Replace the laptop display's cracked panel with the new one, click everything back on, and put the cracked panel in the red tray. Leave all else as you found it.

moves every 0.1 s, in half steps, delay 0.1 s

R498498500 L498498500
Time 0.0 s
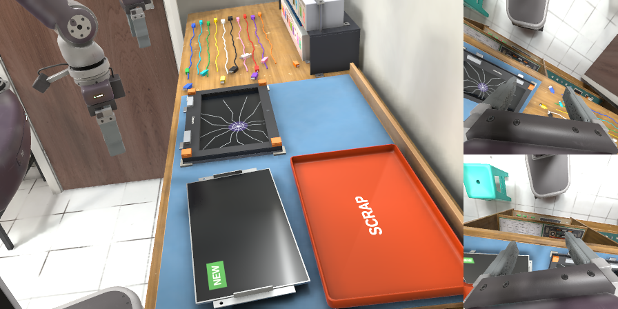C536 R429608421500600500463500593094e393496397 L431590514501600500463500593094e375500489

B504500495
B515500482
B531500464
B544500448
B553500438
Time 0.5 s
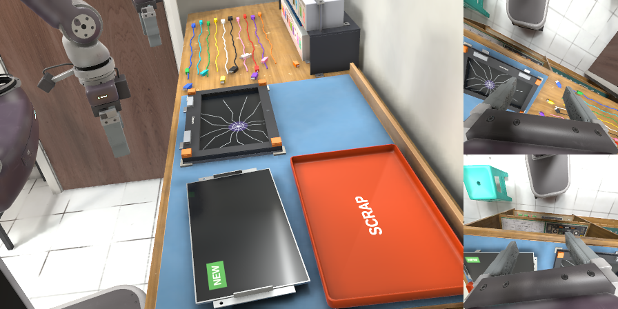C536 R438607417500600500472500596094e401496397 L448590510501600500472500596094e392501490

B557499433
B556499434
R495498495 B550499441
B539499453
B525500470
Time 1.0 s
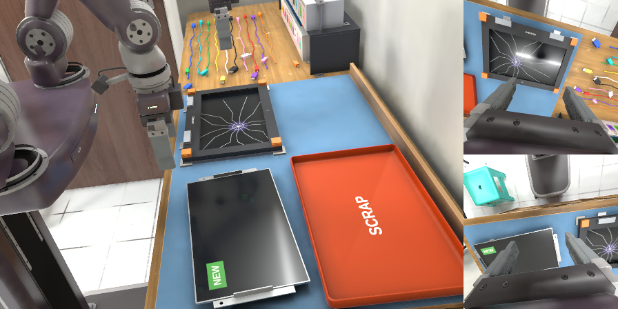C536 R460608405499600500492500600094e416496394 L489591494500600500492500600094e425500487

B511500487
hold
hold
hold
hold
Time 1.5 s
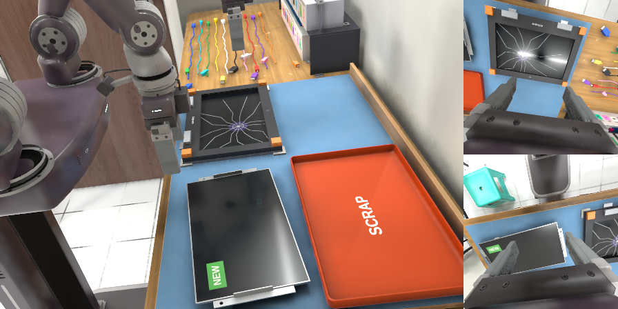C536 R462608402500600500495500600094e420496392 L494590490501600500496500600094e434500484

hold
hold
hold
hold
hold
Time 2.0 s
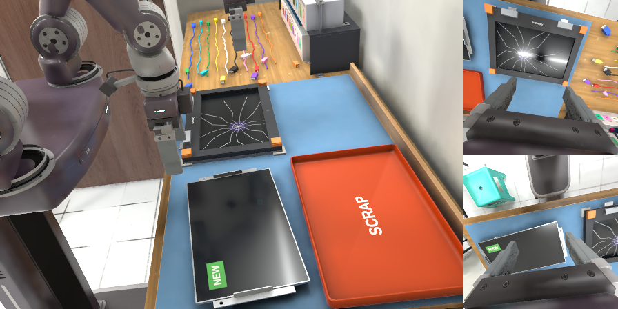C536 R463608402499600500495500600094e421496392 L495590490500600500496500600094e434500484

R499500504500500500470 L496502499500500500460
R497510528 L481518495494500500460
R492520554 L463536493488500499460
R488530579 L445554490482500499460
R486534594 L435564488478500498464
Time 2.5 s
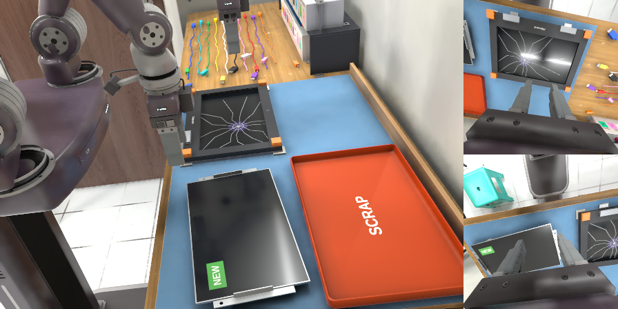C536 R462611409499600499496501600064e423497395 L490596489501600494496506600022e433500485

R489536600 L434566485478500498500
R489538600 L434568485477500500500
R487538598 L434568485477500500500
R487538600 L434568485477500500500
R489536600 L432566485478500498500
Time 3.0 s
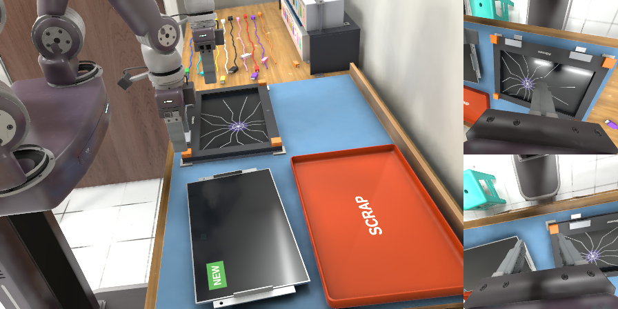C536 R460621435499600498496501600064e430504410 L474614485501596474496526596000e434502490

R487536598 L434566485478500498500
R488532586504500499500 L444558486482500499500
R491526568 L458546487485500500500
R494514538 L475526492
R497504514 L491508496498500500500
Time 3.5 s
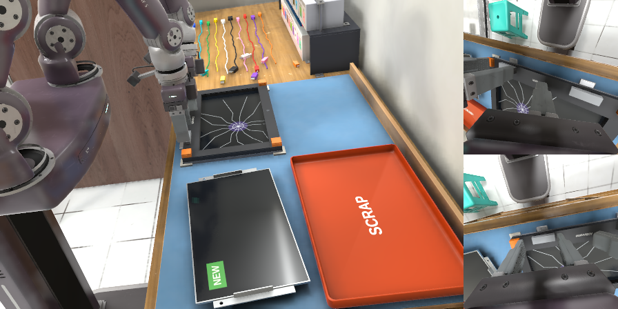C536 R457629456500600499496501600064e432513426 L460630483501591458496542591000e439511498

hold
hold
hold
hold
R499496498 L499496498
L497496497
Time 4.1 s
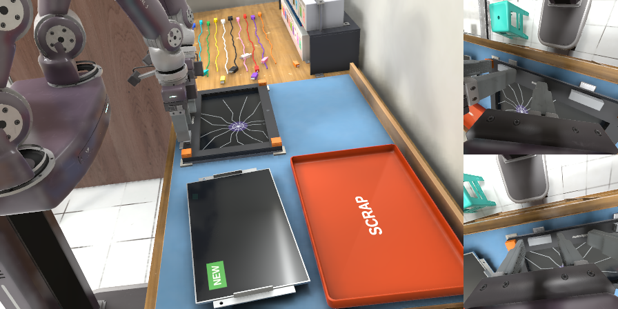C536 R457630457500600500496500600064e433514427 L460630482502591458496542591000e440512499

hold
hold
hold
R497514495 L502510500
R498526493 L502520500
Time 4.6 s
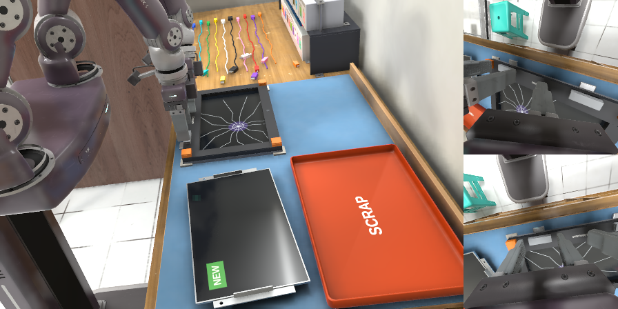C536 R457630457500600500496500600064e432514427 L460630482502591458496542591000e440512499

R499526496 L502522500
R500516498 L500518498
L499516498
L499520498
hold
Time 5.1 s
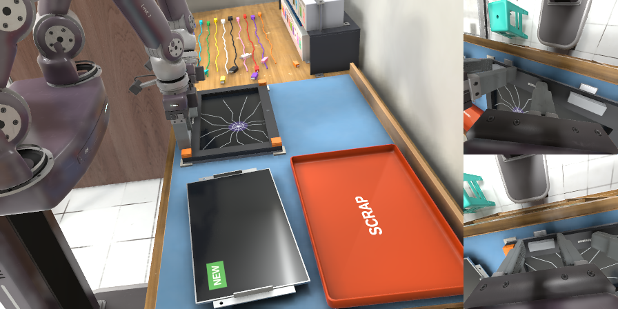C536 R457634456500600500496500600064e434517429 L460634483502591458496542591000e442515500

R500500500500500500460 L499518498
R500500500500500500460
R500498500500500500460
R500498498500500500490
R500496498500500500490
R500492498500500500490
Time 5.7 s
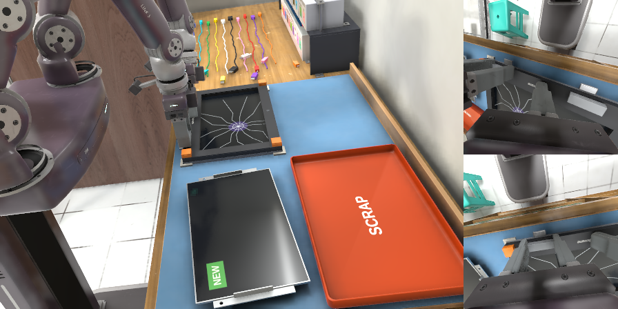C536 R457635456500600500495500600049e434517429 L460634483502590457496543590000e442515501

R500486498
R500480498
R500480498
R502482500
R502484500 L499510498
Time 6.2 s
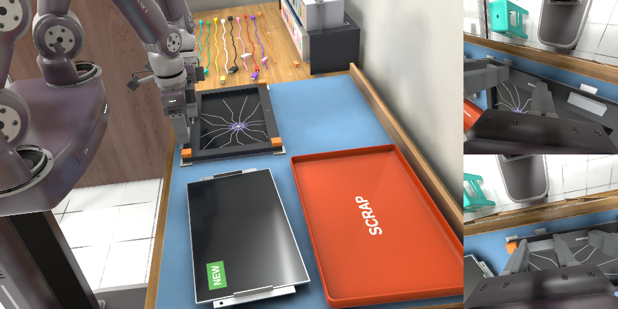C536 R457631456500600500495500600049e433515428 L460634483502590457496543590000e442515501

L499496498
L499488498
hold
L499494498
hold
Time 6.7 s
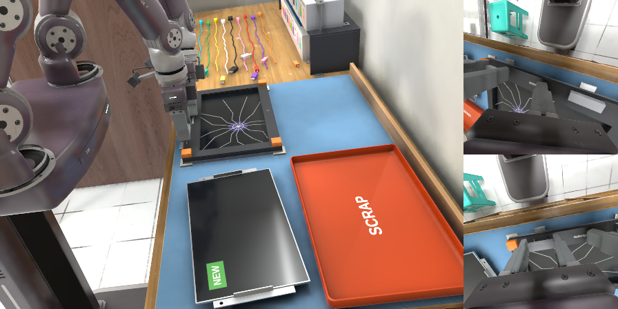C536 R457630456500600500495500600049e432514427 L460633483502591458496542591000e441514500

hold
hold
R514498485500476500500 L500494467
R530498472500448500500 L500490436
R541498461500430500500 L502488420
R546500456499422498500 L502490426
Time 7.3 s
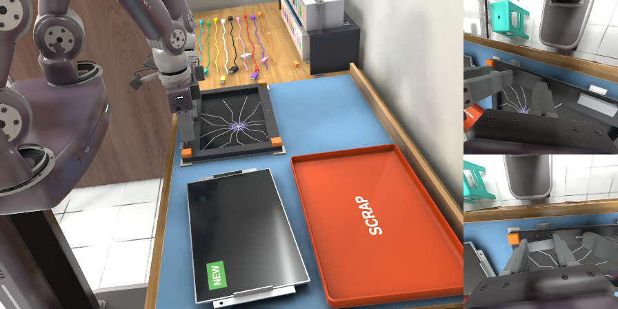C536 R461630453499600500472499596049e436514424 L460631475502591458496542591000e441512492

R550500457499418498500 L499494454
R550500459499416498500
R548498459498416500500 L497498497
R548498459498416500500
R548498457500418498500
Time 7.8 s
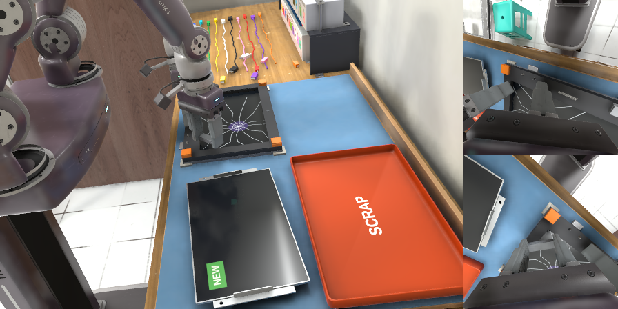C536 R474630442499600500414499551049e443516418 L461630467502591458496542591000e441512488

R548502457500420498500
R540512465499434498500
R527524476499454498500
R511536488499476498500
R503540497
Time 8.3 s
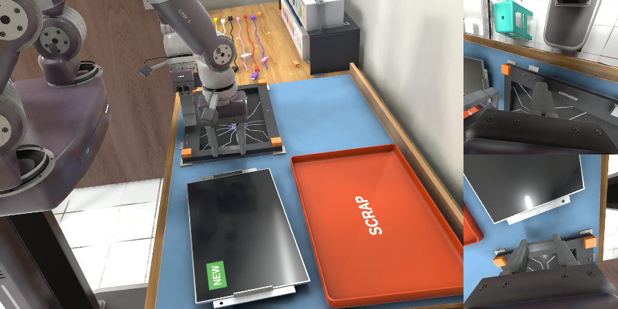C536 R485633434500600500400500497049e450520414 L461630467502591458496542591000e441512488

R498532500500498500500
R498520500
R498508500
hold
R498500500
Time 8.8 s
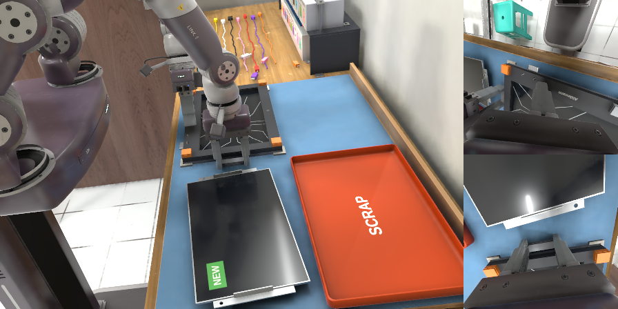C536 R485640434500600500400500495049e452523416 L461630467502591458496542591000e441512488

hold
R498500500500500500515
hold
R498498500
R499494498
R499490498
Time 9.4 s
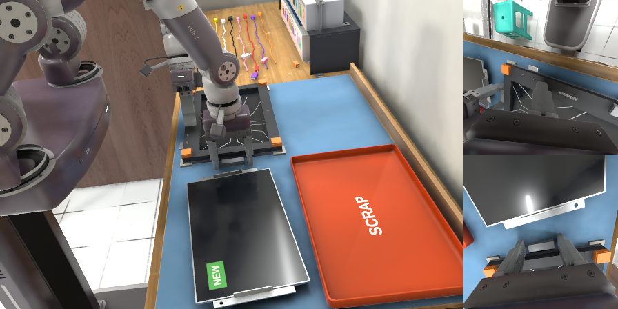C536 R485640434500600500400500495064e452523416 L461630467502591458496542591000e441512488

R496472499
R491452502
R467452506 L498498500
R437466513500500500472
R413482519
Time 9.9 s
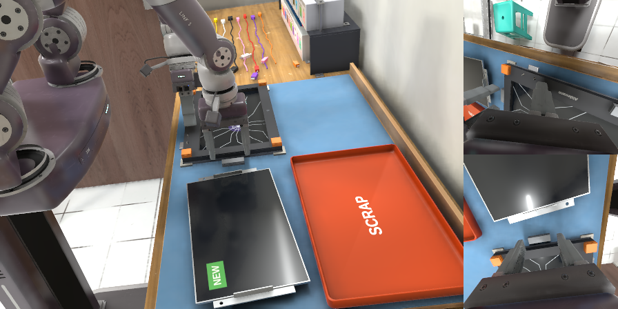C536 R482632434500600500400500495064e447517414 L461630467502591458496542591000e441512488

R403492523
R410500520
R428500517
R457500508
hold
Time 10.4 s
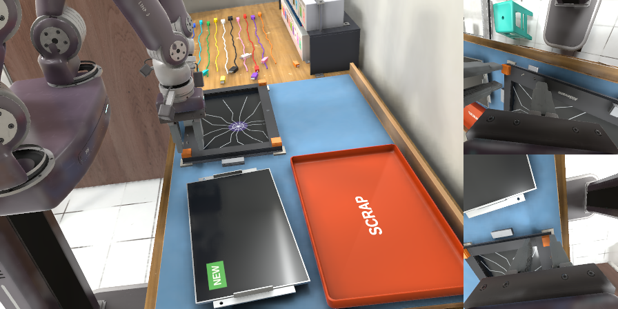C536 R460630440500600499400500495036e434511418 L461630467502591458496542591000e441512488

R496500499
hold
R498502500 L499500498
R498512501 L499508498
R498524501 L500516498
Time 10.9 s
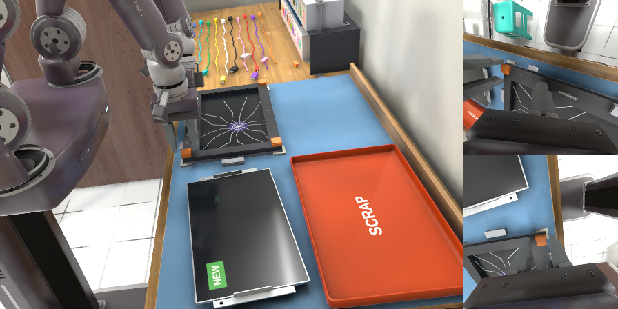C536 R459630440500600500400500495036e434511418 L461631467502591458496542591000e441512488

R498524500 L500520498
R498516500 L498518500
R498506500 L498516500
L498520500
L498520500
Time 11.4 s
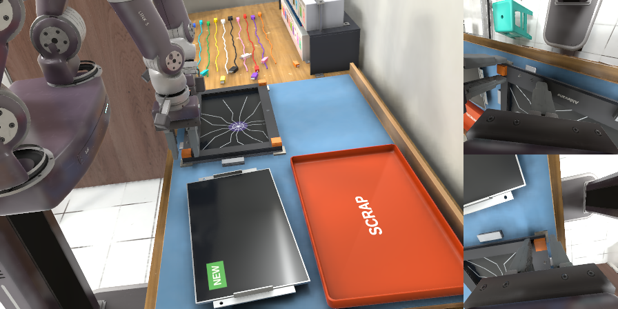C536 R459635440500600500400500495036e437514420 L461634467502590457496543590000e443515489

R500500500500500500464
hold
hold
R502498500
hold
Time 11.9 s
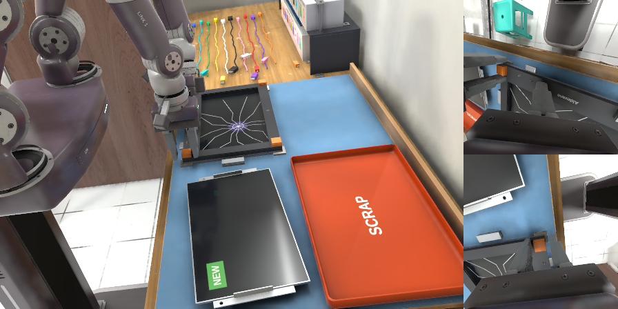C536 R458635440500600500400500495031e437514420 L461634467502590457496543590000e443515489

hold
R498498500500500500500
R498494500
R498490500
R498484500
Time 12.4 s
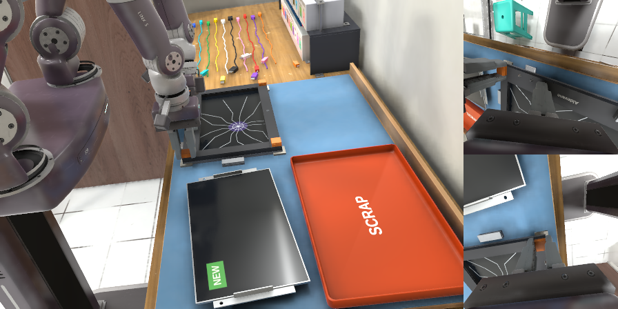C536 R459635440500600500400500495021e437514420 L461634467502590457496543590000e443515489

R498478500
R500478500
R502482500 L498516500
R502488500 L498504500
L498490500
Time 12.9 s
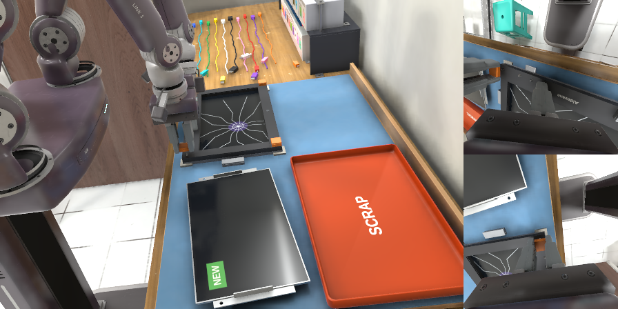C536 R459630440500600500400500495021e434511418 L461634467502590457496543590000e443515489

L498488500
hold
hold
hold
hold
hold
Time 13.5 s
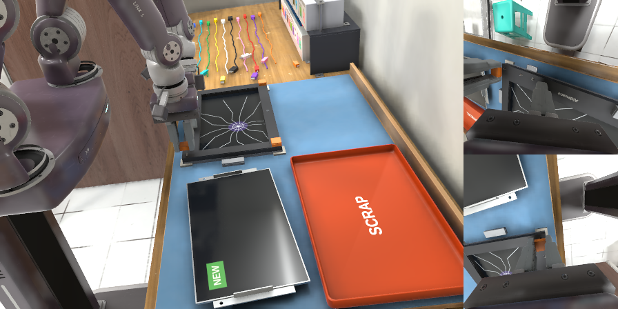C536 R459630440500600500400500495021e434511418 L461632467502591458496542591000e442513488

R523500483 L529498499
R547502471 L560498501
R556512467 L586496501
R547524471 L600496503
R527534482 L604496504
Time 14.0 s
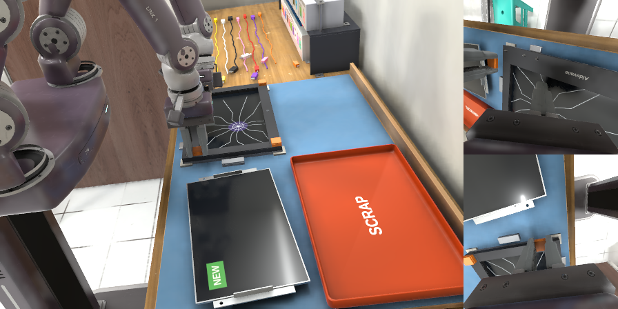C536 R468632435499600500400499495021e439513416 L475632467501591458496542591000e447515488

R508540494 L604494504
R498534500 L604494504
R496522499 L602494503
L590496502
L574496502
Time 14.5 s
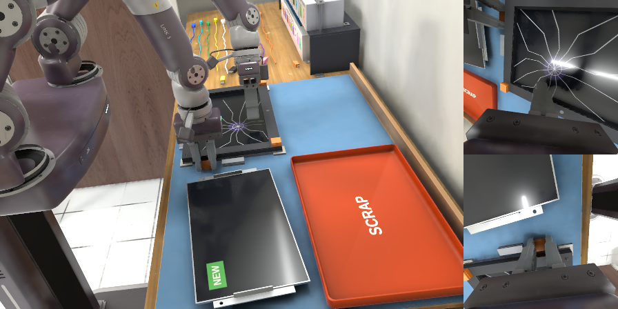C536 R470640434500600500400500495021e445519417 L502631468501591458496542591000e457524488

R498500500 L541496500
R498500500 L515496500
hold
hold
R498498500500500500515
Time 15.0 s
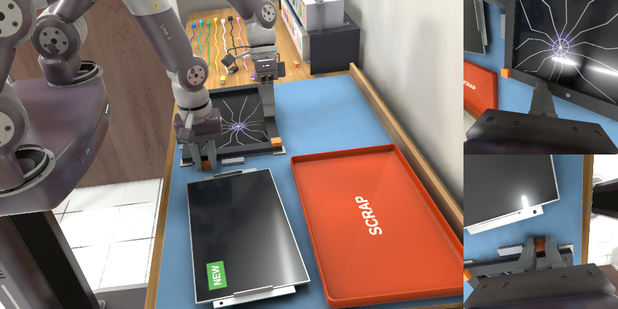C536 R470640434500600500400500495021e445519417 L509630469501591458496542591000e461528488

hold
R498496500
R498490500
R500470498
R508450500
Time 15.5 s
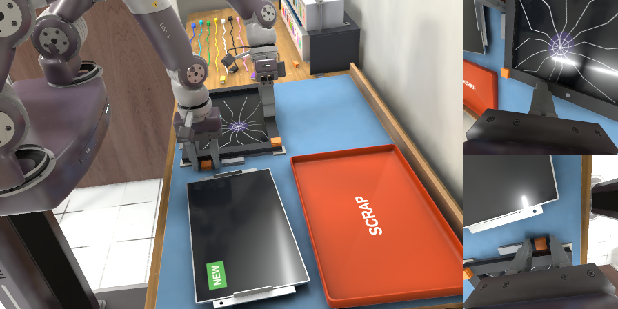C536 R470639434500600500400500495036e445519417 L509630469502591458496542591000e461528488

R535452507
R565468512
R592486519
R604494522
R608498523
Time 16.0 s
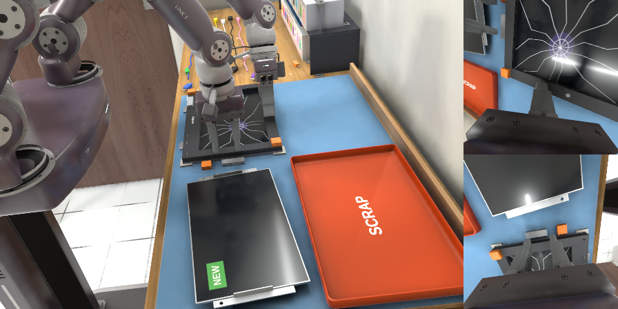C536 R488630438499600500400499495036e449519415 L510630469502591458496542591000e461528488

R604498522
R592500519
R575500515
R543500509
hold
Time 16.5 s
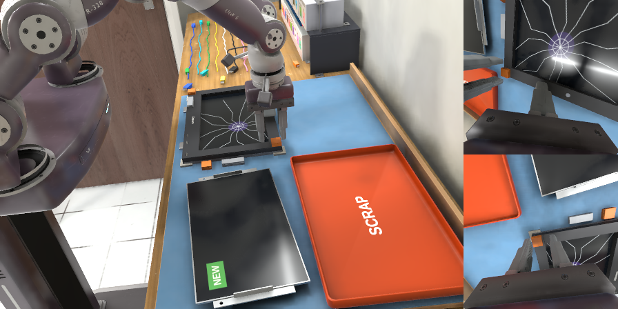C536 R509630442499600500400499495036e459530417 L509630469502591458496542591000e461528488

R500498500
hold
R499500498 L499500498
R499510498 L497508497
R498518500 L496514499
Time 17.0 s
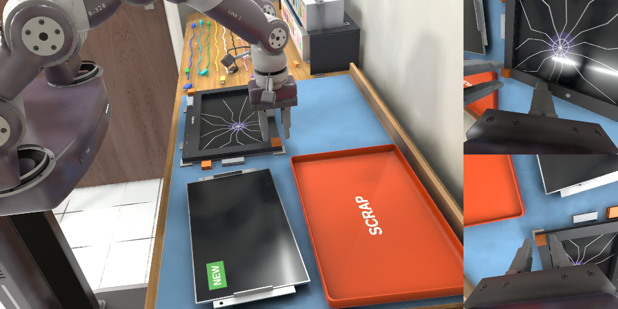C536 R510631442500600500400500495036e460532417 L509631468502591458496542590000e461528488

R498520500 L496518499
R498516500 L496520499
L496522499
L496526499
L496526499
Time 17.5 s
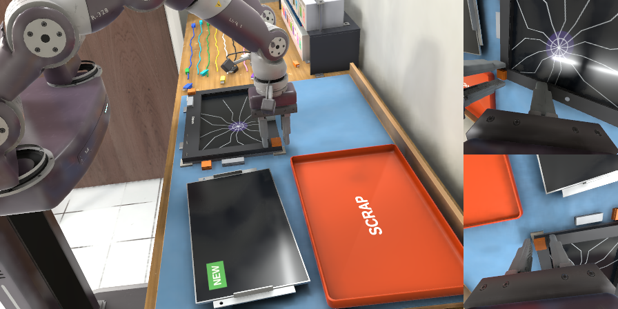C536 R509634442500600500400500495036e461534418 L509633468502590457497543590000e462530488

R502500500500502500464
hold
R500500500
hold
R498498500
R498494500
R498488500
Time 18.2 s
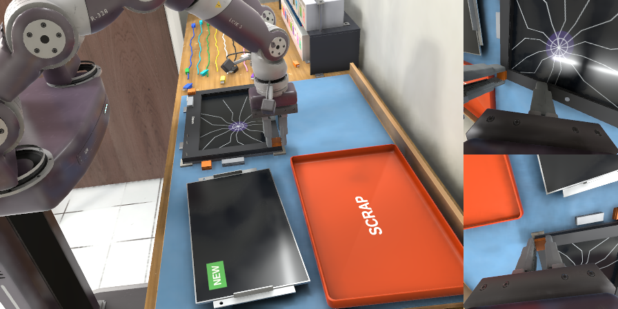C536 R510634442500600500400500496021e461534418 L509634468502590457496543590000e462531488

R498482500
R498474500
R498474500
R502486500 L496516499
L496498499
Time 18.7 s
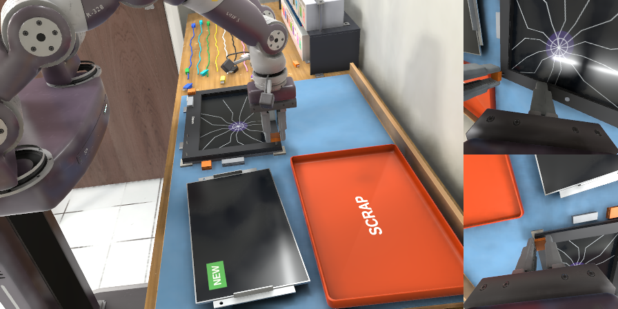C536 R509630442500600500400500496021e460532417 L509634468502590457497543590000e462531489

R501496502 L496488499
hold
R494496499
L497496497
hold
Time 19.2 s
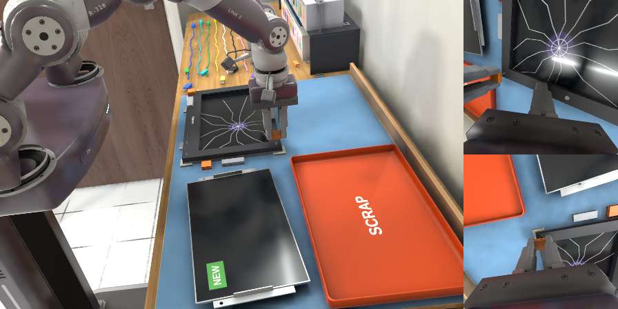C536 R510630443500600500400500496021e459531417 L509632469502591458496542590000e461529488

hold
R475498483 L483486508504500499500
R451500467 L466476520508500500540
R444510461 L442478535513500499540
R455522468 L423490544516500500540
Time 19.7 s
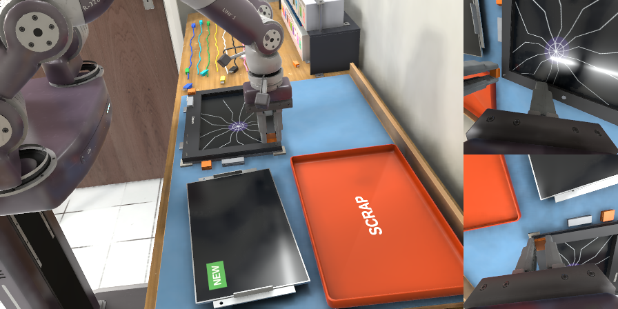C536 R505630439500600500400500496021e457527415 L506630471502592460496540592012e459525488

R474536481 L417498551520502503524
R491542494 L416500553520502503500
R499536498 L417500551520500501500
R498522500 L415498551522500502500
R496508499 L413498550522500504500
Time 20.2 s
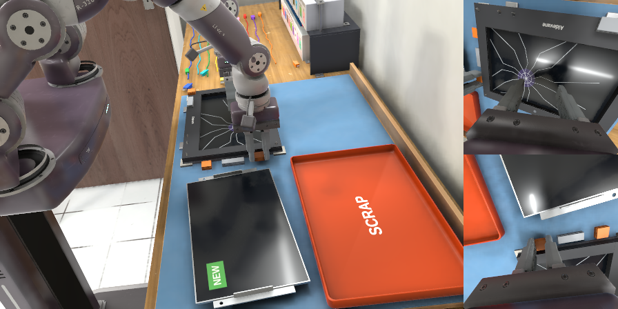C536 R500638435499600500400499496021e458529415 L486629483502597475496525597065e448514491

L412498552520500503500
Re500504500 L414500552520500501500e472474513
L417500551520500501500
L427498543518502503500
L442500535516500502500
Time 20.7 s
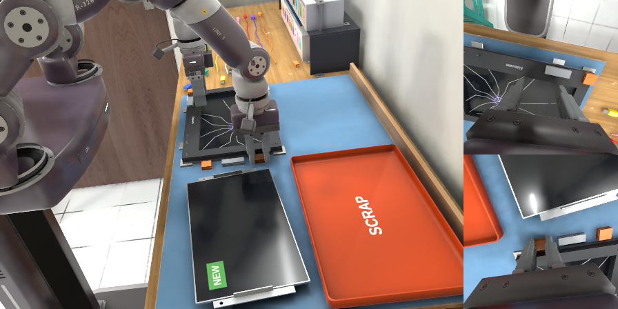C536 R499639435500600500400500496021e458530415 L464629497501600493496507600065e439507494

L468498521
L486500507504500501500
hold
hold
R498500500500500500515
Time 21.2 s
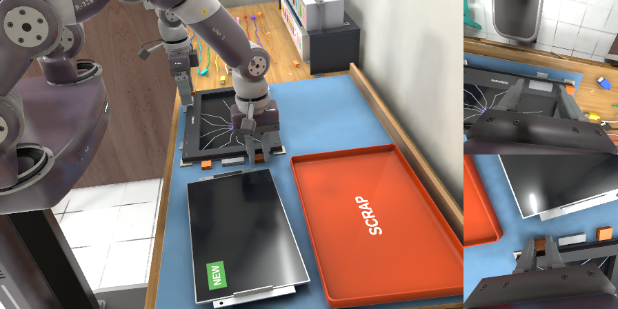C536 R499639435500600500400500496021e458530415 L456629502500600500496500600065e436505495

hold
R500494500
R499488498
R496470499 L499498498
R493456504500502500500
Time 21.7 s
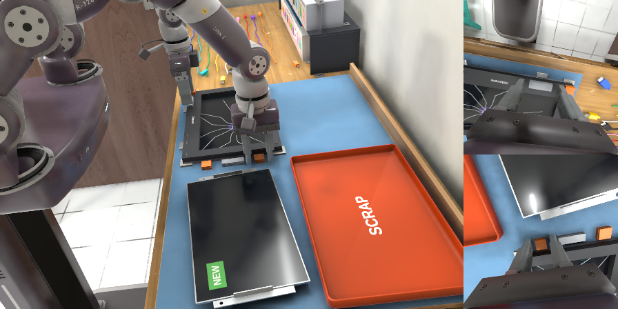C536 R499639435500600500400500496036e458529415 L456629502500600500496500600065e436505495

R476458521505522505500
R459472539510544511464
R448486551513558514500
R440494557514564516500
R440498559516566517500
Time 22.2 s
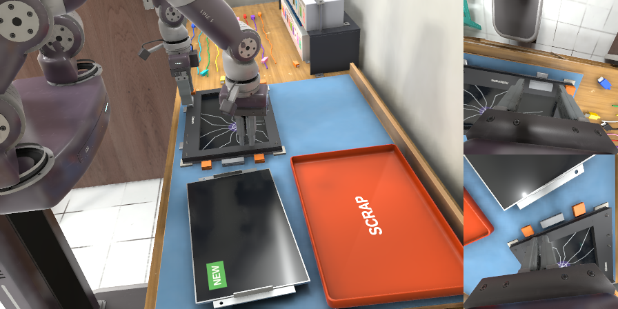C536 R492631442495600506403494522000e453523416 L456629502500600500496500600065e436505495

R437500560516566517500
R439500561516566517500
R437498560516568517500
R437498560516568517500
R437500560516566517500
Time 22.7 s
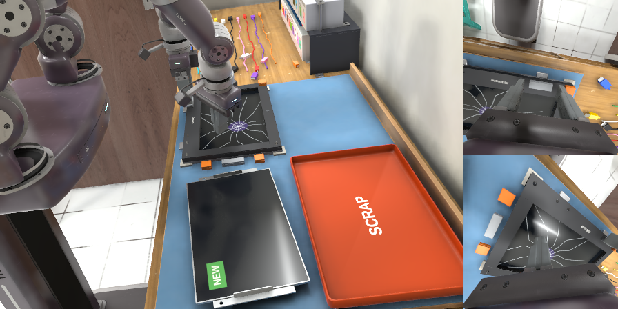C536 R477631458491597524433476571000e447520419 L456629502500600500496500600065e436505495

R439498561516566517500
R442498557514564516500
R448502549513556514500e472496522 Le498500500
R460504537512542511500
R479502519507524506500
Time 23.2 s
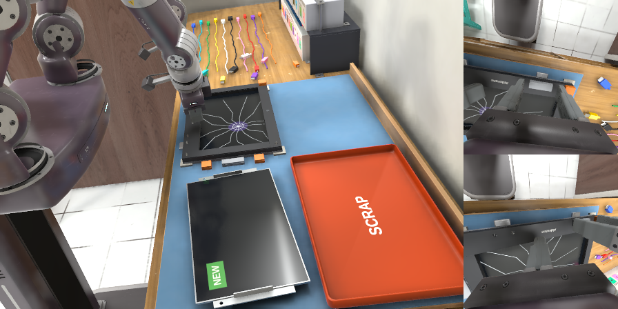C536 R462631473496592539485461591000e438519425 L456629502500600500496500600065e436505495

R492500506
hold
hold
R497508497 L498510500
R497518497 L498522500
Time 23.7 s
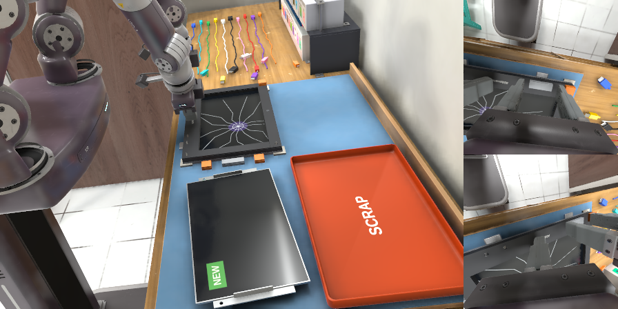C536 R460632476498591542496458591000e436520426 L456629502500600500496500600065e437506495

R499522498 L499524498
R500520498 L499516498
R499522498 L499506498
R499526498
R499526498 L500500500
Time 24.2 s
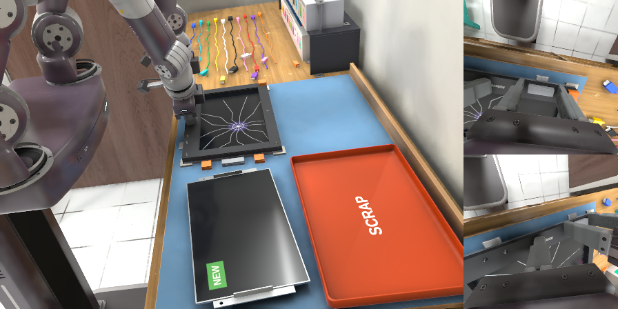C536 R459635476499590543495457590000e437523426 L456634502500600500496500600065e440509496

R499526498 L502500500500500500460
L502500500500500500460
L502500500500500500460
L502500499500500502490
L502498499500500502490
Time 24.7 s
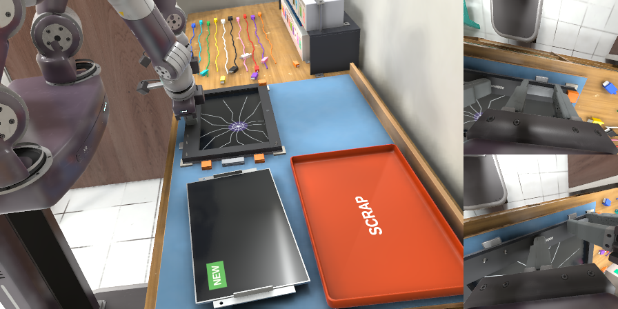C536 R459635476499590543495457590000e437523426 L456634502501600500496500600049e440509496

L502494499500500500490
L502490499
L502484499
L500478498
L502482499
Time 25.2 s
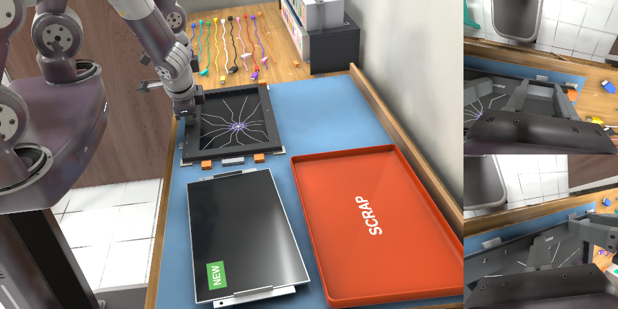C536 R459635476499590544495456590000e437523426 L456632502500600500496500600049e439508496

R499522498 L502484500
R499508498 L502490500
R499492498
R499490498
hold
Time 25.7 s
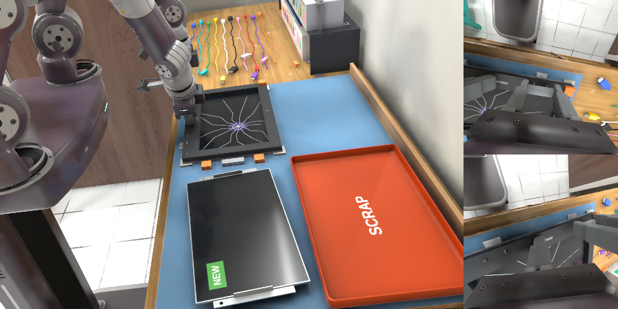C536 R459634476498591542496458590000e437522426 L456629502500600500496500600049e436506495

R497496497500500500500
R497498497
hold
hold
R498494531 L514498512500526500500
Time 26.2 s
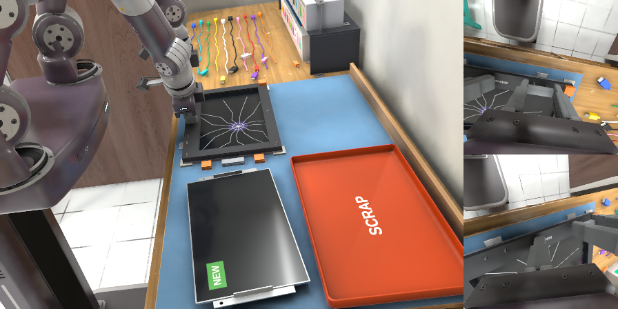C536 R459634476498591542496458591000e437521426 L456629502500600500496500600049e436506495

R495490561 L528498528500552500500
R495490577 L540500539500570500500
R494490571 L542500544500578500500
R497492545 L544500544500582498500
L545498542500582498500
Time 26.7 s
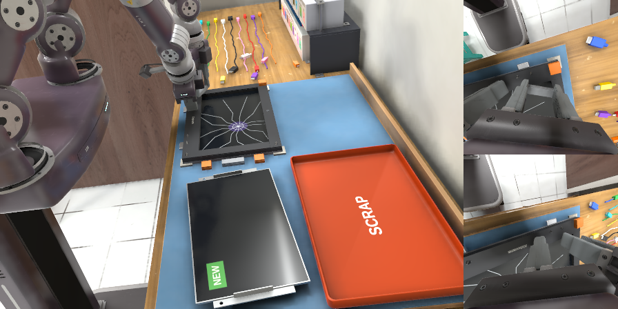C536 R459632491498591542496458591000e436522434 L465629511500600499547501588049e439508499

L545498540502584499500
L545498542502584499500
L544500544500584498500
L542502544500580500500
L535512534500564500500
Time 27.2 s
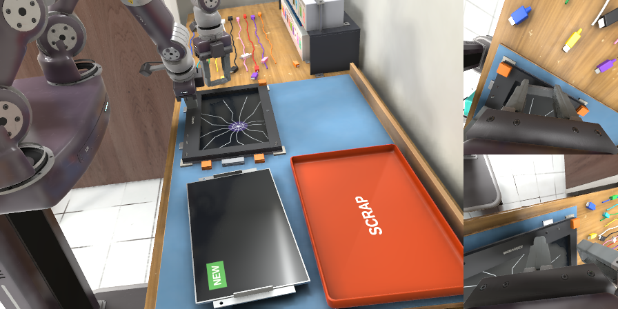C536 R459632492498591542496458591000e436522435 L477629522500600499595500532049e443513505

L523524522500544498500
L512534509500524498500
R497498497 L502538500
L499532498
L497520497
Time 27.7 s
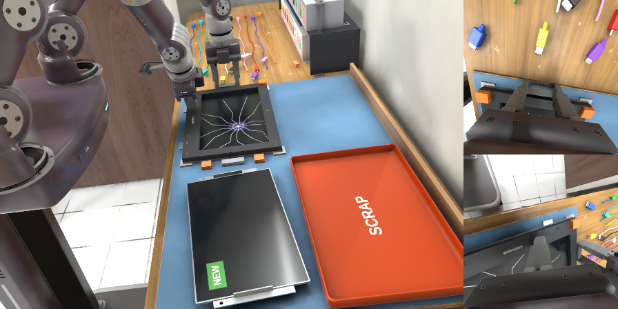C536 R459632492498591542496458591000e436522435 L482637527500600499600501504049e449520509

L497508497
hold
hold
L499500498500500500515
L499498498
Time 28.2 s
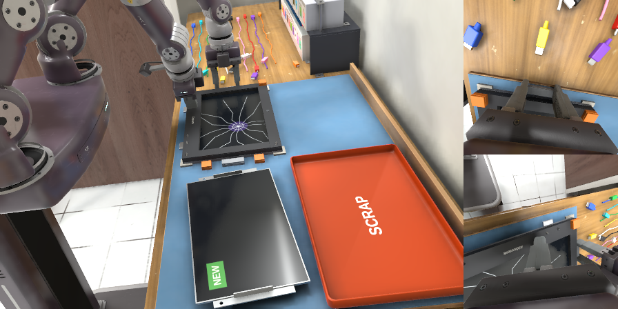C536 R459632492498591542496458591000e436522435 L482638527500600500600500504049e450522510

L499496498
L497490497
L497470497
L491452496
L466452489
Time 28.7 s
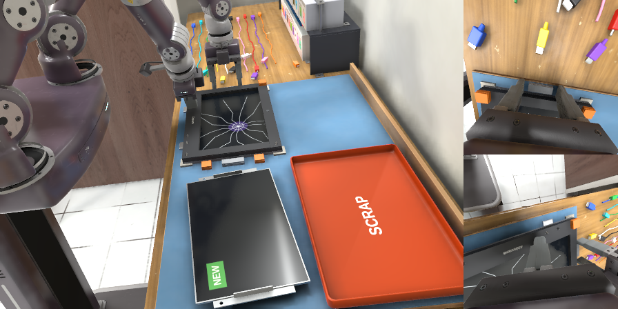C536 R459632492498591542496458591000e436522435 L482635527500600500600500504064e449520509

L437466480500500500472
L417482470
L408492466
L413498469
L430498476
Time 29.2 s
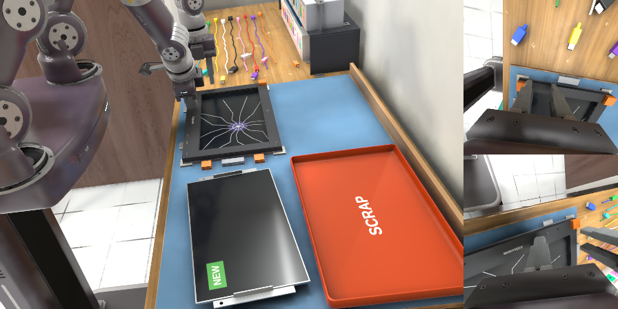C536 R459632492498591542496458591000e436522435 L464629521501600500600499504036e438510505

L458498485
hold
hold
hold
R499508498 L496512499
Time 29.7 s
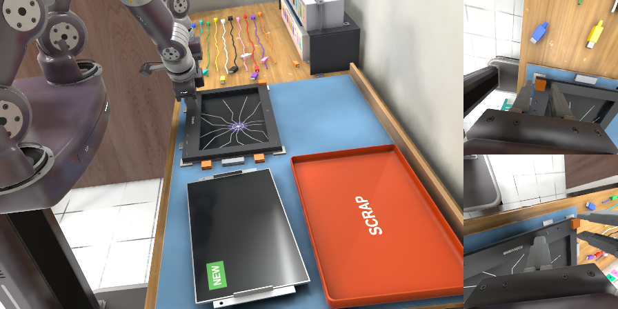C536 R459632492498591542496458591000e436522435 L457629519500600500600500504036e434507505

R499518498 L494522499
R500522498 L496522499
R500520500 L499516498
R500524498 L499508498
R500530498
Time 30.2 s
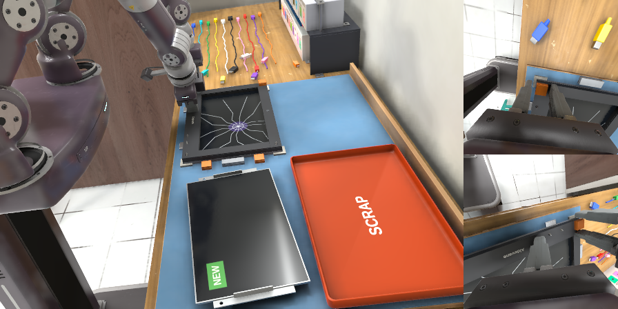C536 R459635492498590543495457590000e437525436 L456634518500600500600500504036e437511507

hold
R500528498 L502500500500500500464
hold
R500528498 L496500499
hold
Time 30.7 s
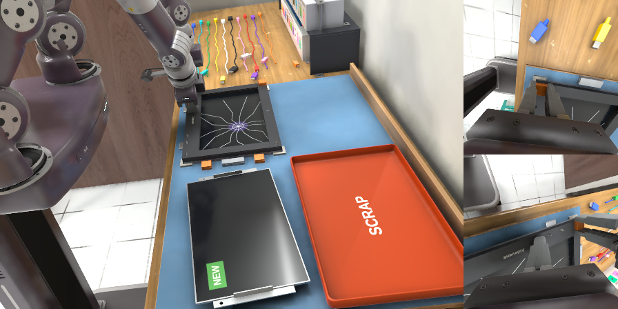C536 R459635492498590544495456590000e437526436 L457634518501600500600499504021e437511507

hold
L496496499
L496490499
L496484499
L496478499
L500480500
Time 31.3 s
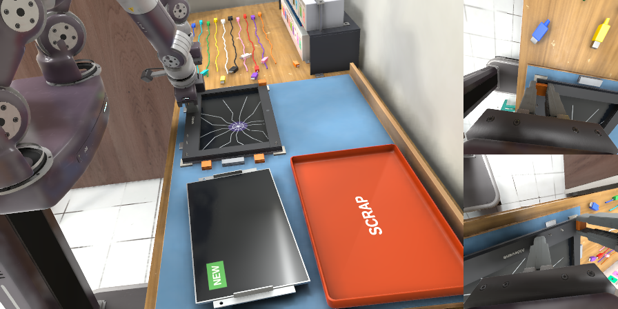C536 R459635492498590544495456590000e437526436 L456632518500600500600500504021e436510506

R500526498 L504484501
R500508498 L504490501
R500492498
R500490498
hold
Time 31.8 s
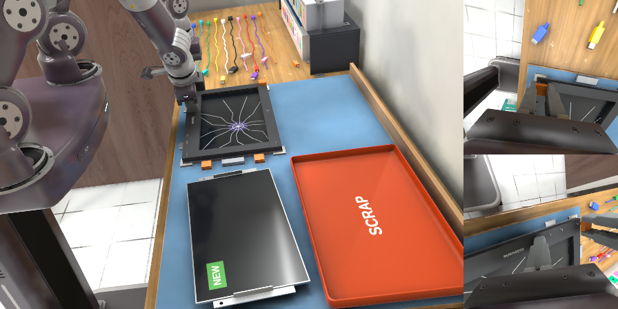C536 R459634492498591542496458591000e436525436 L456629519500600500600500504021e434508505

R497496497
hold
hold
hold
R529498499 L523500516
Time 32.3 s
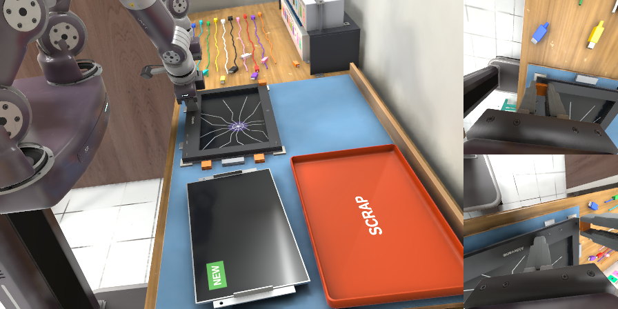C536 R459634492498591542496458591000e436524436 L456629519500600500600500504021e434507505

R560496501 L543500532
R586496501 L551512536
R598496502 L542524529
R605496502 L523536516
R605494500 L505540503
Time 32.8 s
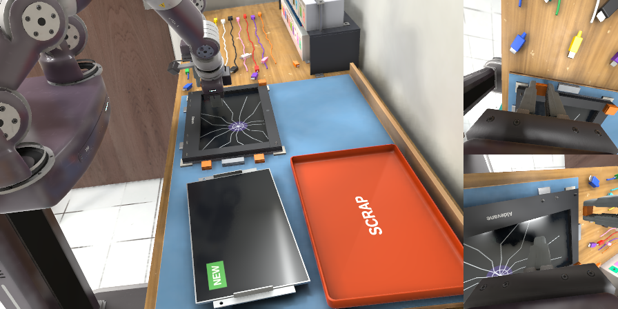C536 R478633493498591542496458591000e445528435 L467633526499600500600501504021e439512509

R603492500 L497532497
R601492501 L497520497
R588494502 L499508498
R570496501
R541498502
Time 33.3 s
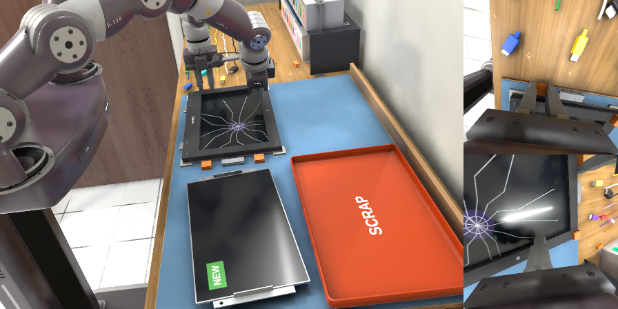C536 R505632494497591542496458591000e459544432 L467639526500600500600500504021e443517511

hold
hold
hold
hold
R499498498 L499500498500500500515
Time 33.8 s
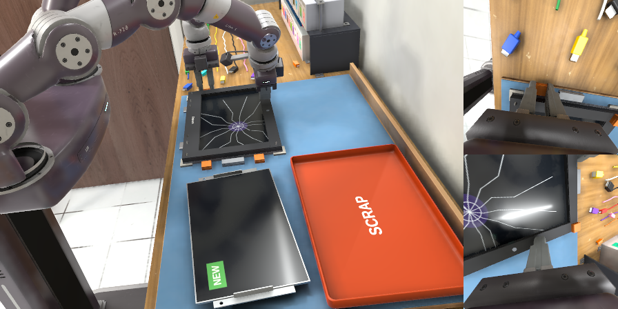C536 R507632494498591542496458590000e460546432 L467639526500600500600500504021e443518511

hold
L499496498
L499488498
L500468498
L507450498
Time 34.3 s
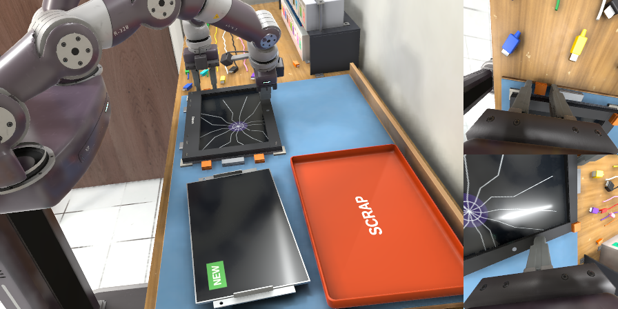C536 R507632494498591542496457590000e460546432 L467638526500600500600500504036e443517511

L534452494
L569468489
L594486487
L607496486
L609500485
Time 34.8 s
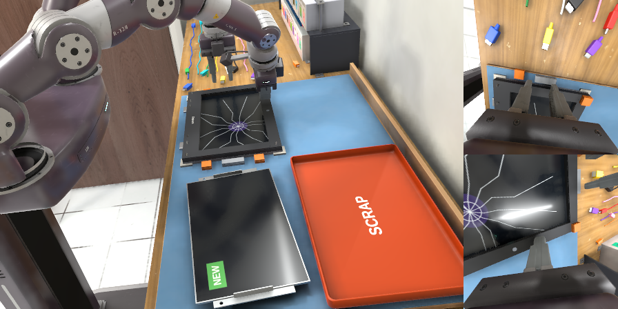C536 R507632494498591542496457590000e460546432 L482629524500600500600500504036e445515506

L605498484
L594498487
L575498488
L543500492
hold
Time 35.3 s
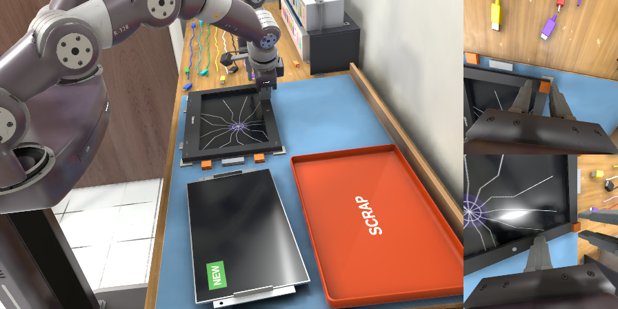C536 R507632494498591542496457590000e460546432 L506629521499600500600501504036e457526503

L500498498
hold
hold
hold
R498508500 L500510498
R495516503 L500520498
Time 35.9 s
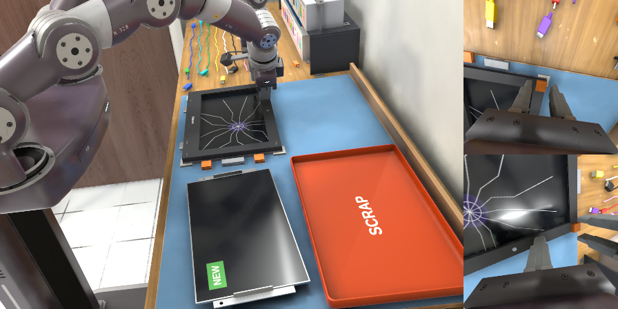C536 R507632494498591542496457590000e460546432 L507629521500600500600500504036e458527503

R496522501 L499520498
R498520500 L499514498
R499524498
R499530498 L500502498
R499530498
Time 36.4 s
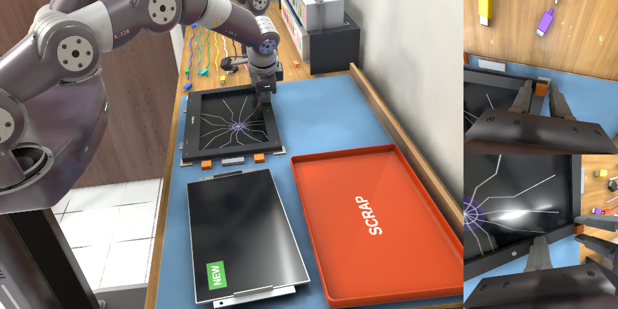C536 R507635494499590543495457590000e460549433 L507633520500600500600500504036e459530503

R499530498
hold
L502500500500500500464
hold
hold
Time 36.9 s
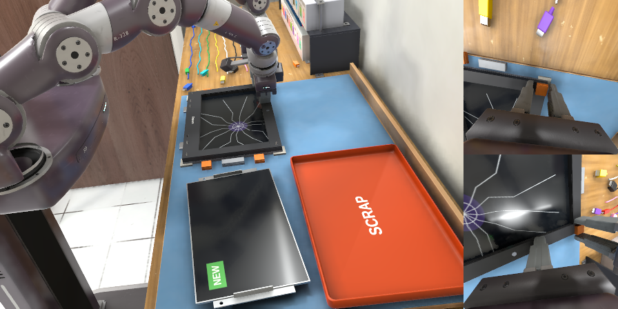C536 R507635494498590544496456590000e460549433 L508633520501600500600499504021e459530503

hold
L498498500
L498494500
L498488500
L498482500
L500480500
L504482501
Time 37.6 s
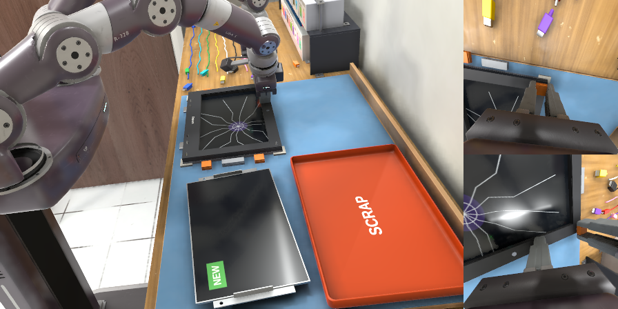C536 R507635495498590544496456590000e460549433 L507631520501600500600499504021e459529503

R499518498 L504486501
R499498498
R499490498
R499490498
hold
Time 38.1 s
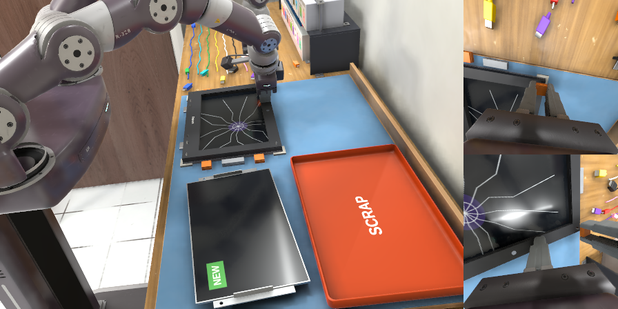C536 R507634495498591542496457590000e460548433 L508629521500600500600500504021e458527503

hold
hold
hold
R477498476 L474498514
R453496451 L448500526
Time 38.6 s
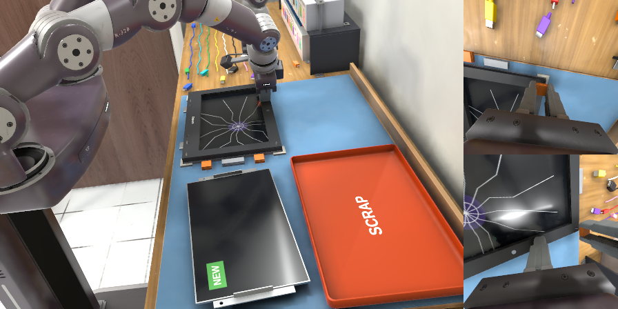C536 R507634494498590543496457590000e460547433 L507629521500600500600500504021e458527503

R433492431 L441508528
R423494422 L451520523
R420496418 L472534513
R420496418 L490542506
R422496418 L498534500
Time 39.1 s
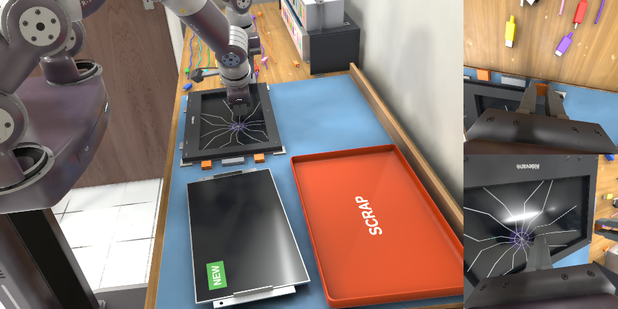C536 R489633476499590543496457590000e453529425 L496635527500600499600500504021e454525508

R423498421 L499520498
R436506436 L497508497
R456514456
R477514478
R492506492
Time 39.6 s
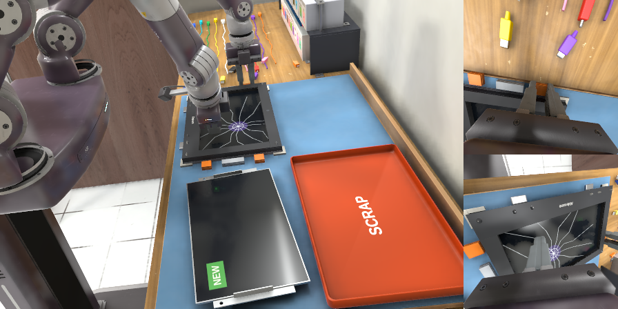C536 R474634460499590543496457590000e447521417 L496638527500600500600500504021e456528508

hold
hold
L499500498500500500515
L500498498
L500496498
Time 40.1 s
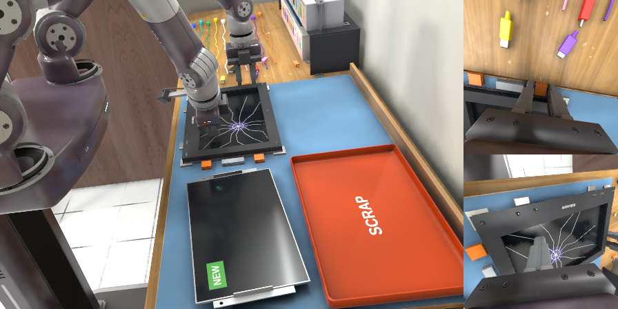C536 R474634460498591542496458591000e447521417 L496639527500600500600500504036e456528508

L499490498
L495470497
L490452489
L475454467
L455470441500500500514
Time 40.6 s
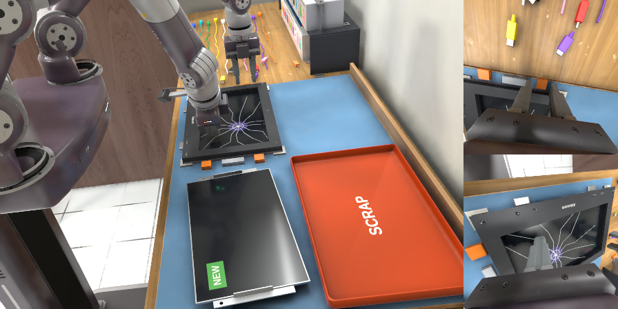C536 R474634460498591542496458591000e447521417 L495632526500600500600500504036e453524507

L441484425
L434492417
L433498413
L433498413
L432498412
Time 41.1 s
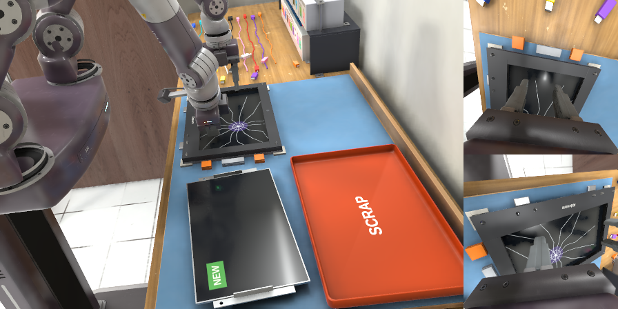C536 R474634460498591542496458591000e447521417 L480630506501600500600499504050e446514497

L432498412
L432498412
L434500417
L445506432
L461512451
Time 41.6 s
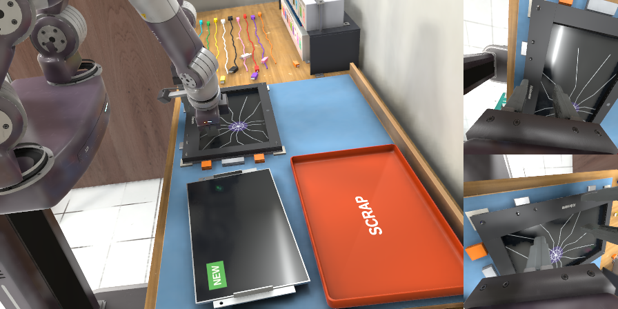C536 R474634460498591542496458591000e447521417 L463630484501600501600499504050e439508484

L478510474
hold
L497500497
hold
hold
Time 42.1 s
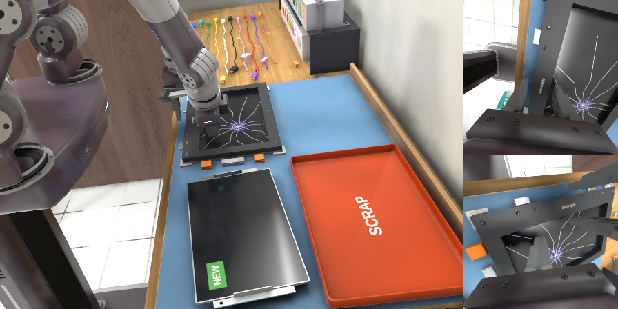C536 R474634460498591542496458591000e447521417 L460632480500600500600500504050e439508480

hold
R498508500 L500512498
R498518500 L502524499
R498522500 L500524498
R498520500 L500514500
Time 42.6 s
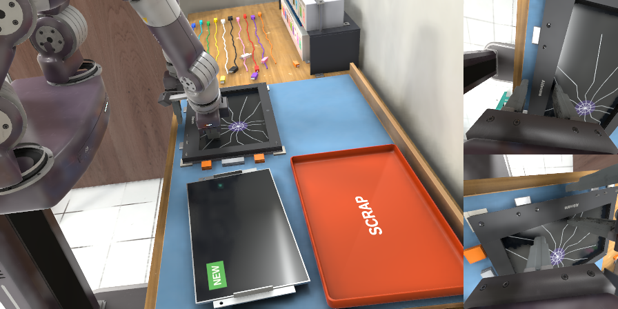C536 R473637460498591542496458591000e447523418 L460635480500600500600500504050e441510480

R498522500 L498506500
R498530500
hold
hold
L504500501500500500460
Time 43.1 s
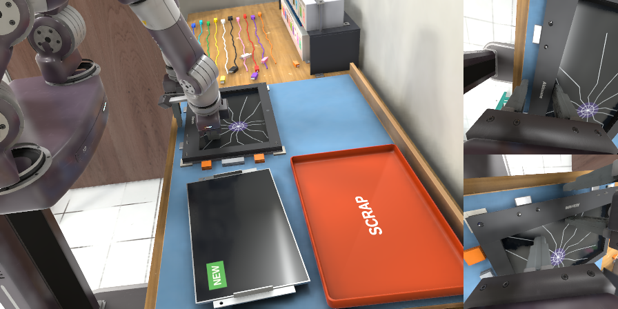C536 R473637460498590544496456590000e448524418 L460636479500600500600500504050e444512480

L502500500500500500460
L502500500500500500460
L498500500500500502490
L498496500500500502490
L498492500500500502490
L498486500
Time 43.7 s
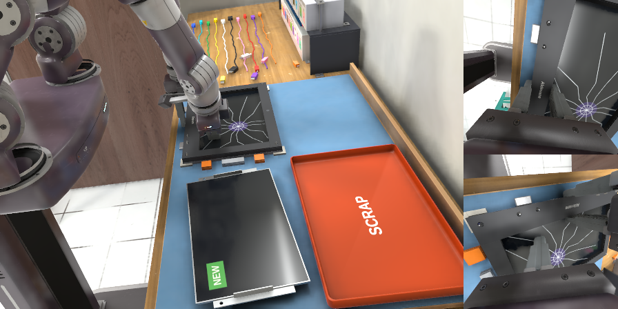C536 R473637460498590544496456590000e448524417 L460636479501600500600499504037e443512480

L498482500
L498480500
L502482500
R498514500 L504480501
R498484500 L504482501
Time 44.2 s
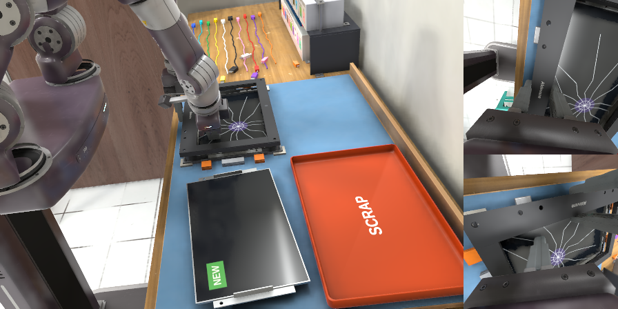C536 R473637460498590544496456590000e448524417 L460632479500600500600500504037e440509480

R498448500 L502482500
R498410500 L498482500
R495420497 L496486499
R495458497
R498490500
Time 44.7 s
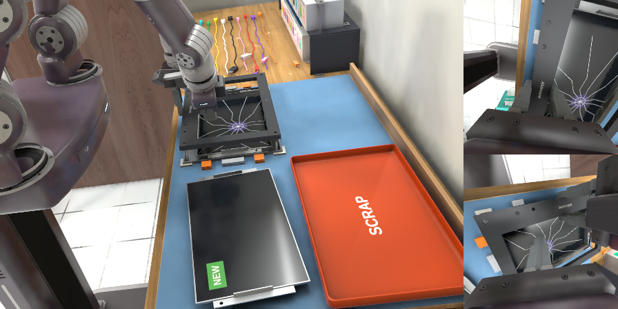C536 R473623460498590543496457590000e442513414 L460628480500600500600500504037e437506480

hold
hold
hold
hold
R496498499 L497498497
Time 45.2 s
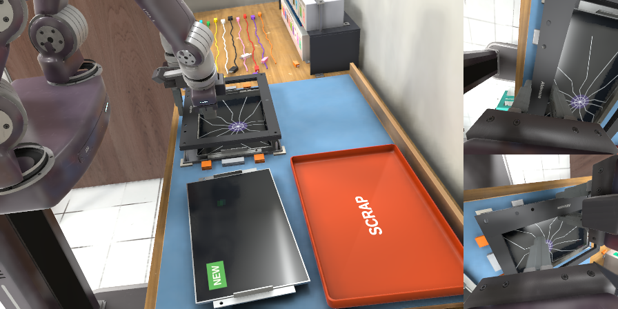C536 R473623460498591542496458590000e442513414 L460628480500600500600500504037e437506480

L497498497
hold
hold
L531500502
L565500504
L592500505
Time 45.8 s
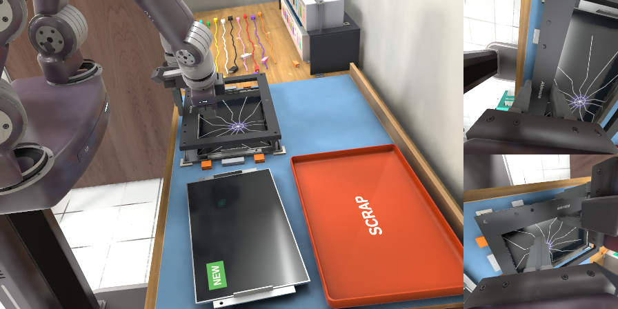C536 R473622460498591542496458590000e442513414 L464628480500600500600500504037e440507480

L604498506
L610498507
L612498508
L612498506
L612498506501500496500
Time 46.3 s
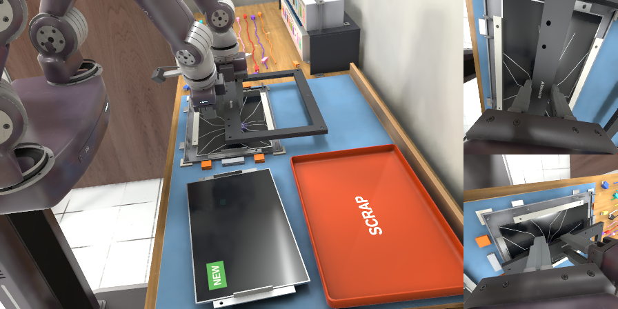C536 R473622460498591542496458590000e442513414 L489629481499600499600501504037e450514481

L612500506
L608502507
L591510507
L567520503
L537534501
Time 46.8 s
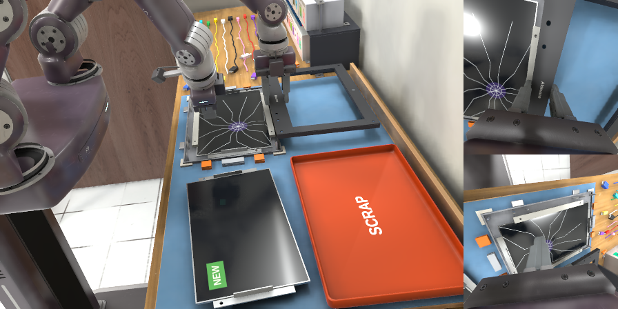C536 R473623460498591542496458590000e442512414 L517630483499600500600501504037e463529482

L513540499
L500536498
L499522498
L498508500
L496504499
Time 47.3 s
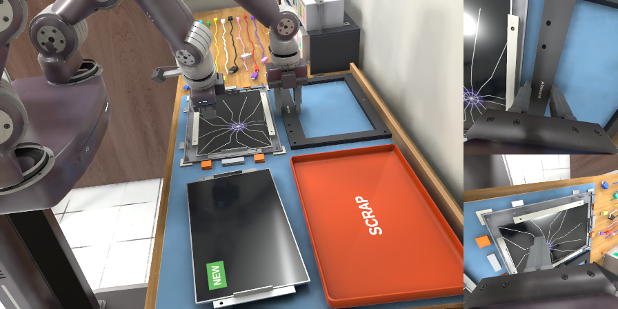C536 R473622460498591542496458590000e442512414 L522638484501600500600499504037e467538482

hold
hold
L498502500501500502513
L498498500
L498496500
R496502499 L496488499
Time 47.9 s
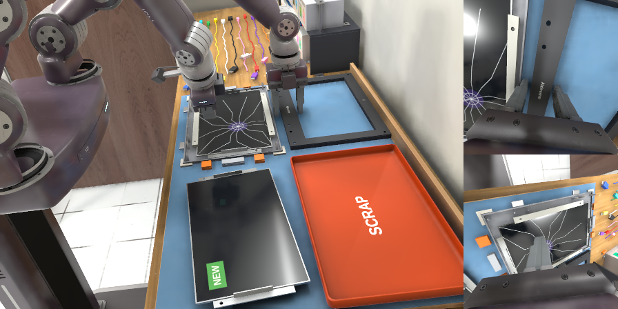C536 R473623460498591542496458590000e442513414 L522638484500600500600500504050e467538482

R496522499 L492470498
R498542500 L484452498
R499554498e527538517 L455458497
R499550498e525536515 L423474495500500500476
R497532497e515522508 L399488491
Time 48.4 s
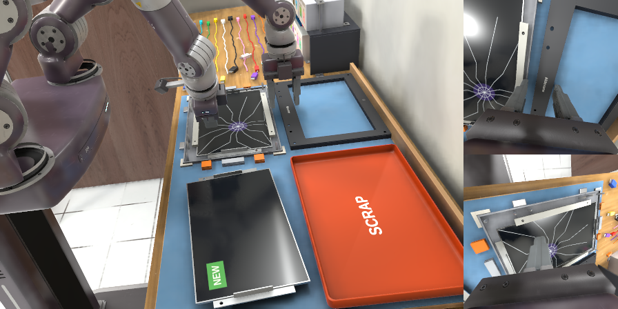C536 R473632460498591542496458591000e446519417 L516631483500600500600500504048e461527482

Re504508501 L391494491
L388498492
L388498492
Re500500500 L388498492e460456496
L388498492
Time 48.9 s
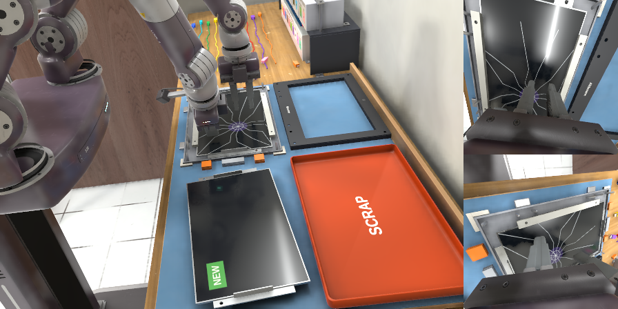C536 R473634460498591542496458590000e447521417 L491630482501600500600499504026e451516481

L388500492
L395502492
L419508494
L448516495
L474514497
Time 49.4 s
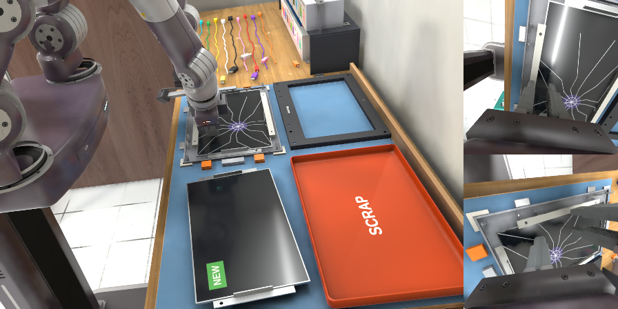C536 R473634460498591542496458590000e447521417 L465631480501600500600499504026e441508480

L490506498
hold
hold
hold
hold
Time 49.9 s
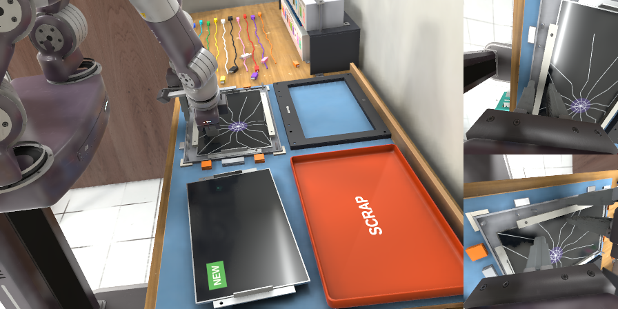C536 R473634460498591542496458590000e447521417 L462633480500600500600500504026e441509480

L500498500
hold
L500498500
hold
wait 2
R500508500 L498508500e496512501
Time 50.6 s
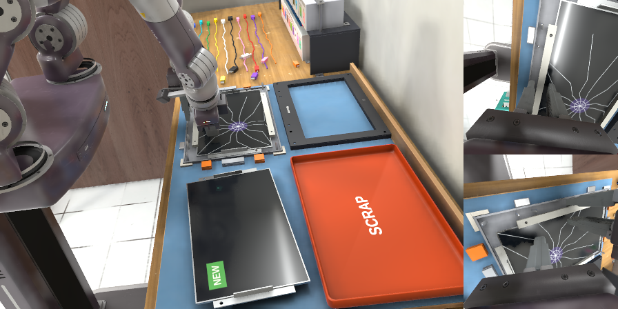C536 R473634460498591542496458591000e447521417 L462633480500600500600500504026e442509480

R500518500 L498518500
R500522500 L498518500
R500518500 L499512498
R499522498 L498508500
R499528498
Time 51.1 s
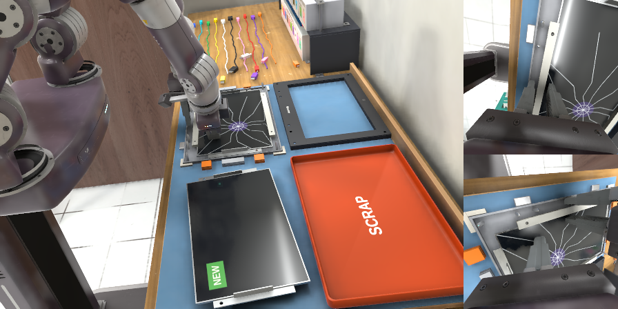C536 R473637460498590543496457590000e447524418 L462636480500600500600500504026e443512480

R499530498
hold
L502500499500500500474
hold
hold
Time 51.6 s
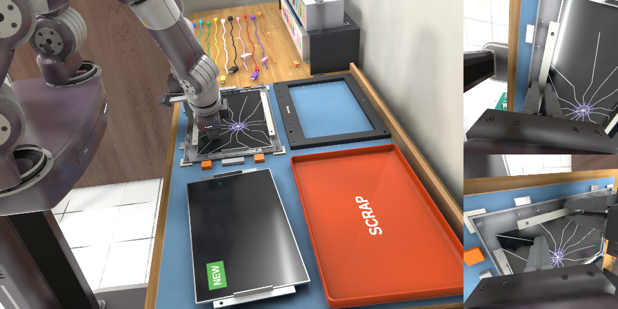C536 R473637460498590544496456590000e448524417 L462636480501600500600499504013e443513480

hold
L498496500
L498492500
L498486500
L500480500
L502484500
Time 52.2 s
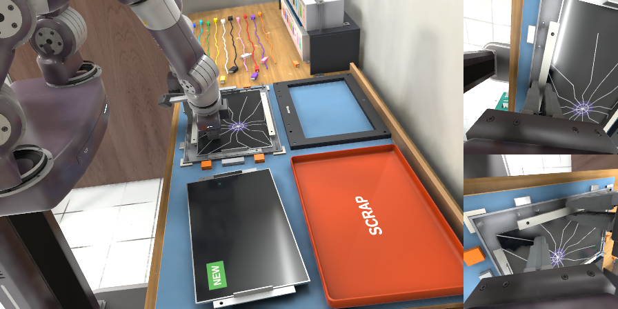C536 R473637460498590544496456590000e448524417 L462635480500600500600500504013e442512480

L504484501
R499516498 L504482499
R499490498 L504484499
R499458498 L502486499
R498426500 L498486500
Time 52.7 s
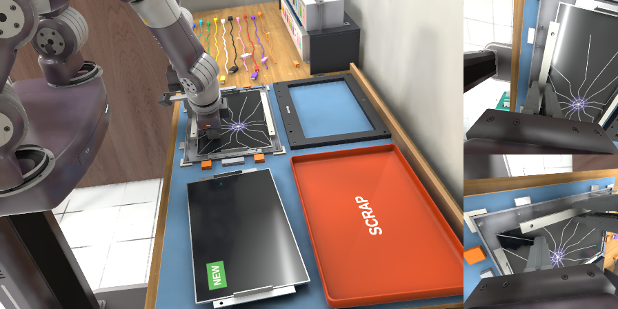C536 R474636460498590543496457590000e447523417 L463631480500600500600500504013e439509480

R495432497 L494488499
R494464499
R498490500
hold
hold
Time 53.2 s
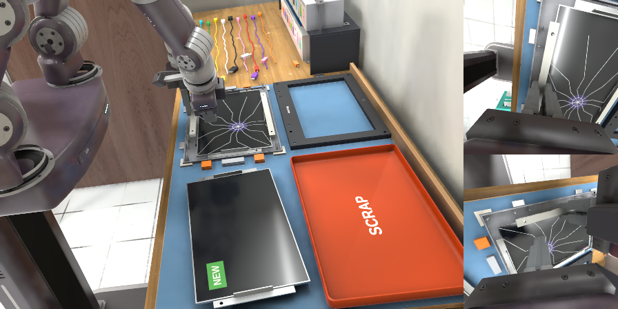C536 R473625460498591542496458590000e443515415 L462629480500600500600500504013e437507480

hold
hold
hold
hold
L527500509
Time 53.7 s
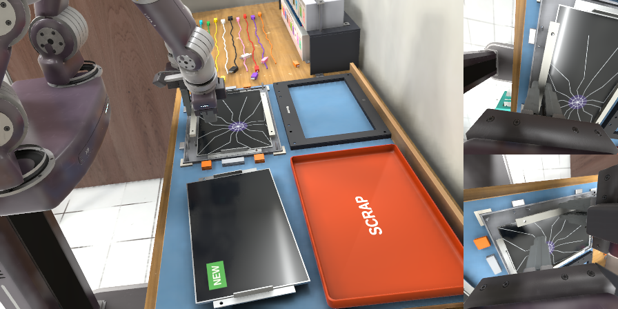C536 R473625460498591542496458590000e443514415 L462629480500600500600500504013e437507480

L555500518
L582500525
L593500530
L599500532
L599498533
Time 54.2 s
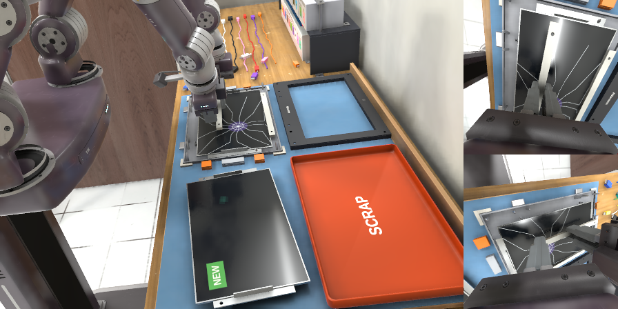C536 R474625460498591542496458590000e443515415 L483629487499600500600501504013e447513484

L599498533
L599500532
L601500532
L599500532
L597500531
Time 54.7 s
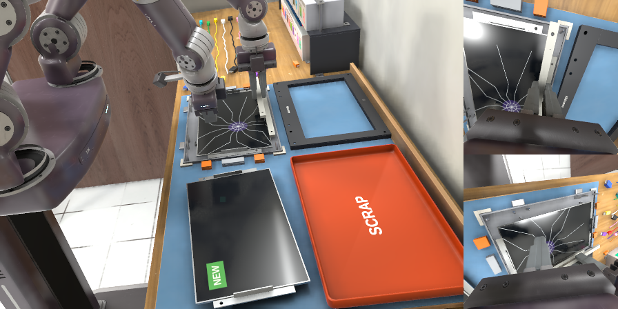C536 R474625460498591542496458590000e443514415 L509629495499600500600501504013e459526489

L590502529
L561514520
L531528508
L510530501
L500520498
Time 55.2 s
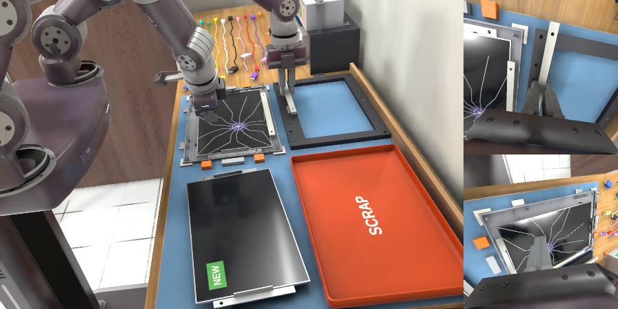C536 R474625460498591542496458590000e442514415 L523634500499600500600501504013e466537491

hold
L498502500
hold
hold
L499500498500500500513
L499498498
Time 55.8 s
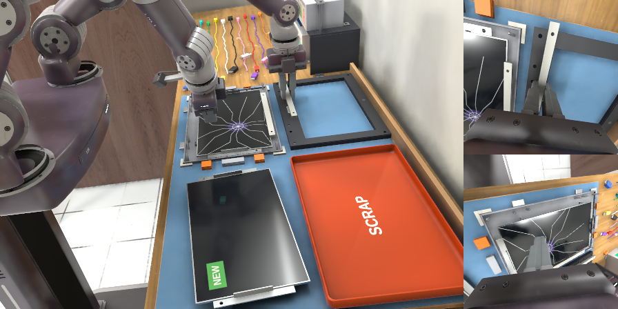C536 R473625460498591542496458590000e443514415 L523635500500600500600500504014e467539491

L499496498
R502500499 L497490497
R525508500 L491476494
R551518501 L486464484
R576528501 L469470461
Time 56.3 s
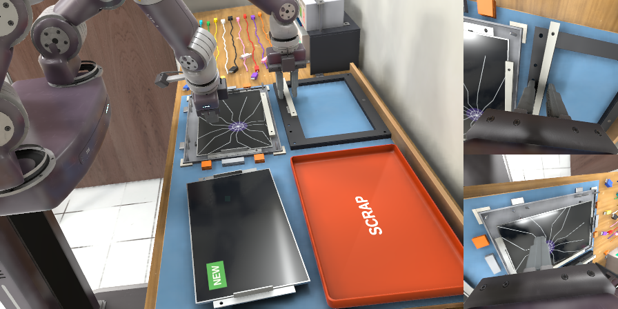C536 R476626461498591542496458590000e444516415 L523633499500600500600500504026e466537491

R586534501 L451486440
R581532500 L439496431
R566524500 L441500431
R537512499 L453508449
L471516468
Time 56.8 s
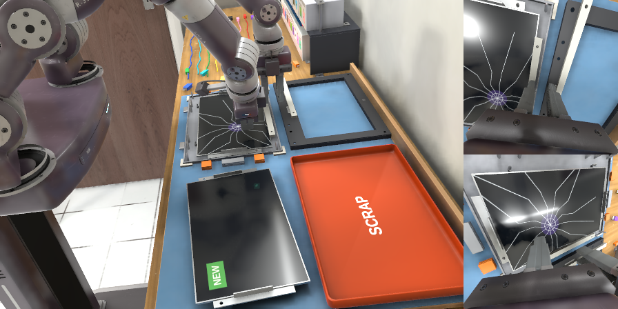C536 R497634461497591542496458590000e458529416 L510630484500600500600499504026e459526482

L485512486
hold
hold
hold
hold
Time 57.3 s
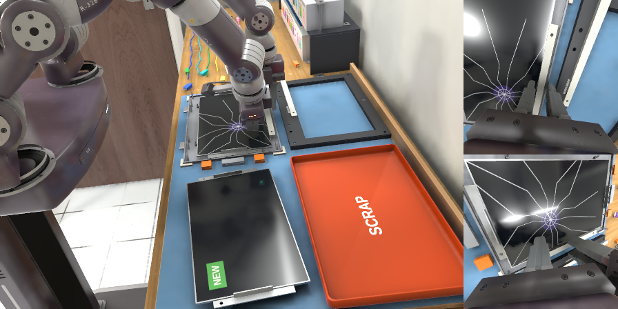C536 R497634461498591542496457590000e458529416 L508633482500600500600500504026e459526481

hold
R500508498 L498506500
R500520498 L498512500
R498524500 L498516500
R498520500 L500512500
R498526500 L500506500
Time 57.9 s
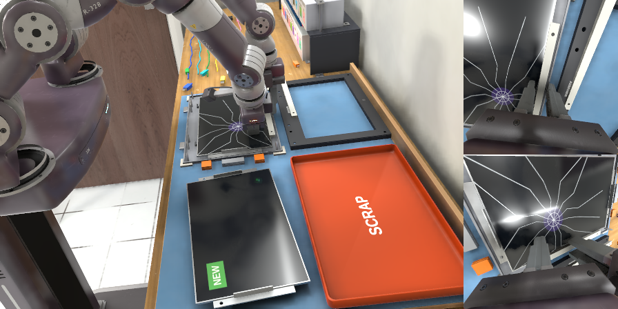C536 R497637461498590543496457590000e459531416 L508635482500600500600500504026e460527481

R498532500
R498534500 L502502499
hold
hold
L504500501500500500474
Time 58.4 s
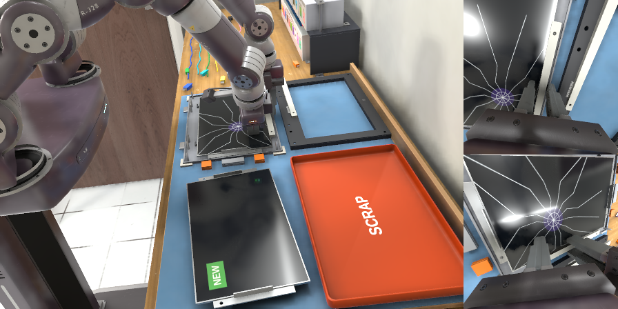C536 R497637461498590544496456590000e459532416 L508636481500600500600500504026e461529481

hold
hold
hold
hold
L498496501
L498490501
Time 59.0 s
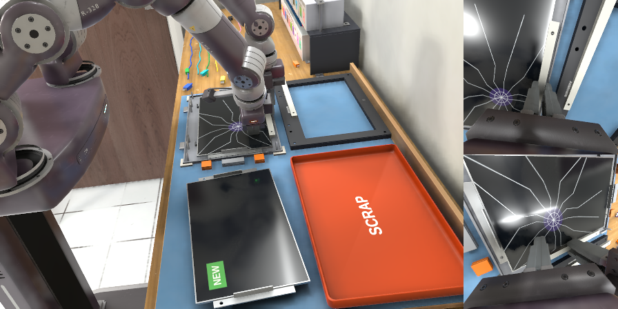C536 R497637461498590544496456590000e459532416 L508636481501600500600499504013e461529481

L498486501
L498480500
L500484500
R498532500 L504482501
R498516500 L504484501
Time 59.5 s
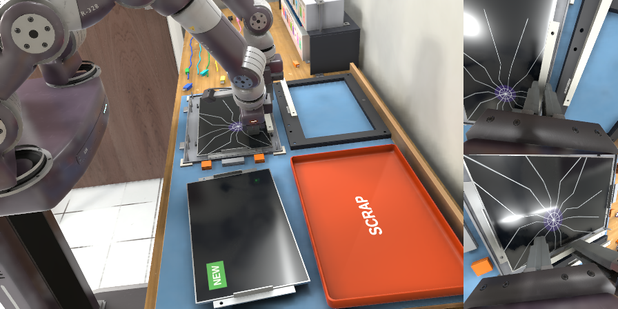C536 R497637461498590544496456590000e459532416 L507631482500600500600500504013e459526481

R498496500 L504486501
R498472500 L502488499
R498452500 L497486497
R494460499
hold
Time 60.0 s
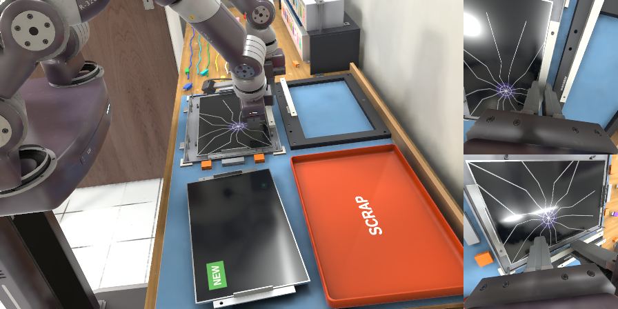C536 R498631461498590543496457590000e457528416 L508629482500600500600500504013e458524481

hold
hold
L500500500
hold
R489500487493502494518 L507498487
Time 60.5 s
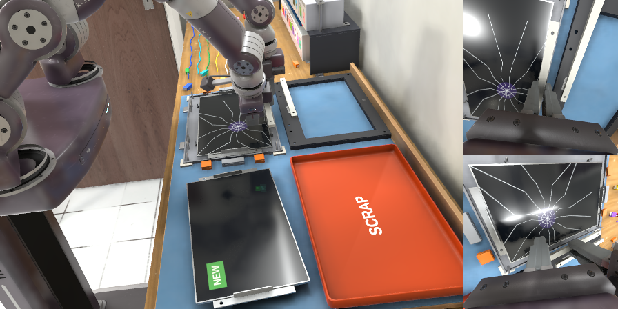C536 R497631461498591542496457590000e457527415 L508629482500600500600500504013e458524481

R473504468479504486500 L526498463
R460506455470504482500 L536500449
R459506452468504479500 L536500447
R462506453468504479500 L535500453
R463504458470504480500 L531502458
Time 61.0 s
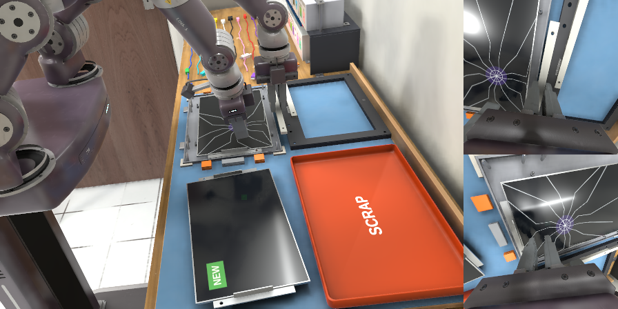C536 R490632452512597523494478597018e450520417 L516629472500600500600500504013e461528476

R464504462473504483500 L520514472
R468504465475504483500 L510524486
R474502471479504486500 L504528493
R486500484488502491500 L501524496
L499516498
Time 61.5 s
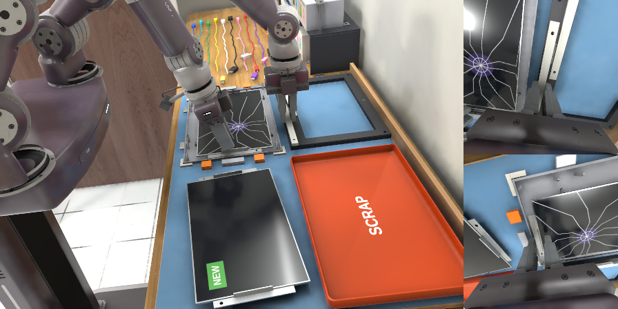C536 R482633444526597502495499600018e441516421 L520634467500600500600500504013e465535473

R499500498
L498504500
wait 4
R500500500
R502500500
hold
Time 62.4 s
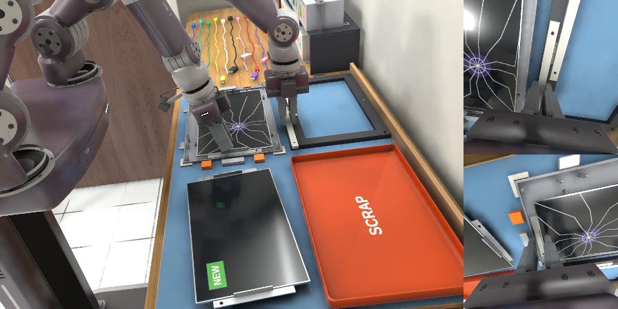C536 R482633443526596501495500600018e441517421 L520635467500600500600500504013e465536473

hold
hold
L498500500500500500513
L498498500
L498494500
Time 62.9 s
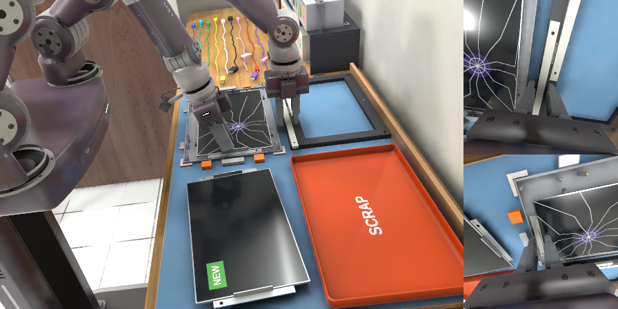C536 R483633443526597501495500600018e441517421 L520635467500600500600500504026e465536472

L496488501
L490472506498494500500
L483458516499486498492
L467464539495466495500
L449482561494444492500
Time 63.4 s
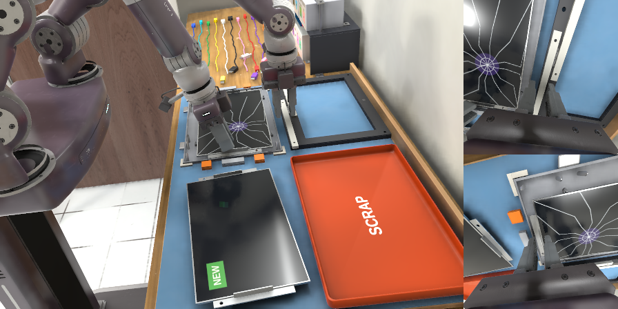C536 R483633443526597501495500600018e441517421 L518629469501600499599499511018e463531474

L440494573492434492500
L439498575492432492500
L438498575492432492500
L438498573492432492500
L438498573492434492500
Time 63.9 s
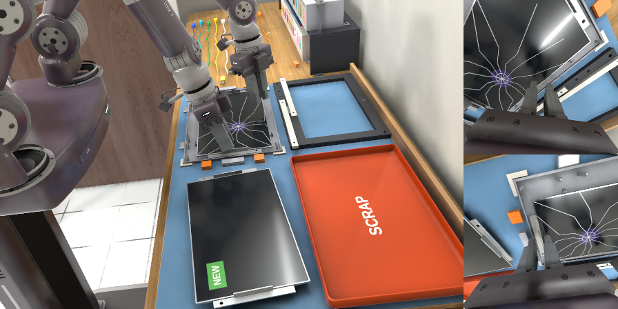C536 R483633444526597501495500600018e441517421 L503628488512599495575495565018e453519485

L438498573492434492500
L439498575494432492500
L440498573494432492500
L440500573492434492500
L441502568494438492500
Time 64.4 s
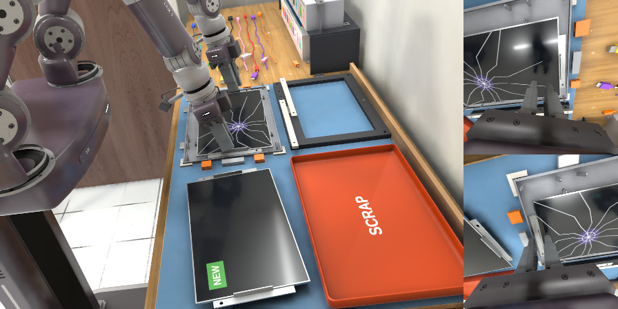C536 R483633444526597501495500600018e441517421 L487628508523597497524497597018e442513496

L459516547497456495500
L477528525499476498500
L489522510
L496508501
hold
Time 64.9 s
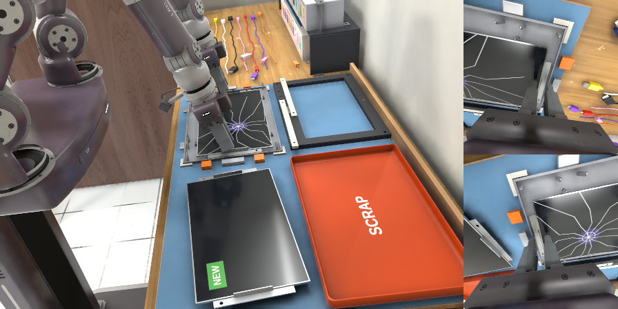C536 R483633444526597501495500600018e441517421 L480632517526597501496500600018e436516502

R497498497
hold
hold
L500498498
hold
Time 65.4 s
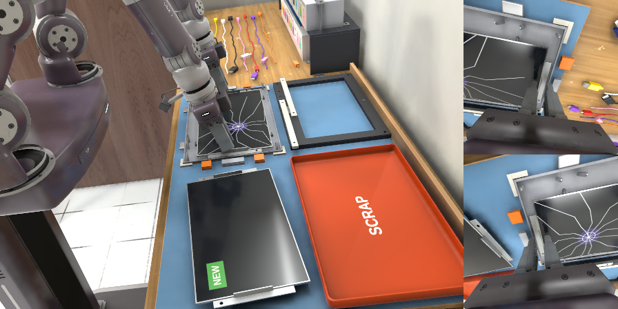C536 R483633443526596501495500600018e441517421 L480632517526597501496500600018e436516502

L501496496
hold
L499498498
hold
R499502498 L498502500
R496510499 L496506499
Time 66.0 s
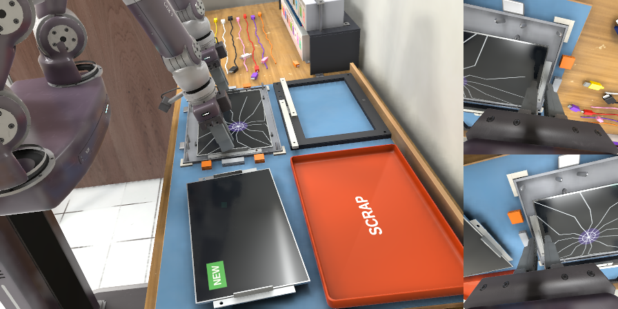C536 R483633443526596501495500600018e441517421 L480632517526597501496500600018e436516502

R496516499 L496512499
R496514499 L497512497
R497510497 L497510497
R499504498
hold
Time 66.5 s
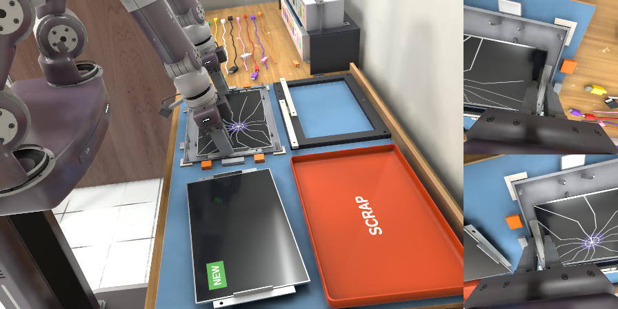C536 R482637443526597501495500600018e442520422 L480636517526597501496500600018e437518502

hold
R499498498500500500482 L499498498500498500482
hold
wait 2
L499496498
R498492500 L499492498
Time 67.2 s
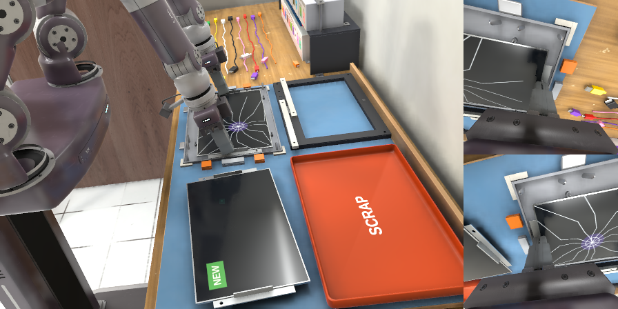C536 R482637443526597501495500600001e442520422 L480636517526597501496500600001e437518502

R498486500 L499484498
R498478500 L499476498
R498472500 L499472498
R498466500e493488496 L499466498e498472500
R498466500 L499466498
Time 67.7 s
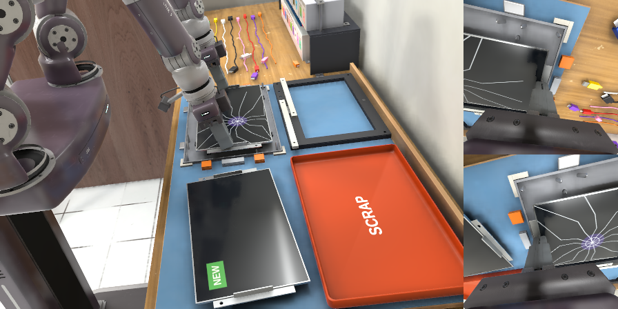C536 R482632443526597501495500600001e441517421 L480631517526597501496500600001e436515502

R497476497 L499476498
hold
hold
hold
R509498482 L509498482
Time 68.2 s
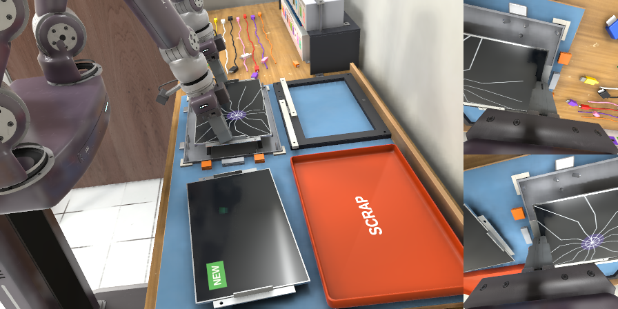C536 R482629443526597501495500600001e439514419 L480627517526597501496500600001e435511501

R522498462 L520498462
R533498442 L531498442
R541498428 L541496430
R547496419 L547494419
R551496412 L553494414
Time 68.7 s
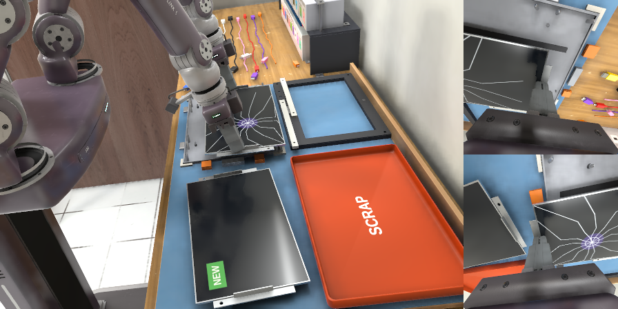C536 R491629429526597502495499600001e445513411 L489627503526597501495500600001e444510493

R554496409 L556496411
R555496407 L556496411
R555496407 L556494411
R555496407 L554494411
R554496409498500500500 L553496412
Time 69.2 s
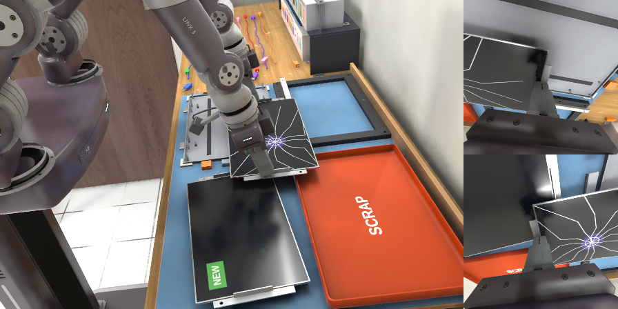C536 R504629408526596502495499600001e453513400 L502627482525597501495500600001e450512482

R554496409 L553498412501500496500
R554496409 L553498414
R552496408 L555496415
R552496408 L555496415
R552496408 L555496415
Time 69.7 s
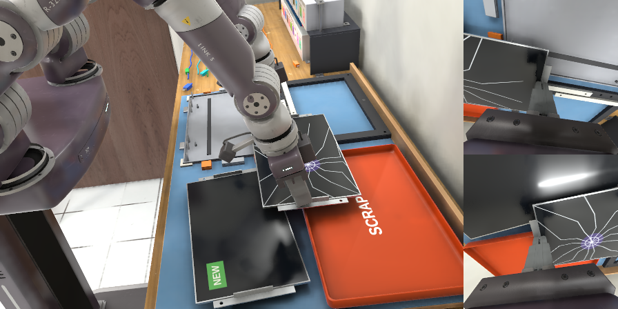C536 R520629383527596503494499600001e460519383 L518627456525597502495500600001e457521466

R552496408 L554498417
R554496411 L554498417
R554496411 L554498417
R552496410 L554496419
R548496417 L550498426501500496500
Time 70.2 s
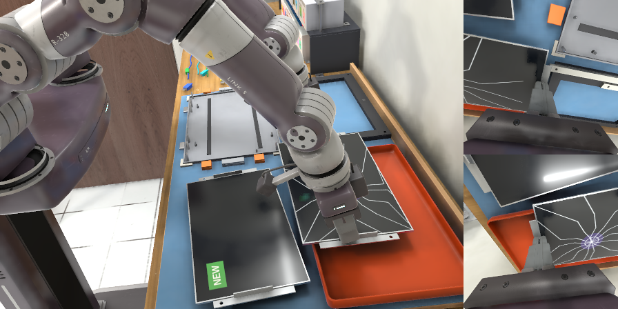C536 R534629362526596503494498600001e465527373 L531627435525597501495500600001e461532456

R541498428496500499500 L545498435
R530504448 L534506457
R517510467 L520512476
R506506485 L508510494
hold
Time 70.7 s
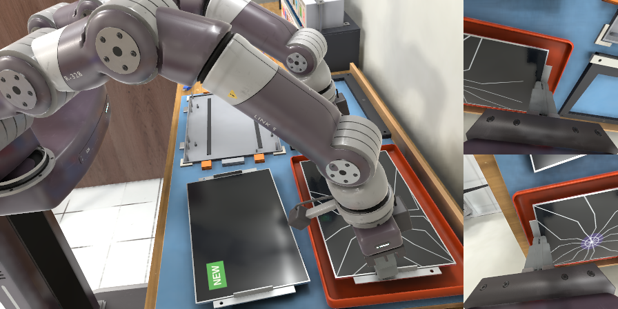C536 R542631348527596503494499600001e469538364 L539629421525597501495500600001e465549448

R498494500 L500496508
R498496500498500501500
hold
hold
R501496504 L505498514
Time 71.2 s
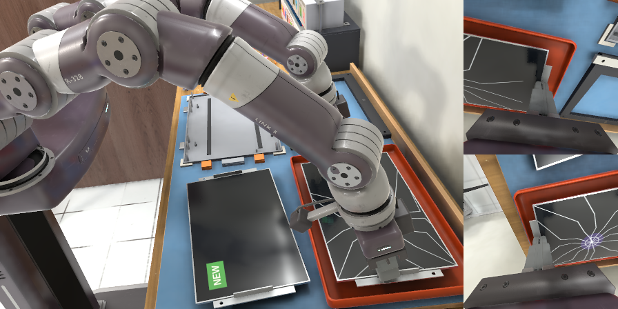C536 R542631347527596503494499600001e469540364 L539630420526597501495500600001e465551447

R504498509 L508500517
R505500512 L510502517
R505504512 L510506517
R502512509 L507514512
R499522504 L502522509
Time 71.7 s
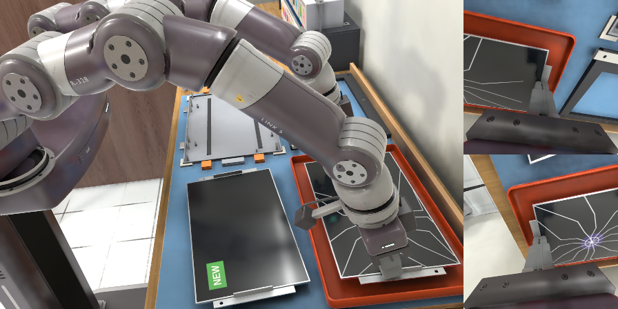C536 R544633349527596502495499600001e471542365 L542632422526597501495500600001e466554448

R497524503 L498524508
R497518503 L498518508
L500508508
hold
R497498503
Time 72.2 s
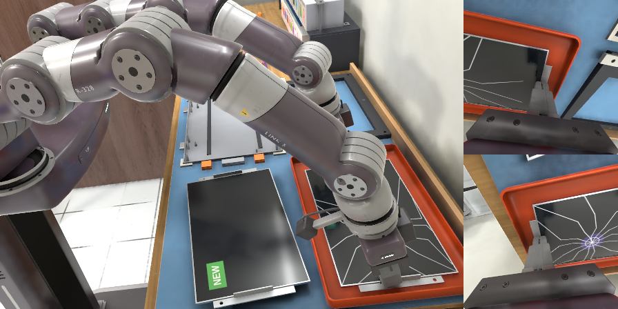C536 R544637349527596502495499600001e472545365 L542635422526597501495500600001e467557448

hold
R497498503498500500512 L500502508500500498512
hold
R497496503 L500498506
R499494504 L499496504
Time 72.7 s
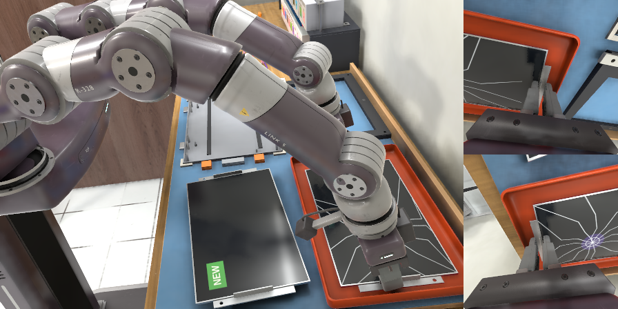C536 R544637349527596501495500600013e472545365 L542636423526597501495500600013e467557448

R497488503 L500490502
R497468505 L498468501
R492448508500500502500 L495444503
R474448528495500503500 L492430508
R454464552493498504514 L487430519
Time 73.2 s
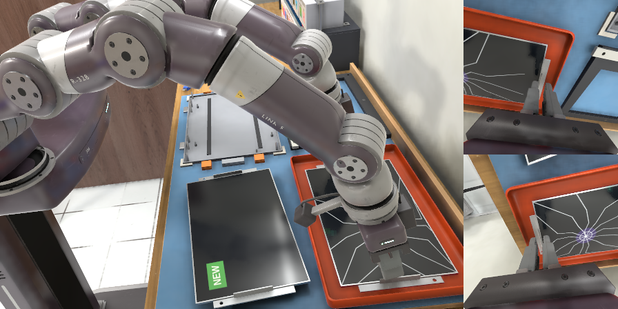C536 R544630350526596501495501600013e470541366 L542628423526596501495500600013e466553449

R438480573488498507500 L472444544500500502500
R430492581485498509500 L456462567500500506509
R426498586485500509500 L443480585500498508500
R426500586487500509500 L437492593500500508500
R427500585487498509500 L436498597500500508500
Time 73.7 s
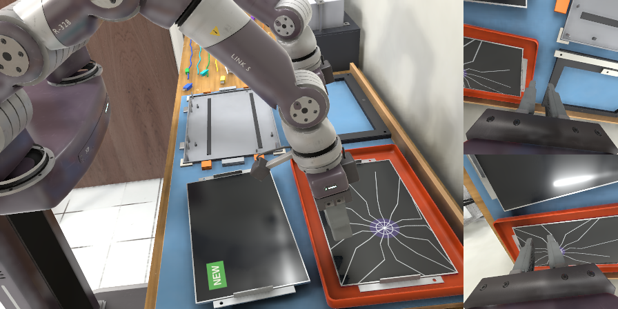C536 R527627369521597490494511599027e464525378 L533618437523597501495500600022e462532456

R425498584487498509500 L436500597499500510500
R424500586485498509500 L436500595499500510500
R424500586485500509500 L436498595502500509500
R426500586487500509500 L438498598502500509500
R425500584487498509500 L436500597499500510500
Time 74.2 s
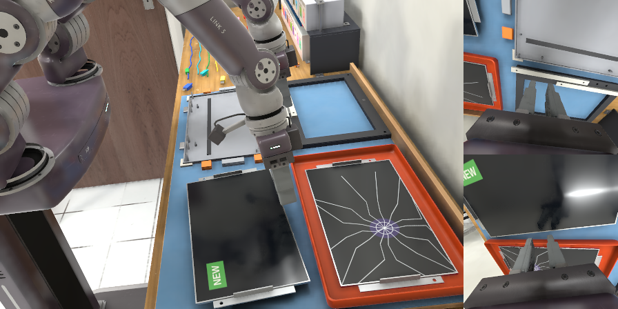C536 R508627391514597478491523597027e457517394 L517618462517599501495500600022e455518469

R425500584487498509500 L436500595499500510500
R425500584487500509500 L439500594502500509500
R425500584487500509500 L438498596502500509500
R430502579487498509500 L438500596500500508500
R445512560490498506500 L436498595500500508500
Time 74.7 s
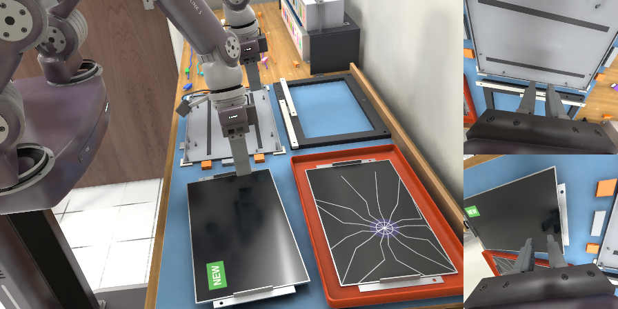C536 R488627414507594465487535593027e449516415 L499618489509600500496501600022e447510485

R465524539495500505500 L437500593502500509500
R483520516 L439500594502500509500
L442500590502500509500
L446498581502500509500
L454498567502500507500
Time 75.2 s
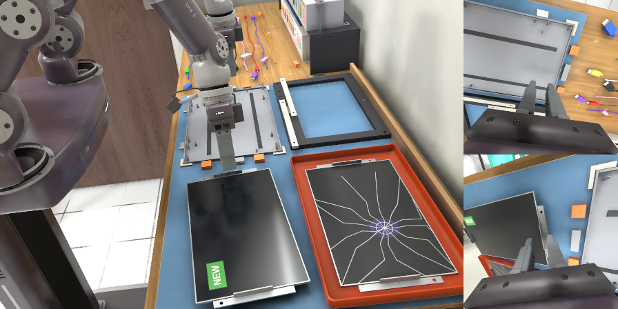C536 R484630419505593463487537592027e448519420 L485618511503600500496500600022e442507496

L472498538501500504500
hold
hold
hold
R498504501 L498498500
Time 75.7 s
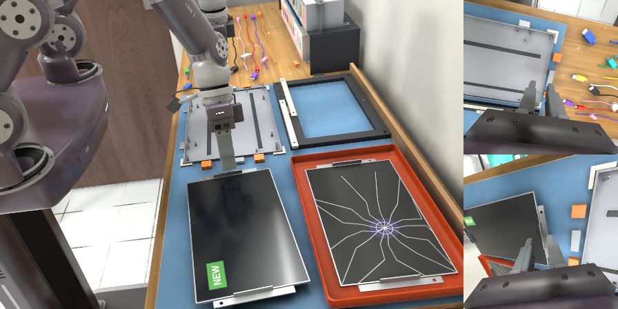C536 R484630419505593463487537592027e448519419 L481618518500600500496500600022e440507500

R497508503
R498516501
R498522500
R499520498
R499514498
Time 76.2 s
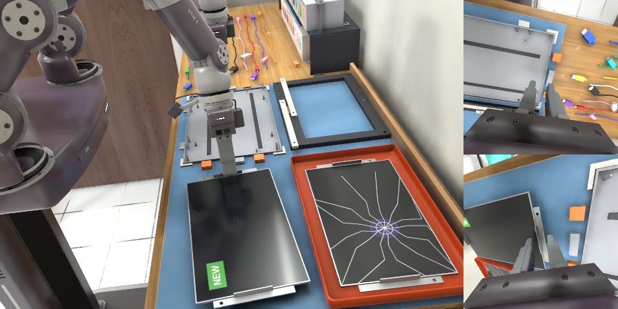C536 R484634420505593463486537592027e450521421 L481618518500600500496500600022e440507500

R499508498
hold
hold
R498498500500500500473
hold
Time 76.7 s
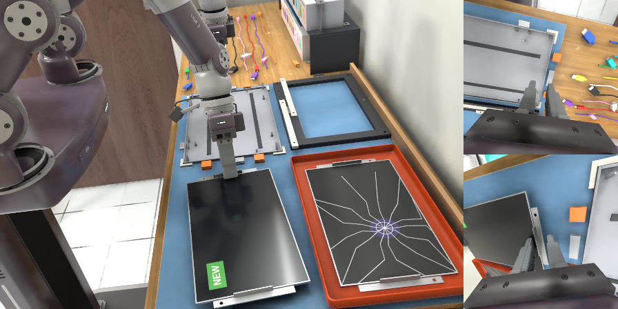C536 R484636420505593463487537592027e451523421 L481618518500600500496500600022e440507500

R499498498
hold
R499498498
R499496498
R499490498 L499498498
R499482498
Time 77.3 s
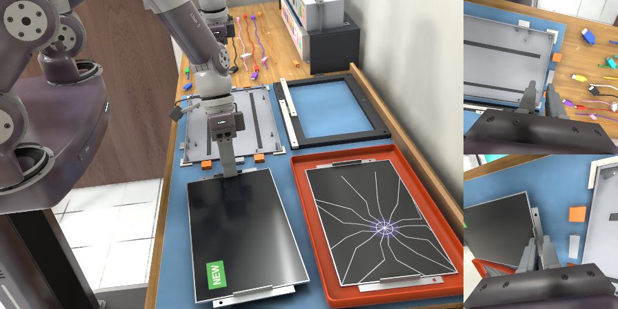C536 R484636420505593464487537592015e451523421 L481618518500600500496500600022e440507500

R499476498
R499472498
R497470497
R497478497
hold
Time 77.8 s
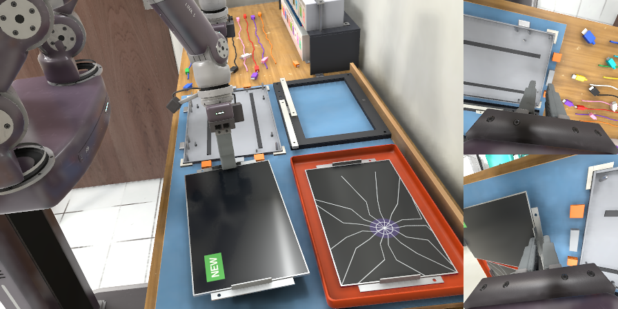C536 R484630420505593464487536592015e448519419 L481618518500600500496500600022e440507500

hold
hold
R498496501496490499500
R499494504494478499500
R498492508495466497500
R498492510497458497500
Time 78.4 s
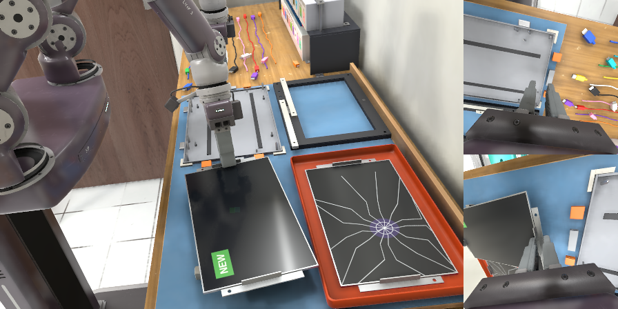C536 R484629420508593464479537591015e447518420 L481618518500600500496500600022e440507500

R498492510496454499500
R498494510496454499500
R499494512496454499500
R499496512496454499500
R499496510498454500500
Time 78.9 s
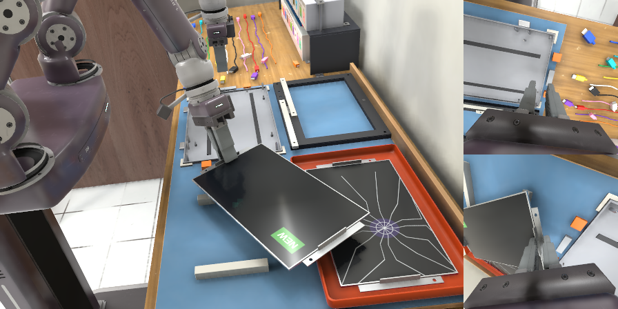C536 R484628424524593470444538574015e442515420 L481618518500600500496500600022e440507500

R499494510498454500500
R498494510496452499500
R499494512497452497500
R499496510499454498500
R499496510499454498500
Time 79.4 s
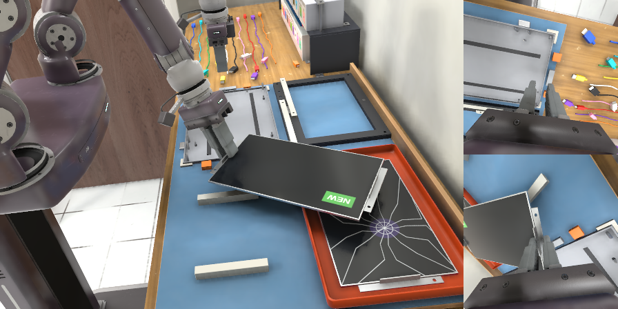C536 R484628427534593484417538540015e439512418 L481618518500600500496500600022e440507500

R499494510499454498500
R499494510499454498500
R499494510499454498500
R501494511499452498500
R501494513499452498500
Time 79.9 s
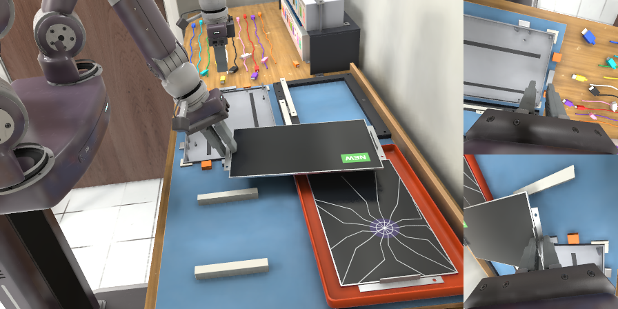C536 R484628431537593500407537500015e437512413 L481618518500600500496500600022e440507500

R501494511499454498500
R499496510499454496500
R501494513501454496500
R501494513501454496500
R501494511500454498500
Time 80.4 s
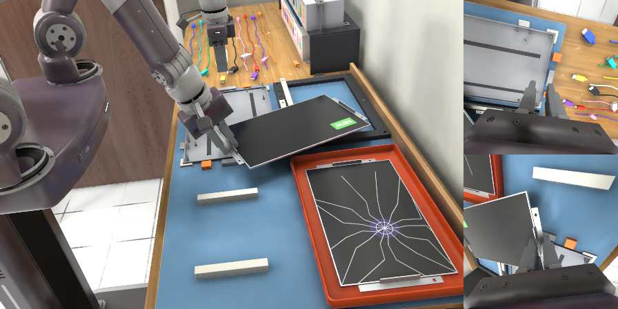C536 R484628434531593518418536455015e436514407 L481618518500600500496500600022e440507500

R501494513500454498500
R501494513501454496500e488524476 Le502500500
R501494513501454496500e491524479
R501494511501454496500e500522484 Le501500502
R503494513502452499500e511516490
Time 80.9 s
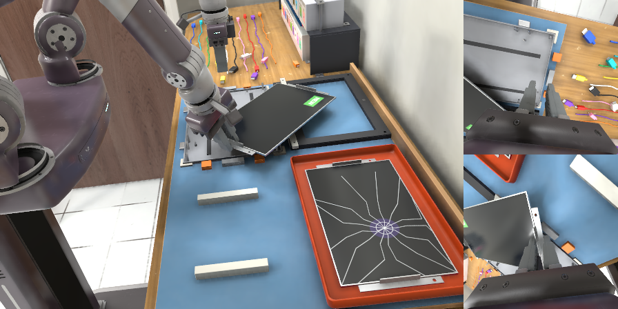C536 R484628438520593530446535423015e437518404 L481618518500600500496500600022e441507501

R501496513502452499500e514516493
R501496513503454497500
R501496513503456497500
R499498510502456499500
R500500508502460499500 L498500500
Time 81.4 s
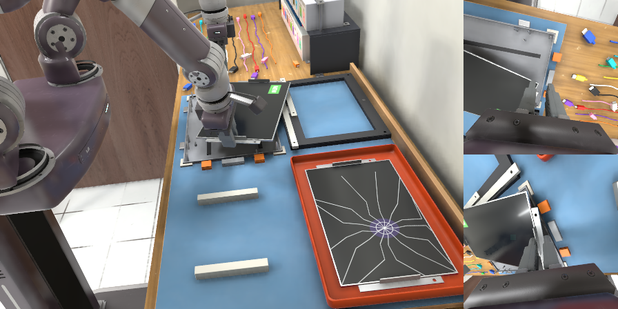C536 R484628441506593535481536408015e440520403 L481618518500600500496500600022e440507500

R500502508502472499500 L499514498
R500506506502484499500 L497528497
R499516504506494500500 L495536495
R498522501 L497534495
R498516500504500499500 L497520495
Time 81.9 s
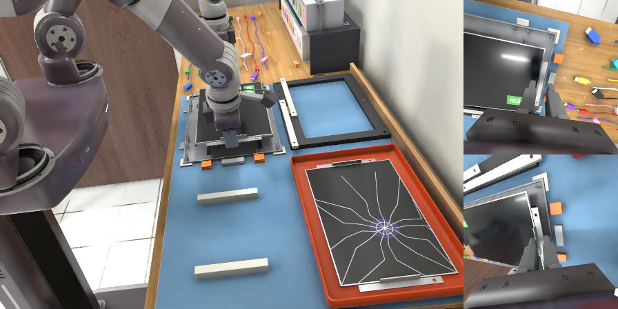C536 R484632443497593537503537407015e445525405 L481624518500600500496500600022e444511502

L499506498
hold
hold
R499496498506500501500
hold
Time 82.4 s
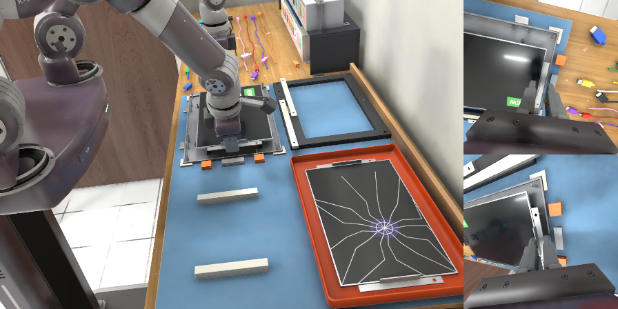C536 R485633443498593536504537407015e445526405 L481626518500600500496500600022e445512502

L500508498
L502524499498500500500
L502532499496502499500
L500524498
R498496500 L499512498
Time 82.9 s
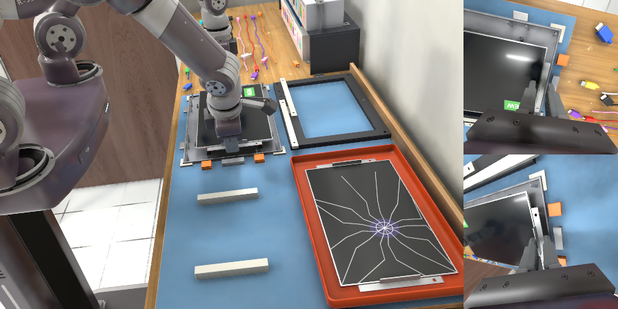C536 R485633443497593538504538407015e445526405 L482631518500600499496501600022e447515503

hold
R498496500504498499500
L499498498500500500478
hold
L498498500
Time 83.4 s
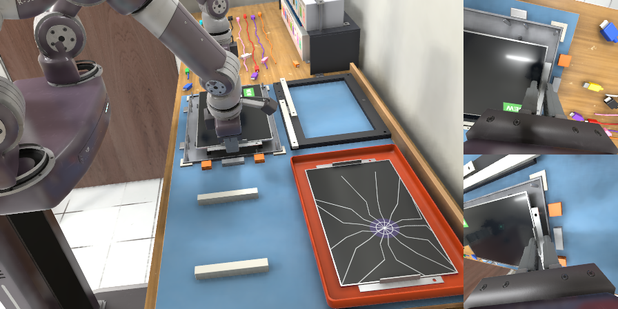C536 R485633443497593537504538407015e445526405 L482633517500600498496502600002e448516504

hold
hold
hold
R496498499506500501500 L496496499501500502500
R496502499507500504500 L496496499502500507500
R497504497506500510500 L498498500503500513500
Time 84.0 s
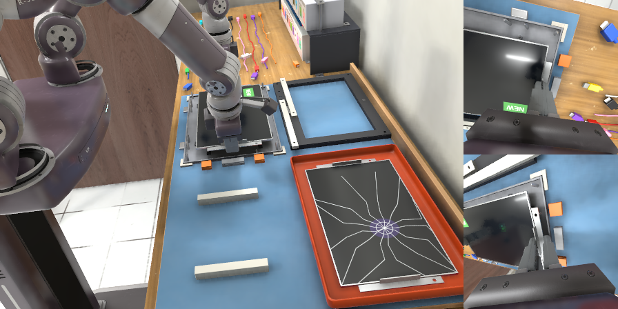C536 R484634443496592538504538408015e445526405 L481632517500600498496502600001e448516504

R499504498502500515500 L499500498501500519500
R500506498501498513500 L499504498500500516500
R500508498498500508510 L498508500499500510500
R498506500498500501509
R496500499
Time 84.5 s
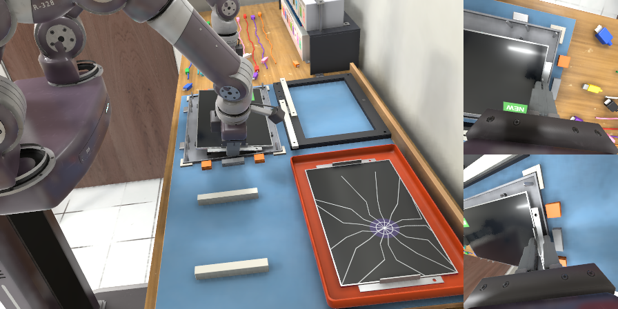C536 R485636443486591538500539408025e450530405 L481634517488599499495500600001e452519503

hold
hold
R499494498 L499502498500502494500
R499486496 L499508498499502487500
R498478493 L497510497500500484500
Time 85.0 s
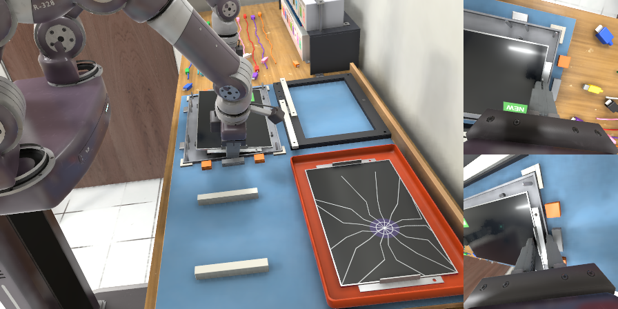C536 R484636443487592538500538408024e450530405 L482634517490599499496500600001e452519503

R496476493 L494510499502500486500
R498482493 L496504499500500492500
hold
L499498498
hold
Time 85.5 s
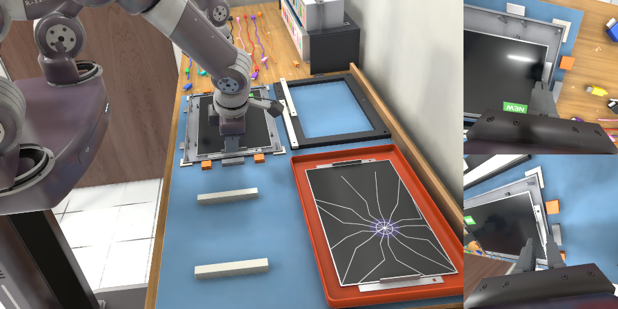C536 R484632442487592538500538408024e448527404 L481637518500600499496501600001e450519505

L497498497500500500512
L497496497
hold
L498494500
R499496498500504500500 L499490498
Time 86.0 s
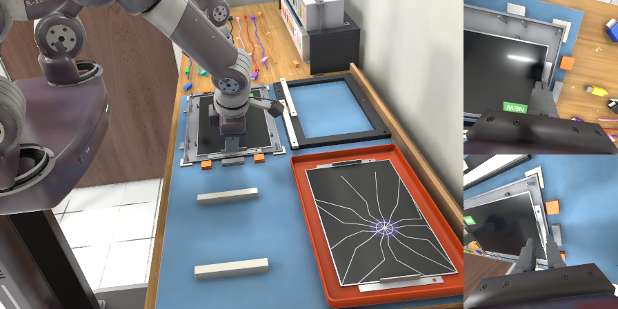C536 R484632442487592538500538408024e448527404 L481637517500600499496501600001e450518504

R498494493498530500500 L504474493500506500500
R495490486499552498500 L507460487500510500500
R495492488499542498500e483474496 L503468488e492486492
Re509478504 Le497494497
R500500498e524480510 L500498498e500502500
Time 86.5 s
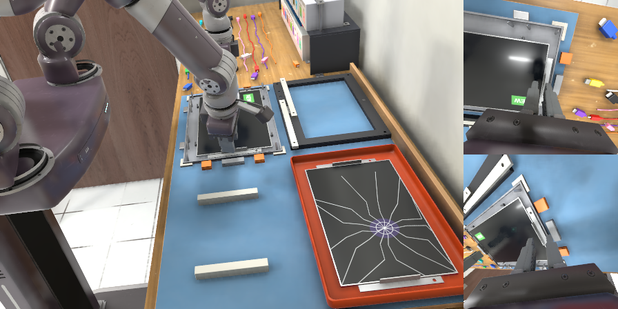C536 R484630440498592539476537410024e445523403 L482630516500600499500501600013e448515502

R502500499500500500500e525482508 Le498502500
Re520482509
hold
R496498499
hold
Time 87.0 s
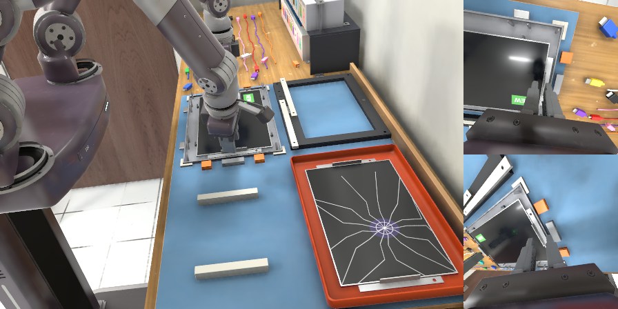C536 R484630440499592539475537411024e449519404 L482631516500600499500501600013e448515502

hold
R499498498500504500500 L503498495500506500513
R496494493499530498500 L520498472500526500500
R495490486497558497500 L539498446500548500500
R494486482495574495500 L549496430500562500500
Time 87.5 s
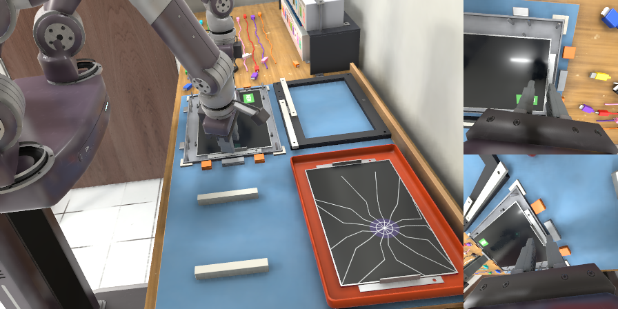C536 R484630439507593537458537417024e446517404 L487631510499600499518501598026e450516498

R495488480495576495500 L552498427500564498500
R495488480495576497500 L554498427500564498500
R494488482495574497500e482476522 L553500429500564498500e513510474
R494490482495574497500 L553500429498564500500e525522459
R493492480494582499500 L554500427498562500500e527522459
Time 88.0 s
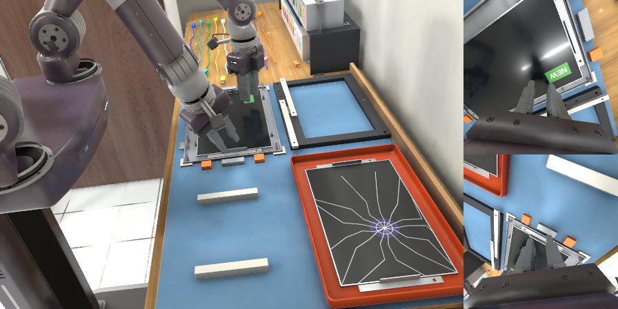C536 R484627435529593523421537451024e438512406 L499630494500600500564500576026e455519489

R494490482495574503500 L552498427500562500500
R507488487495558505500e498502516 L551496428499564498500
R519492490494534517500e538492520 L553500429499564498500e512520478
R527494492495512528500 L555500431499562498500
R533496494498502532500 L548500440500554500500
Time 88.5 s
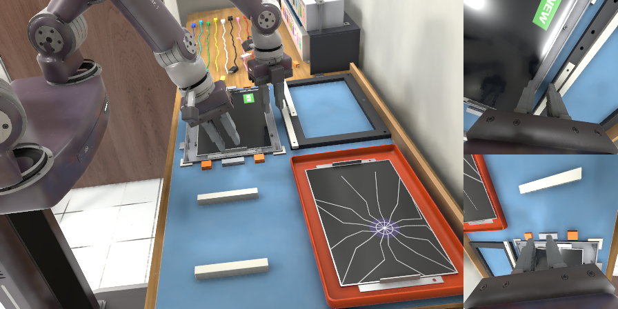C536 R486625431528596501404528495024e435512410 L513630475500600500596500529026e461526478

R532496498500500533500 L535502451500542500500
R531492500500500531500 L518498471499524498500
R527492501501500527500 L505496489
R516494500500500516500
L498498501500500500500
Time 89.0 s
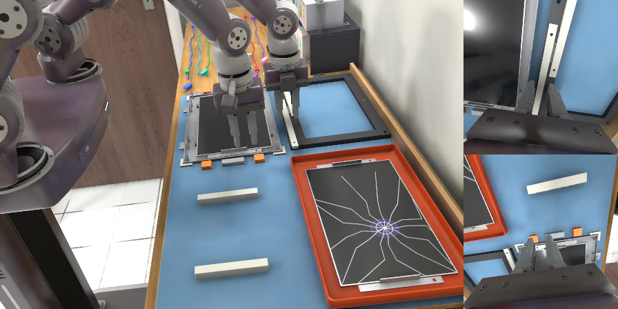C536 R494624431501600500400501496024e449515411 L520631466500600500600500504026e465531473

R500498500500500500500
hold
hold
hold
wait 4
L498510501
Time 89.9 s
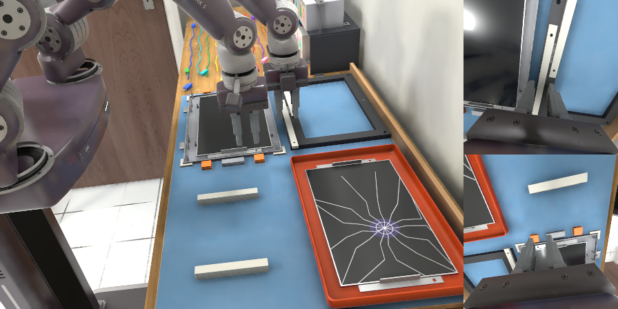C536 R494624431500600500400500496024e451516411 L520631467500600500600500504026e465532473

L498520501
L498522501
L498514500
L498506500
hold
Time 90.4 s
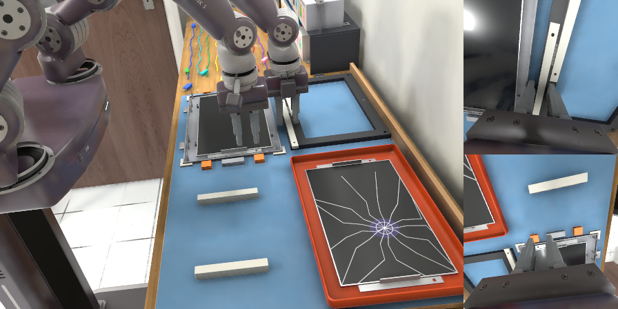C536 R495624431500600500400500496024e451516411 L520635467500600500600500504026e466534473

hold
L498498500500500500474
hold
hold
hold
L495486505
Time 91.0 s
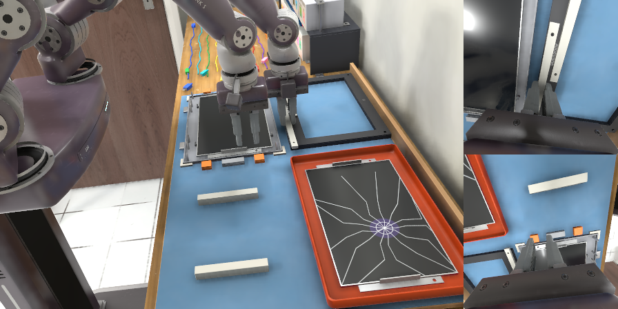C536 R494624431500600500400500496024e451516411 L520635467500600500600500504013e466534473

L489466512
L471460532
L450476559
L443498570
L455514555
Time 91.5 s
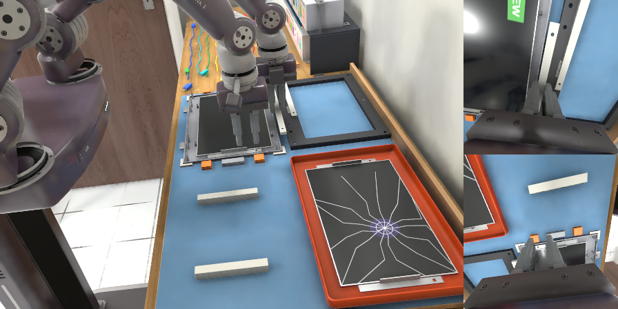C536 R494624431500600500400500496024e451516411 L513630476501600500600499504013e462526477

L471516532
R499500498 L487508511
hold
hold
L498498500
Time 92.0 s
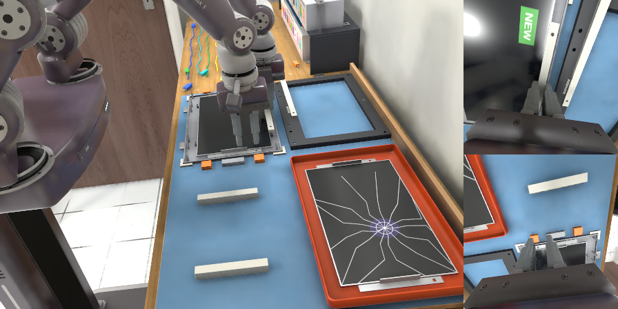C536 R494624431500600500400500496024e451516411 L508632482500600500600500504013e460524481

L498500500
L500502500500498500500
L500506500
L498512500
L498516500
L498516500
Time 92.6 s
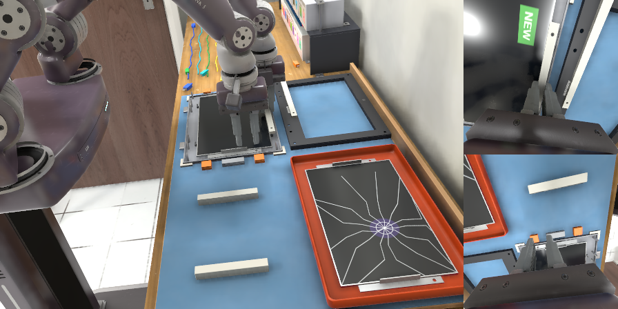C536 R494624431500600500400500496024e451516411 L508634482500600500600500505013e461526481

L498518500
L496526499
L496532499
hold
L496520501
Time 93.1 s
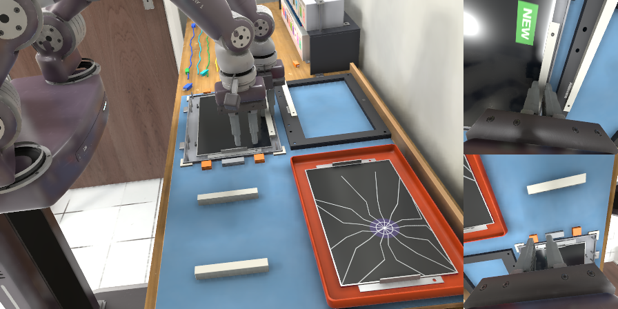C536 R494623431500600500400500496024e451516411 L508636482501600500600499505013e462528481

L496502501
L496494501
L496492499
hold
hold
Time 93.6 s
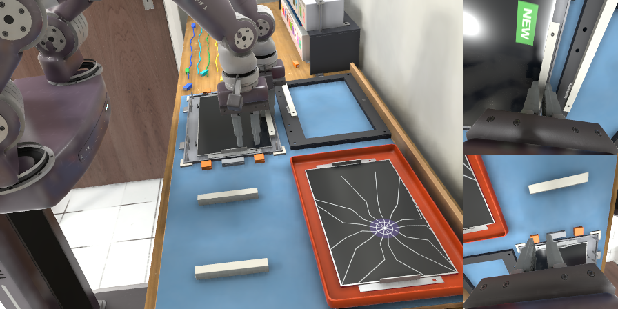C536 R495624431500600500400500496024e451516411 L508636482500600500600500505013e462527481

hold
L498496500500500502513
L498498500
L496496499
L498492501
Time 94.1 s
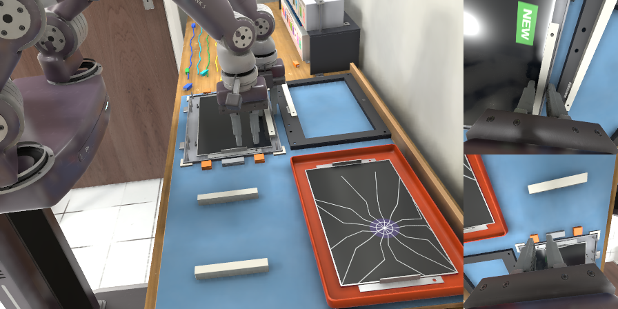C536 R494624431500600500400500496024e451516411 L508636482500600500600500505026e462527481

L508476510
L522464526
L544470553
L560488573
L560504573
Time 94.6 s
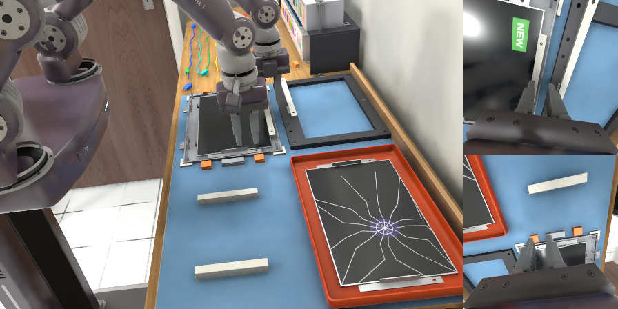C536 R494624431500600500400500496024e451516411 L513630488500600500600500505026e462526485

L549510558
L525508531
L508502510
L498498500
hold
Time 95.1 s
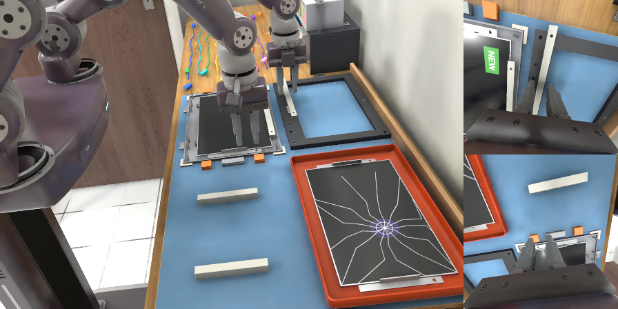C536 R494624431500600500400500496024e451516411 L523631500500600499600500504026e466536491

hold
hold
L499498498
L499498496
hold
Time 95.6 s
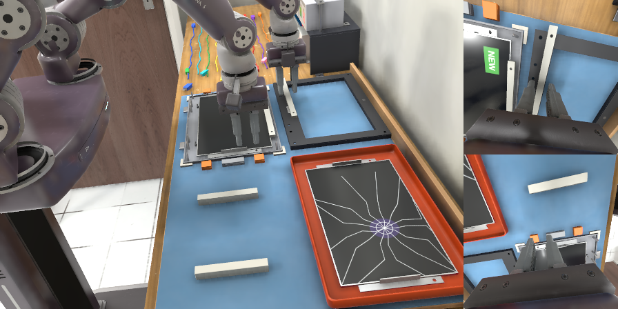C536 R494624431500600500400500496024e451516411 L523631500500600500600500505026e466536491

hold
L498498500
hold
L498502500
L496510499
L496516499
L498514500
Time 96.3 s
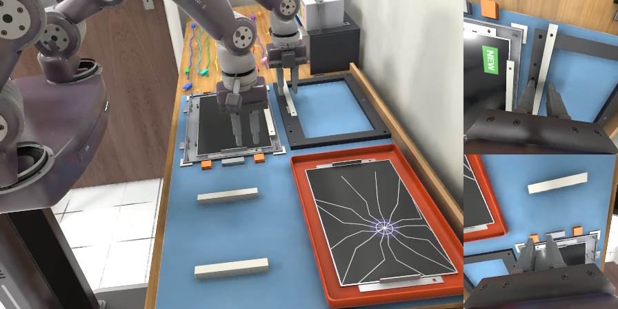C536 R494624431500600500400500496024e451516411 L523633500500600500600500505026e467536491

L498508500
hold
L497500497
L499498498
L499498498500502500474
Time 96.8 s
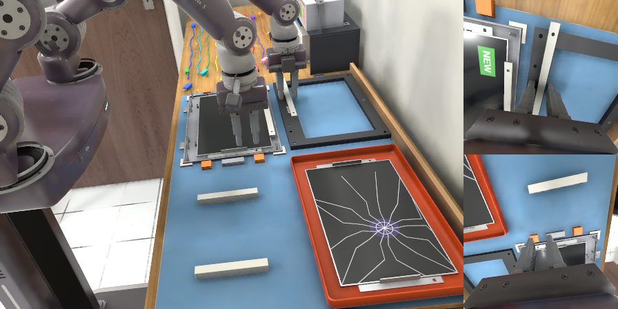C536 R494624431500600500400500496024e451516411 L523635500500600500600500505026e467538491

hold
hold
hold
L490488498
L479470493
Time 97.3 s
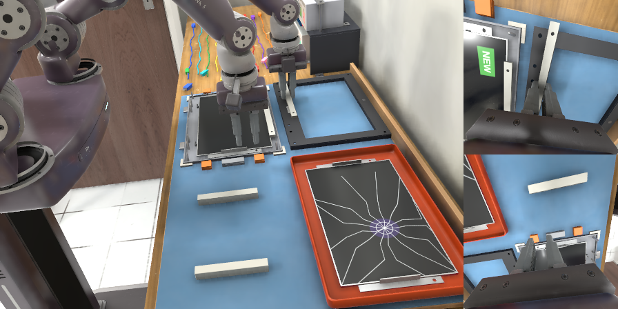C536 R494624431500600500400500496024e451516411 L523635500500600500600500504013e467538491

L454464484
L424478474
L401492467
L393496465
L393498465
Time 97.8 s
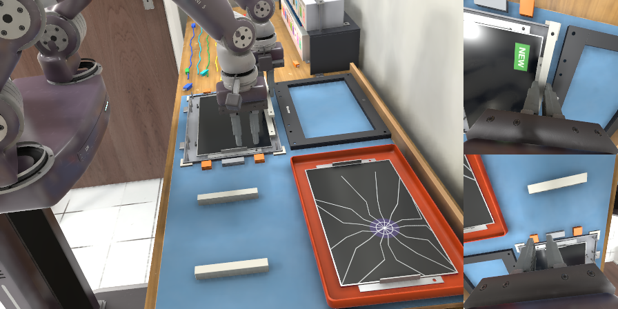C536 R494624431500600500400500496024e451516411 L504630493501600500600499504013e457521488

L393498465
L393498465
L393498465
L393498465
L393498466
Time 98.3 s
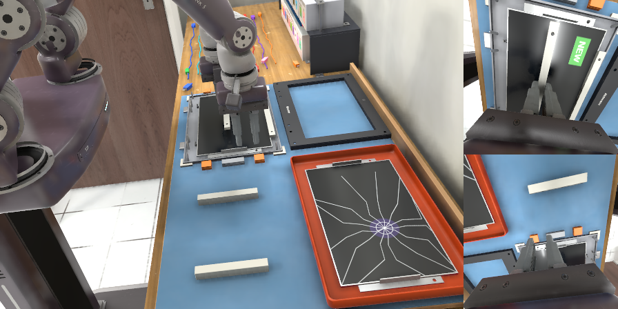C536 R494624431500600500400500496024e451516411 L480630485501600500600499504013e448512484

L408504470
L435514479
L462516488
L483508494500498500500
hold
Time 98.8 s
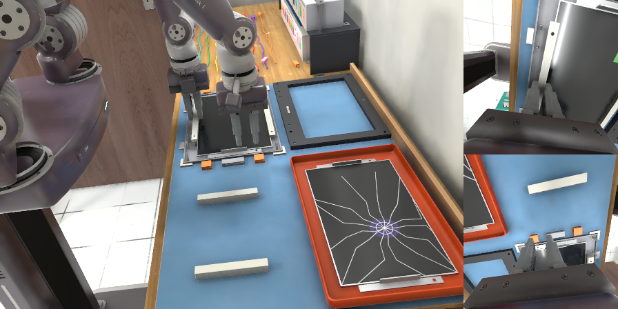C536 R494624431500600500400500496024e451516411 L462633480500600500600500504013e442509480

hold
hold
L500502500
L500506498
L499510498
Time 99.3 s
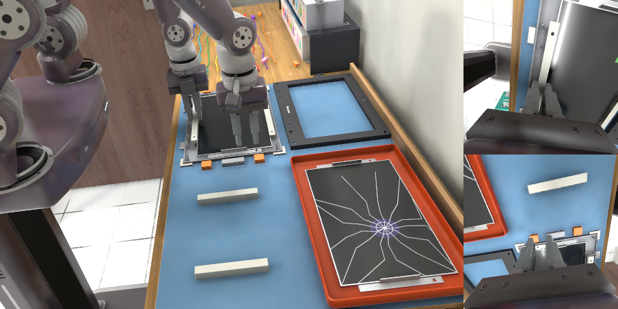C536 R494624431500600500400500496024e451516411 L462634480500600500600500505013e443510480

L497512497
L496516499
L498516500
L498518500
L498526500
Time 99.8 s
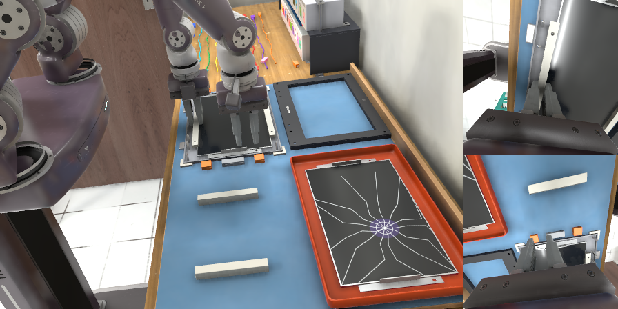C536 R494624431500600500400500496024e451516411 L462636480500600500600500505013e445512480

L498528500
L498524500
L498510500
L498498500
L498494500
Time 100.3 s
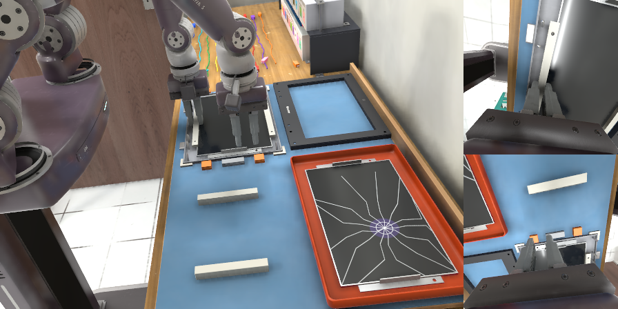C536 R494624431500600500400500496024e451516411 L462636480501600500600499505013e445512480

hold
hold
hold
L498498500500498500513
L498500500
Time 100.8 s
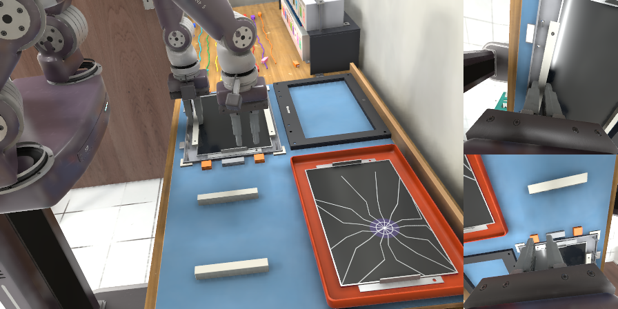C536 R494624431500600500400500496024e451516411 L462636480500600500600500505013e445512480

L498498500500500500500
L500492500
L508476500
L523464500500500500524
L551472503
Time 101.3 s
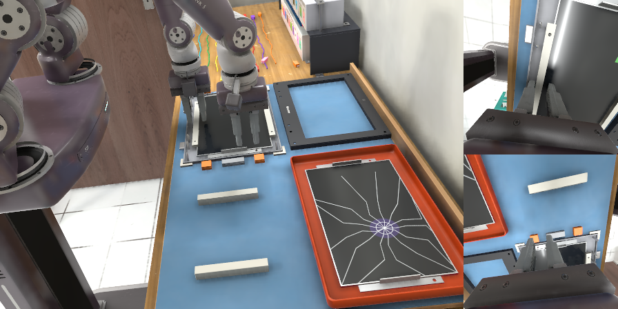C536 R494624431500600500400500496024e451516411 L465632480500600500600500505050e442509480

L581488504
L597498506
L599500507
L599500507
L599500507
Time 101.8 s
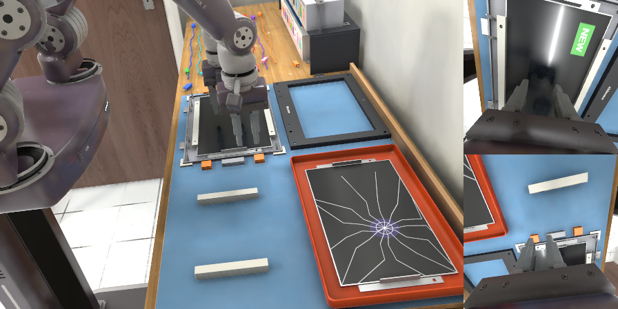C536 R495624431500600500400500496024e451516411 L486631481499600500600501505050e449513481

L599500507
L599500507
L599500507500502498500
L596500506
L573508504
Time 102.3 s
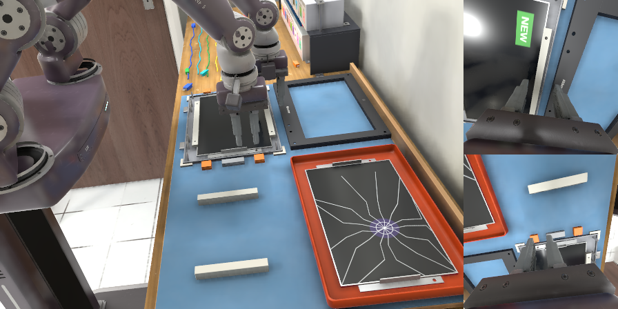C536 R494624431500600500400500496024e451516411 L512631483499600500600501504050e460525482

L549514502
L522512502
L506504500
hold
hold
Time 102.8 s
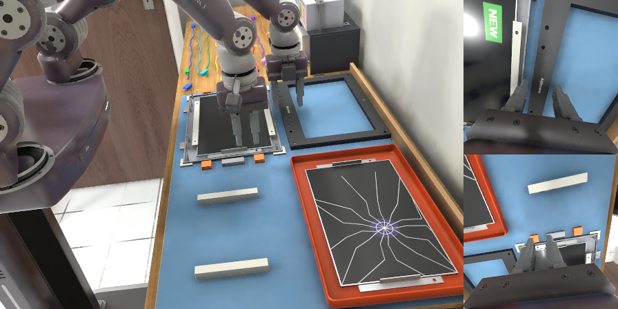C536 R494624431500600500400500496024e451516411 L522633484500600500600500504050e466534482

L498512500
L499524498
L499524498
L498514500
L496506499
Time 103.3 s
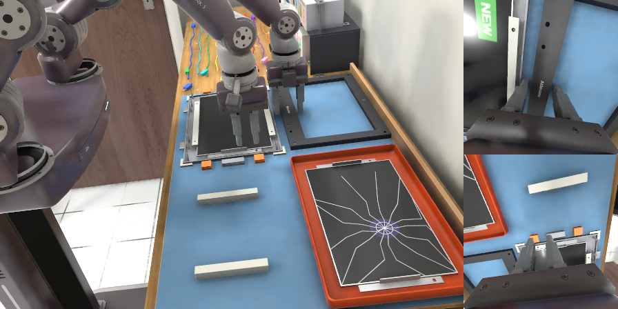C536 R494624431500600500400500496024e451516411 L522637484500600500600500504050e467537482

hold
hold
L498498500500500500460
L498498500500500500460
L498498500500500500460
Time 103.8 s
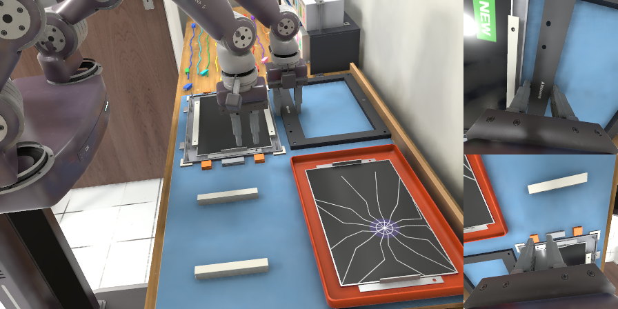C536 R494624431500600500400500496024e451516411 L522638484500600500600500504037e467537482

hold
L498494500
L498472500
R499498504500500498476 L494450499
R504498524503500497500 L468448496
R510498548507500496500 L436462494
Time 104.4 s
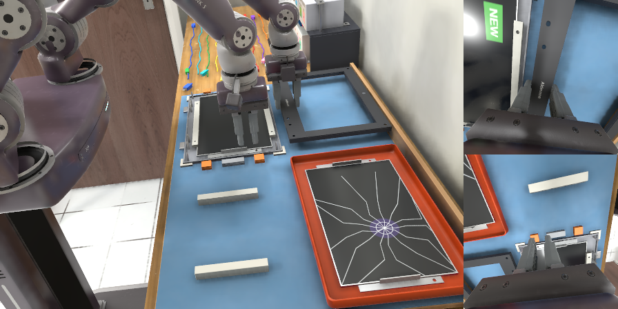C536 R495624432500600500400500496003e451516411 L521632484500600500600500504037e466534482

R517498570510500494500 L409478493
R524496585513500491500 L392490493
R524496591513500491500 L386496494
R524498591513500491500 L385498491
R524498593515500491500 L385498491
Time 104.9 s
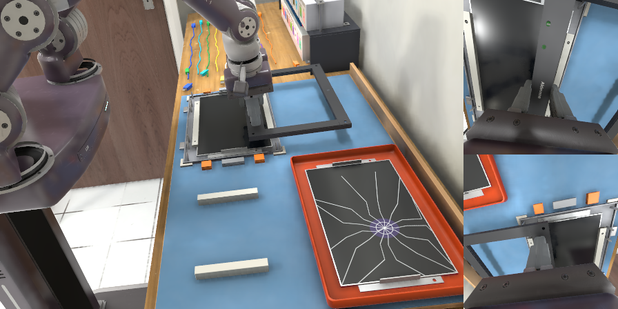C536 R500624452506599509400506496000e451520418 L496628482501600500600499504037e454518481

R524496593515500489500 L385498491
R524496591515500489500 L385498491500498502500
R525496589515500491500 L387500492
R521498578513500491500 L403504492
R515498562510500492500 L427508494
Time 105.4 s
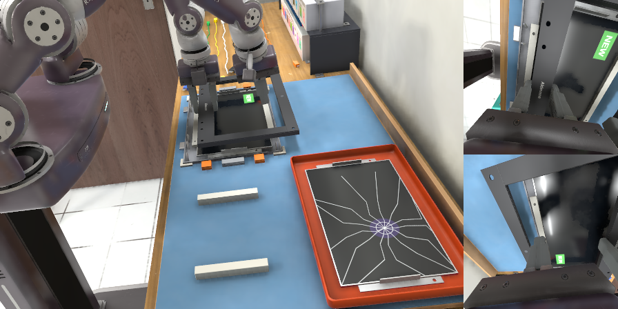C536 R507624475513597520401514497000e453529427 L467628480501600500600499505037e441508480

R508498533 L460506496
R503498511 L484502498
hold
hold
hold
hold
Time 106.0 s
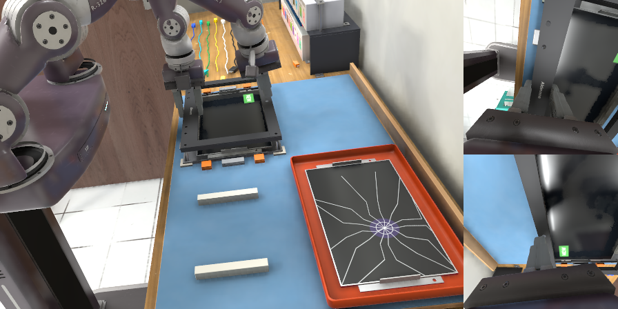C536 R509624482516596523401517498000e453533431 L460630480500600500600500505037e438507480

R497496497 L499498498500500498500
hold
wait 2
R499506498 L499500498
R499514498 L501502496500502500500
R499520498 L501508496
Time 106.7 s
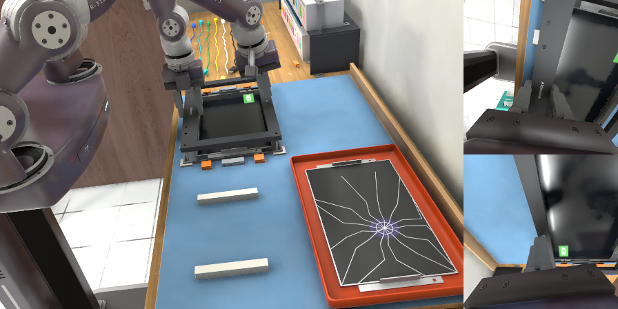C536 R508624482516596523401517498000e453532431 L460630480500600500600500505037e438507480

R499520498 L499512498
R499520498 L496514499
R499520498 L498514500
R499520498 L499514498
R499520498 L499514498
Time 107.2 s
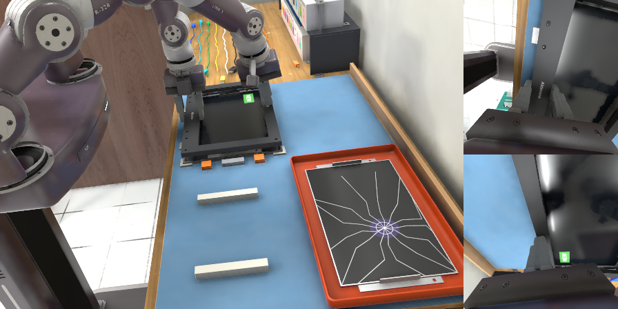C536 R509630482516596523401517498000e454536432 L461633480500600500600500504037e441509480

R499520498 L499514498
R499520498 L498514500
R498522500 L499514498
R498524500 L499518498
L499518498
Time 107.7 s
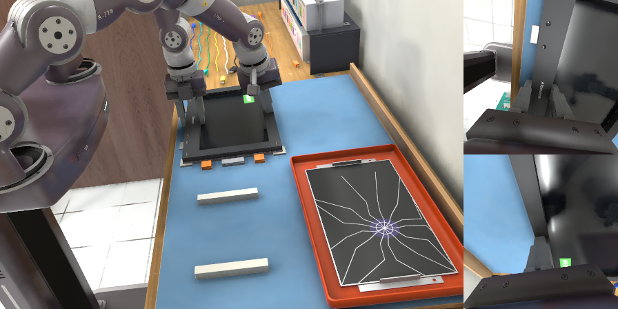C536 R509634481516596523402517498000e455539432 L460636480500600500600500504037e444512480

L499516498
R499502498 L499506498
R499486498 L499496498
R499482498 L499494498
R498484500
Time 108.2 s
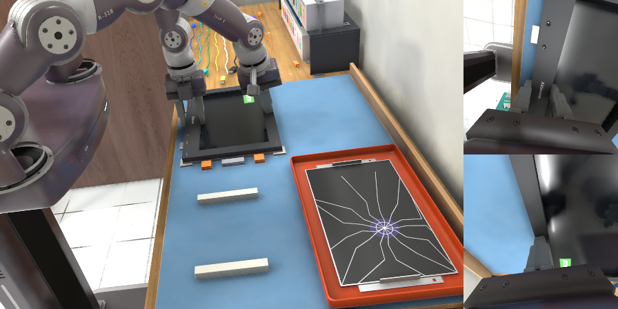C536 R509633481516596523401517498000e455538432 L460636480500600500600500504037e443511479

hold
hold
L498498500500500500513
hold
L499496498
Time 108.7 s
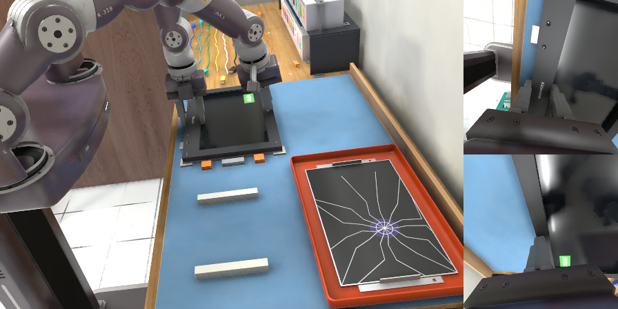C536 R509632482516596523401517498000e455537432 L460636480500600500600500504037e443512480

R497498495 L499492498
R495490478498500501500 L503472505
R491482456495500505536 L511456515500500500486
R483484430490500506500 L529464540
R480494410487500509500 L549484566
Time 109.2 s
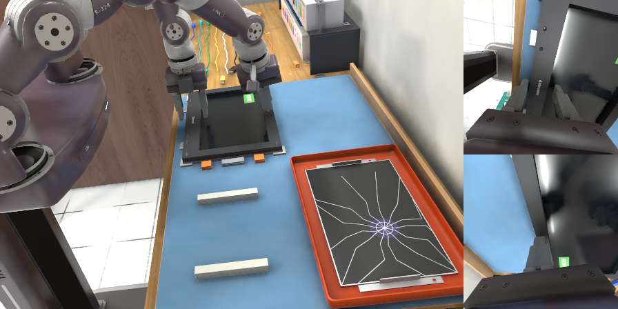C536 R508631477515597521401515498012e455535430 L462631481500600500600500504045e440508481

R482500402485500511500 L562496582
R480500400485500511500 L565500587
R478500399485500511500 L565500587
R478498401485500511500 L563500586
R479500404485500511500 L565500587
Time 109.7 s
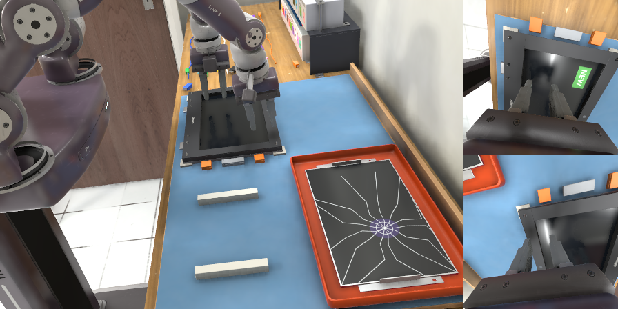C536 R503630453507599510400507496036e455526420 L477629501499600499600501504036e444511493

R482502411485500509500 L564500589
R487516439490500508500 L563500586
R491528469493500504500 L558502579
R495524486 L541518556
L520530528
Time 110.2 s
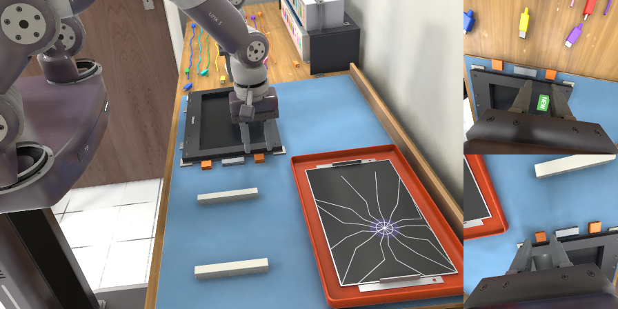C536 R499633435500600501400500496036e456525414 L493629524499600499600501504036e451520505

L506524508
hold
hold
hold
hold
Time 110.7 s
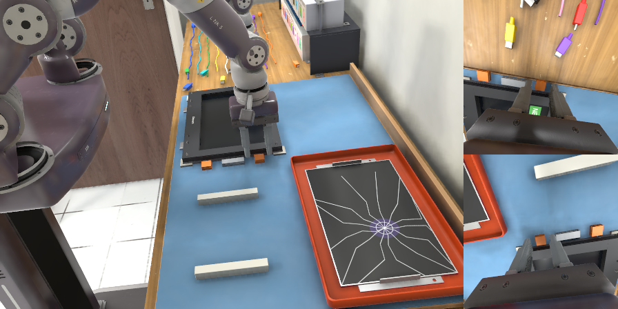C536 R499634435500600500400500496036e457525414 L496634527500600500600500504036e454525508

hold
R500512500 L497512497500498498500
R500526502 L497524497
R500528502 L498524500
R498518500 L500514500500500500500
R499506498 L499506498
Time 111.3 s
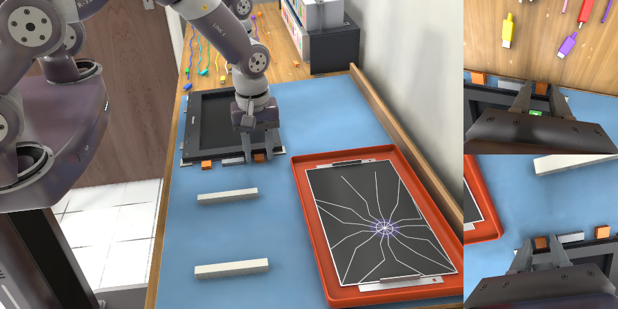C536 R500639436500600500400500496036e458529416 L496638528500600500600500505036e455528509

hold
hold
hold
R499500498500500500464 L498498500500500500464
hold
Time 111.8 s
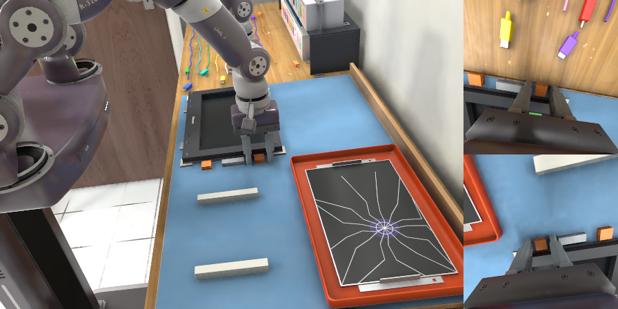C536 R499640435500600500400500496036e459529415 L496639527500600500600500505036e455528509

hold
hold
R498486500 L499486498
R498464500 L499464498
R509454506 L511452490
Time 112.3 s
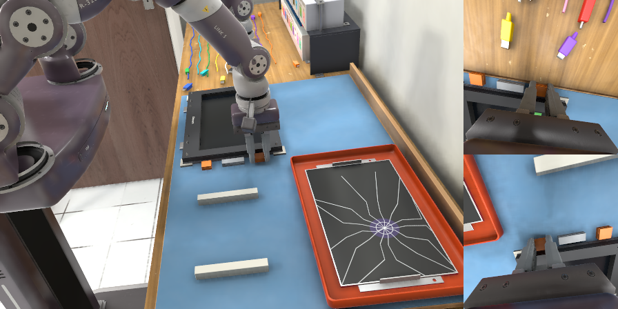C536 R500637436500600500400500496021e458527415 L496636528500600500600500505021e454526508

R527458517 L533458477
R543474527 L549476469500502500500
R550492531 L554492466
R539500526 L540500473
R517498513 L519500484
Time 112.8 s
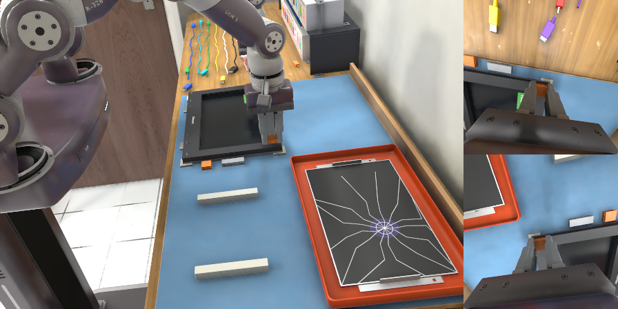C536 R509631442499600499400499496021e460530417 L506631521500600500600500504021e457527504

hold
R497496497
hold
hold
hold
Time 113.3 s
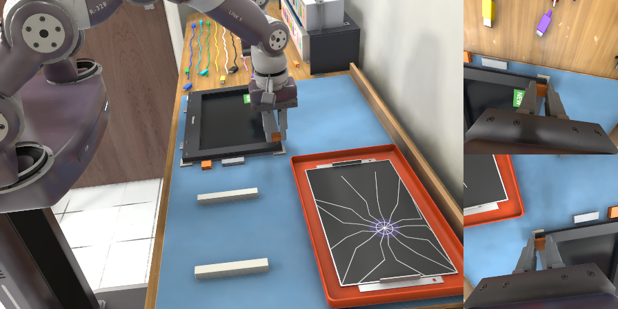C536 R510631443500600500400500496021e461532418 L508631520500600500600500504021e458528503

R500500498
hold
hold
hold
R497502497 L498500500
R495504497 L498502501
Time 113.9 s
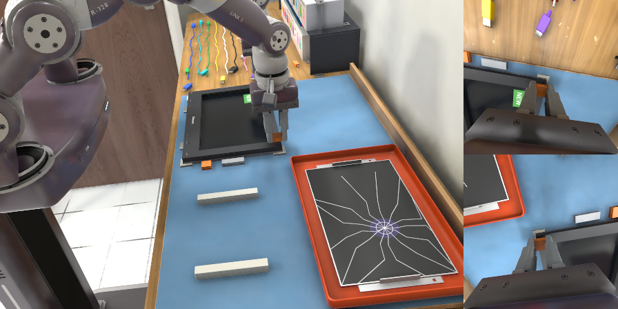C536 R510632443500600500400500496021e461532418 L508631520500600500600500504021e458528503

R496508499 L498506500
R498512500 L498510500
R499514498 L499514498
R499516498 L499516498
R497524497 L499522498
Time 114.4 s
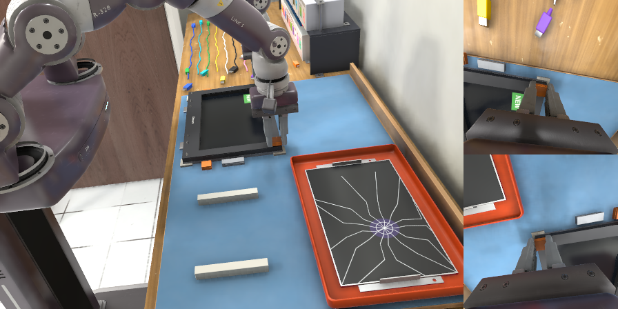C536 R510635443500600500400500496021e461533418 L508634521500600500600500504021e459529503

R497534497 L499532498
R497536497 L498532500
R499532498 L498530500
R497514497 L498514500
R497498497 L498496500
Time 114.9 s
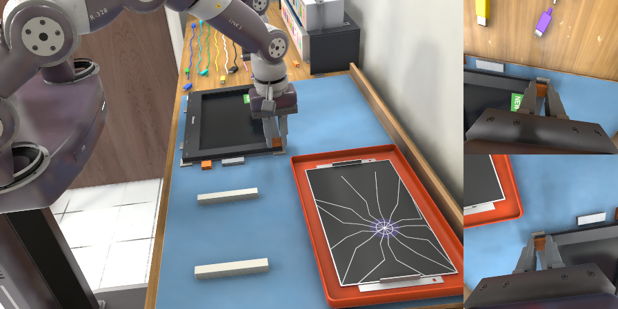C536 R510635443501600500400501496021e462535418 L508634521501600500600499504021e460531504

R497494497 L498492500
hold
L496492499500500500500
hold
hold
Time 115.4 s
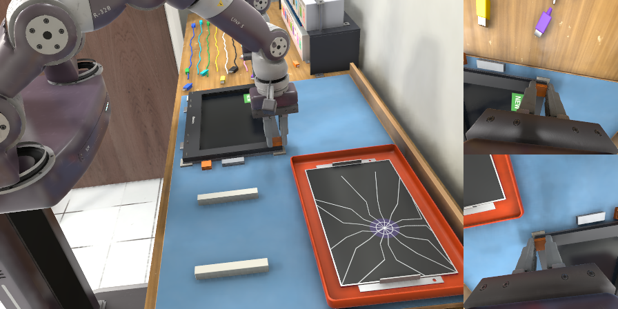C536 R510635443500600500400500496021e461534418 L508633521500600500600500504021e459530503

R497498495500502500515 L499496498500500500515
R497500495 L499498498
R497498497 L499496498
R494494499 L494494499
R481480495 L479480501
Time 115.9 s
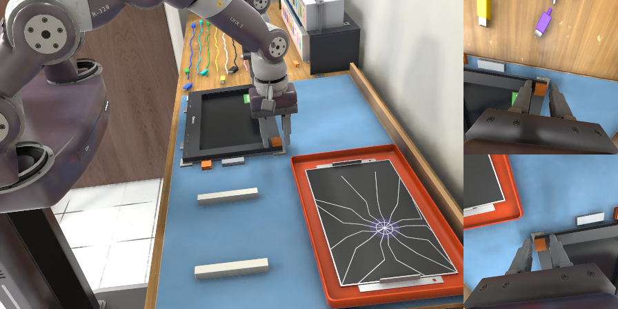C536 R510634442500600500400500496036e461533418 L508633521500600500600500504036e459529503

R457470489 L458470504
R426476483500498500500 L424474507
R400490479 L398488511
R389498476 L387496513
R387500473 L387498514
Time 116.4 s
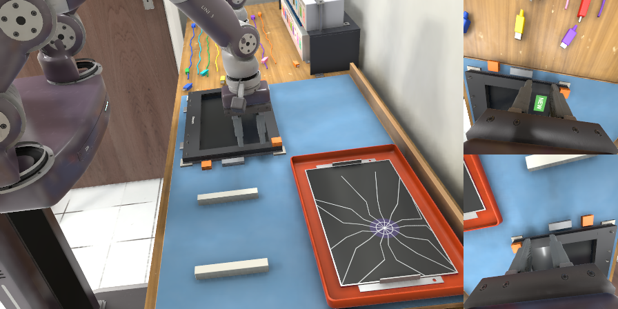C536 R493630439501600500400501496036e453522416 L491629523501600500600499504036e451520504

R393500475 L389500513
R401504477 L398502511500498502500
R432520485e476486498 L428516506e485490519
R465532491e509510513 L462530503e501500513
R490526498 L487526501
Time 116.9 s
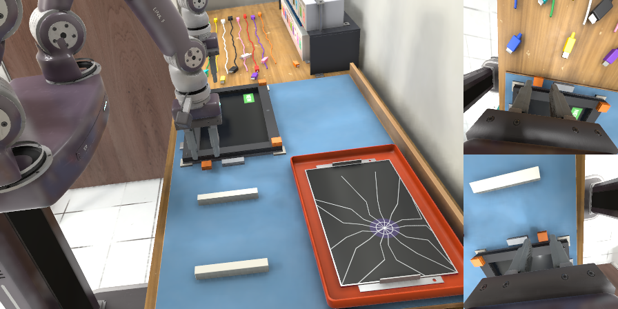C536 R470632434501600500400501496036e442514415 L467631526501600500600499505036e439512509

R499512498
hold
hold
L497498497
hold
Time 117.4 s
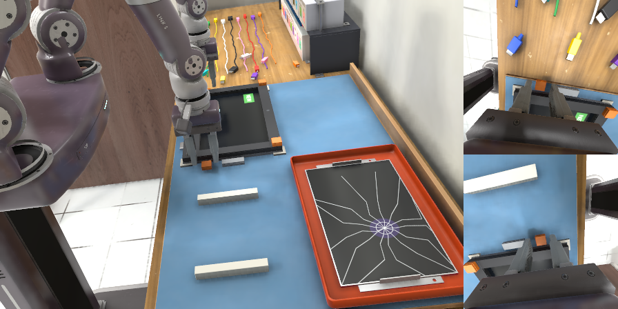C536 R470635434500600500400500496036e444515417 L467634526500600500600500505036e440514510

R498506500e497510497 L499506498e497510497
R499516498 L497518497
R497520497 L495522497
R499516498 L499518498
R498512500 L499512498
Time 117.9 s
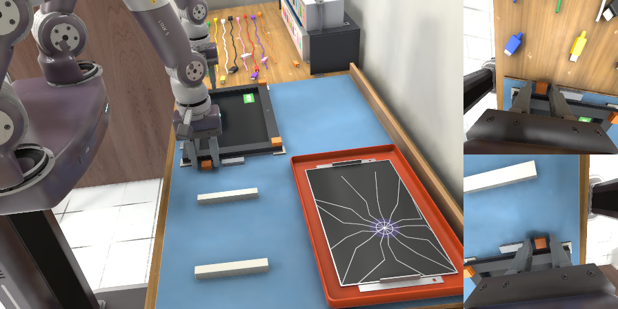C536 R470638434500600500400500496036e444518417 L466637526500600500600500505036e441517510

hold
R499500498
R499498498502500500464 L499498498500500500464
hold
hold
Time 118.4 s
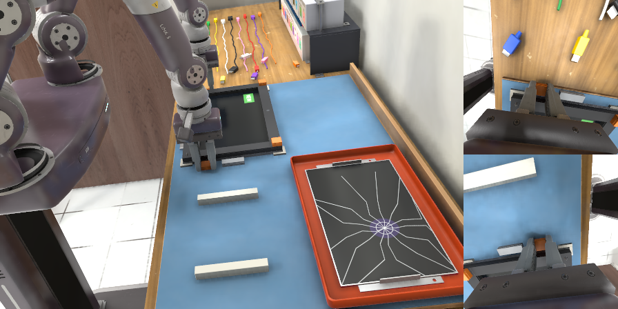C536 R470640434500600500400500496021e445519417 L466639526500600500600500505021e442518511

hold
R499496498 L498494500
R499478498 L498476500
R494458500 L495458497
R474456512 L478456482
R455468522 L458468469
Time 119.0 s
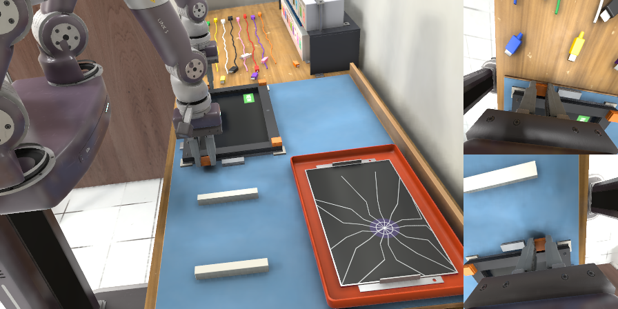C536 R470635434500600500400500496021e443516416 L466635526500600500600500505021e440515509

R447484528 L452484463500500500500
R451496529 L455496466
R469502517 L471500476
hold
R498500500
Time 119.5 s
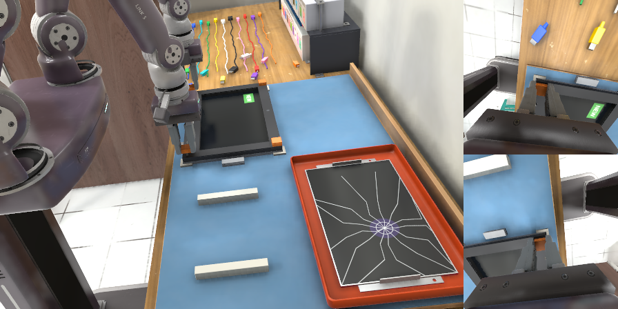C536 R459631440500600500400500496021e435512419 L456631519500600500600500505021e434509505

hold
hold
R499500498 L500500498
R499504498 L501502496
R500510498 L501508496
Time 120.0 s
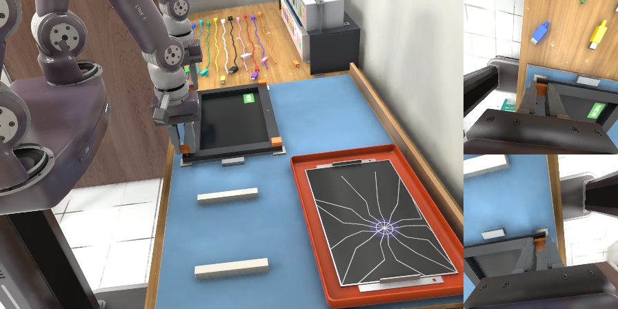C536 R459632440500600500400500496021e435512419 L457631519500600500600500505021e434509505

R500512498 L500512498
R499514498 L498514500
R498516500 L498516500
R498520500 L499520498
R498530500 L499526498
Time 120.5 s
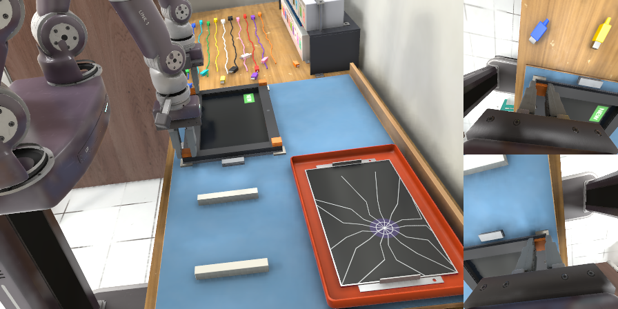C536 R459634440500600500400500496021e437514420 L457634519500600500600500505021e436511506

R498530500 L499526498
R498526500 L499524498
R498514500 L499512498
R498500500 L499498498
R498496500 L499496498
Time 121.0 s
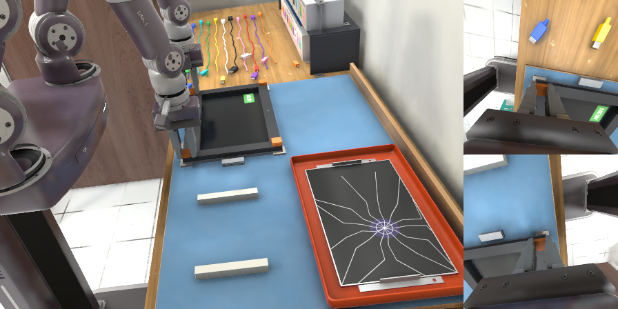C536 R459635440501600501400501496021e437514420 L457634519501600500600499505021e436512506

hold
hold
R498498500500500500515 L499498498500500500515
R498500500
hold
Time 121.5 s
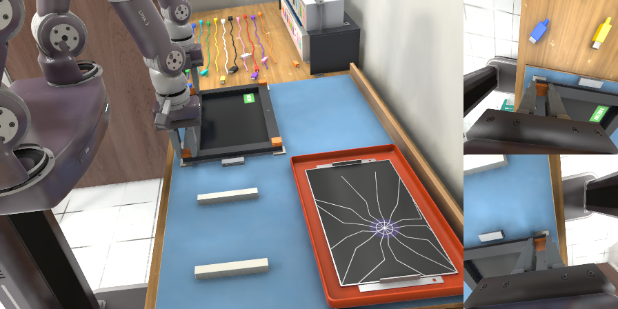C536 R459634440500600500400500496036e437514420 L457634519500600500600500504036e435511506

R500494498 L500492498
R512480493 L514480503
R532470489500500500528 L531470508500500500528
R562478483 L560478517
R586492477 L584492526
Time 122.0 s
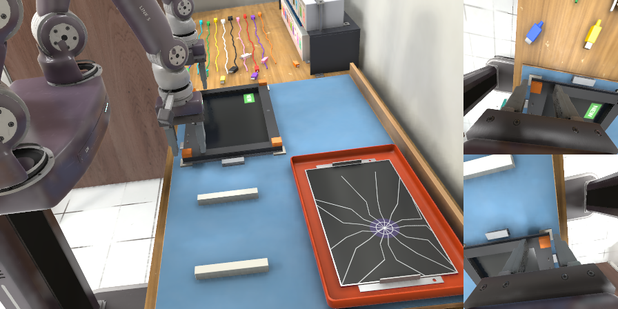C536 R462631440500600500400500496065e437512418 L460630520500600500600500505065e435510505

R596500473 L596500529
R589504475 L588502527
R560516482500498498500 L558516517
R527528490 L527528507
R507522496 L506522501
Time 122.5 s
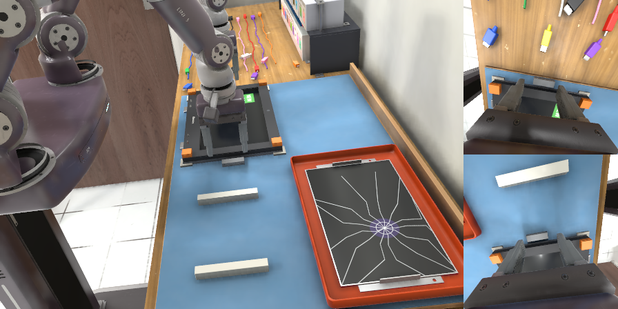C536 R484632434499600500400499495064e448518414 L481631526499600499600501504064e445517507

R500508498
hold
hold
hold
hold
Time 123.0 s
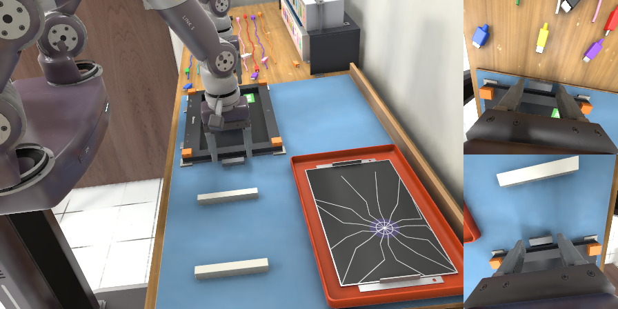C536 R485635434500600500400500495064e450520415 L482634526500600499600500504064e447520508

hold
R496498499
hold
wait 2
R498512500 L499510498
R500524500500502500500 L499522498502502500500
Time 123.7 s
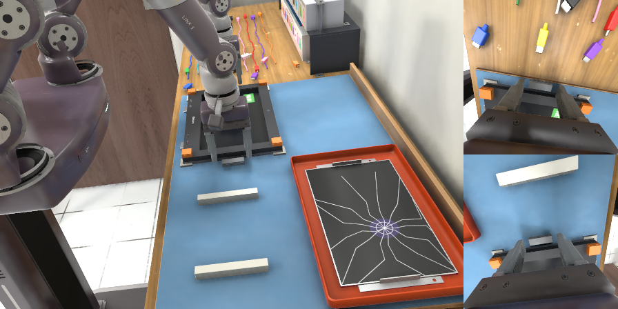C536 R485635434500600500400500495064e450520415 L482634526500600499600500504064e447520508

R500524498 L499524498
R499516498 L499516498
L499506498
R498500500500500500460 L497500497500500498460
R498498500500500500460 L496498499500500498460
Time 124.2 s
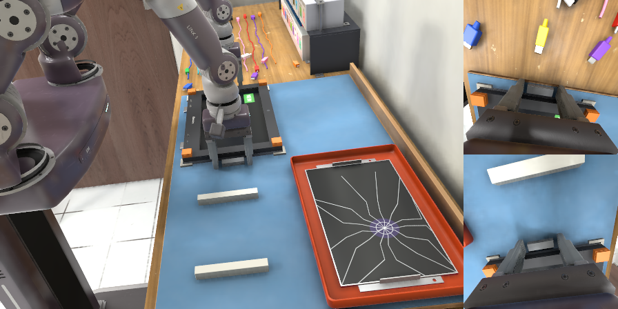C536 R485640434500600500400500496062e452523416 L482639526500600500600500504064e449523509

R499500498500500500460 L498498500500500500460
R499500498500500500490 L500498500500500500490
R499494498500500500490 L499494498500500500490
R499472498500500498490 L497472497500500500490
R493450502500506498500 L493450494500494500500
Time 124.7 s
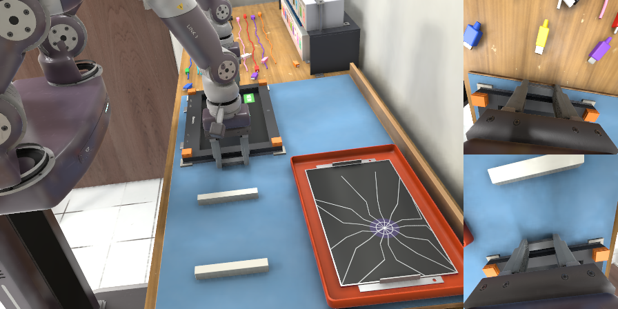C536 R485639434499600500400499496049e452523416 L482638526500600500600500504049e449523509

R476454514500532500500 L478452480500466500500
R460472529500562502500 L462472463500436500500
R449488539501582502500 L454488453500416500500
R445496544502590500500 L449496450500410502500
R444500543502594500500 L445500447500408502500
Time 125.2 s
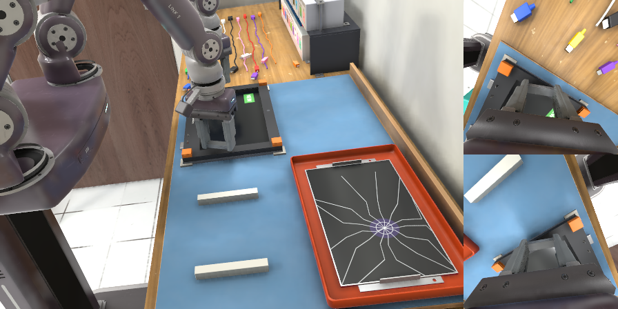C536 R475631442500600500413500548049e443516419 L473630518500600500583499556049e441513502

R442500543502594500500 L445500449500406500500
R441500545502594500500 L445498447500406500500
R441500545501592502500 L447498449500408500500
R446500540501584502500 L452498453500416500500
R454500534502572500500 L458498461498428501500
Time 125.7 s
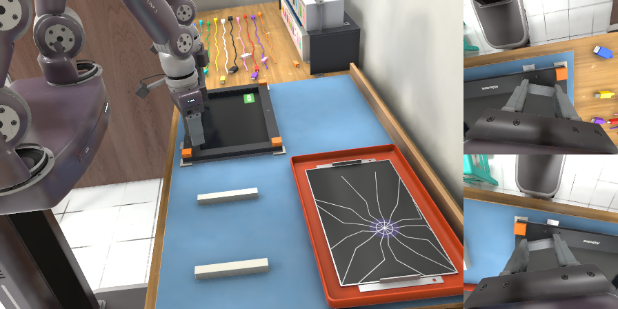C536 R462631453500600500469500595049e436515425 L461630506500600501522499598049e437509497

R472500520502544500500 L475498475498456501500
hold
L499500498500498500500
hold
L499498498
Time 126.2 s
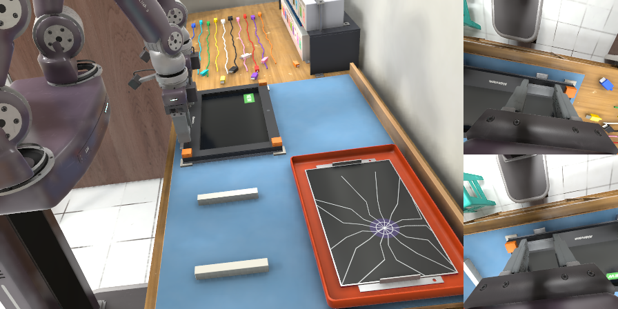C536 R457631457500600500495500600049e433515427 L457631502500600500496500600049e435508494

hold
R500502498500502500500 L499500498
R502504499 L498504500
R500508500 L500508500
R498512500 L500512498
R499516498 L499514498
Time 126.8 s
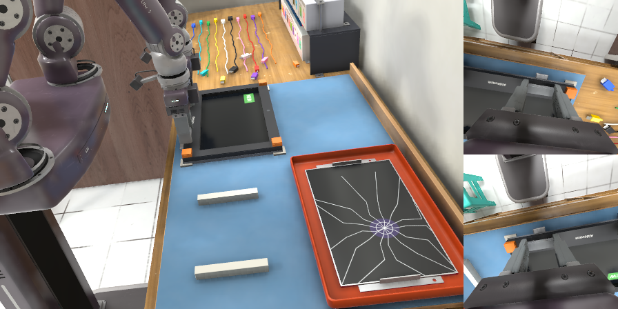C536 R458632457500600500496500600049e434516428 L457632502500600500496500600049e436509495

R499516498 L497516497
R499520498 L499518498
R499530498 L499526498
R499530498 L499526498
R500528498 L499522498
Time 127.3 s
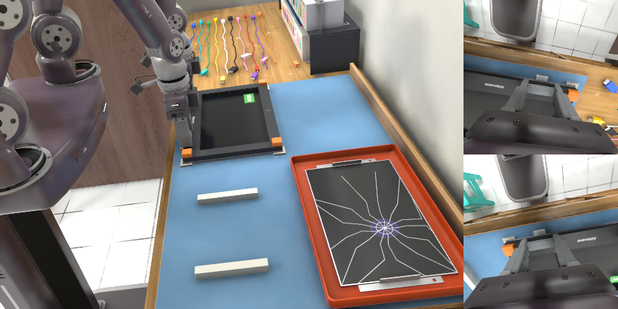C536 R458635457501600500496500600049e435518429 L457634502501600500496500600049e438511495

R500512498 L499510498
R500498498 L499496498
R500494498 L499494498
hold
hold
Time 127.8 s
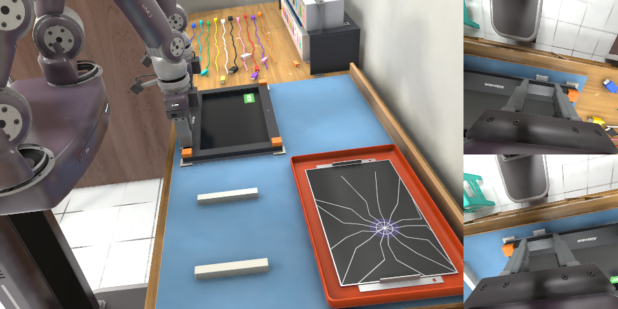C536 R458634457500600500496500600049e434517428 L457634502500600500496500600049e437510495

hold
R500500498500500500515 L499498498500500500515
L499500498
R499498498 L499498498
R498492500 L499492498
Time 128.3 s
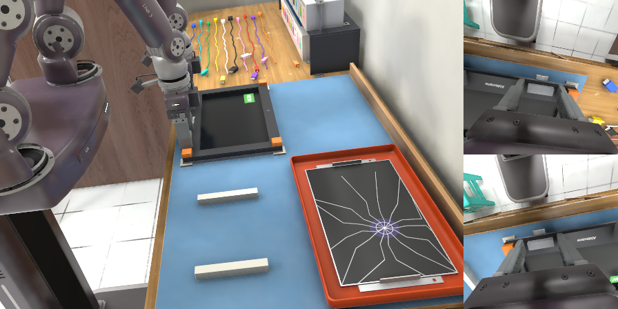C536 R458634457500600500496500600064e434517429 L457634502500600500496500600064e437510495

R496470499 L499470498
R497448497 L496448499
R494430492 L493430502
R491422487500500500530 L490422508500500500530
R485414480 L483414516
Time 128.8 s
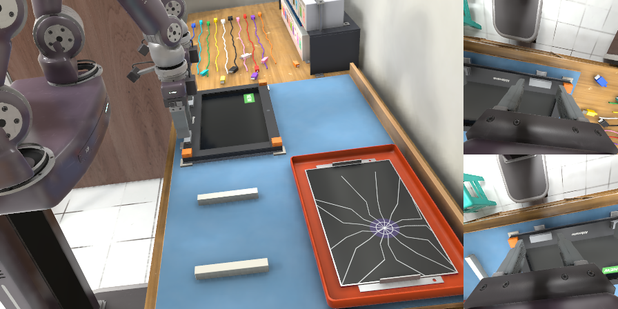C536 R458625456500600500496500600064e431511424 L456624502500600500496500600064e429504493

R480410472 L480410524
R478418472 L478418523
R482434475 L481434518
R489462485 L489462510
L497486503
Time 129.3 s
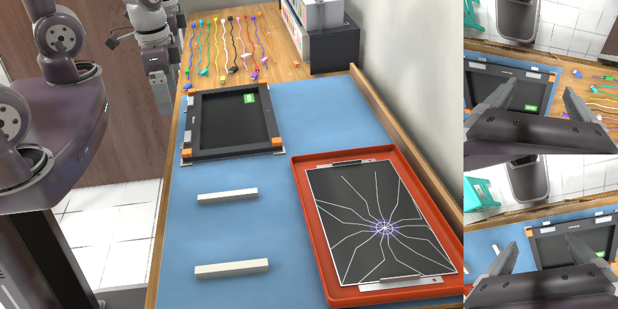C536 R453604451500600501496499600094e420499412 L452604507501600500496500600094e410494488

hold
hold
hold
hold
hold
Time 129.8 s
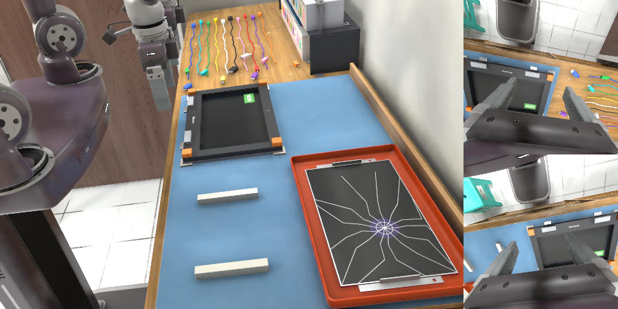C536 R453603450500600500496500600094e419499411 L452602508500600500496500600094e409494488

hold
hold
hold
hold
hold
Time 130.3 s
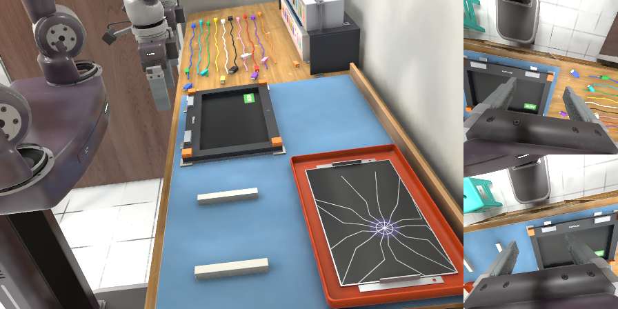C536 R453603450500600500496500600094e419499411 L452602508500600500496500600094e409494488

hold
hold
hold
hold
hold
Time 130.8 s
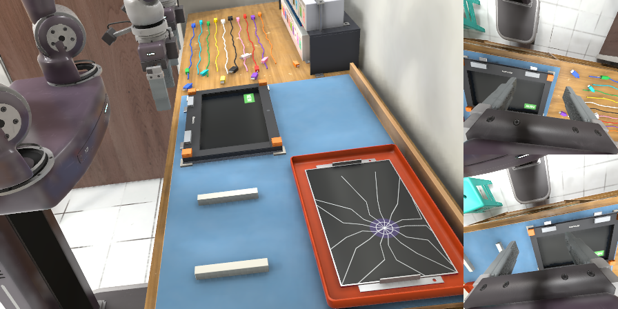C536 R453603450500600500496500600094e419499411 L452602508500600500496500600094e409494488

done
